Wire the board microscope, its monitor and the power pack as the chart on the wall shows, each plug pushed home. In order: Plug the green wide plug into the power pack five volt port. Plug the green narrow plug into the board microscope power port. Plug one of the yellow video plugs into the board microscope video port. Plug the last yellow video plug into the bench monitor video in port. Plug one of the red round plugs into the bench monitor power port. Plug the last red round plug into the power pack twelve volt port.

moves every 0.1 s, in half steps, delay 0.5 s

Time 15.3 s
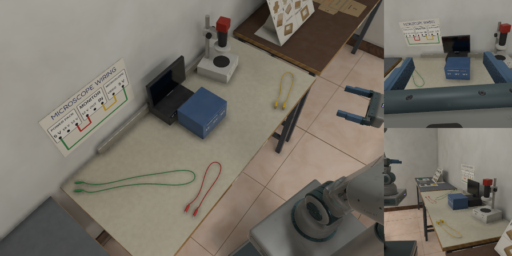C556 R617709420411507546546505589110e619658338

hold
B500500502
B502500506
B503500513
B505500520
B507500527
B509500533
B510500540
R497500501 B512500545
B513501551
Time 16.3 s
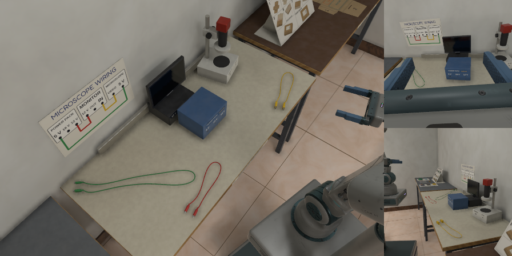C556 R616709421411507544545505589110e619658339

B515501556
B516501561
B518501565
B518501571
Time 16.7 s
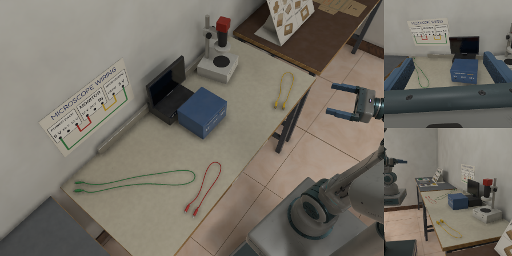C556 R607709424407507537537505593110e617658342

B520501575
B521502579
B522502582
B522502586
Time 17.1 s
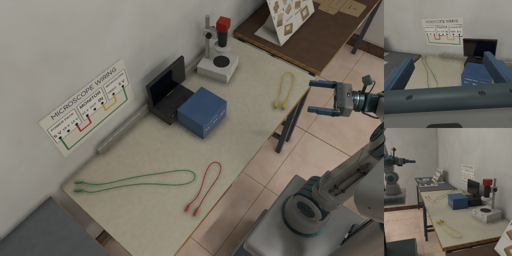C556 R589709426403507522522505597110e612658347

B522502587
B523502589
B524502591
B525502592
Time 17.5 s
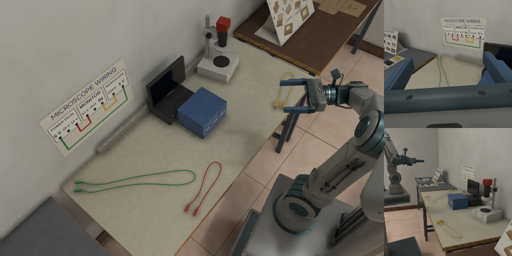C556 R566709425400507502502505600110e604658352

R498500499 B524503593
B524503592
B524503591
B524502588
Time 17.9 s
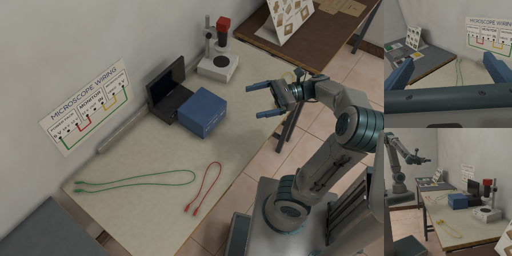C556 R539709418403507477478505597110e594658357

B524502588
B523502587
B522502586
B521502582
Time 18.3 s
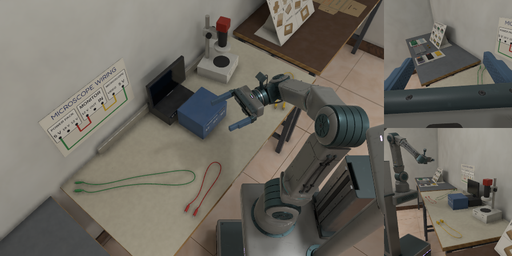C556 R513709403412507453453505588110e583658358

B521502579
B520502575
B519502571
B518502567
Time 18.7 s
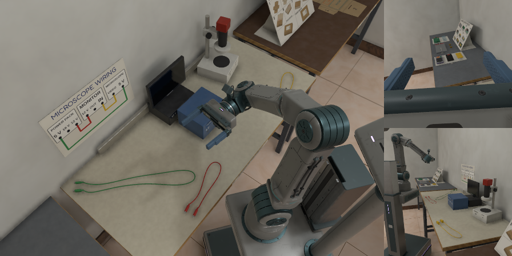C556 R493709384426507433433505574110e571658357

R502500501 B517502562
B515502557
B513502551
B512501546
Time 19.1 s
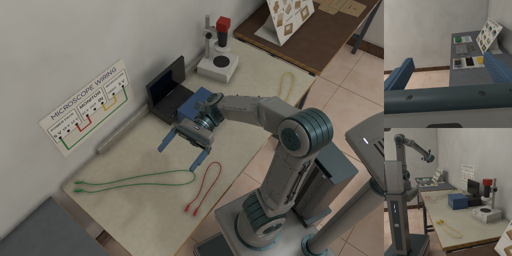C556 R479709362444507418418505557110e562658354

B510501540
B509501534
B507501529
R501500503 B506501523
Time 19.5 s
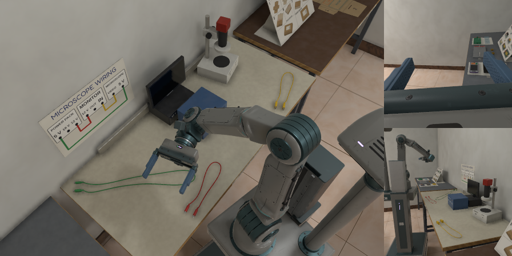C556 R472709343459507409409505541110e554658349

B504501516
B502501509
hold
hold
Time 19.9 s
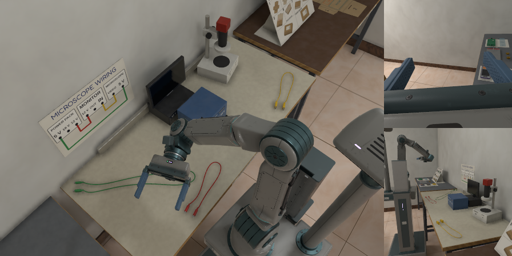C556 R469709330470507405405505530110e550658346

hold
hold
B500500500
R496500499502502501500
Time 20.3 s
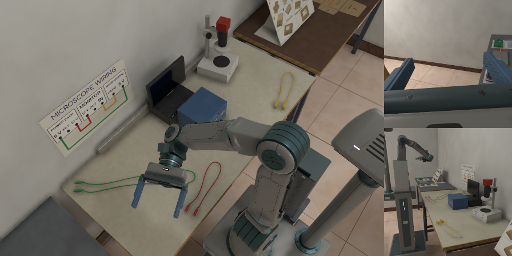C556 R468710325475507404403505526110e548658344

R488502499504504501500
R480506501507506500500e489496485
R471510500511508502500e483494476
R460514499513512502500e479494471
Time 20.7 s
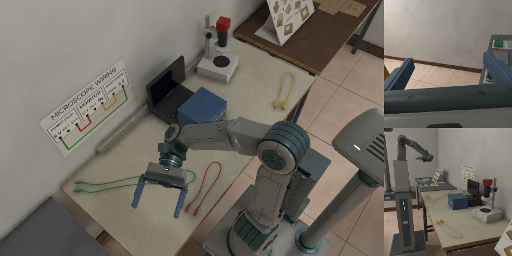C556 R469709325475507404403505526110e548658344

R451516500516514501500e478496472
R443520505518518503500e473496469
R434526508520520502500e466496469
R428532513523522501500e458498469
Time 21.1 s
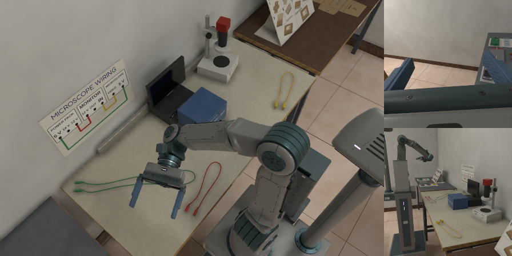C556 R466710325472510405404503529110e548658343

R421540519523522501500
R415548524522524500500
R412554529521524498500e436508483
R410562535522524496500e434510491
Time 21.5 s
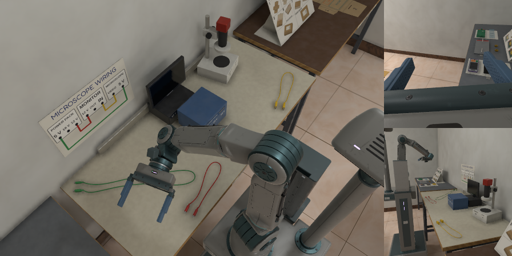C556 R456714325462520410408498539110e543657337

R410568545519526496500e431514501
R413574549518526495500e430518510
R416582554515528493500e429522519
R422586560512528494500e431524530
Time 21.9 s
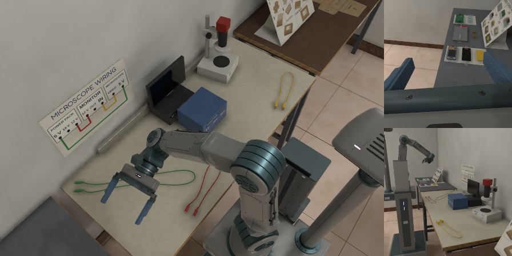C556 R439722329449533421415490551110e533657331

R428588565509528494500e433528541
R437588566507528493500e440530551
R445586566503528492500e449532557
R451582564500528493500e456534564
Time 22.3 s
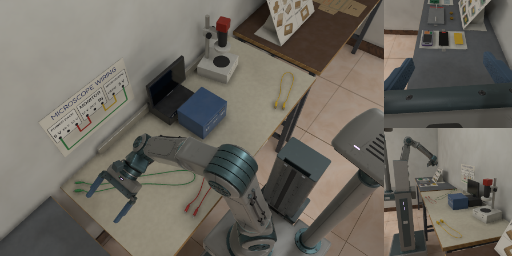C556 R421737337438545436424486563110e518660330

R458578564497526493500e463536567
R465572561497526493500e472534568
R472564558496524495500e479534568
R477556555495524497500e488532567
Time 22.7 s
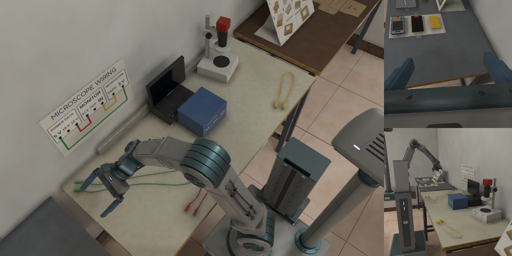C556 R407755350430551451436485576110e504666338

R483548549493522495500e494532561
R487540544492520497500e499528558
R488532538492518497500e502526550
R492526533494514498500e504522544
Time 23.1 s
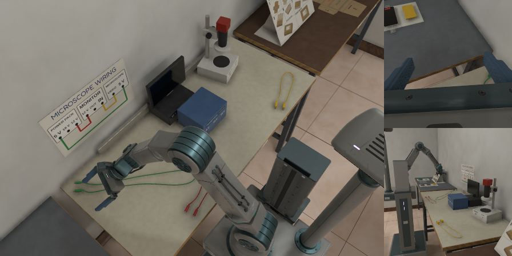C556 R399770362424554463451490586110e496673351

R495520525494512498500e505518535
R496512519496510499500e505512528
R498508513e505508518
R500504507e503506509
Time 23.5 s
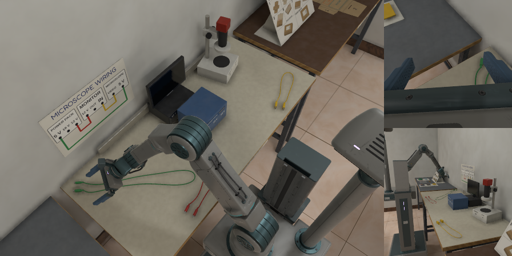C556 R395780372421554472463496593110e494679364

R501502503500502500500
hold
hold
hold
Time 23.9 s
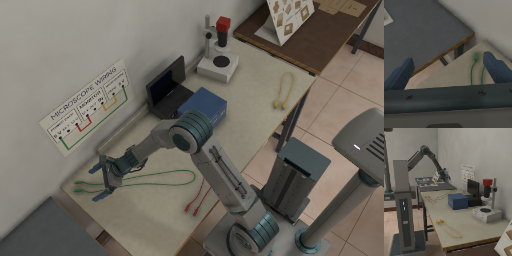C556 R394783377420554476471500596110e495683372

R495506504498500499460
R489512509499502497460
R476524517501504498473
R466534525501508498500
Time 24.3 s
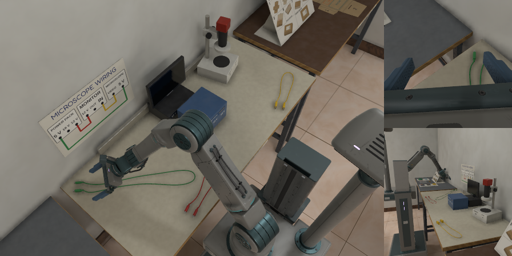C556 R394784378419554477472500596110e495684373

R451550532499510497500
R441558537499512497500
R433564537501514498500
R435562538501514498500
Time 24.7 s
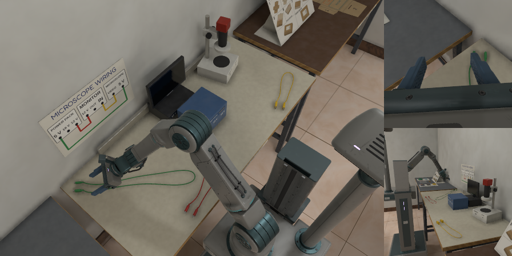C556 R393785379420555477473500596065e494685374

R444556532501514498500
R455546527501512498500
R469530517500508500500
R480516511500504500500
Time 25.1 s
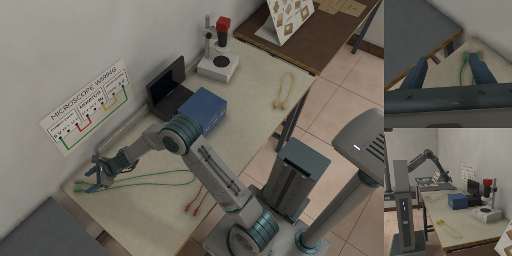C556 R382796385419556483479501598066e486694377

R492508504
hold
hold
hold
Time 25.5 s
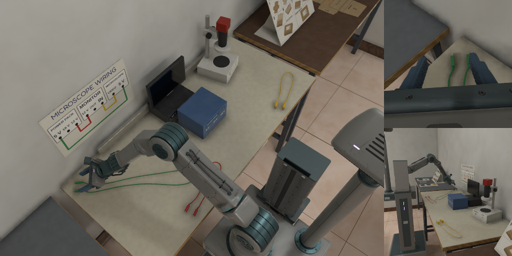C556 R371807391419558490488500599066e477707379

R497504498500502500460
R492512494497502501460
R482524487493500500460
R474534485490500500487
R469540481488500499500
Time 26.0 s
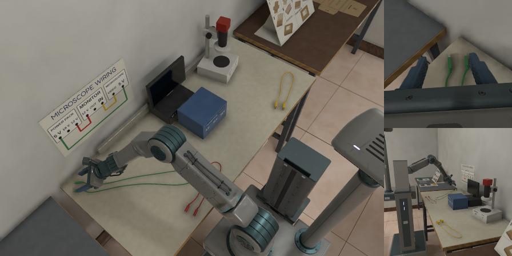C556 R370808392419558490489501599066e475710379

R470544480488500499500e482552509
R480540486e484546509
R490534493e493532507
R497524498e493522503
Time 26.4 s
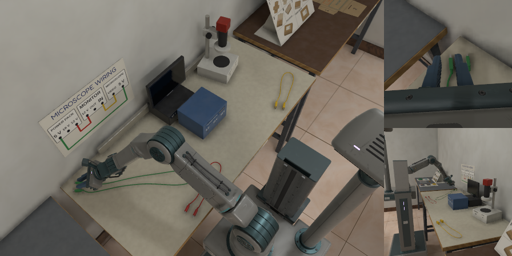C556 R368811391419557490489503599021e474712379

R499516502
R500508507
R500502514
R499500519507500500500
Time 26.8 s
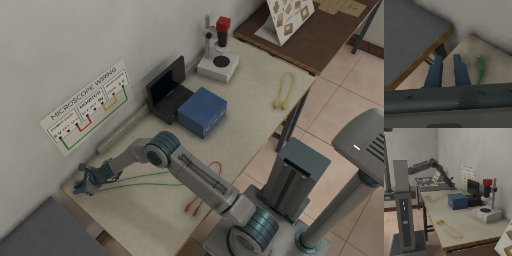C556 R363819387419557486489510599017e470722381

R498504520514500500500
R499506516520500502500
R499508516525500503500
R500506514529500503500
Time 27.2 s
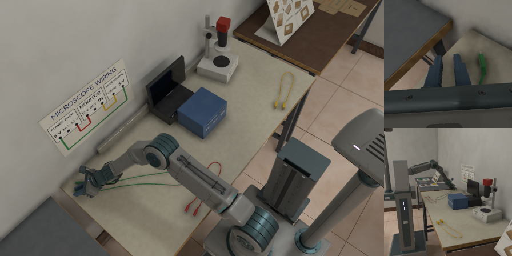C556 R362823387419557486489510599017e469725381

R499504516529502503500
R497504515523502501500
R498506513513500502500
R499506512500500500500
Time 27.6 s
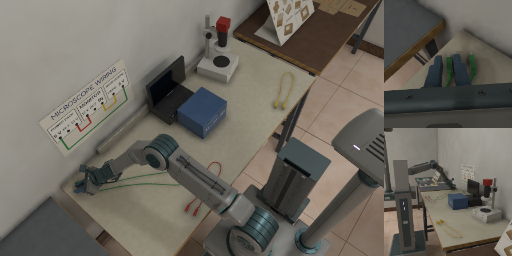C556 R362824391419557490489501599017e468726380

R500508510488500499500
R500506507478500497500
R500508507473500496500
R501510506478500497500
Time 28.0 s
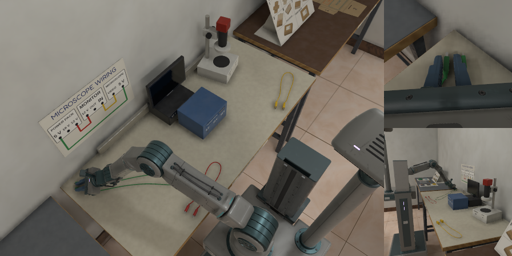C556 R361825394417556501490483598017e464724373

R501512506485502497500
hold
hold
hold
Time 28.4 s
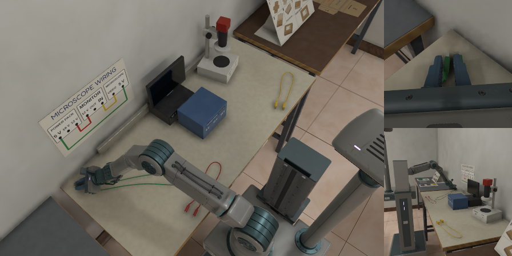C556 R361825396418556498489488599017e466727378

R501512503499500497484
R502510504
R502510501
hold
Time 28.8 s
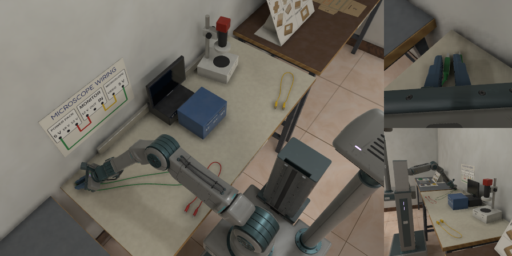C556 R361825396418556492489499599016e469729383

hold
hold
hold
R502500497498500496513e504498505
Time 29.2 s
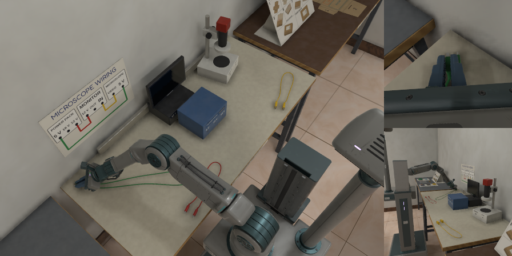C556 R361825397418556492489499599008e469730383

R502490497
R503480499498502499500
R501474498
R501484498500500500500
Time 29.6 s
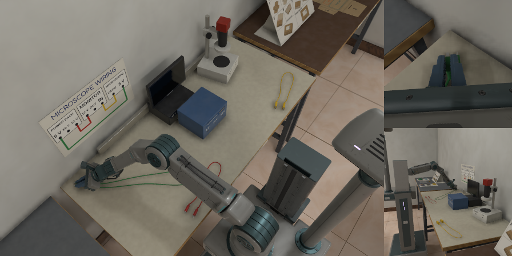C556 R361825397418556492489499599008e469730383

hold
hold
hold
R507494500500500500540
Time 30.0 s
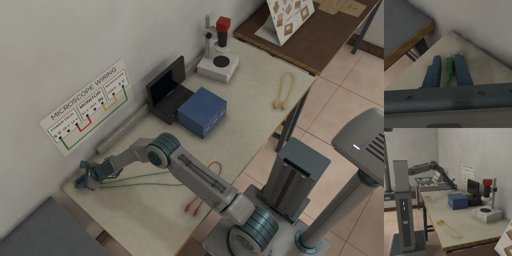C556 R361823397419557491489500599021e470728384

R517488500500500500540
R532478503500500500540
R544474504500500500516
R538478505
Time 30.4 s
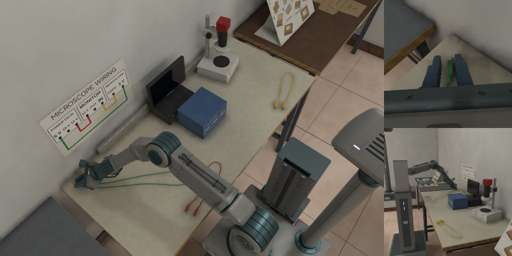C556 R361821396419557492489500599021e471726383

R526484501
R512492501
hold
R502500501
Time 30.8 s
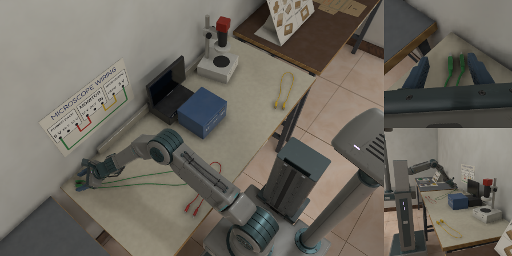C556 R366818397419557492490500599067e472723384

hold
hold
R492502504503500499460
R482506509506502502460
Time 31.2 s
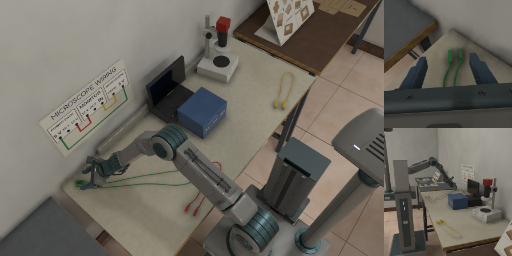C556 R370815397418557492490500599066e476717385

R464512517512506501465
R456520521514508500500
R461526517512506501500
R478530514509504501500
R490524508
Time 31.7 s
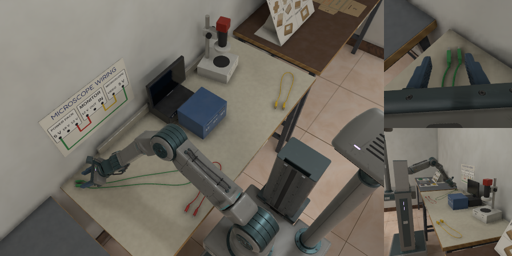C556 R369816398419557492490499599037e476717385

R497518498502502501500
R500508493
R503502485
R501500481493500500500
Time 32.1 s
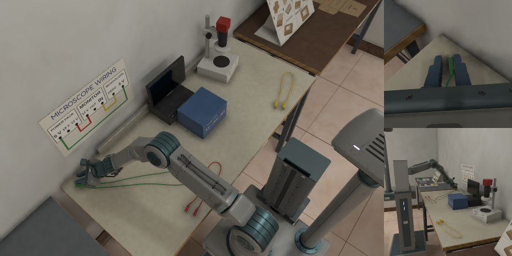C556 R362820401418557500494491599017e470723381

R499502480484500499500
R501506484477500499500
R500506486474500499500
R501506484471500500500
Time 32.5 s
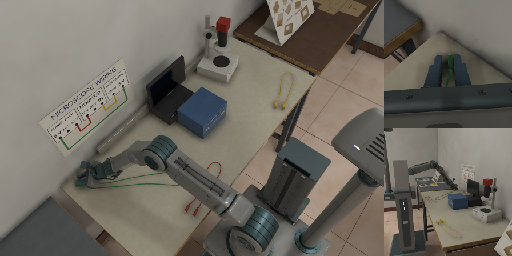C556 R361823401418557502495489599017e468726379

R501504484471500500500e517522529
R503504485477500499500e509518518
R502504487486498500500
R499504487500498500500
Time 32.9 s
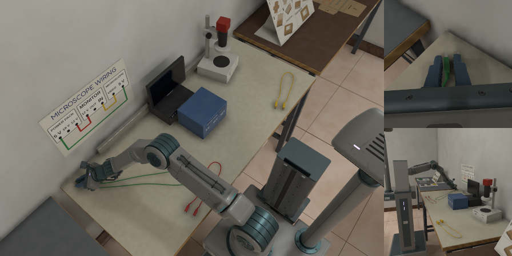C556 R362824397418557495495501600017e469727382

R498506489512500501500
R500508490523500501500
R502510494526500501500
R501506496522500500500
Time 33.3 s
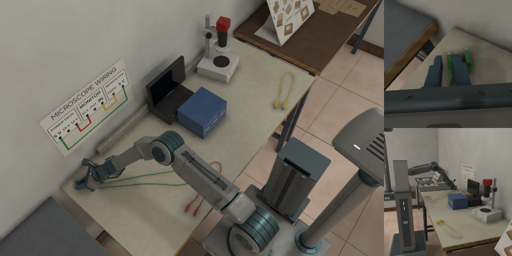C556 R362825395419556486495518598017e473731388

R500502500514500500500
R500500500507500500500
R502500501
hold
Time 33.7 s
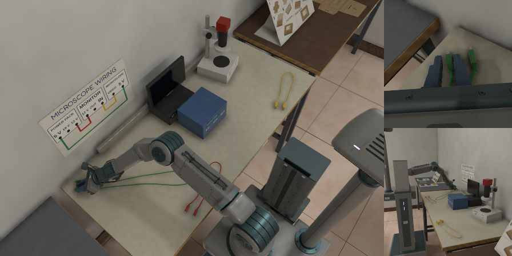C556 R362826392418557490495509599017e472731388

hold
hold
R500500500500500500483
hold
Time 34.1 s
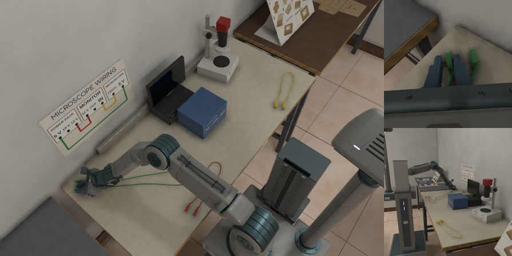C556 R362827392418557495494500600017e469729383

hold
hold
hold
hold
R500490500500500500513
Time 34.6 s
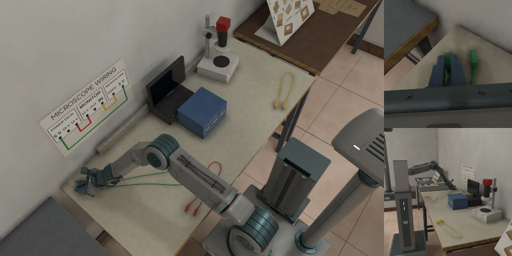C556 R362827392418557495495500600008e469729382

R500480500
R500474500
R501478498
R501486498
hold
R500498500
hold
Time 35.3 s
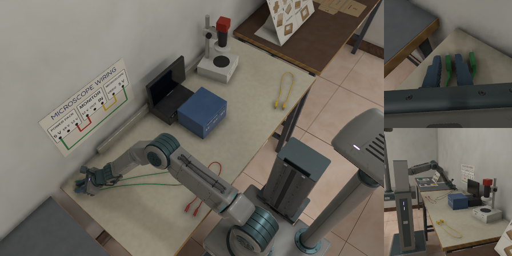C556 R362824392418557496495500600021e470727382

hold
R507494500500500500540
R517488500500500500540
R533478501500500500540
R543472501500500500512
R538474502
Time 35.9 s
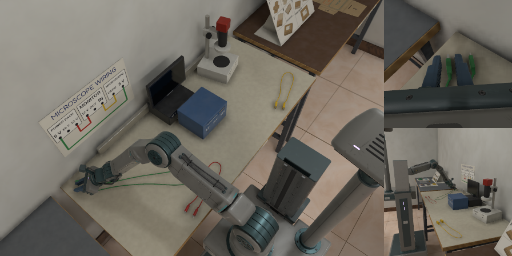C556 R362822392418557495495500600021e470725382

R526482501
R514492500
hold
hold
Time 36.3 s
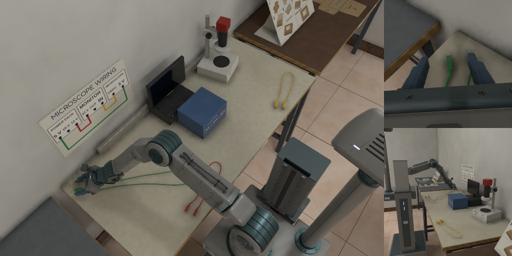C556 R365820392418557495495500600061e472721382

hold
R491504496498500499460
R478508490496498499460
R462514481488496499460e501544527
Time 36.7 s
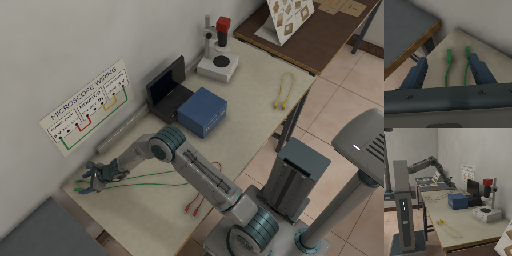C556 R371816393418557496495500600065e475714382

R453520477486496500484e501564537
R460526484488498499500e498564530
R475532490493498500500e494548513
R491526496e493534507
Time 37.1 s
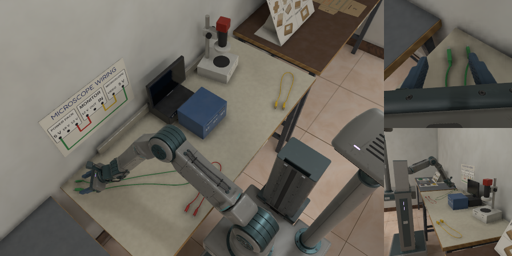C556 R370816392418557495495501600048e475715382

R497518501e496518502
R499508509e501512506
R500502514
R499504519507500500500
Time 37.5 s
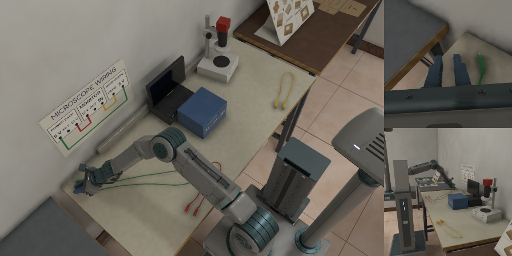C556 R362821388419557489492509599017e474725387

R499510519514500500500
R500514514522500500500
R501516513526502498500
R499512512529500500500
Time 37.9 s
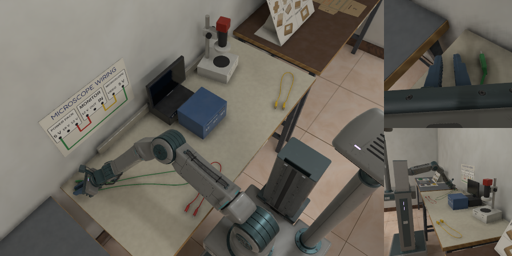C556 R361824389419557488492510599016e473730388

R499502516530500502500
R499502519523502501500
R498504513513502499500
R499508512500500500500
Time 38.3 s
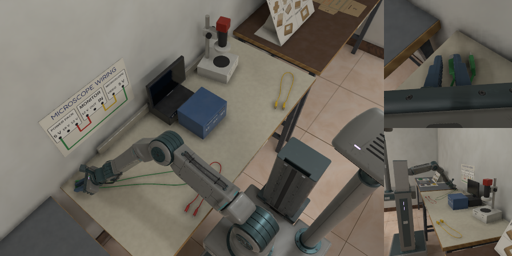C556 R361825393418557494492499600017e472730387

R500508510488500499500
R502508508478500497500
R499506504472500498500
R499502504478500500500e541536560
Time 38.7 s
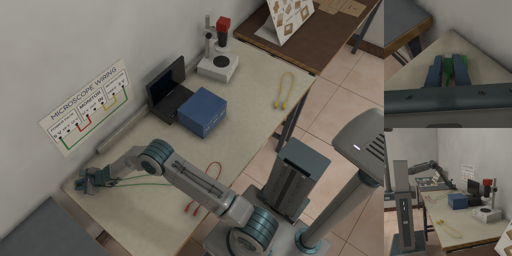C556 R361826396417556504492481598017e465726376

R499502504486500500500
hold
hold
hold
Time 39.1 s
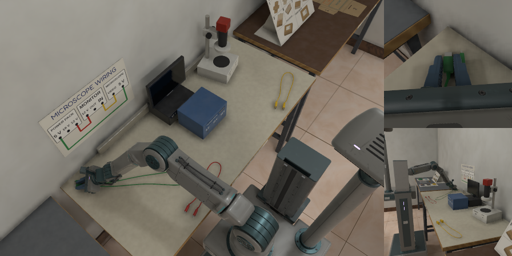C556 R361827397418558499492491599017e468730381

R501500498500500500492
R501500498500500500492
R500500500500500500484
hold
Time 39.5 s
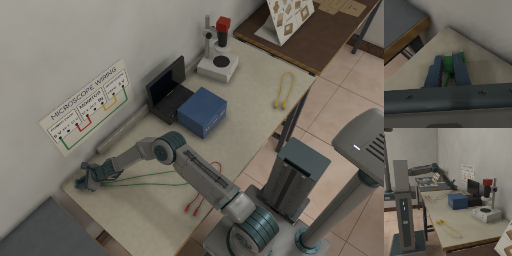C556 R361828398418557493492500600017e474735390

hold
hold
R500490500
R503476499
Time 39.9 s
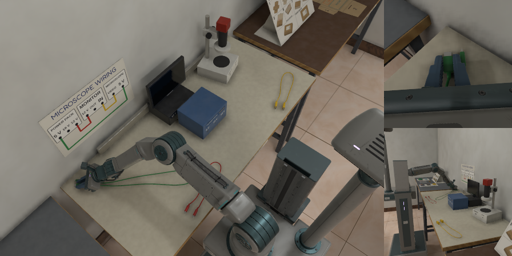C556 R361828398418557493492500600015e474735390

R515456506
R533442513500502500500
R559436527500504500500
R581438534501504498500
R598448541501506498500
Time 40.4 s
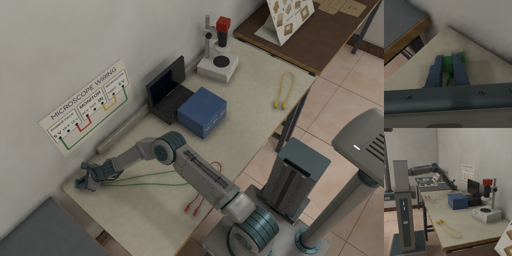C556 R361827398418557493492500600015e474735390

R605460541498506499500
R609474539498508499500
R614482540499508497500e562446512
R615490538499510497500e560450508
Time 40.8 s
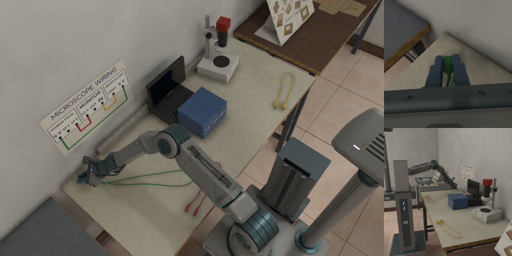C556 R367817400418557495494500600015e479723391

R615494538498512499500e559458509
R613496537500512500500
R614498535500512500500
R617500535498512499500
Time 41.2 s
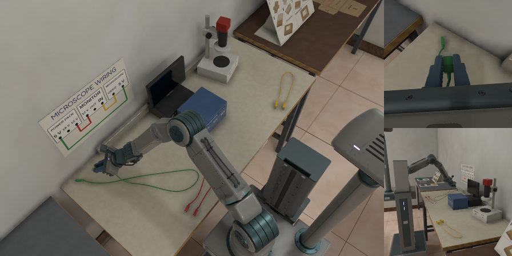C556 R387808409418558499498500600015e491708393

R617500535498514499500e560476508
R615500534500514500500
R615502534499514502500
R617502532499514502500
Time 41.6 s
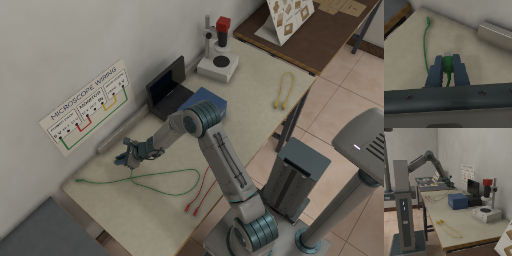C556 R410806417419558505506500600015e503698394

R617502532500516500500
R618500530500518500500e558486504
R616502529500518500500e561490506
R618504533500518500500e560494505
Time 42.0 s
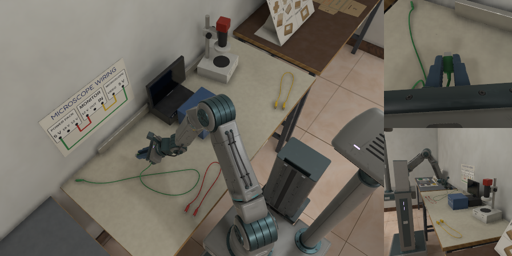C556 R434806425420559513516500599015e514692395

R617506532500518500500e557496503
R617506532500520500500
R617508532500520500500
R616512536500522500500
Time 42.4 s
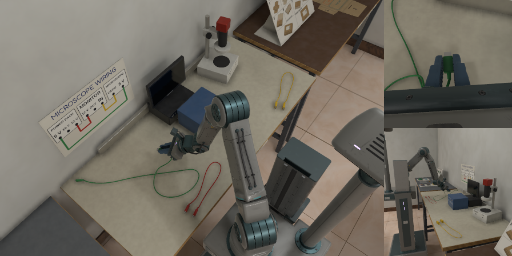C556 R457806431422558522527500596015e525689396

R614518542500522500500e533514513
R610526549502522501500e511524522
R601532555502522501500e502534528
R582536554500520500500
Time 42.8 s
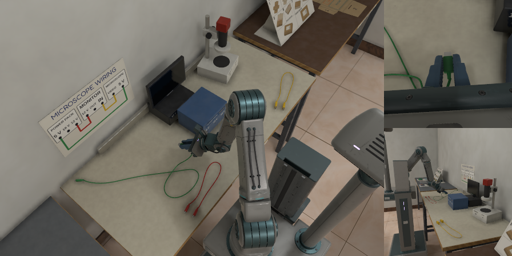C556 R481807438425558532539500592015e537688397

R564536549500516500500e506540531
R543530537503512499500e495534525
R523520523e487524518
R509510511500504500500e490512508
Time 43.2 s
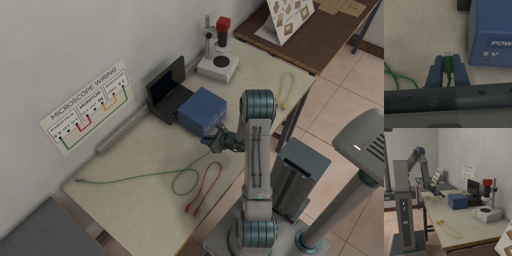C556 R504810447430558543553500585015e543691400

hold
hold
hold
hold
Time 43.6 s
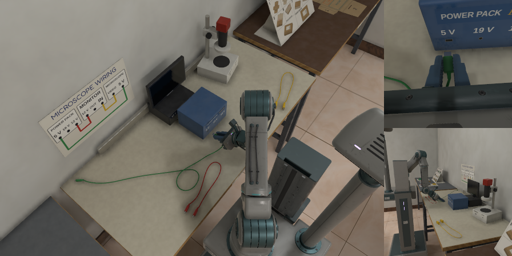C556 R518818457435557551562500579015e544699406

R497500501
R494500501
R493500503501500498500
R493500503
R491500503
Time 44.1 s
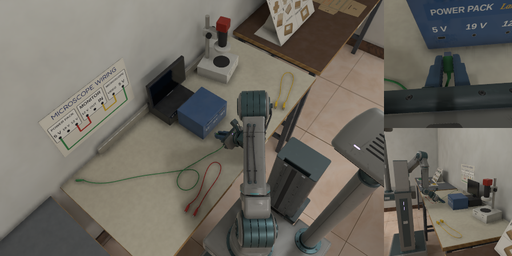C556 R519819458436557552563500578015e543700407

R489500502
R489500502
R491500503
R491500503502502501500
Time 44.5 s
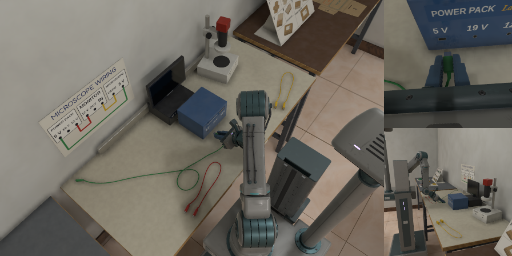C556 R518819458437557552563499578015e542700407

R491500503
R489500502
R489500505501500498500
R489500505
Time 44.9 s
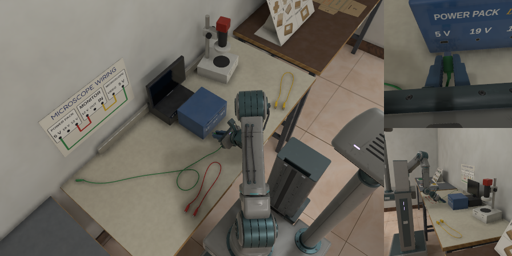C556 R516819459437557552563499578015e541700407

R489500505
R489500505
R491500506
R493500507
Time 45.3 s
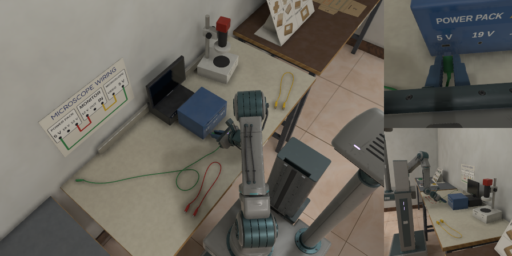C556 R514819459437557553564499577015e540701407

R494498505
R494498505
R491498506
R490498508
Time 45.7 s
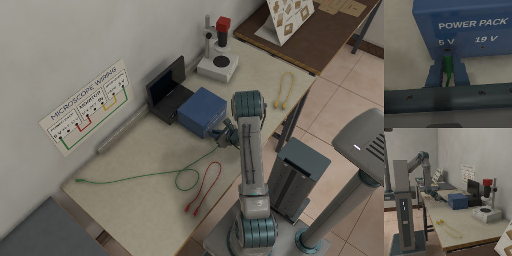C556 R512819461437557553564498577015e538701407

R489498509
R488498511
R486498513
R484498513
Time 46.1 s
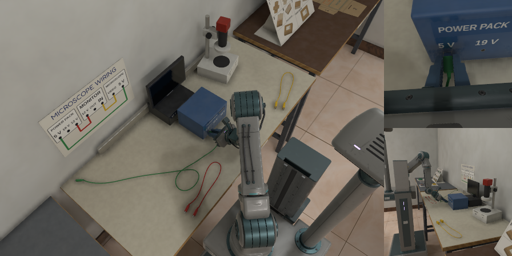C556 R511819462438557553564498577015e537701407

R483498515
hold
R489498509
hold
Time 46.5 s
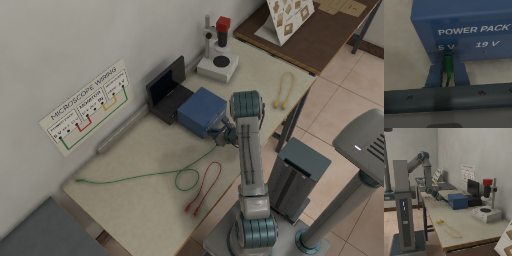C556 R511819462438558553564499577015e537701407

hold
R495498504502500501500
R501498498500500500500
R502498497
hold
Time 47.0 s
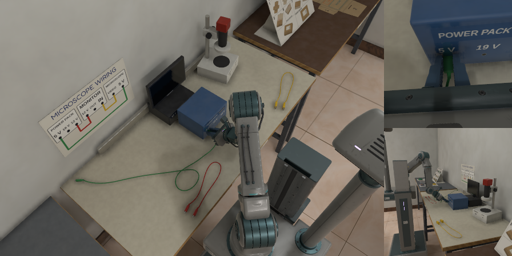C556 R510819463438558553564498577015e536701407

hold
R500500500500500500500
hold
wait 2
R501500498500500500517
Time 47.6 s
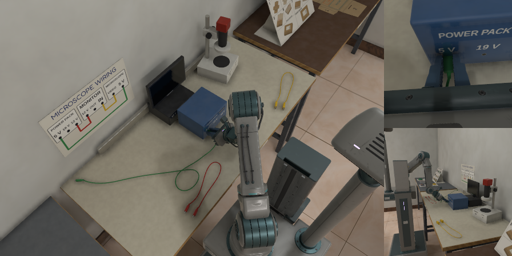C556 R510819463438558553564498577015e536700407

hold
hold
R500498500
hold
hold
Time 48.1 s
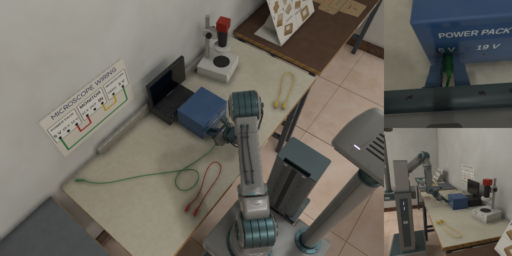C556 R510819463438558553564498577015e536700407

hold
R505494496500500500534
R511482488
R520464478
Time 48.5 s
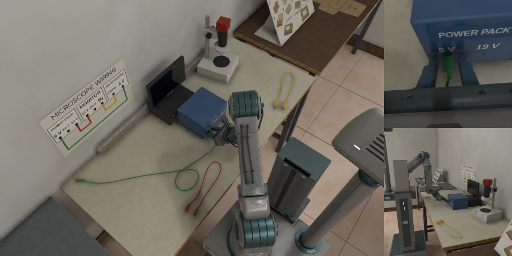C556 R510819463438558553564498577032e536700407

R520454468500498500500
R499460446497492498500
R466474426494484498500
R433490417492478497500
R415500422491476499500e471484482
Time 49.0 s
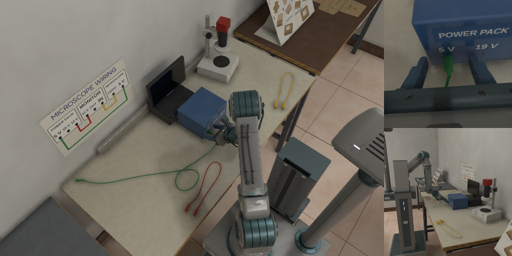C556 R511817462438558553564498577066e536699406

R401506436494476498500e465492488
R393504451496474499500
R389504464497474501500
R386502472499476502500
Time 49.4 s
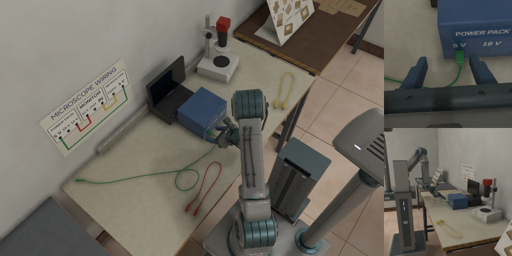C556 R511810452436560549560499580066e536690399

R386504475500478500500
R387502478500478500500
R388504479500480500500
R387504480502482501500e456516496
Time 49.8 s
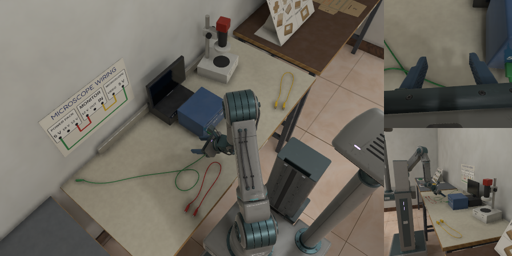C556 R492810438430563535546502589066e529688396

R387502478502482501500
R387502478502482501500
R388502476502484501500
R387504473501484503500
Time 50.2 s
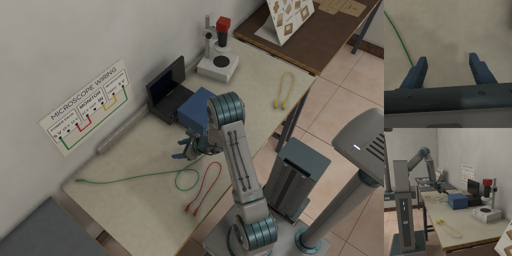C556 R469811432425562522531503595066e518689394

R389502474501484503500
R390502473502486501500
R390502473502488501500e456526494
R391504468502488501500
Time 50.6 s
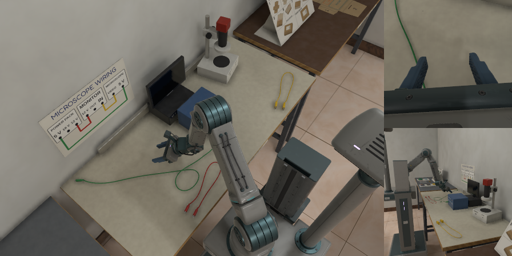C556 R446812428423562513518502598066e509693393

R392502469501488503500
R390502465501488503500
R392504467502490501500
R392504467502490501500
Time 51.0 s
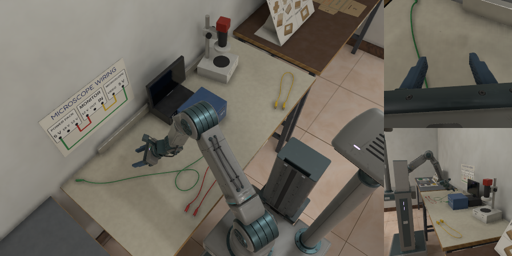C556 R423812422421561505507502600066e498698391

R393504465501492503500
R397502466501492503500
R411502467502494504500
R426502473502494504500
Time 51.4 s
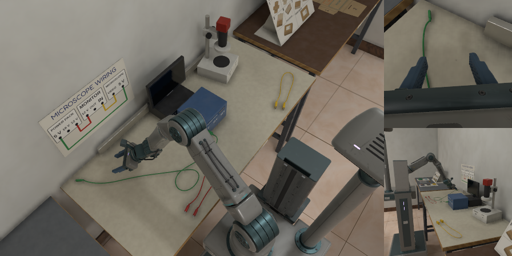C556 R401813415420560498498502600066e489705390

R449502482
R468500490
R486498495
hold
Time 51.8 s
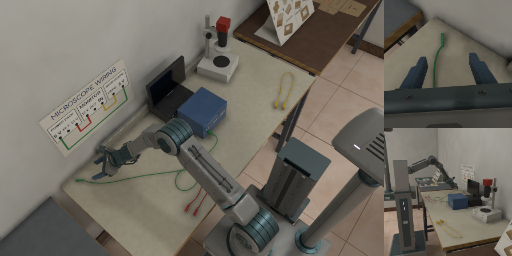C556 R379814408420559493492501600066e479713386

hold
hold
R492506497497500501460
R486512493494502501460
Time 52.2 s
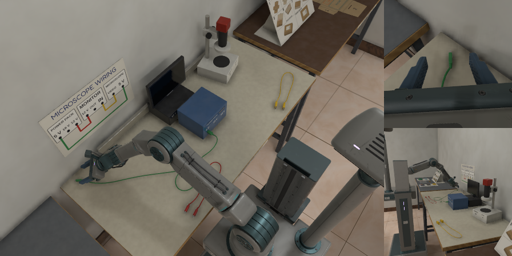C556 R367815404419558491489500599066e473719383

R470524487490506500462
R464532482486508500500
R467538484488506499500
R481538492493504500500
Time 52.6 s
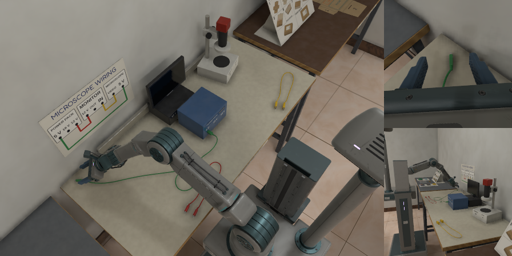C556 R367815403419558491489500599065e473719383

R494528498
R499518502
R500506507
R499506512
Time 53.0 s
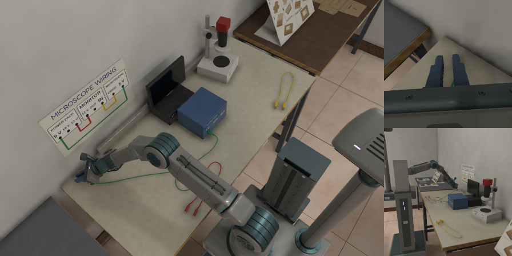C556 R361820400419557489493508599013e470725382

R499506516507500500500
R500508517516500499500
R500512514524500500500
R500512510530500499500
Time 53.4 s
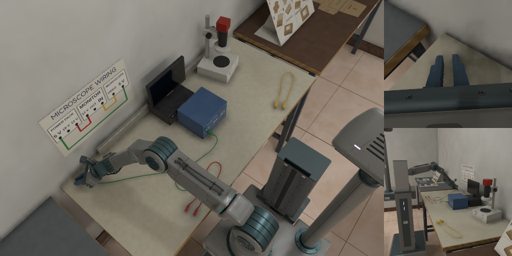C556 R359824400418556489494510599013e468731382

R500510510534500499500
R501502513536500501500
R501504516529500500500
R500504514516500501500
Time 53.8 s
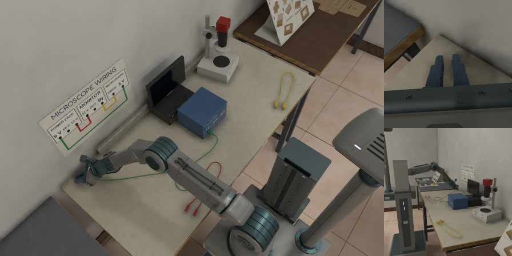C556 R359824403418557493494503600014e468732382

R499506512500502500500
R499506509486502500500
R500504507472500498500
R499504509467500499500
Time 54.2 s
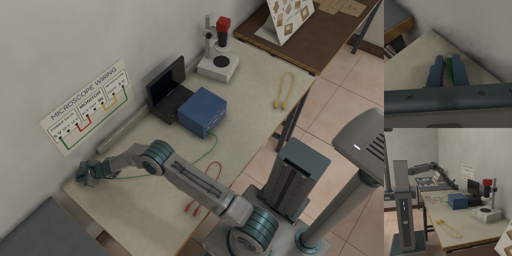C556 R359826405417556506494480598013e465730378

R500504507472500498500
R501504503481500499500
hold
hold
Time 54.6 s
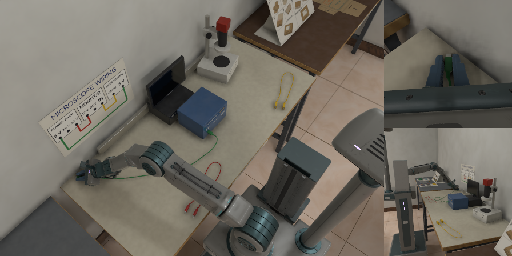C556 R359827407417556505494482598014e465732378

hold
hold
R501502498501500498486
hold
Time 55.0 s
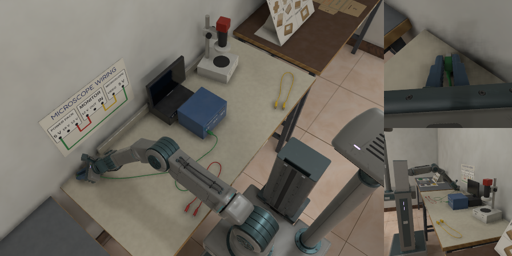C556 R359828408418557495494500600013e469736385

hold
hold
hold
hold
R506494499e510492510
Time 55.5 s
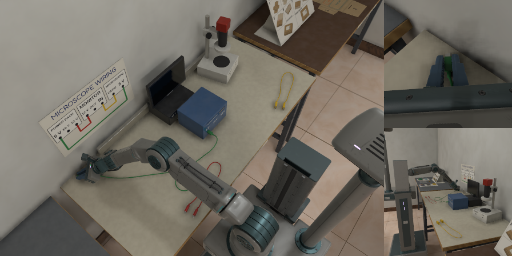C556 R359828408418557495494500600012e469737385

R513482499e512480511
R524460497
R538446487500498500500
R557452464500494500500
R575470440500490500500
R583484422499488502500
R588490415500488500500
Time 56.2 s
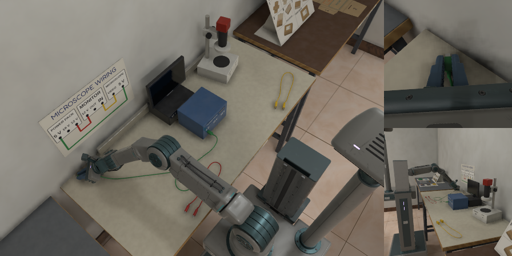C556 R360826408418557496494499600011e470735386

R589494413498488499500
R587494412498488499500
R589494413500488500500
R587494412500488500500
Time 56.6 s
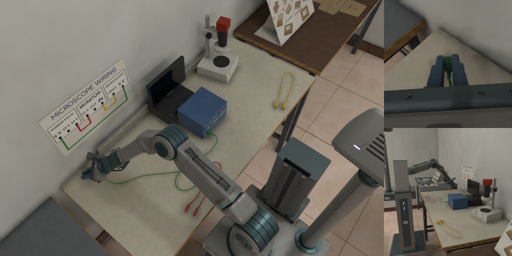C556 R370818402418557493491499600011e477720388

R588494415500488500500
R588494415498486499500e515464481
R588494415498488499500e516468484
R588492415500488500500e511472484
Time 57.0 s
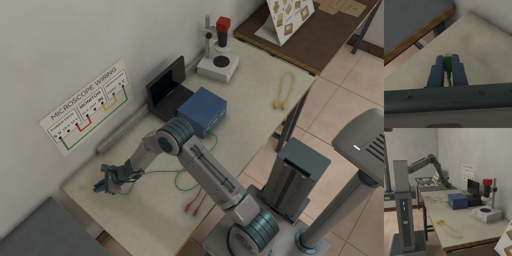C556 R388816386419557487484500599011e481707384

R587494412500488500500e506476480
R585494415500488500500
R574494427500490500500
R562494438500490500500
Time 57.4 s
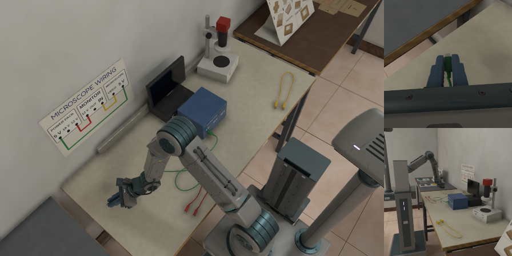C556 R406814369420557480476499597011e484698378

R544498457
R528498473497496501500
hold
R502500497
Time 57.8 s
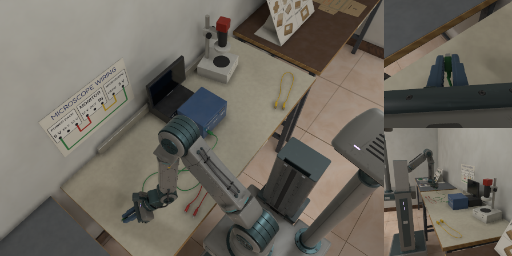C556 R424813352422558475468499595011e486692374

hold
hold
hold
B498500500
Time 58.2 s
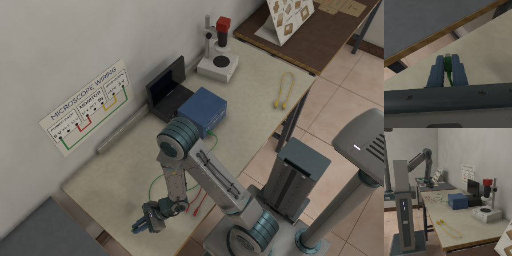C556 R434812343423557471464499593011e485691372

B494500500
B487500500
B480500500
B473500500
B466500500
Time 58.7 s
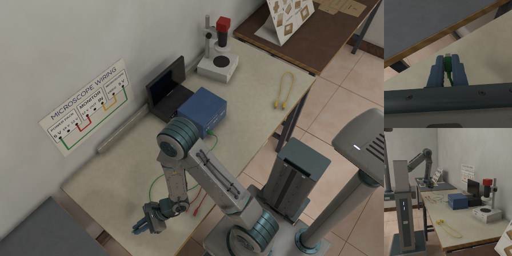C556 R435812343423557470464500593011e485691372

B459500500
B453500500
B448500500
B443500500
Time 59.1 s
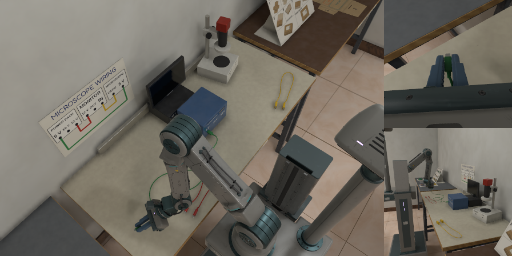C556 R437812346424557470464500593011e488691375

B438500500
B433500500
B429500500
B427500500
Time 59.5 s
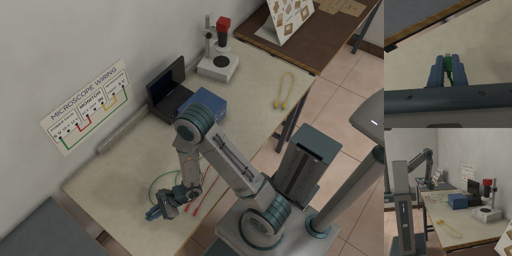C556 R448812358423557470464500593011e498691387

B425500500
B423500500
B421500500
B421500500
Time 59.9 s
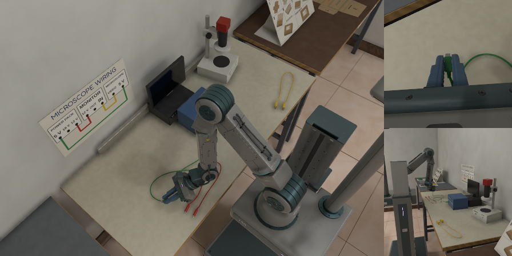C556 R464812376423557470464500593011e514691405

B421500500
B423500500
B424500500
B426500500
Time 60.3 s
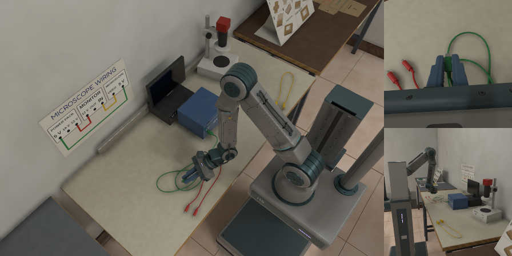C556 R484812399424557470464500593011e534691428

R501500498 B429500500
B433500500
B437500500
B442500500
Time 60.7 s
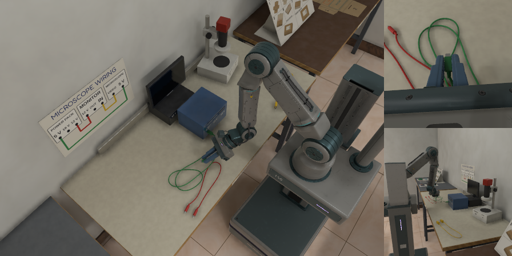C556 R505812423423557470464500593011e555691452

B447500500
B452500500
B458500500
B465500500
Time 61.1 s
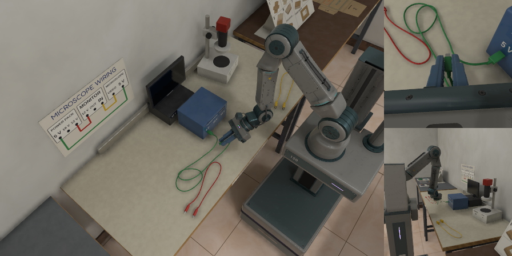C556 R524812445423557470464500593011e574691474

B472500500
B479500500
B485500500
hold
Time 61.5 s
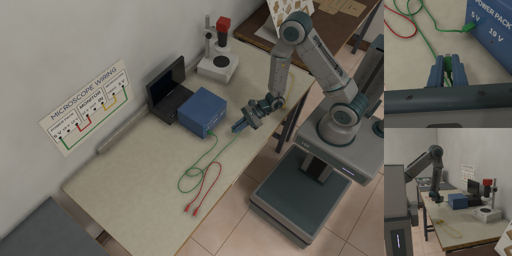C556 R539812461423557470464500593011e589691490

hold
hold
hold
hold
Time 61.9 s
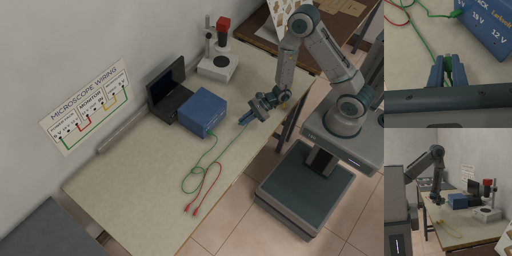C556 R547812470423557470464500593011e597691500

R500490500
R499482502
R492478519
R483484542
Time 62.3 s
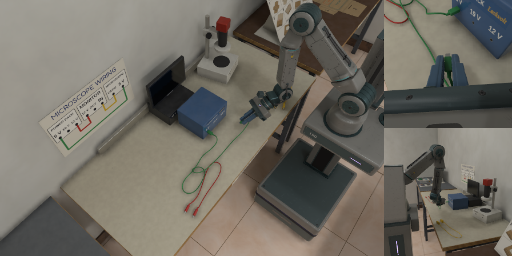C556 R548812471424557470464500593011e598691501

R478502575499504497500
R482520597499510497500
R491524611499516497500e519524550
R504518617501522498500e526518547
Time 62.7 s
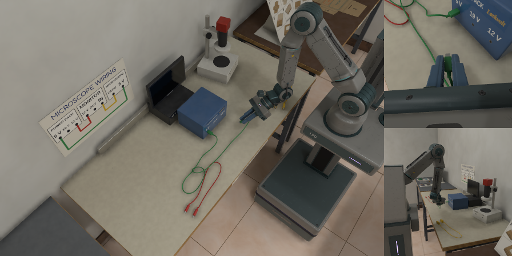C556 R548810472423557470464500593011e599689500

R514508621500528500500e530510538
R518504622502532501500e528506529
R519500620502534501500e529504525
R521498621502534501500e527502524
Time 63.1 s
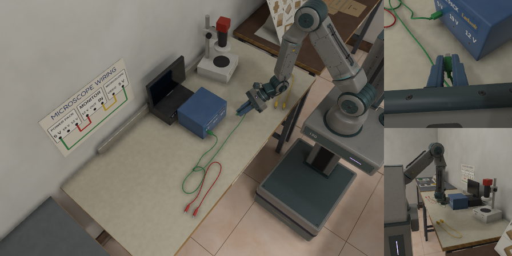C556 R544810485423558472466501594011e603689504

R524498621502534501500e526502523
R524498624502536501500
R525498622502536501500
R526500620500536500500
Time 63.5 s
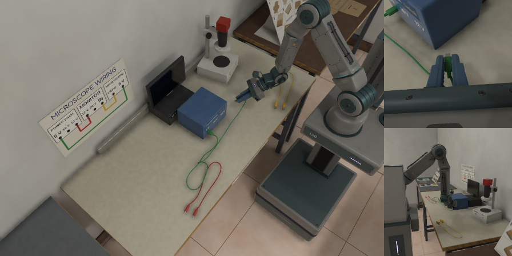C556 R545813509420558486484501599011e608692513

R529508620500536500500
R528516614502534501500e512524528
R525524598502528501500
R521528575500522500500
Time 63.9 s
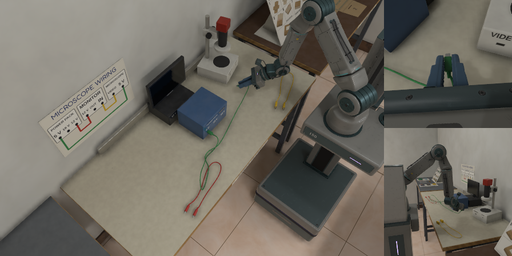C556 R550812533418557506507500600011e614693517

R515524549498516499500
R508518530
R505510513500504500500
hold
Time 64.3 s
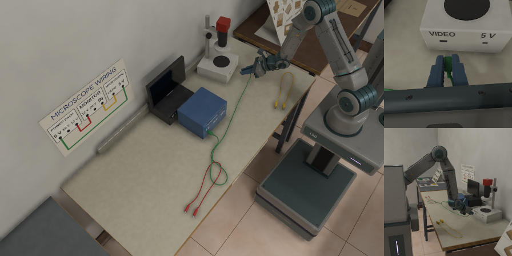C556 R555814557422557526531500595011e616696522

hold
hold
hold
R499500502
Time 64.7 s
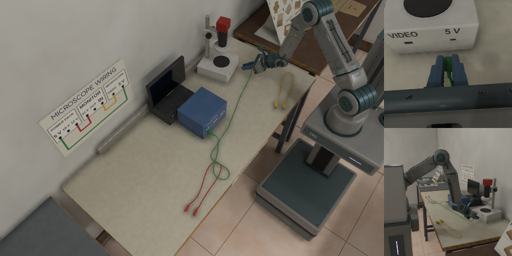C556 R558819569426557534542500591011e617701526

R498498503501500498500
R495498504
R495498504499500497500
R494500505
R493498507501502498500
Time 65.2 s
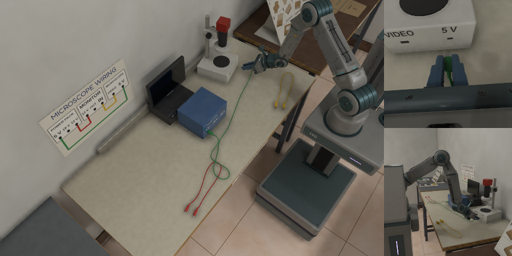C556 R558819570426557535543500590011e616701526

R491500506501502498500
R491498506501500496500
R492498509
R492498509501500498500
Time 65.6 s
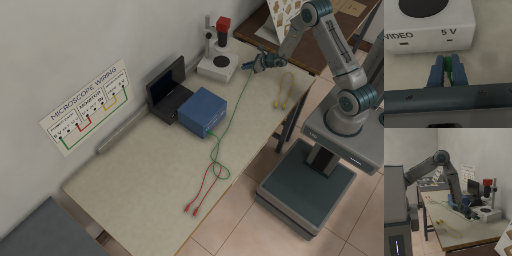C556 R557819570426558535543500590011e616701526

R491500506501502498500
R491498506
R491498506499500497500
R491500506
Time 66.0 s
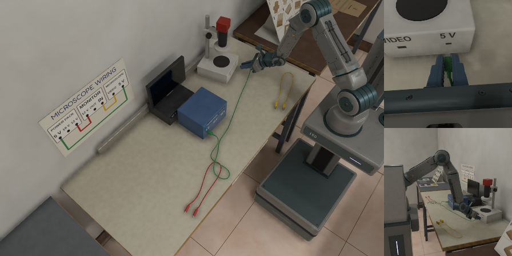C556 R556819572428559536543499590011e615701525

R489500505
R489500505
R491498506
R491498506502500501500
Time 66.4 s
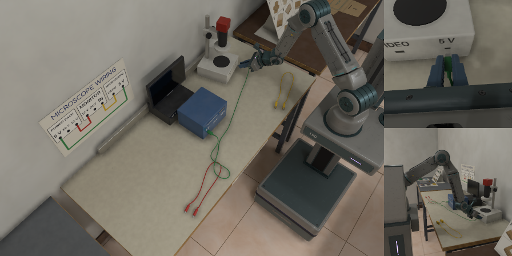C556 R554819573429560536544498590011e614701525

R489498505
R487498505
R483498507
R480498511
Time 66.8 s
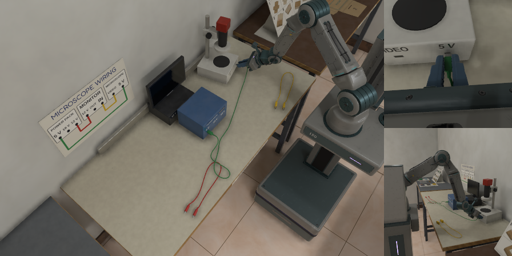C556 R552819574429561536543498590011e613702525

R482498512
hold
hold
R496498502502500501500
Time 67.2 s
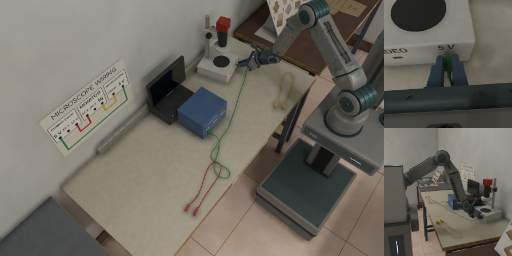C556 R552819574430561536544497590011e613702524

R503498499500500500500
hold
R504500498
hold
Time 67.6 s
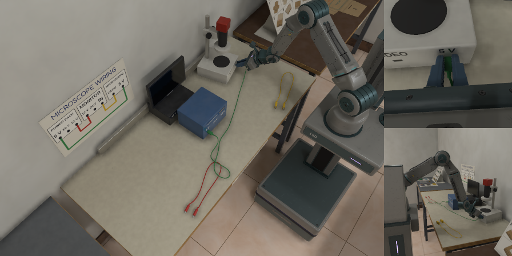C556 R550819575430562535543498590011e612702524

hold
R503500499501500498517
hold
hold
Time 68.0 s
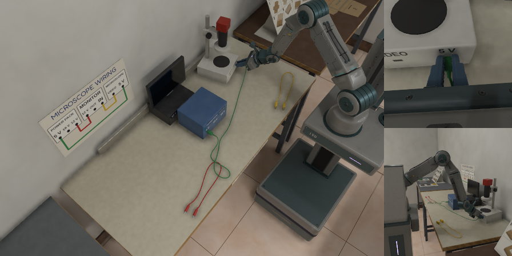C556 R550819575430562535543498590011e612702524

hold
hold
hold
R505492496500500500538
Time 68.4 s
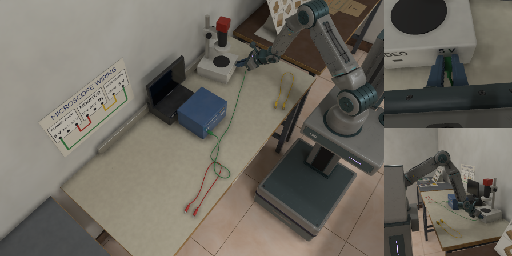C556 R550819575430561536543497590023e612702524

R513480492e518482498
R526462487e531464490
R536452479500496500500e537454485
R538462463497484501500
R534478451497472501500
R533496445497464501500
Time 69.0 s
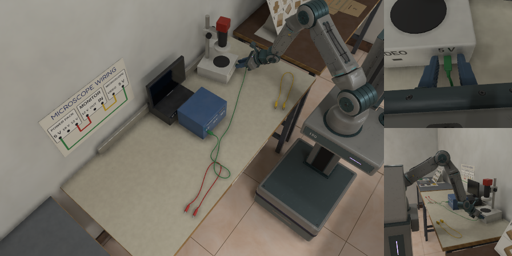C556 R551819575430562536543497590040e612701524

R530504443498460499500
R530508443498458499500
R529508444498458499500
R530508446498458499500
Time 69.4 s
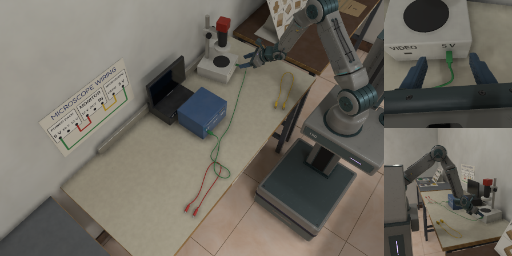C556 R557811570428562533539497592066e619693522

R530508446498458499500
R532506447498460499500
R532506447498460499500
R534504448500458500500
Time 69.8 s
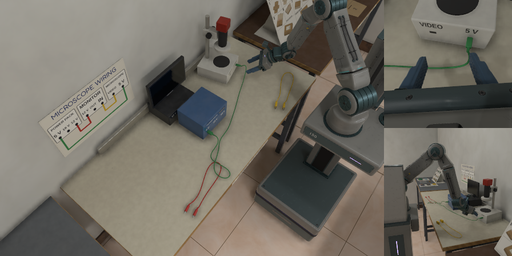C556 R563811559423562513514498599066e626692524

R532506450500458500500
R533504452498460499500
R533504452498460499500e501504503
R535502453499458497500
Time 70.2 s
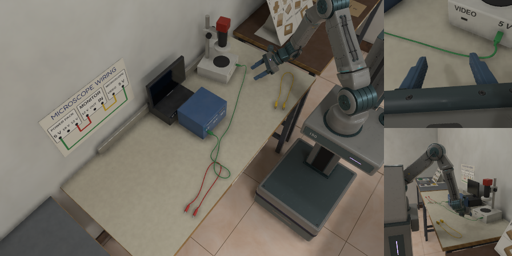C556 R570812548423563490486499599066e629692525

R536502455501458498500
R535502456501460498500
R535502456500460500500
R537502457498458499500
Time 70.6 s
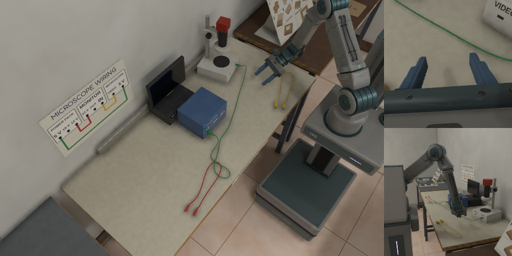C556 R576813538429563469459499591066e629693526

R537502457498458499500
R537502460501460498500
R535502463501462498500
R532500468498466499500
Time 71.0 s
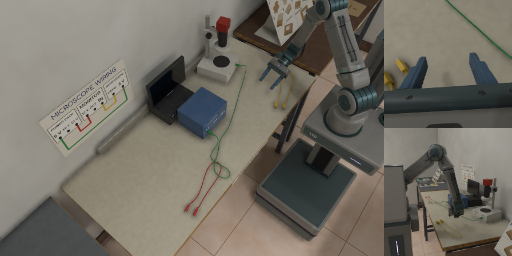C556 R584813529441564450435499576066e628694526

R525502474498472499500
R519502484500480500500
R512500489500486500500
hold
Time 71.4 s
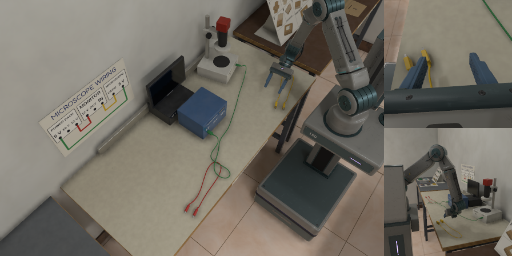C556 R591814521458564436416499554066e625694525

hold
hold
R502504489499498497460
R506510480499496494460
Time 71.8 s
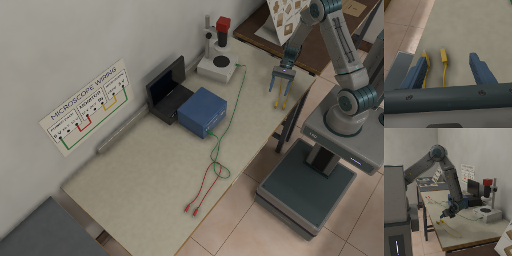C556 R597814515472564429407500536066e622695524

R512516462496492488470
R517522454496490485500
R513530460496490488500
R509534477497494493500
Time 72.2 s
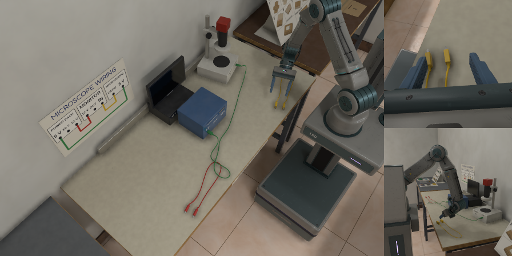C556 R597814515474564428406500534066e622695524

R504528491
R499520497
R492508502
R485504504
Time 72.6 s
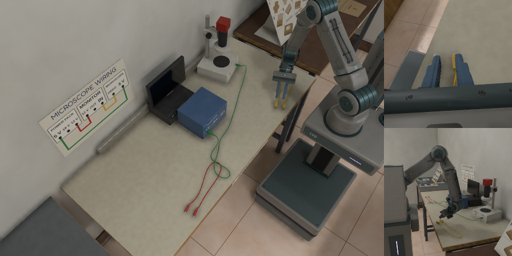C556 R600817508482564426405507529022e618696523

R479506505
R477508506503500502500e499506504
R479514505506500509500
R482518505507500515500
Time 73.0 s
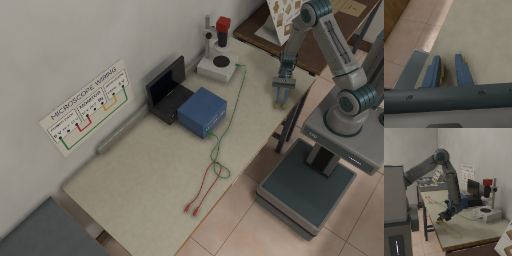C556 R601822505486564424404510526022e615700525

R488518504506500516500
R488512504506500516500
R485506504506500519500
R482504505507500522500
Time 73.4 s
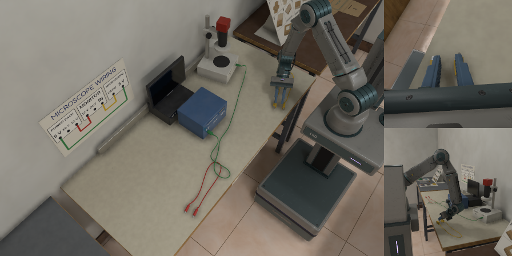C556 R597822506485563424404509526022e615700525

R485504504505500518500
R488504504503500509500
R489508502500500500500
R491508503498500492500
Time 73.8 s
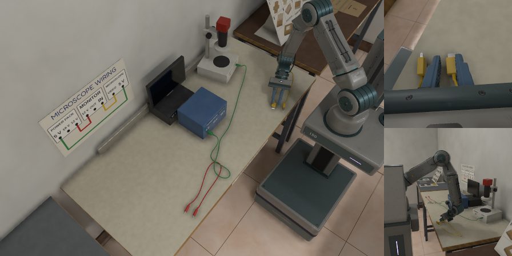C556 R594825507478564426403498526022e617702527

R493510503495500482500
R496510502495502479497
R497508501494500484490
R498506499497500491500
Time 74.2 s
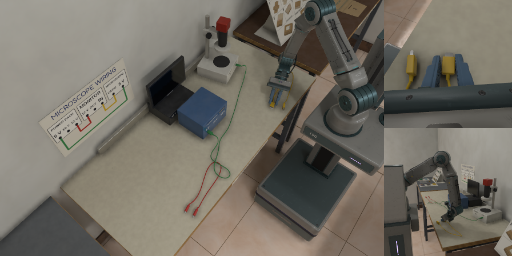C556 R591826508471564428404486526022e621703530

hold
R500504500501500498500
hold
hold
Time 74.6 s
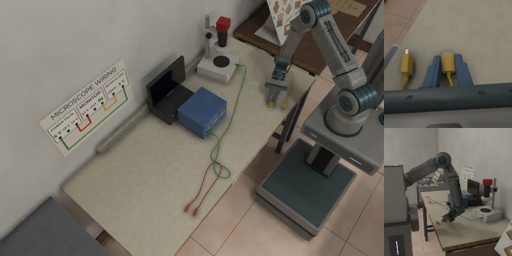C556 R590827508477564427404495526021e616705528

R500504500500500500490
R500502500
hold
hold
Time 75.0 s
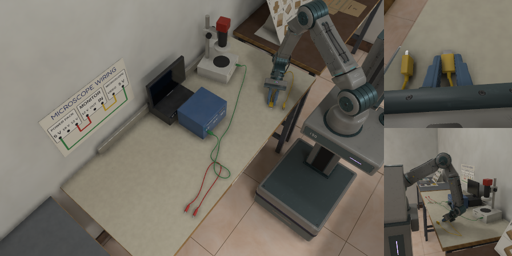C556 R590827508480564426403500526020e614705528

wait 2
R500492500
R498480499500502500500
R493462503500508500500
R485452507500516500500
R476454517500526500500
R468462522499534502500
R464470524501540503500
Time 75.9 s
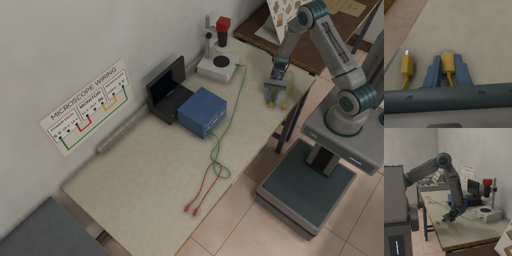C556 R590827508480564426403500526020e614705527

R463476525501542503500
R465482527499542502500
R465488529499540502500
R466492532500540500500
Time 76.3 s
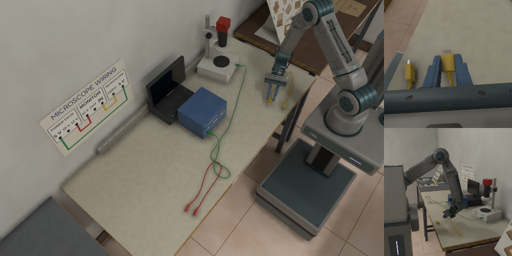C556 R587819510473565429407500536020e617698524

R464494531500542500500e520492502
R464496534500542500500
R466498535502542501500
R466498535502540501500
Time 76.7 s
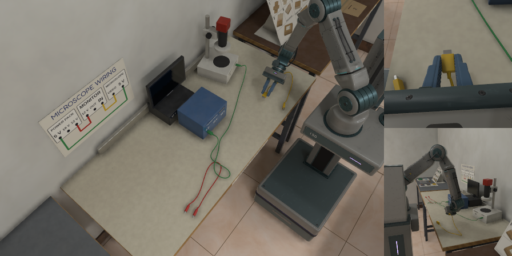C556 R579814515453564439420499560020e621693523

R468498536500540500500
R469498537500540500500
R468500539500542500500
R468500539502542501500
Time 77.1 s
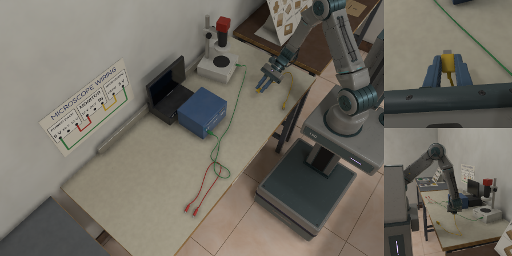C556 R572812522438564454441500581020e625692523

R469500537500542500500
R470500540500540500500
R472500541500540500500
R473504542502542501500
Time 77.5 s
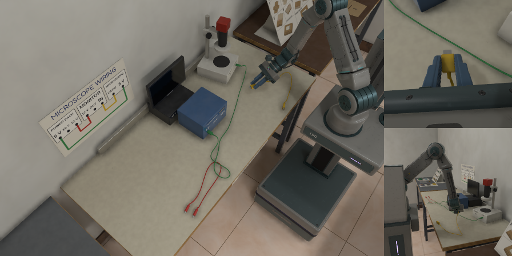C556 R566812529428564474466500594020e626691523

R473508542502542501500
R474516541500542500500
R476522542498540499500
R481526538498536499500e459522493
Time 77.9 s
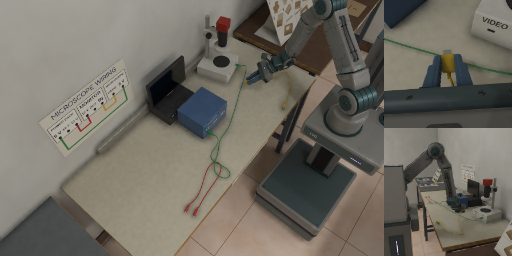C556 R559812537423564495494500600020e624690521

R484528530499528497500e462524495
R491522520501520498500e471518497
R494514513501512498500
R498506506500508500500
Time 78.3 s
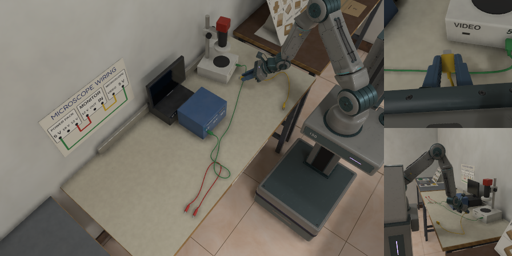C556 R554814545425563517522500598020e617692519

hold
hold
hold
hold
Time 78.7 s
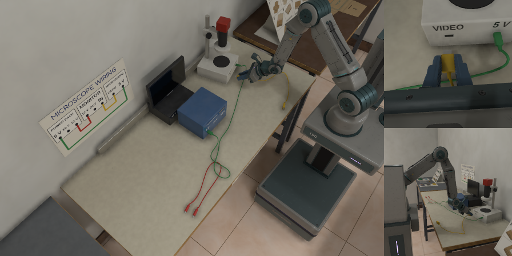C556 R550819551430564532541500591020e610696518

R497498501
R494498501
R493498503
R493500503
R492498504500502500500
R489498505
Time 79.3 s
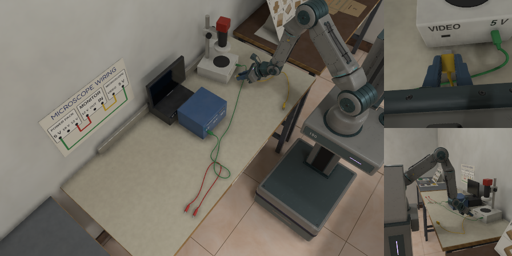C556 R550820552432564534544500590020e609697518

R489496505503502499500
R489498505
R488498504
R489498505
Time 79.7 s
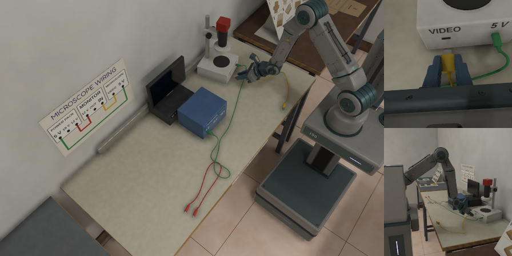C556 R549820552432564534544500590020e608697517

R489498505
R492500504
R492500504
R492500504
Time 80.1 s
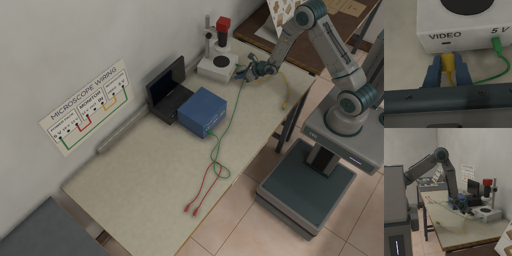C556 R547819553432564536545499589020e607697516

R491500503
R491500503
R489498505
R488498506
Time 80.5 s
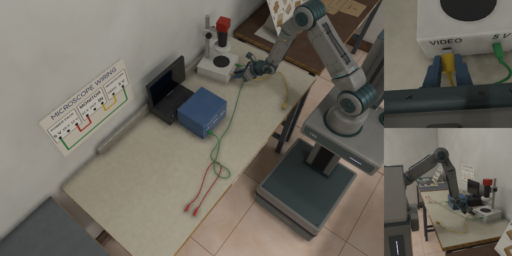C556 R545819554432564536546499589020e606697516

R485498507
R483498510
R483498510
R483498510
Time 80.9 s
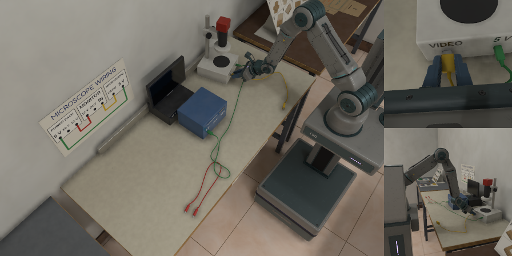C556 R544819555432565535546499589020e606698516

hold
hold
R496498502
R503498499500500500500
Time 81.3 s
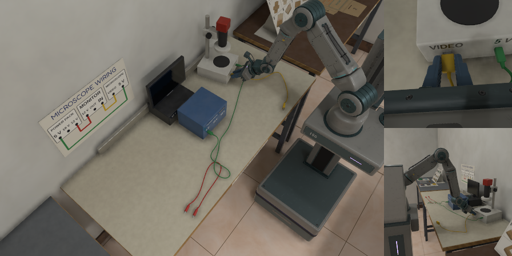C556 R543819555433565535545499589020e605698516

hold
hold
R504498498500500500517
hold
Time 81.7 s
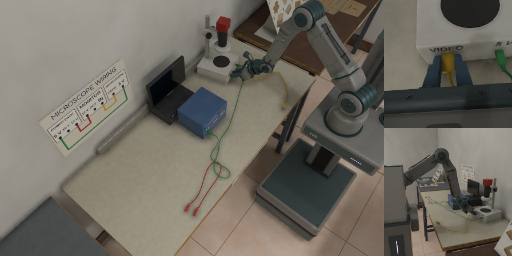C556 R542819556433565535545499589020e605698516

hold
hold
hold
hold
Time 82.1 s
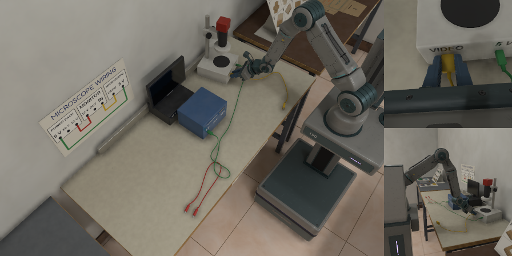C556 R542819556433565535545499589020e605698516

R505494496500500500540
R512482494500500500540
R524462487500500500540
R524446480500500500513e534450475
R498442464496500495500e516446453
R460444453491500489500e487450428
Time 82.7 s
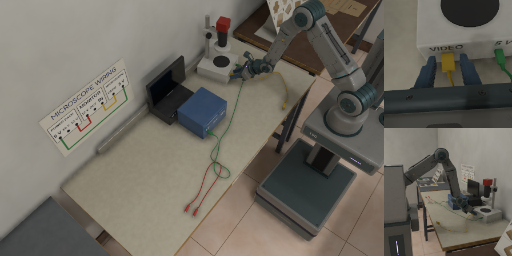C556 R542819555433565535545499589037e606697516

R424452448487500486500e459460411
R409458449489502488500e453476414
R404462453490506486500e454488422
R402464459492508487500e460498438
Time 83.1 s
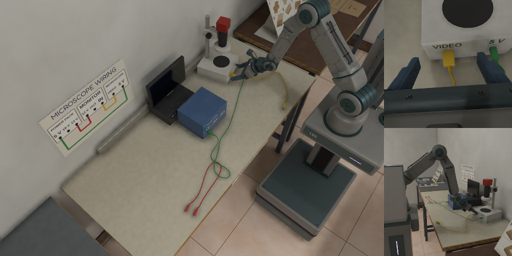C556 R546812553433565535545499589090e610691513

R397462466494510488500e466506457
R398464471495510487500e472514478
R397472466495512487500e470522494
R401482456495512487500
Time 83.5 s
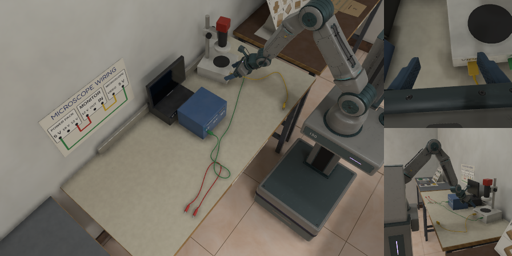C556 R534802543438572530545502589090e604683497

R405496447493514485500
R409506435491512484500
R415512426491510484500
R420514423491510484500e444566493
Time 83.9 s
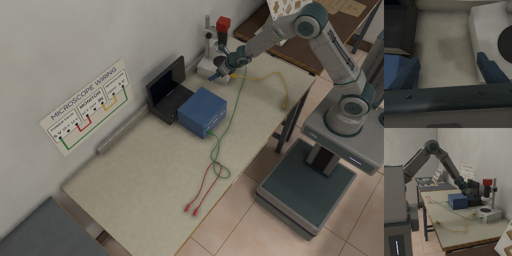C556 R514795535447579530551502586090e598684488

R433512432490508486500
R447510444491506489500
R465506459493504493500
R479502471493502495500
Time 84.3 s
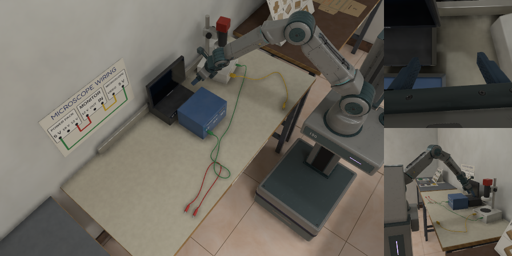C556 R494794525458586530559500581090e589692488

R491500489e494516505
Re500508507
hold
hold
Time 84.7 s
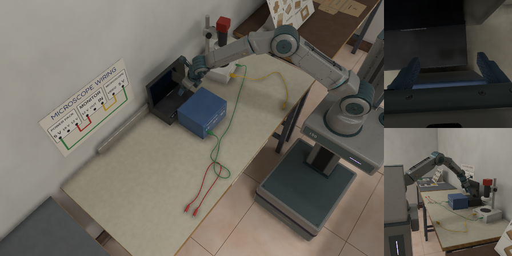C556 R481796510469591526563499578090e579705486

hold
R500510500
R498520499
R498532499
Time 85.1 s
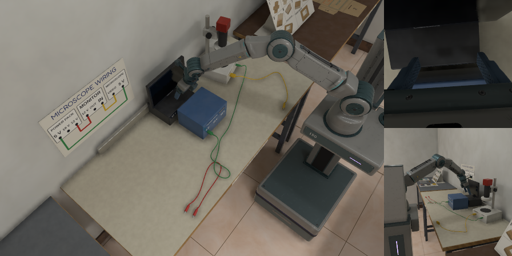C556 R478797507471593524564500577090e576709486

R498536499
R503536499
R503530499
R506520495
R511510491
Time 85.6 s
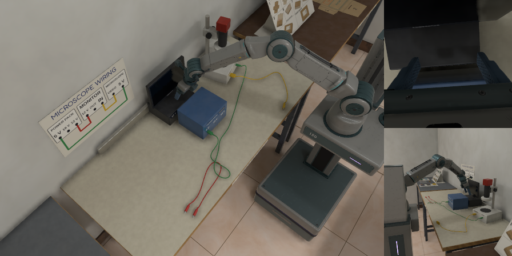C556 R478798506471593524564500577090e576710486

R515502486
R516500487
R515500486
R516500487
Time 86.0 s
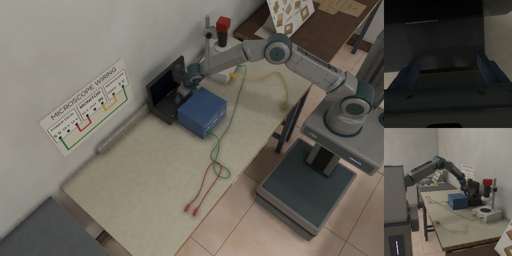C556 R478805506471593524564500577090e574713486

R520500482
R530500474
R542500464
R548500455
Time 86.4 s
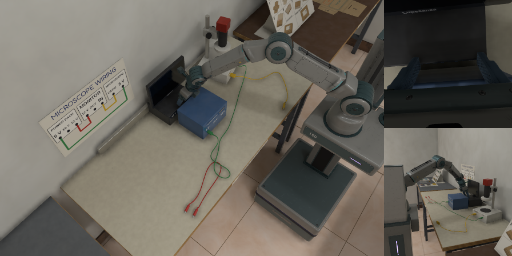C556 R480807504471593524564500577090e575710485

R547500453
R547500453
R546500454
R545500456
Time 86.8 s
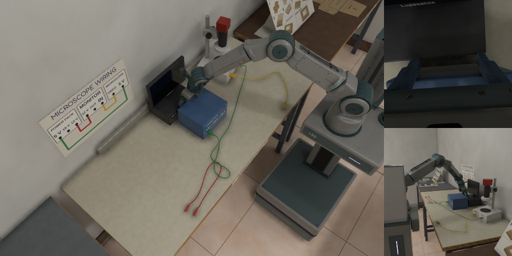C556 R483807503470592524564500577090e577707484

R547500457
R547500457
R547500457
R548500458
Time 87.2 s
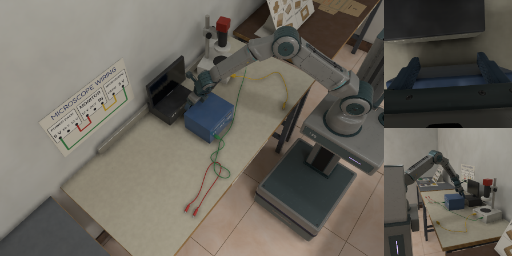C556 R490807496470592524564501577090e580700480

R548500458
R546500459
R541500462
R533500469
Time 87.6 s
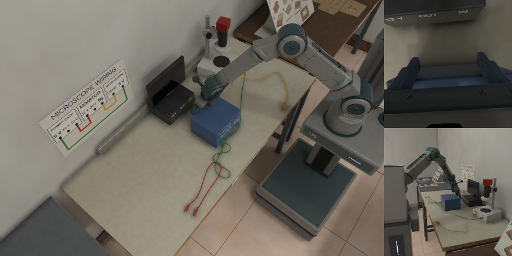C556 R498807490470592524564501577090e583694476

R523500477
hold
hold
hold
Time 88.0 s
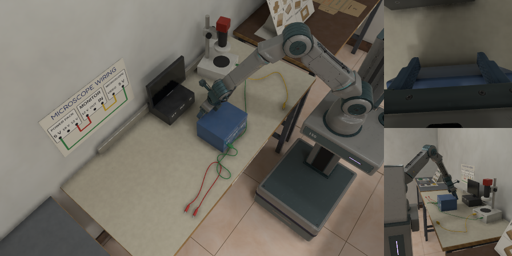C556 R505807484470592524564501577090e586689470

R506500492
R499498497
R489494505
R480486515
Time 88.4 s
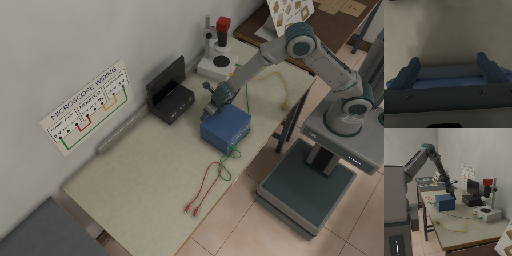C556 R508807481470592524564501577090e587688468

R480474518
R487464515
R493466507
R497478505
R499490502
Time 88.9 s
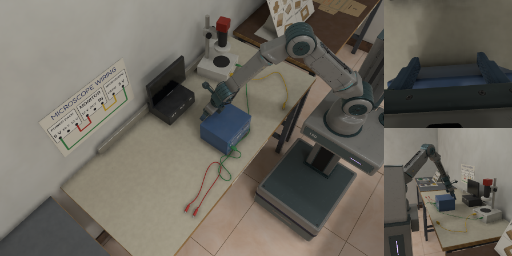C556 R508806481471593524564500577090e586688469

hold
hold
R499500497
hold
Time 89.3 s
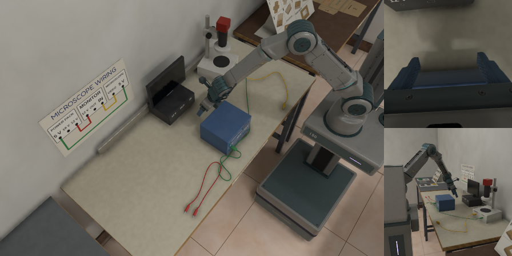C556 R505800484471593524564500577090e588687472

R502498501502498501476
R505496506503496502500
R513490514504490505500
R523482523506484509500
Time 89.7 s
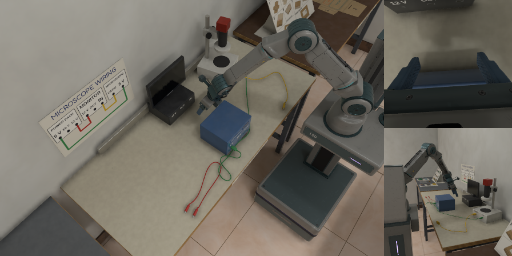C556 R505799484471593524564500577090e589687473

R535476534506478512500
R547474537508470513500
R558476535508464513500
R565482533508462510500
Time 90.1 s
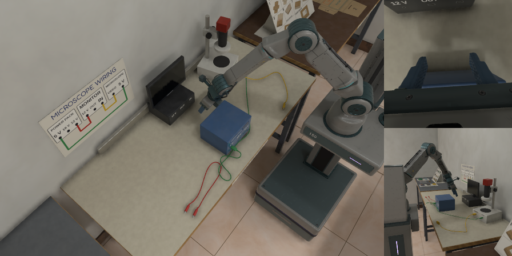C556 R505799485470592525563500578066e589686472

R571488527504460508500
R571494524503460507500
R575500522502460504500
R575504518503460502500
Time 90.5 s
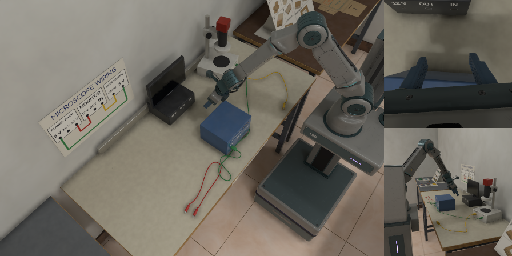C556 R511795491460589523550500586066e597679473

R578510517502460501500
R578514517500460500500
R577520515498460499500
R577522512498460499500
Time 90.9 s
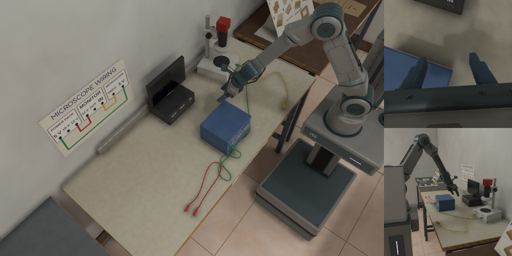C556 R525791497449585514525499597066e607672473

R578524510499458497500
R577526512499458497500
R577528512499460497500
R577528512499460497500e506512543
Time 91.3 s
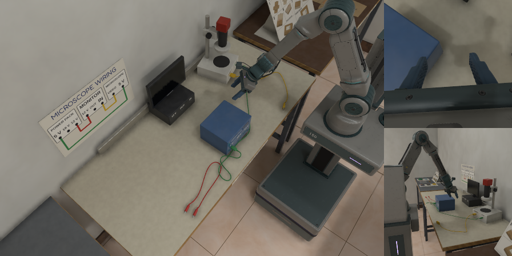C556 R540793501445584500497498600066e615669479

R577526512498460499500
R579526513498460499500
R580528511498460499500
R581528510498458499500
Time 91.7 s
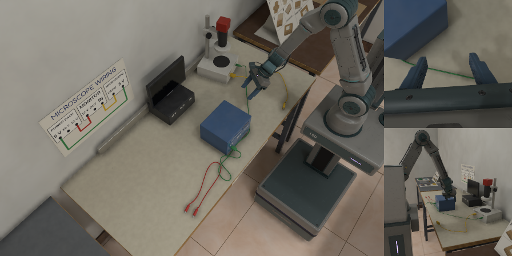C556 R556797504449584485468498595066e617670485

R581526512498458499500
R581526512498460499500
R580526511497460501500
R581526512497460501500
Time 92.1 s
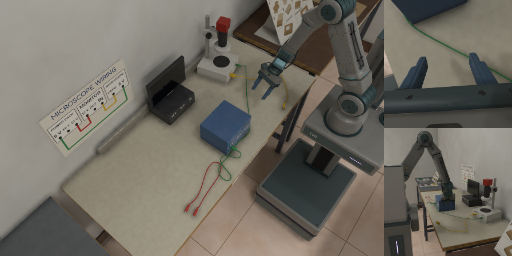C556 R571803507456585471443499582066e618673494

R574524512497464501500
R564520510499468502500
R549516507499476502500
R533510506500484500500
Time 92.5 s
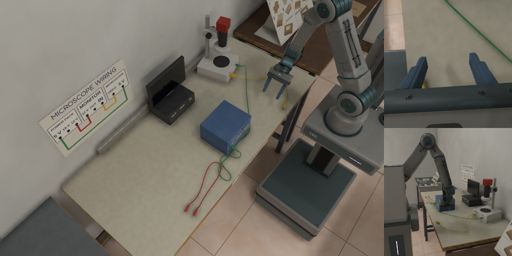C556 R588808509466584458422500563066e619677502

R518506503498492499500
R507502500500496500500
hold
hold
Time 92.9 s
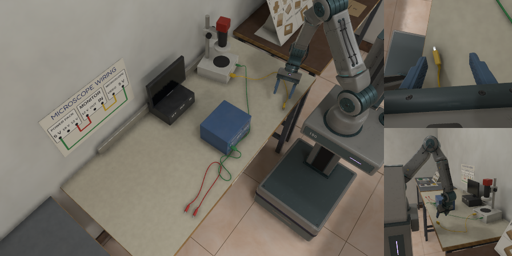C556 R603813512477583450409500541066e620682509

hold
R503504492499498497460
R505508482497496493460
R511516464496494488467
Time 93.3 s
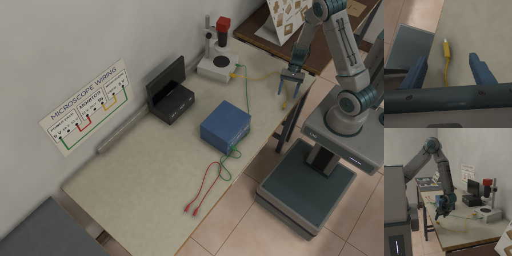C556 R607815512481583447406500534066e620683511

R515522454494492484500
R513528460495494487500
R509532477497496493500
R504526491e495520518
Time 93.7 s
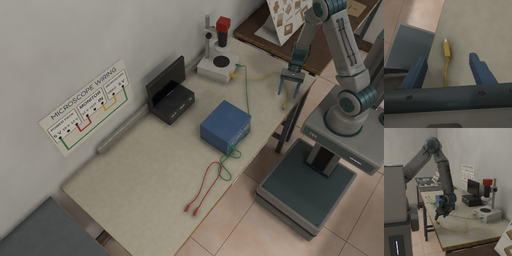C556 R608815512481583448406500533055e620683511

R499518497e500514514
R493508503e497506505
R486504503e494504498
R479504505e494504498
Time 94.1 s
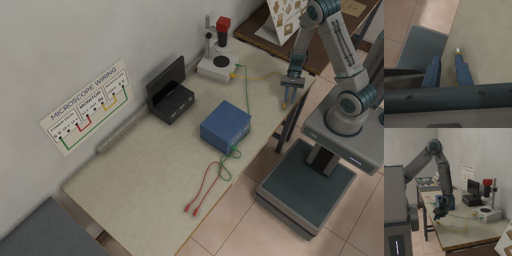C556 R610819504491583444405509529022e614686511

R475508507502500504500e496506502
R477512506503500509500e505508511
R482516505505500513500
R488518504506500516500
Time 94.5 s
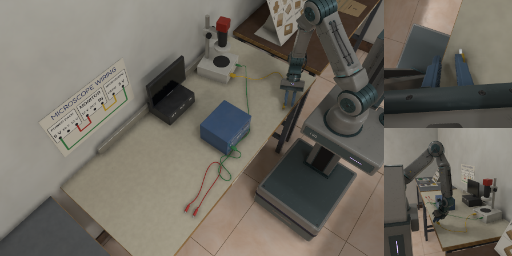C556 R610822503492582444405510528021e613689513

R488514504506500519500
R484506506508500520500
R484502506508500520500
R485502504506500516500
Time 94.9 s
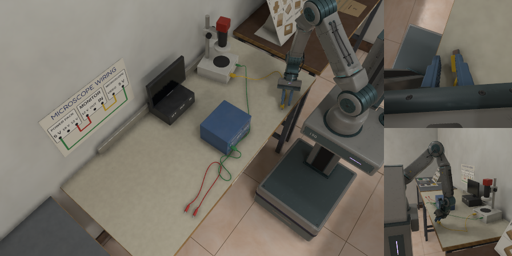C556 R607822504490582444404508528022e613689513

R488506504503500509500
R488510504500500500500
R488512504498500492500
R489514502496500485500
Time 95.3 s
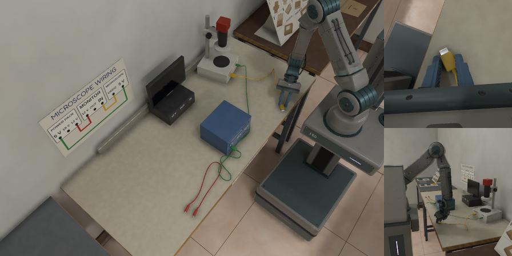C556 R603825505479583448404493528022e618690518

R489516502494500481500
R492518502495500482500
R492520502499502487500
hold
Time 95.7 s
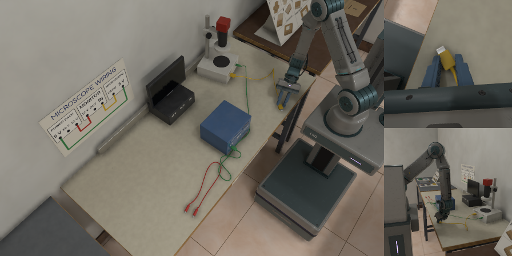C556 R601826506474582450405486528022e621691520

hold
hold
R494512498
R494502498
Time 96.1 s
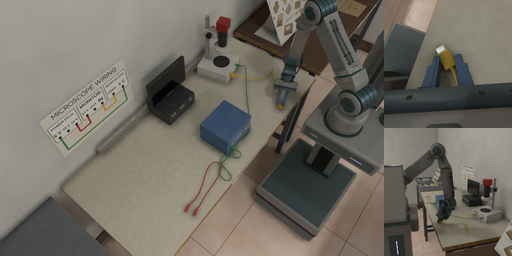C556 R600826506483582446404498527022e614692517

R494502498501500498500
hold
R498502499
hold
hold
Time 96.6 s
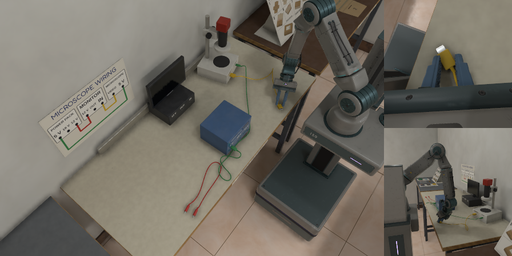C556 R600826506484582446404500528022e613692516

hold
hold
R500504500500500500478
hold
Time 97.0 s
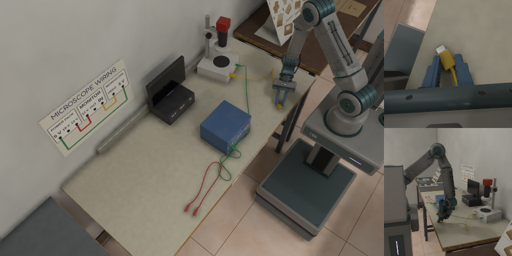C556 R600825506485583446404500528022e613691515

hold
hold
hold
hold
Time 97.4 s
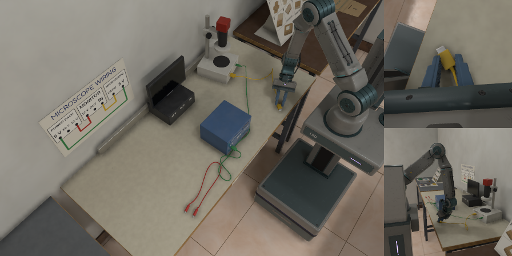C556 R600825506485583446404500528022e613691515

R500494500501500498526
R500484500
R500476500
R500476500
R500484500
hold
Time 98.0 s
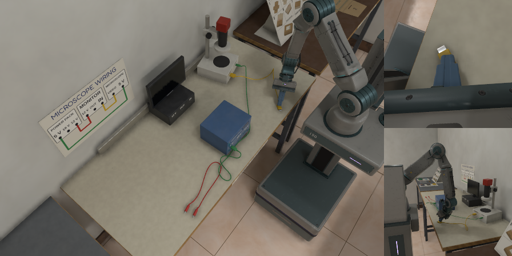C556 R600825506485583446404500528000e613691515

hold
R500500500
hold
R501498503500500500540
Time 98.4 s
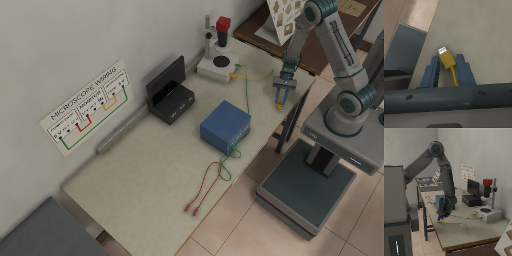C556 R600821506485583446404501528026e613688512

R504496512
R507490525
R512484540
R513484541
R511488534
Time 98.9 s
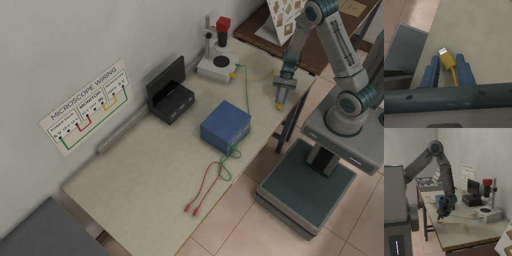C556 R600821506485583446404501528026e614687512

R506494519
hold
hold
R500500500
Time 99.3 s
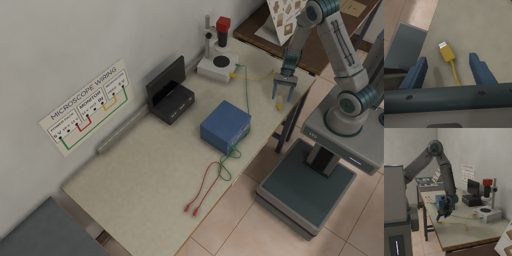C556 R601819511485583446404501528066e615687512

hold
R500500500500500500466
R499500497500498500500
R497502493500494500500
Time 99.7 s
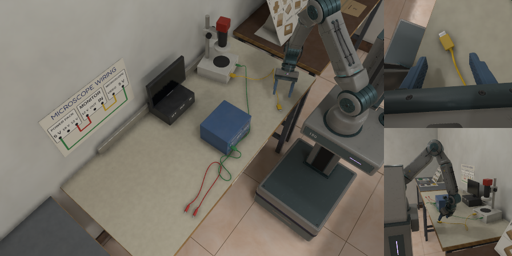C556 R602817515485583446404501528066e616687513

R497506486500486500500
R496508481499478502500
R494510474499472502500
R493512468502468501500
R494514467502464501500
R494514467500466500500
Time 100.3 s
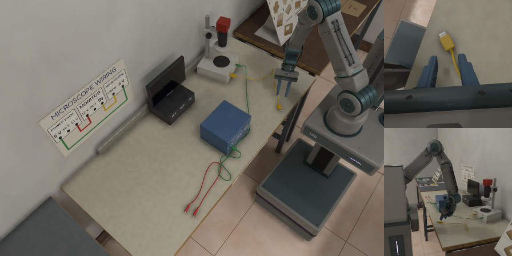C556 R602817515486583446404501526032e615687512

R494520474500472500500
R495526482500480500500
R498532492
R499532497500496500500
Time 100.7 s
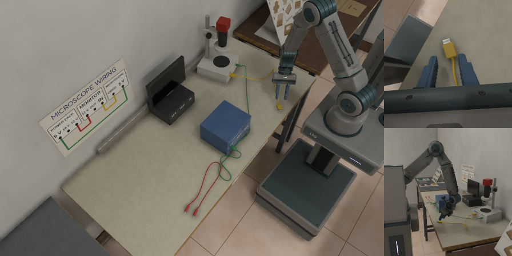C556 R601819510495583444400500508032e611688511

R500524500
R500514500
R500506500
hold
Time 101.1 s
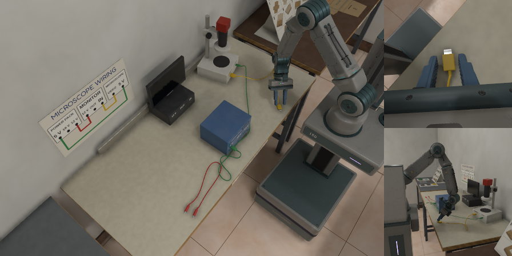C556 R600823504506583445401500488032e606691509

hold
R500502500500500500468
hold
hold
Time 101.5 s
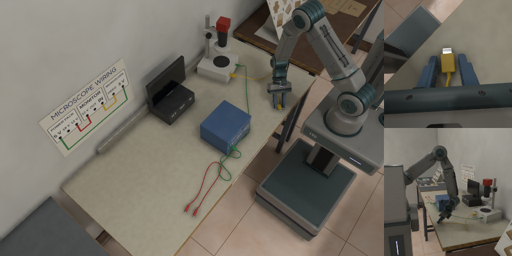C556 R600828504507583444401500486032e604695511

hold
hold
hold
R498492499
R497478498
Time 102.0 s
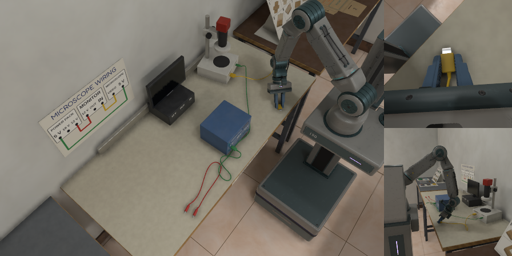C556 R600828504508583444401500486020e603695511

R488460499502508501500
R477450501502516501500
R459452503502528501500e524464480
R445458506500536500500
R437466507500540500500
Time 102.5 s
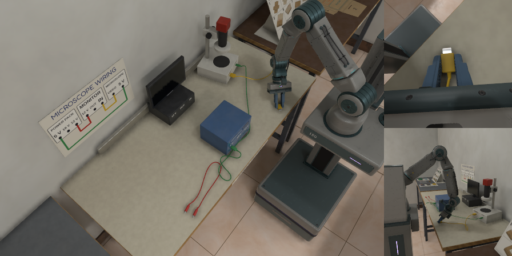C556 R600827504508583444401500486020e604695511

R435472506502540501500
R435478506502542501500
R435480509502542501500
R436484512501542498500
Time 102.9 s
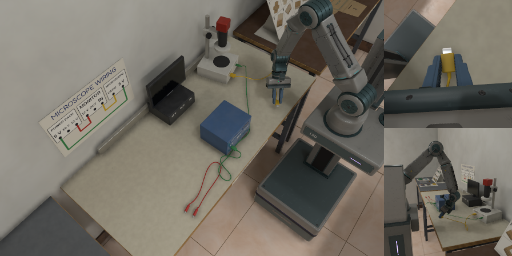C556 R594818504499584445400499500020e607688507

R436486512501542498500
R436488512501540498500
R436488512502540501500
R438488513500542500500
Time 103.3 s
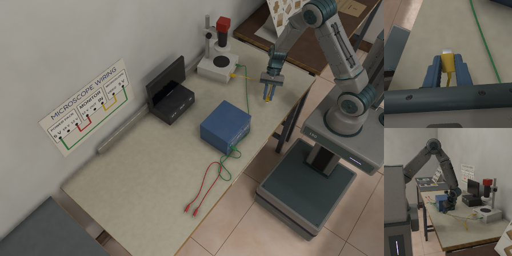C556 R581812506484584448404499529020e609684503

R438490513501542498500
R438492513501542498500
R438492513501540498500
R439490514500540500500
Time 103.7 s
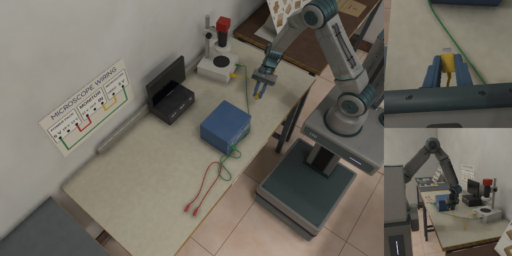C556 R568810508471585455416500554020e608682500

R439490514500540500500
R441492515500542500500
R442492513500542500500
R442492513500542500500
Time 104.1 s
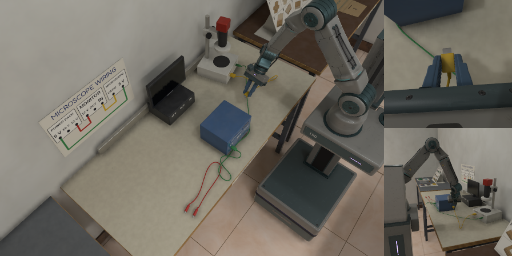C556 R555808510460585466436501576020e607681497

R443492512500540500500
R443494512500540500500e486504485
R445494513500542500500
R446494511499542502500
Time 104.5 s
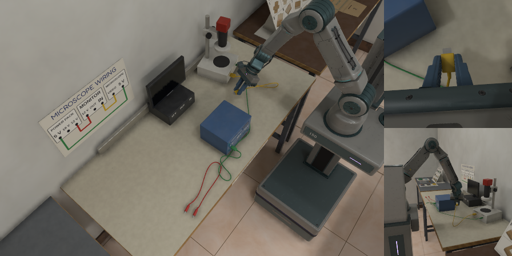C556 R543806513453585478460501592020e604681493

R445494509499542502500
R445494506499540502500
R445496506501540503500
R446500501499540504500
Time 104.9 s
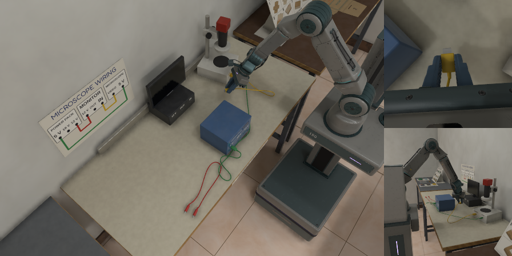C556 R531805516448585492487502599020e601682489

R446504497499542504500
R444512490498542503500
R442522482499540502500
R441538466503538499500
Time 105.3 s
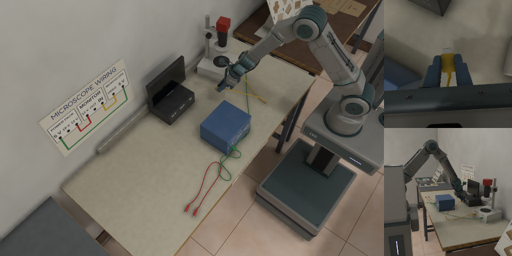C556 R520804517447585506516503599020e597683485

R441552452506534499500
R447554444506524499500
R459548450506516499500
R475534466506510499500
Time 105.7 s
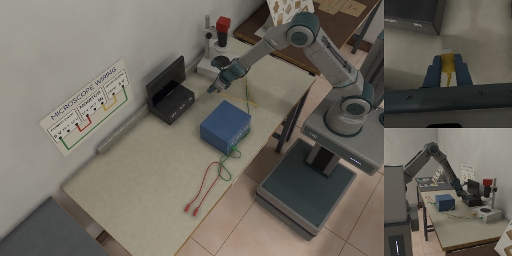C556 R509806516449584520544505590020e591687481

R484522477
R494510488
hold
R500500500500500500500
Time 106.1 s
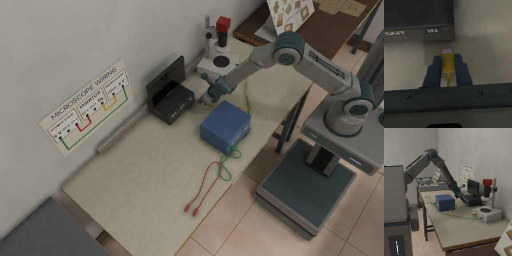C556 R498816506455583532561502579020e579697469

hold
hold
hold
hold
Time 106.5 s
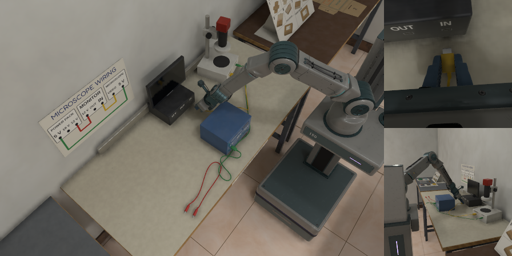C556 R496820502457583536564501577020e575703463

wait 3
R499500502
R498500503
R497500505501502498500
R494498505
R493498507499500497500
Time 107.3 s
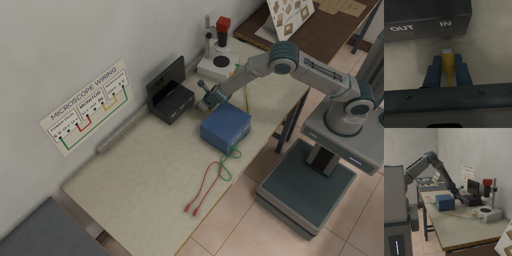C556 R496820502457583536564500577020e574703463

R492498509
R493500510498500499500
R493500507
R491500506
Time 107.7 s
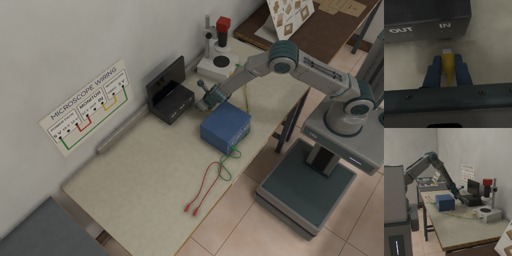C556 R495820503458583536565500576020e574703464

R492500509499500497500
R492500509
R492498509
R493500507
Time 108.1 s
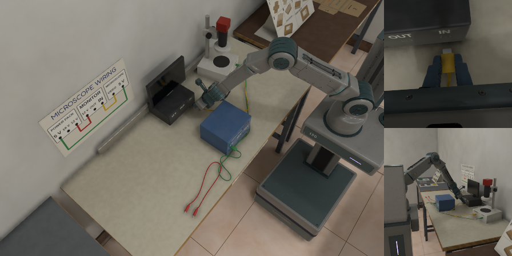C556 R494820504459584536565499576020e575704469

R491500506
R491500506500502500500
R494498505
R494498505
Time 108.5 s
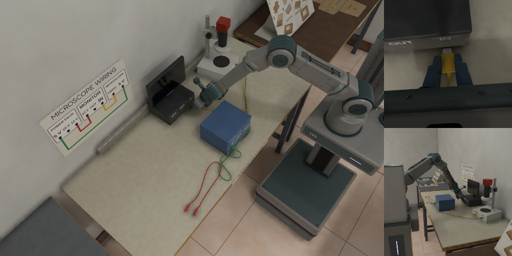C556 R492820506460584535565499576020e575705474

R493498507
R490498508
R490498508
R488498511
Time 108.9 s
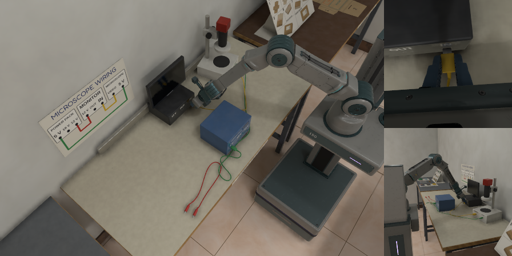C556 R490820507460585536565499576020e574707476

R488498511
R486498513
R484498513
R486498513
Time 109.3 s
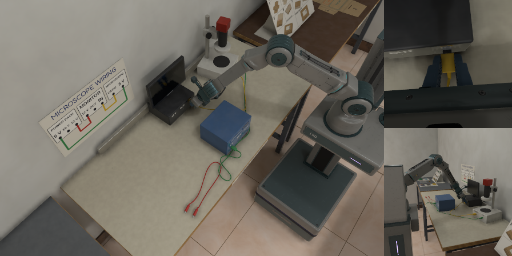C556 R489820508461585535565499576020e574708477

hold
hold
hold
hold
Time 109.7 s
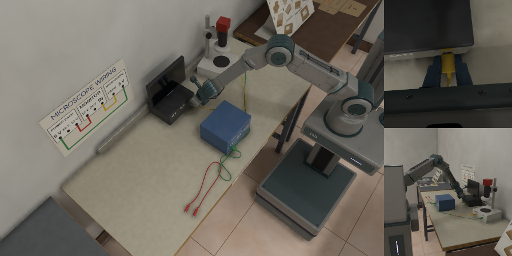C556 R488820508461585535565499576020e574708479

R496498502502500501500
R502498497
hold
R504500498500502500500
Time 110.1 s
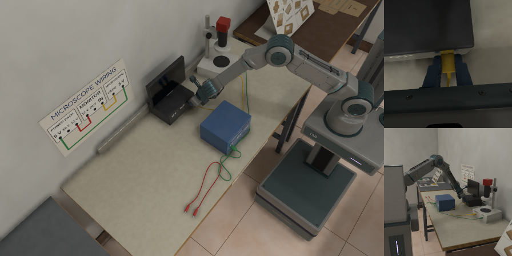C556 R488820508461585535565499576020e574709479

hold
R504498498
hold
R504500498501500498517
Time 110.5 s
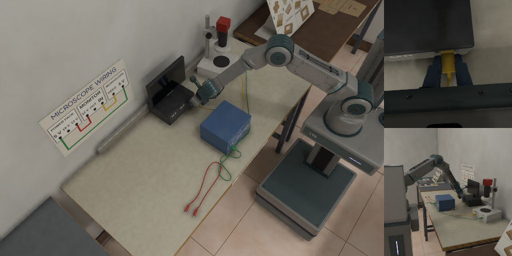C556 R488820508461585535565499576020e574708479

hold
hold
hold
hold
hold
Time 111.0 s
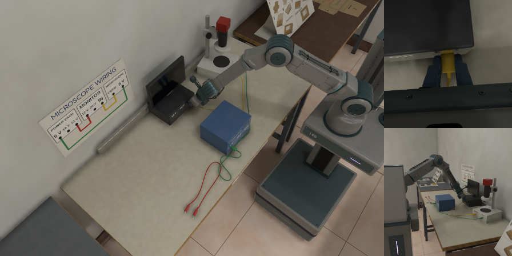C556 R488820508461585535565499576020e574708478

R505492496500500500529
R511480491
R518462481
R523448470499498502500
R514440449499488504500
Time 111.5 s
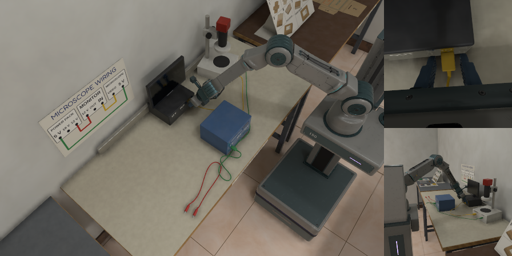C556 R489820508461585536565498576037e574708478

R500440430502476508500
R486450415503466509500
R482460410502462508500
R483470405503460507500
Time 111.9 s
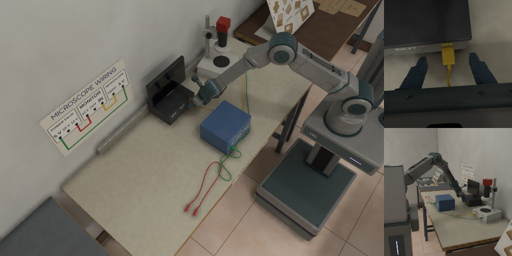C556 R491815505461585536565498576066e576704477

R486476405503460507500
R486482400502460504500
R489486403501460503500
R491490404501460503500
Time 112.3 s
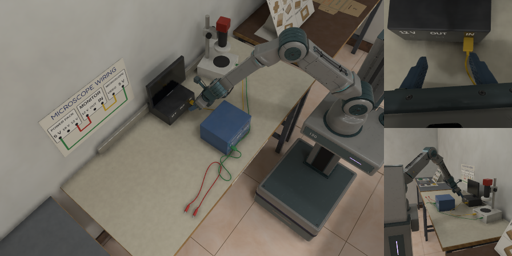C556 R491804491451582528550501586066e582694469

R492496402501460503500
R494502411502464501500e498502489
R494506428502470501500e494506469
R496506436500474500500e495506448
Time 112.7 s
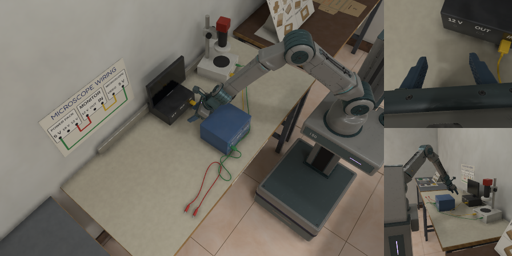C556 R488799471442580514525501597066e584689461

R498508418501468498500e494510445
R499512407501464496500
R498518404499462497500
R499520400499460497500
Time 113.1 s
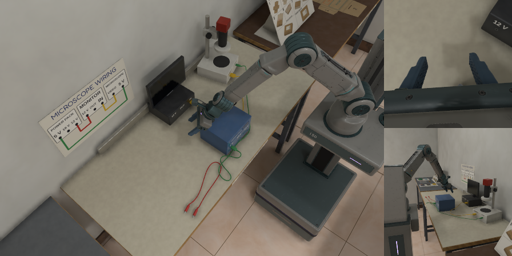C556 R487799453439579499499500600066e585689457

R499520400501460498500
R500520398502458497500
R498522397502460497500
R498524401501460496500
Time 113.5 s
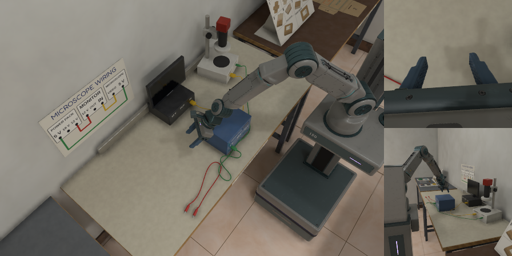C556 R486801437441580486476499597066e584691447

R499524400499460497500
R501524401501460498500
R501524401501460498500
R501524403501460498500
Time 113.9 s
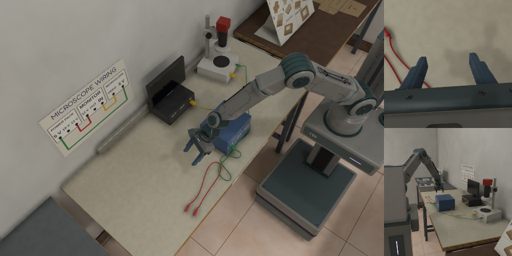C556 R486805416449581471449499586066e581696440

R502522416501466498500
R503516429500472500500
R501510452500480500500
R500508468500486500500
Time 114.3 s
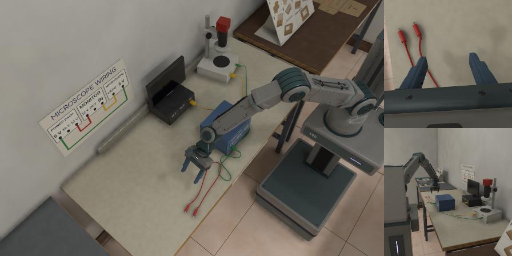C556 R487810396461582459428500569066e577704432

R500504486
hold
R500498500
hold
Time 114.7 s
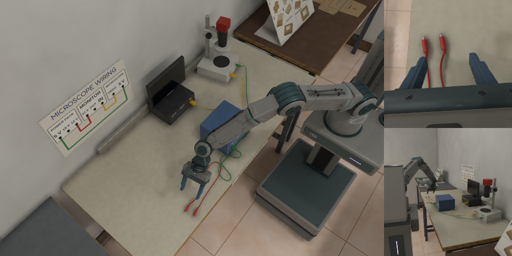C556 R487814379472583452414500551066e574714425

hold
R496506495500500500460
R494512488500498500460
R487522476500496500460
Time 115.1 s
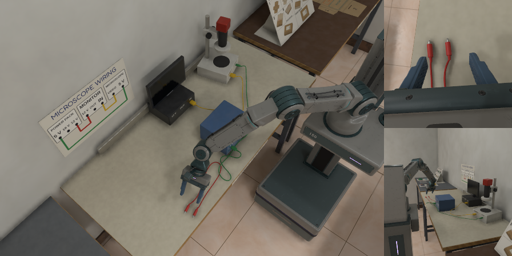C556 R487815376474583451412500547066e574716423

R483530469499496502489
R484538470
R489540478
R495538489500498500500
R498532496
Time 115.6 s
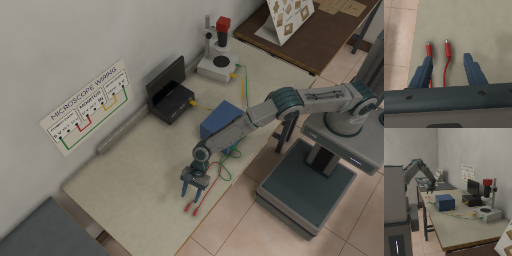C556 R487816375474583451411500546033e573718422

R500522500
R500514500
hold
hold
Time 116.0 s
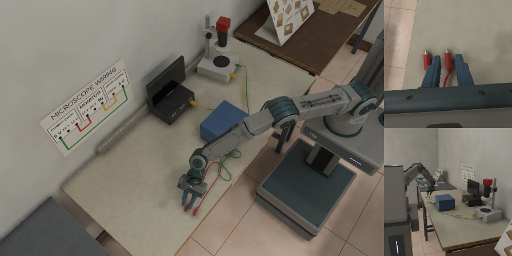C556 R484823370475583450410500545022e571728420

R500502500500500500478
hold
hold
hold
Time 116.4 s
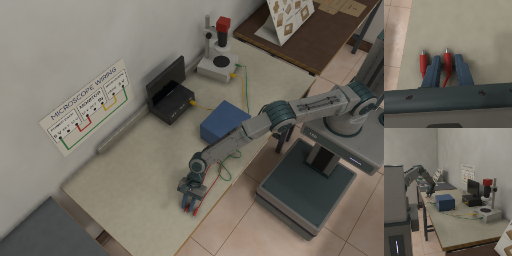C556 R484828369475583450410500544022e570732420

hold
hold
R497492501
R499480502
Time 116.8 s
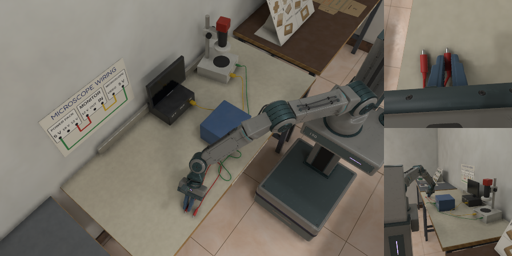C556 R484828369476583450410500544010e570732420

R503464507502492501500
R507456515502484501500
R510462524504474501500
R513470531506466502500
R514476536508460503500
R515476537508458503500
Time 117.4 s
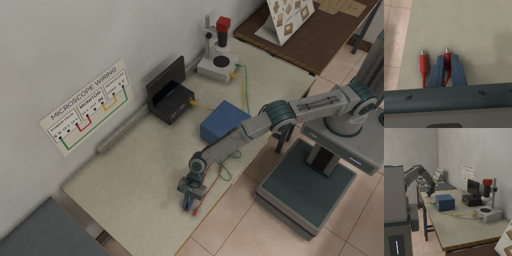C556 R483827369475583450410500544010e570731420

R515480537508460503500
R517484539508460503500
R516486540507460505500
R515486542507460505500
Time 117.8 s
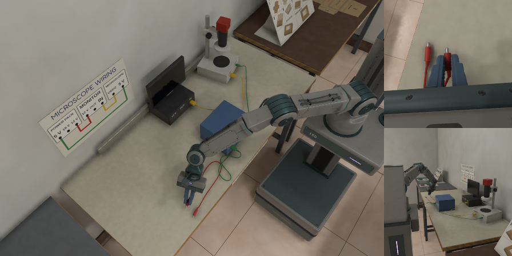C556 R485819374483584449404498529010e570726423

R516488540508460503500
R514490539508460503500
R513492541508460503500
R513492541507460505500
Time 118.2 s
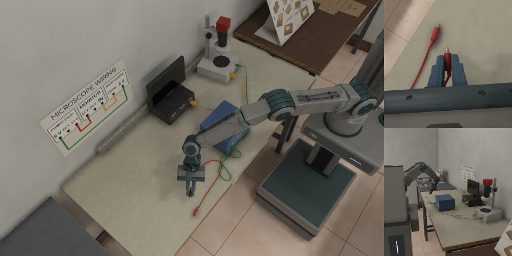C556 R488815381495587450400494500010e569725428

R515494542507460505500
R512494542507460505500
R510494541507460505500
R510494541507460505500
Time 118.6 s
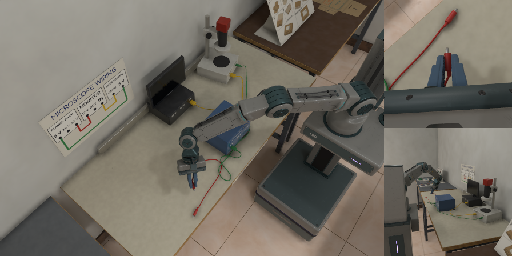C556 R491812389506589455404492472010e568725431

R510494541507460505500
R508496542508460506500
R505496542507460505500
R505496542507460505500
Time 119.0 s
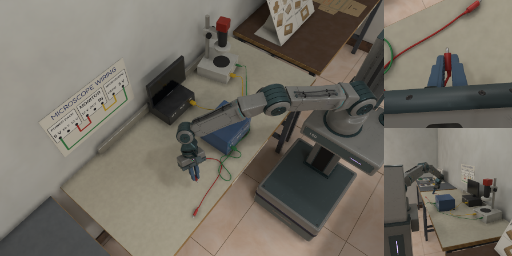C556 R494811398514591462416490446010e567726434

R505496542507460505500
R504496539507460505500
R502494540507460505500
R500496542505460503500
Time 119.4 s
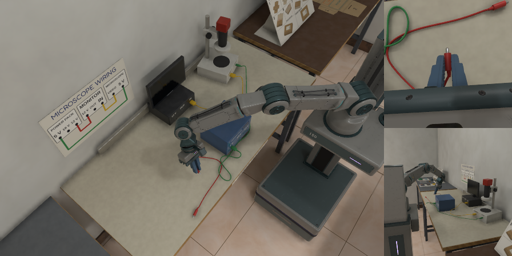C556 R496810406521593471435491424010e566727436

R500496542505460503500
R499496540505460503500
R497494539507460505500
R496496541506460502500
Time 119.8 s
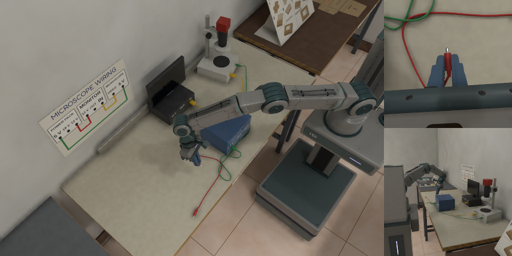C556 R496809415524595481459492409010e566727437

R494496540506460502500
R494496540506460502500
R493494539505460503500
R493494539503458502500
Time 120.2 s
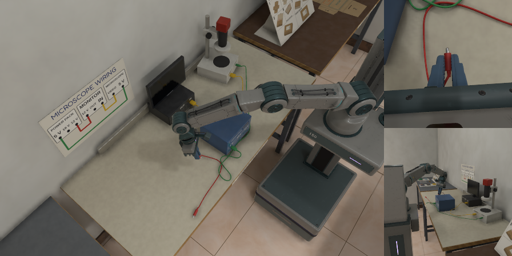C556 R496808423525596491487495401010e565727438

R490494539504458501500
R490494539506460502500
R488494538506460502500
R488494538506460502500
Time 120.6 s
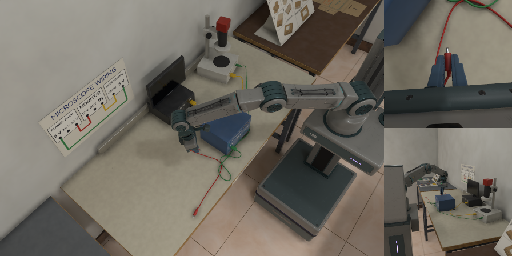C556 R495808431524597502515499401010e565727439

R487494537506460499500
R487494537506460499500
R485494539506460499500
R485494539506460502500
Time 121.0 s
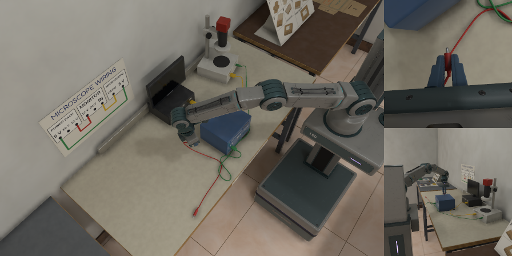C556 R493806439521597512543502410010e565726440

R485494539507460500500
R484494537507460500500
R482494536508460498500
R483494535507460497500
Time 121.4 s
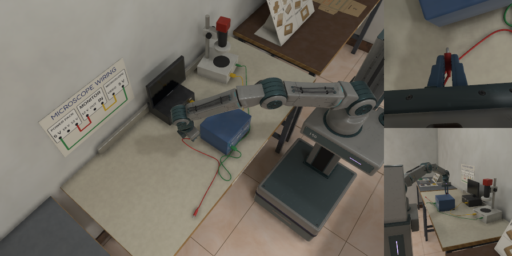C556 R490805446517596521566505425010e565726442

R483494535506458499500
R482496536507460500500
R484496537508460498500
R483498535508460498500
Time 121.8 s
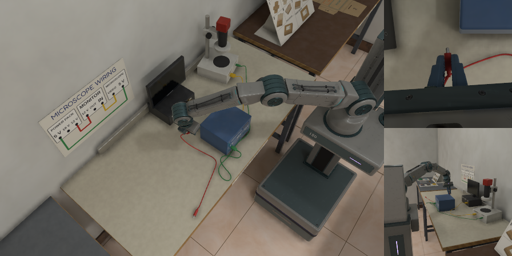C556 R487804454509595529584508447010e566723443

R482498534508460498500
R483500532508460498500
R482502529508460498500
R484504530507460500500
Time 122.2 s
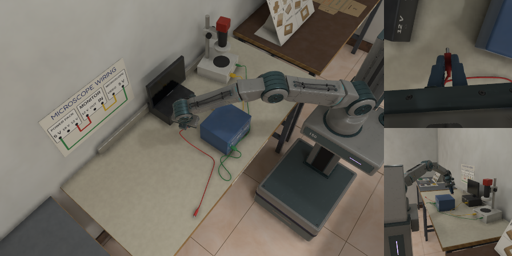C556 R483803461501594535596509473010e566721445

R485506529509460501500
R485508526509460501500
R485514521510460500500
R488520521510460500500
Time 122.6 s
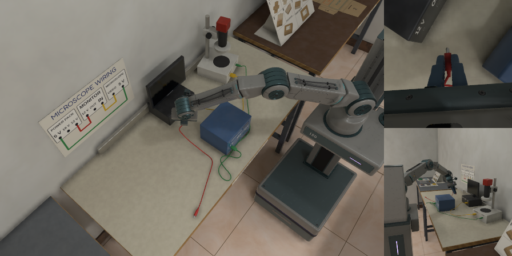C556 R480803468492592539600508502010e567718447

R490528518509460501500
R493532514511460502500
R496538509511460502500
R498544506509462501500
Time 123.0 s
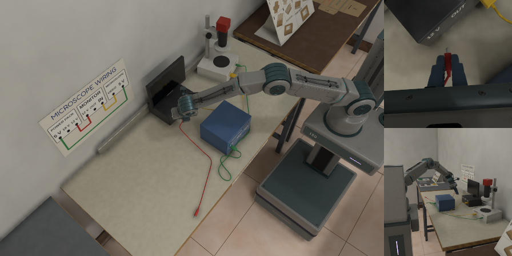C556 R476804474481589541595507530010e568715450

R501544503509468501500
R504538501506472502500
R504526498504480501500
R503516499504488501500
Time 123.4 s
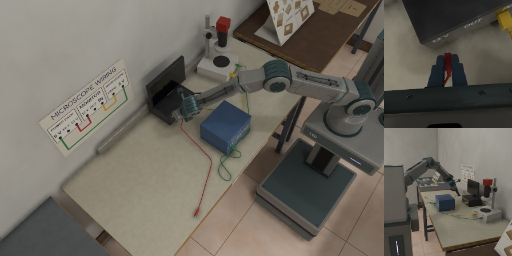C556 R474809478469586540583504555010e569714452

R500508500502494501500
R501504498
hold
hold
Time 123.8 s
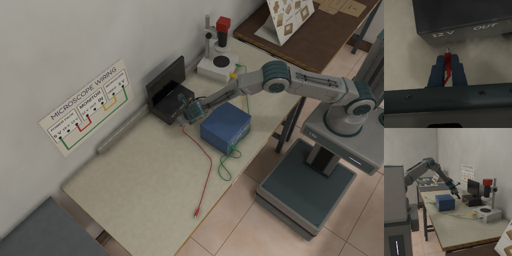C556 R474818479459584537568501574010e568715452

hold
hold
hold
hold
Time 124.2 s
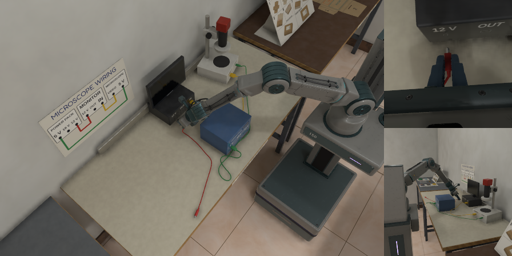C556 R474820479456583535563500578010e568715451

hold
R496500502
R495500504
R494500505
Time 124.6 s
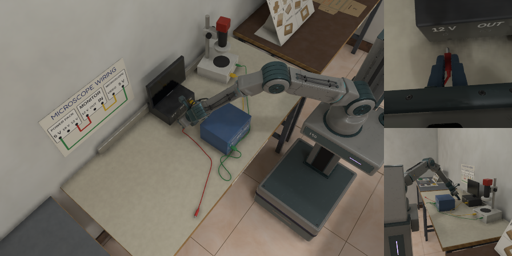C556 R474820479456583535563500578010e568715451

R494498505502498501500
R491498506
R491498506502498501500
R490500508
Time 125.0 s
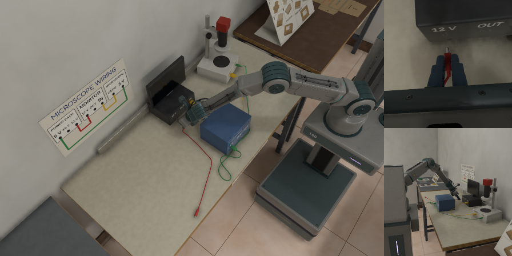C556 R474820479456583535563500578010e568715451

R493500507
R493500507
R491498506
R491498506
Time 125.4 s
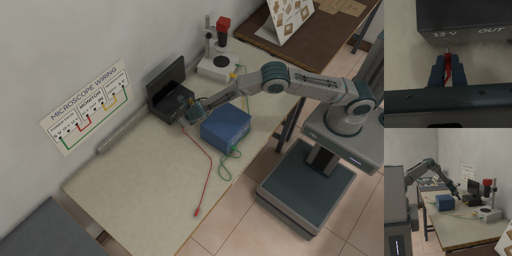C556 R473820480456582535562500578010e568716452

R491500506
R493500507
R492500509
R492500509
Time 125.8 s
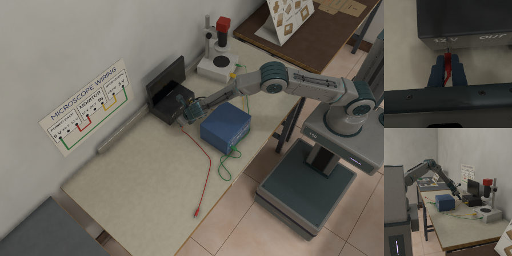C556 R471820481455582535562500578010e567718454

R489500509
R488500511
R485500511
R483500515
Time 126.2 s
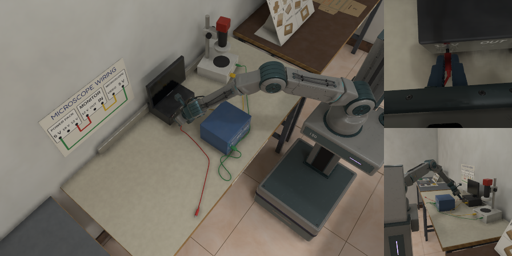C556 R470820482456582535562500578010e566719455

R485500514
hold
R488500511502500504500
hold
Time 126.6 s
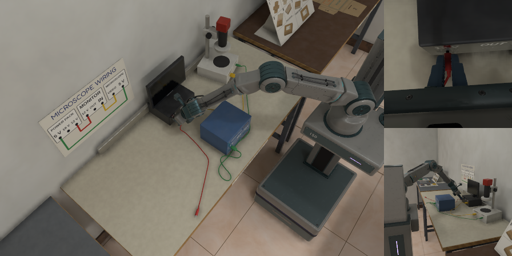C556 R469820482456583535562500578010e566720456

hold
R495500504502500501500
R501500498500500500500
hold
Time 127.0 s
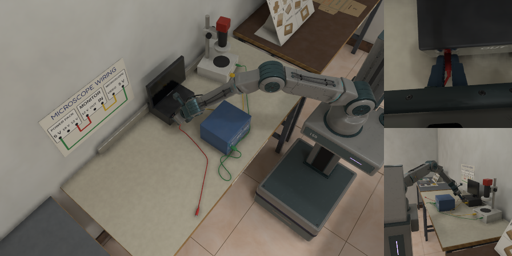C556 R468820483456583535562500578010e566721458

R502500497
R503500499
R502500497
hold
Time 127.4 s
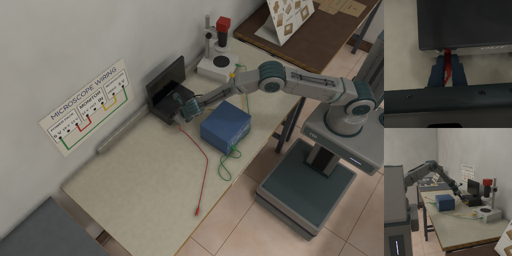C556 R468820483457583535562499578010e566721457

R502500497500500500518
hold
hold
R500498500
hold
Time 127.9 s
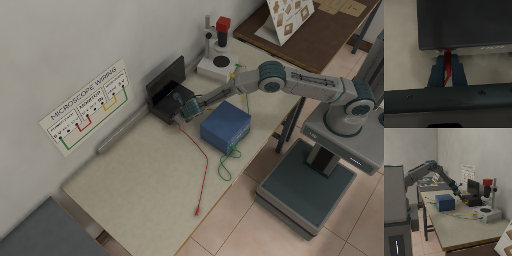C556 R468820483456583535562500578010e566720457

R501498503
hold
hold
hold
R505492496500500500532
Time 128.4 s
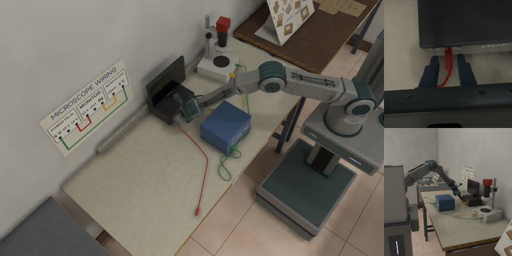C556 R468820483456583535562500578028e566720456

R511482491
R523462482
R533446474
R543428469502502501500
R554420464503504502500
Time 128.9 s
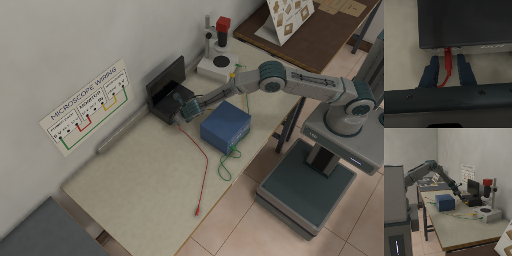C556 R468820483456583535562500578028e566720457

R567422459505506503500
R579432453507508505500e563422419
R589446449508506506500
R592458444508506506500
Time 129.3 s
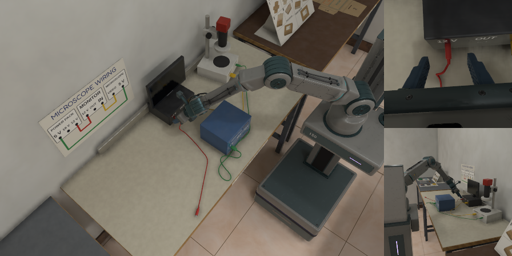C556 R473811479456583535562500578060e569712454

R597470443508506506500
R600480443510504507500
R603488442510502507500
R602494444509502508500
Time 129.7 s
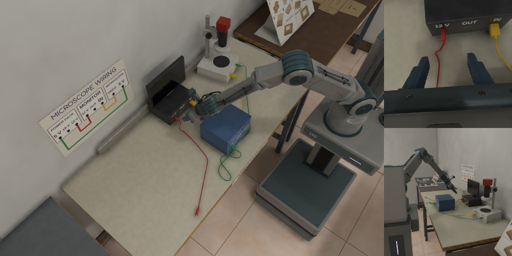C556 R487796471454580540565500576060e580695443

R602500447509502508500
R603504450509500508500
R605512451510498510500e609550364
R604520458509496511500
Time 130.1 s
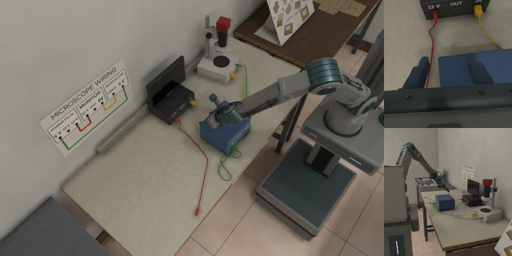C556 R507790460451575545567499574060e596686423

R596540469509496511500
R584556488509498511500
R554566510510498510500
R527564524507498507500
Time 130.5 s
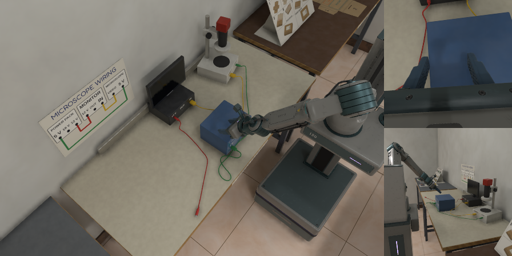C556 R528790449447569549567499574060e614686401

R511550527505500503500
R504532519
R502514508502500501500
hold
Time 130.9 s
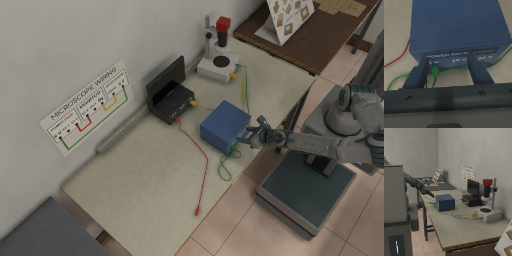C556 R546799444440561551565500576060e638709372

hold
hold
hold
R497510501500498500500
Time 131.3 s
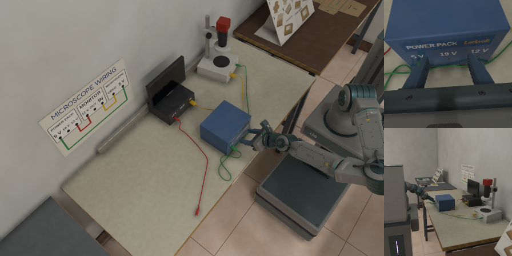C556 R548807448438558553565500576060e643735363

R497522501
R497532501500496500500
R500536500
R499536502
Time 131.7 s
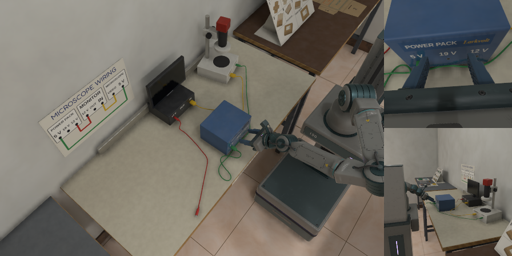C556 R548808448437557553564500577060e643737362

R497532501
R494522505
R490510510
R485502514
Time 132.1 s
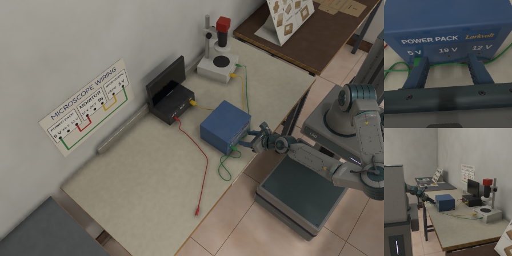C556 R548812448436557552563500578060e643743362

R484500513
R485500511
R484500513
R480500518
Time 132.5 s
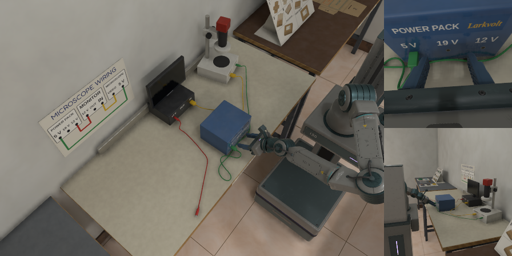C556 R547818449436557551563500578060e643751361

R469500527500500500500
R458500536
R449500545
R452500545
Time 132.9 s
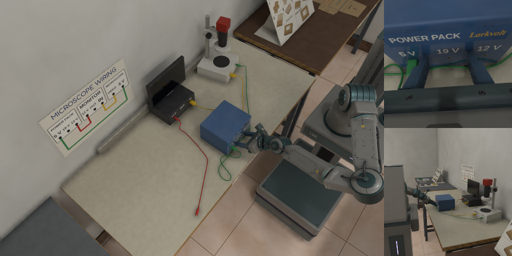C556 R544818451436558551563500578060e639753362

R453500543
R453500540
R453500540
R453500540
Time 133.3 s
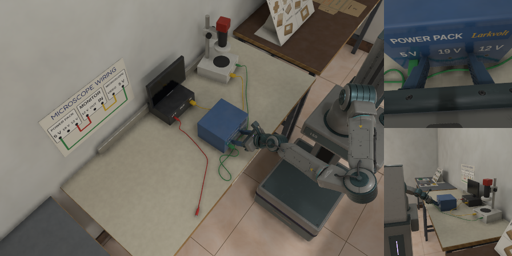C556 R540818454437558551562500578060e634754363

R454498539
R459498535
R468500529
R479500520
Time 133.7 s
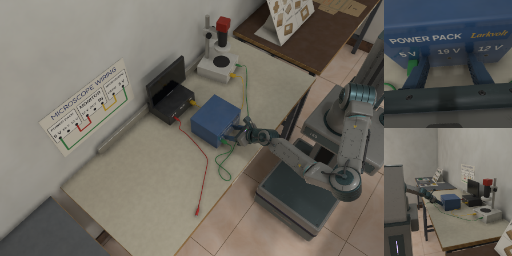C556 R532818461436558551562500578060e623757366

R485500514
hold
hold
R495500507
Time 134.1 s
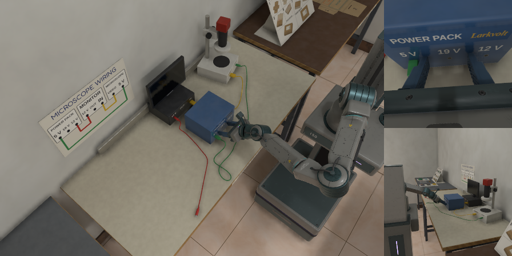C556 R525818467437558551562500578060e615759370

R501500503
R510496492
R519488484
R520474482
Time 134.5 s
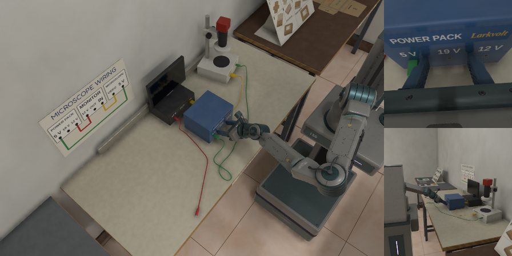C556 R524818467437558551563500578060e613759371

R514464487
R507468493
R503478495
R501490498
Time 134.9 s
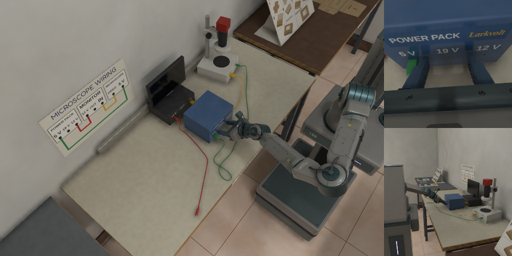C556 R525817467437558551563500578060e614759370

hold
hold
R501500503
hold
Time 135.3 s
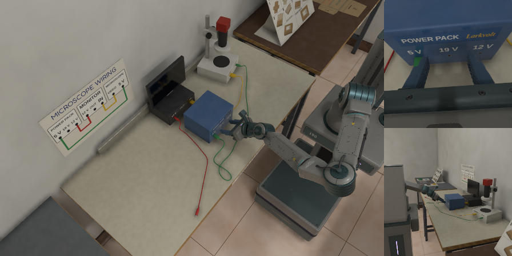C556 R528811464436558551563500578060e618753368

hold
R496498492497498498506
R491498484495496494500
R484498470492494487500
R477498455491490482500e478412521
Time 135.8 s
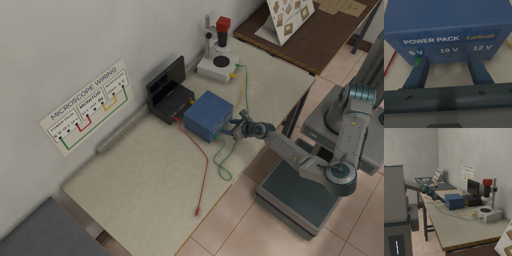C556 R528811464436558551563500578060e618751368

R470494441487484476500e476390532
R467492431484478474500
R464490429483474476500
R464490429484470477500
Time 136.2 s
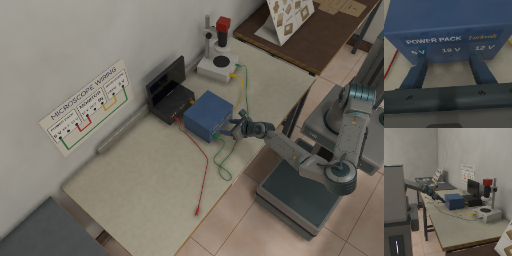C556 R527810463437560550562500579066e617748369

R466490430485466480500
R468488434487464484500
R469488440491462489500e487482518
R469488440493460493500e488490514
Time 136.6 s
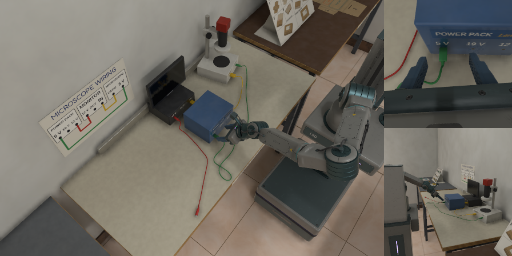C556 R522810452442572538553497585066e612728374

R472490442492458497500e486494513
R473490445493458500500
R474492446495458504500
R474492446495460507500
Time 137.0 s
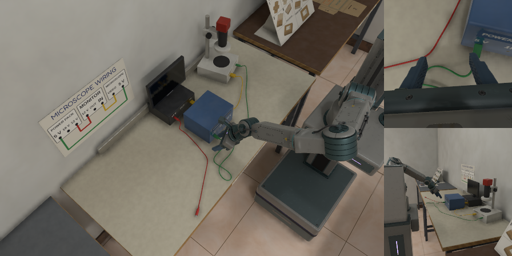C556 R515808438447583518533500594066e608715382

R477494445494460508500
R479496446494460508500
R479498446495460511500
R479502446495460511500e484520501
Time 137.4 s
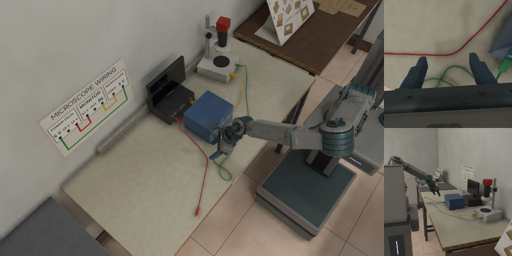C556 R510806426448585500505503600066e606713385

R481504443495460511500
R483506444494462513500
R483508444491462513500
R485510444491462513500
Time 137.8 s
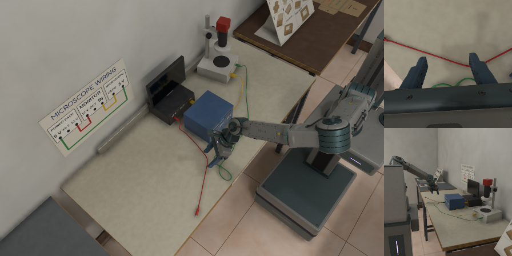C556 R505804415446582482476506597066e603713387

R485514441491462513500
R486514439491462513500
R488516440491462513500
R488516440491462513500
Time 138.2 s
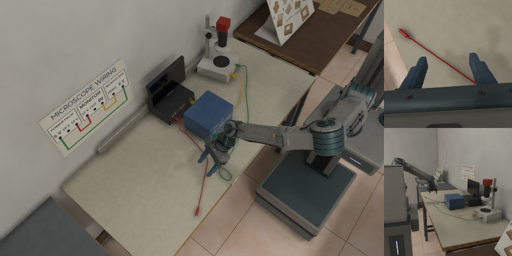C556 R501805404447577464450506586066e600717387

R490518440489462512500
R492518441488462511500
R494518449489468509500
R495514458492474509500
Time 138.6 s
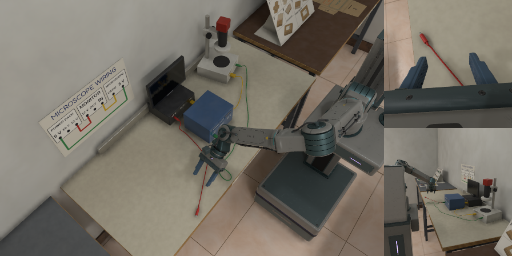C556 R499808392453570447429505570066e594722389

R499510470495482507500
R500506483497488505500
R499502494
hold
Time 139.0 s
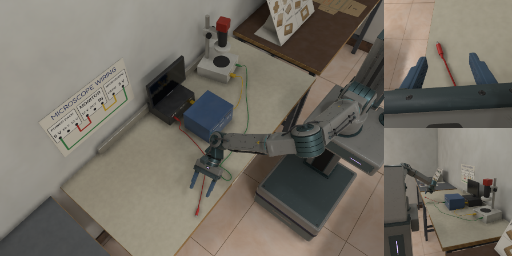C556 R497811380464562431412503548066e588729392

R501500498
hold
hold
R499504494500498500460
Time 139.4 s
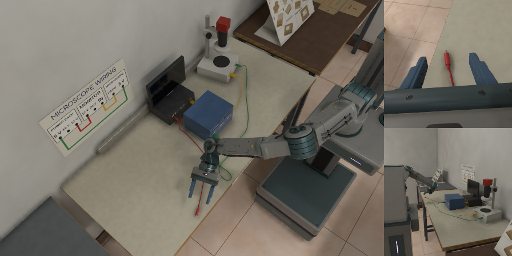C556 R497814373472558424406500535066e585734394

R496512485500496500460
R492524473500494500468
R492532465500492500500
R494538467500492500500
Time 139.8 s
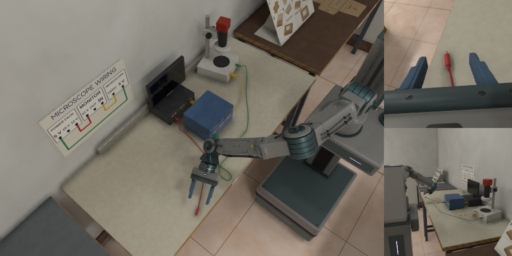C556 R496814373472557423406500534066e585735395

R495540475500494500500e491542503
R496538488e493536503
R498534496e493532503
R500524500
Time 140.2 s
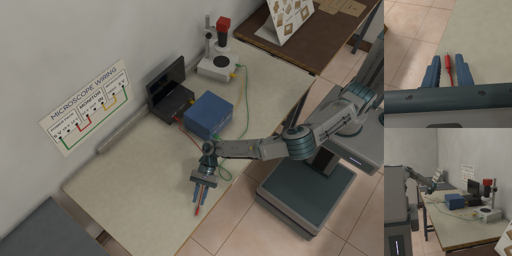C556 R496816370474557422405500532023e584737395

R500514500
hold
hold
R500506500501500498477
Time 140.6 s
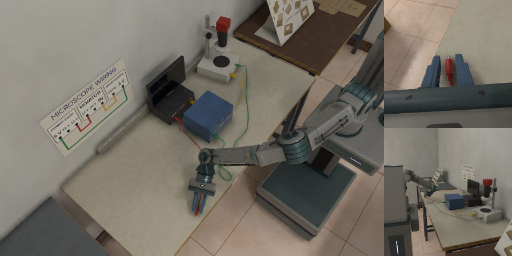C556 R495824364478557421404500528023e582745396

hold
hold
hold
hold
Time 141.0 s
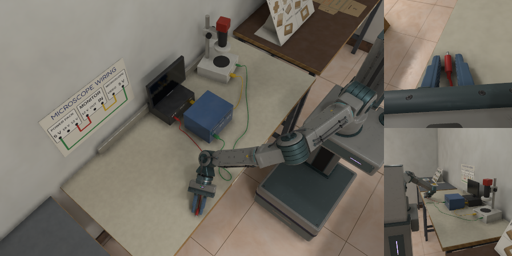C556 R495827364477557421404500528023e582748396

hold
R501496498
R501484498
R503462507497506501500
R504446519494512501500
R509444536492522502500
R514452551491530503500
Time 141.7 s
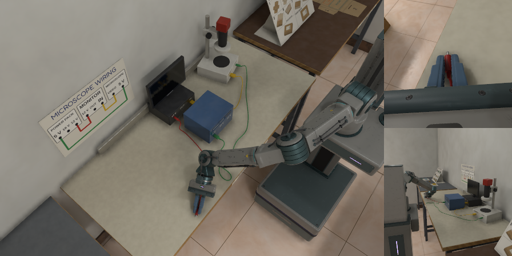C556 R495827365477557421404500528010e582748396

R520464560492536502500
R521474568496538499500
R524486570497540498500
R526492574498540496500
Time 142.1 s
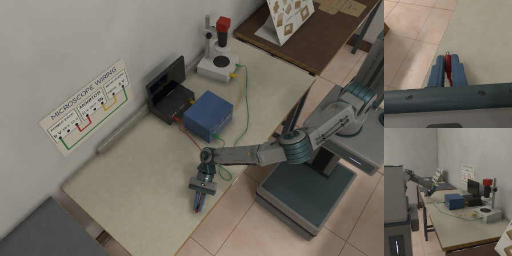C556 R495821366474556421405501532010e583742395

R528496575499540494500
R528496580500538493500
R529498578501538491500
R529500578500538493500
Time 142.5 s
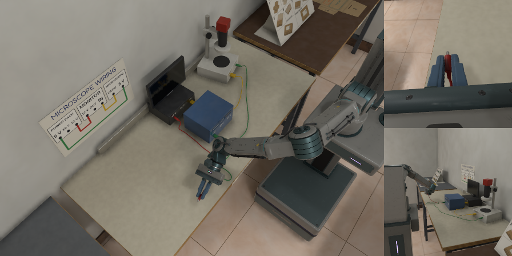C556 R498813378455551427415502553010e589730392

R530502579500540493500
R530502579500540493500
R533500579499540494500
R534500577499540494500
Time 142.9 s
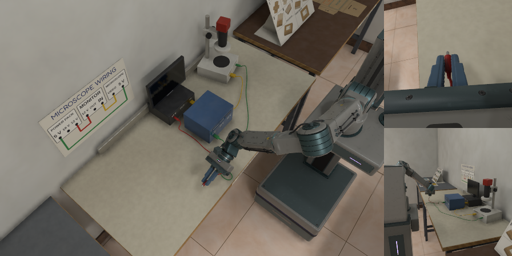C556 R503811393438552441433505574010e594723390

R534502577498540496500
R534502577499540497500
R535502575501540498500
R536500574501540498500
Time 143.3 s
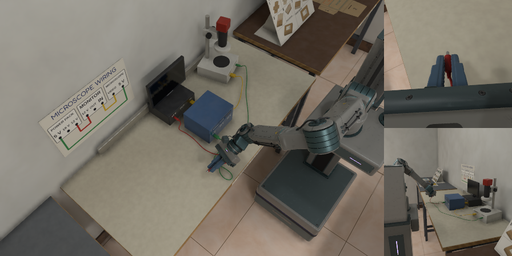C556 R509811410428556459456508590010e597717389

R538500575501540498500
R539500578503540499500
R540500576503540499500
R541502574506538499500
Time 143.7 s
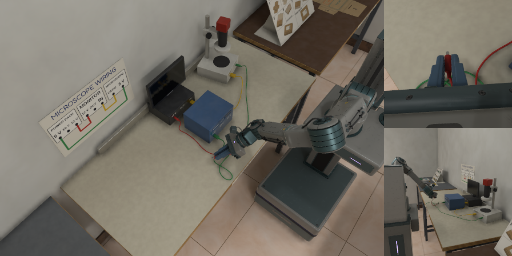C556 R516812426421557480483510598010e600715388

R543504576506538499500
R544508577508540498500
R545516575508540498500
R546522571508538496500
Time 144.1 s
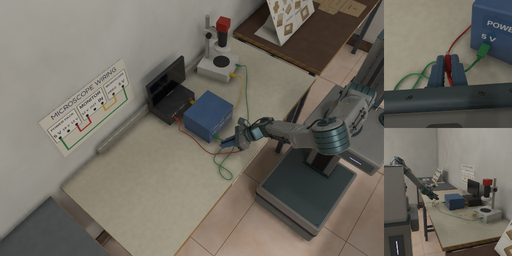C556 R523811441419558503511510599010e603714386

R543528564508532496500
R537530552505526496500
R527526535504520498500
R517516521502512497500
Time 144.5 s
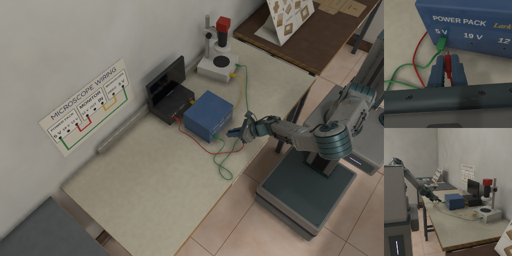C556 R532812457423558526537506593010e604717383

R509508508501506498500
hold
hold
hold
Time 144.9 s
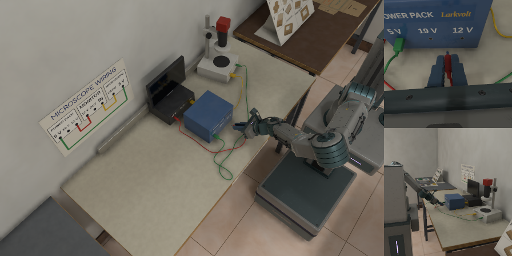C556 R540817470432558546557501582010e604726380

hold
R499500502
R498500503
R497498505502500501500e495500504
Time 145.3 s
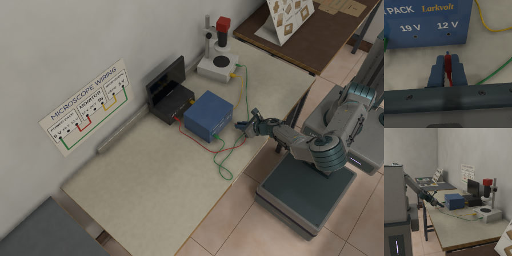C556 R542820472436558550562500579010e603729380

R494498505
R493498507502502501500
R492498509502502501500
R493496510502502501500
R493496510502502501500
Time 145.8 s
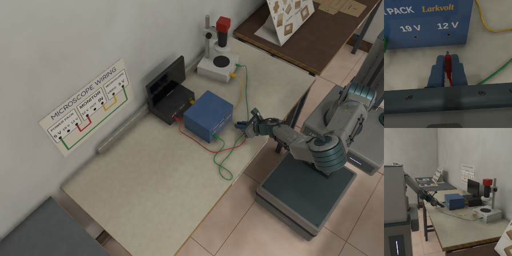C556 R542820473436558550562500579010e603728380

R492498509501502503500
R492498509502502504500
R492498509
R492498509502502501500
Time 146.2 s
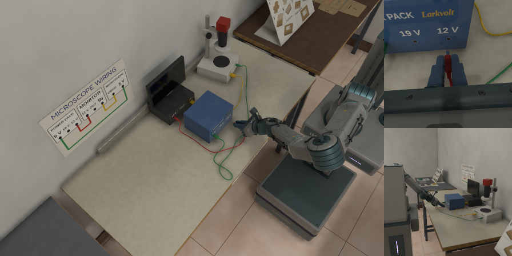C556 R540819474436557552562500578010e602729381

R492498509
R492498509
R493498507
R491500506
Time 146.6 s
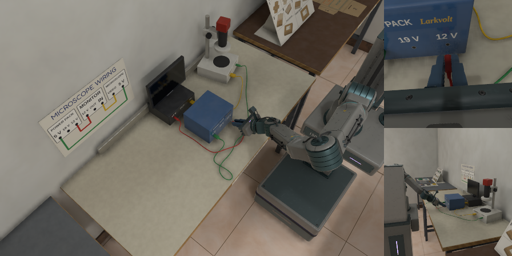C556 R539819476435555553563500577010e601730381

R491500506
R493500507
R491498506
R490498508
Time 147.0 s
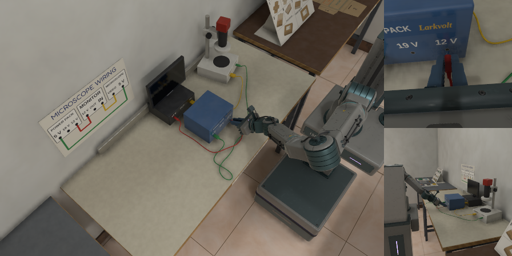C556 R537818478436554554564500577010e599731382

R489498509
R488498511
R485498511
R484498513
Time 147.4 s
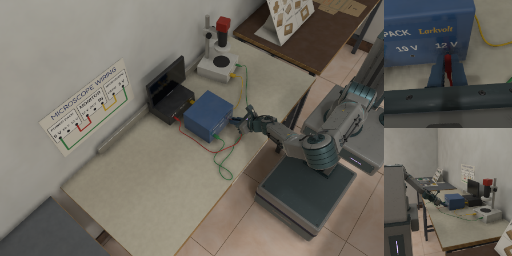C556 R536818479436555554564500577010e598731383

R484498513
R500500500500500500500
R499500502502500501500
hold
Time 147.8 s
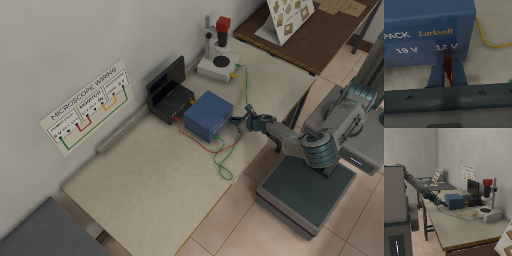C556 R535818479436556553564500577010e597730384

R499500502
hold
hold
R501498498501500503500
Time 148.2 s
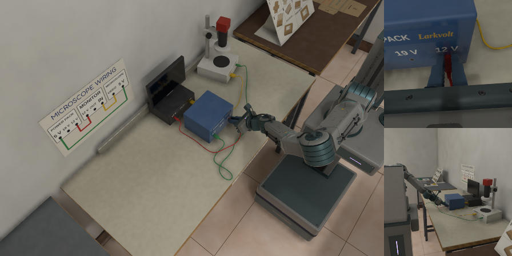C556 R535818480437556553564500577010e596729385

R502498497
hold
hold
R500500500
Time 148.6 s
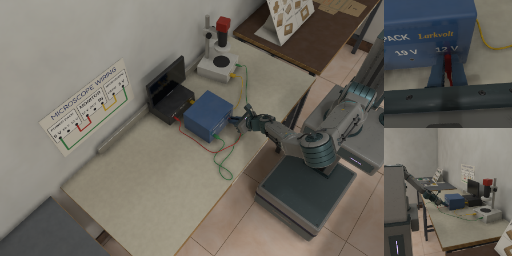C556 R535818480436555554564499577010e597731384

hold
hold
hold
R501500498500500500517
hold
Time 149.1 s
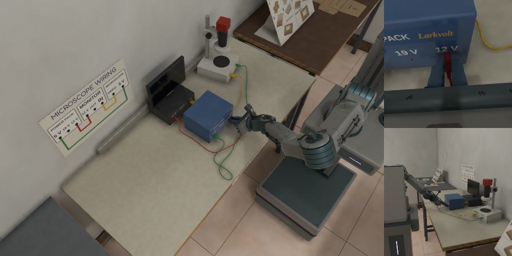C556 R535818480436554554564500577010e597731384

hold
hold
hold
R501500503
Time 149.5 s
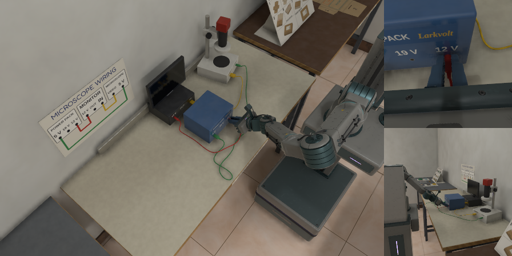C556 R535818480435554554564500577010e597732384

hold
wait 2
R506492495500500500540
R512480489500500500540
R520464478500500500528
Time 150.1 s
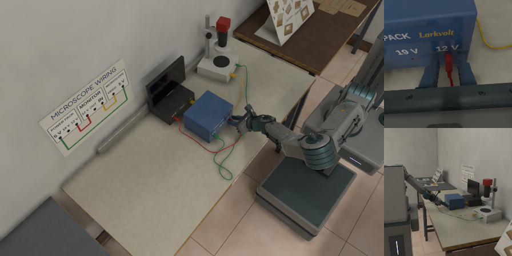C556 R535818479435554554564500577027e597732384

R522450469
R507442451
R488440433502500501500
R466444418503500502500
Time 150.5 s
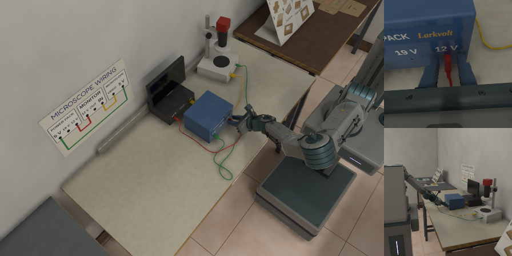C556 R535818479435554554564500577042e597731383

R454448415503500502500
R448450413502498504500
R449450416
R450450414502498504500
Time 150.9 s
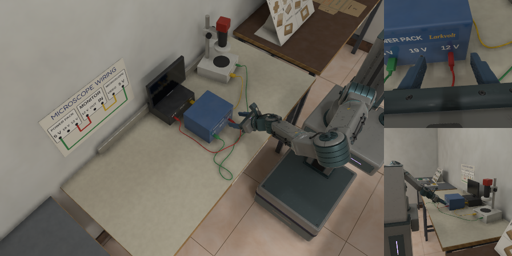C556 R538809473435554554564500577070e606722380

R448450413
R448452413503500502500
R449452419502500504500
R455458428e514514490
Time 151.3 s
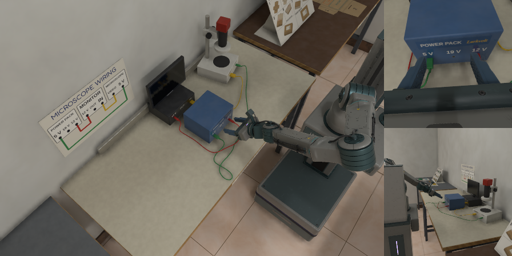C556 R531798456434553554563500577070e621717374

R463464441501498503500
R475476459
R484486474
R494494488
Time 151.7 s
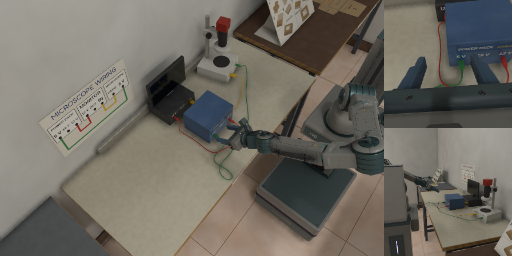C556 R521788438433551554563500578070e629717371

R498496496
hold
R499500502
hold
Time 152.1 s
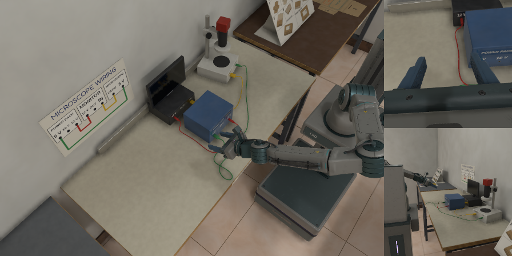C556 R514781425432549554562501578070e632719370

hold
hold
hold
hold
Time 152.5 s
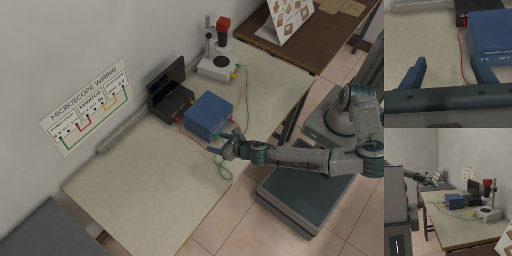C556 R513780424432549554562501578070e632719370

hold
hold
hold
hold
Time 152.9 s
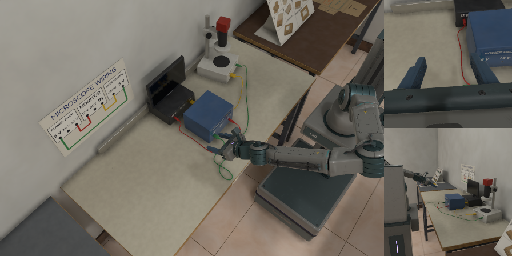C556 R513780424432549554562501578070e631719370

hold
hold
hold
hold
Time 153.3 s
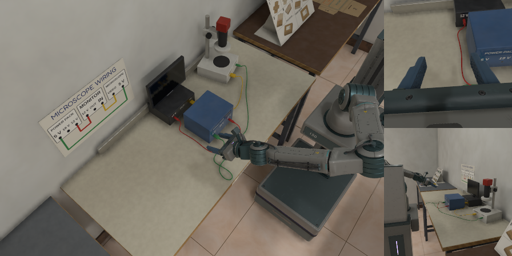C556 R513780424432549554562501578070e631719370

done
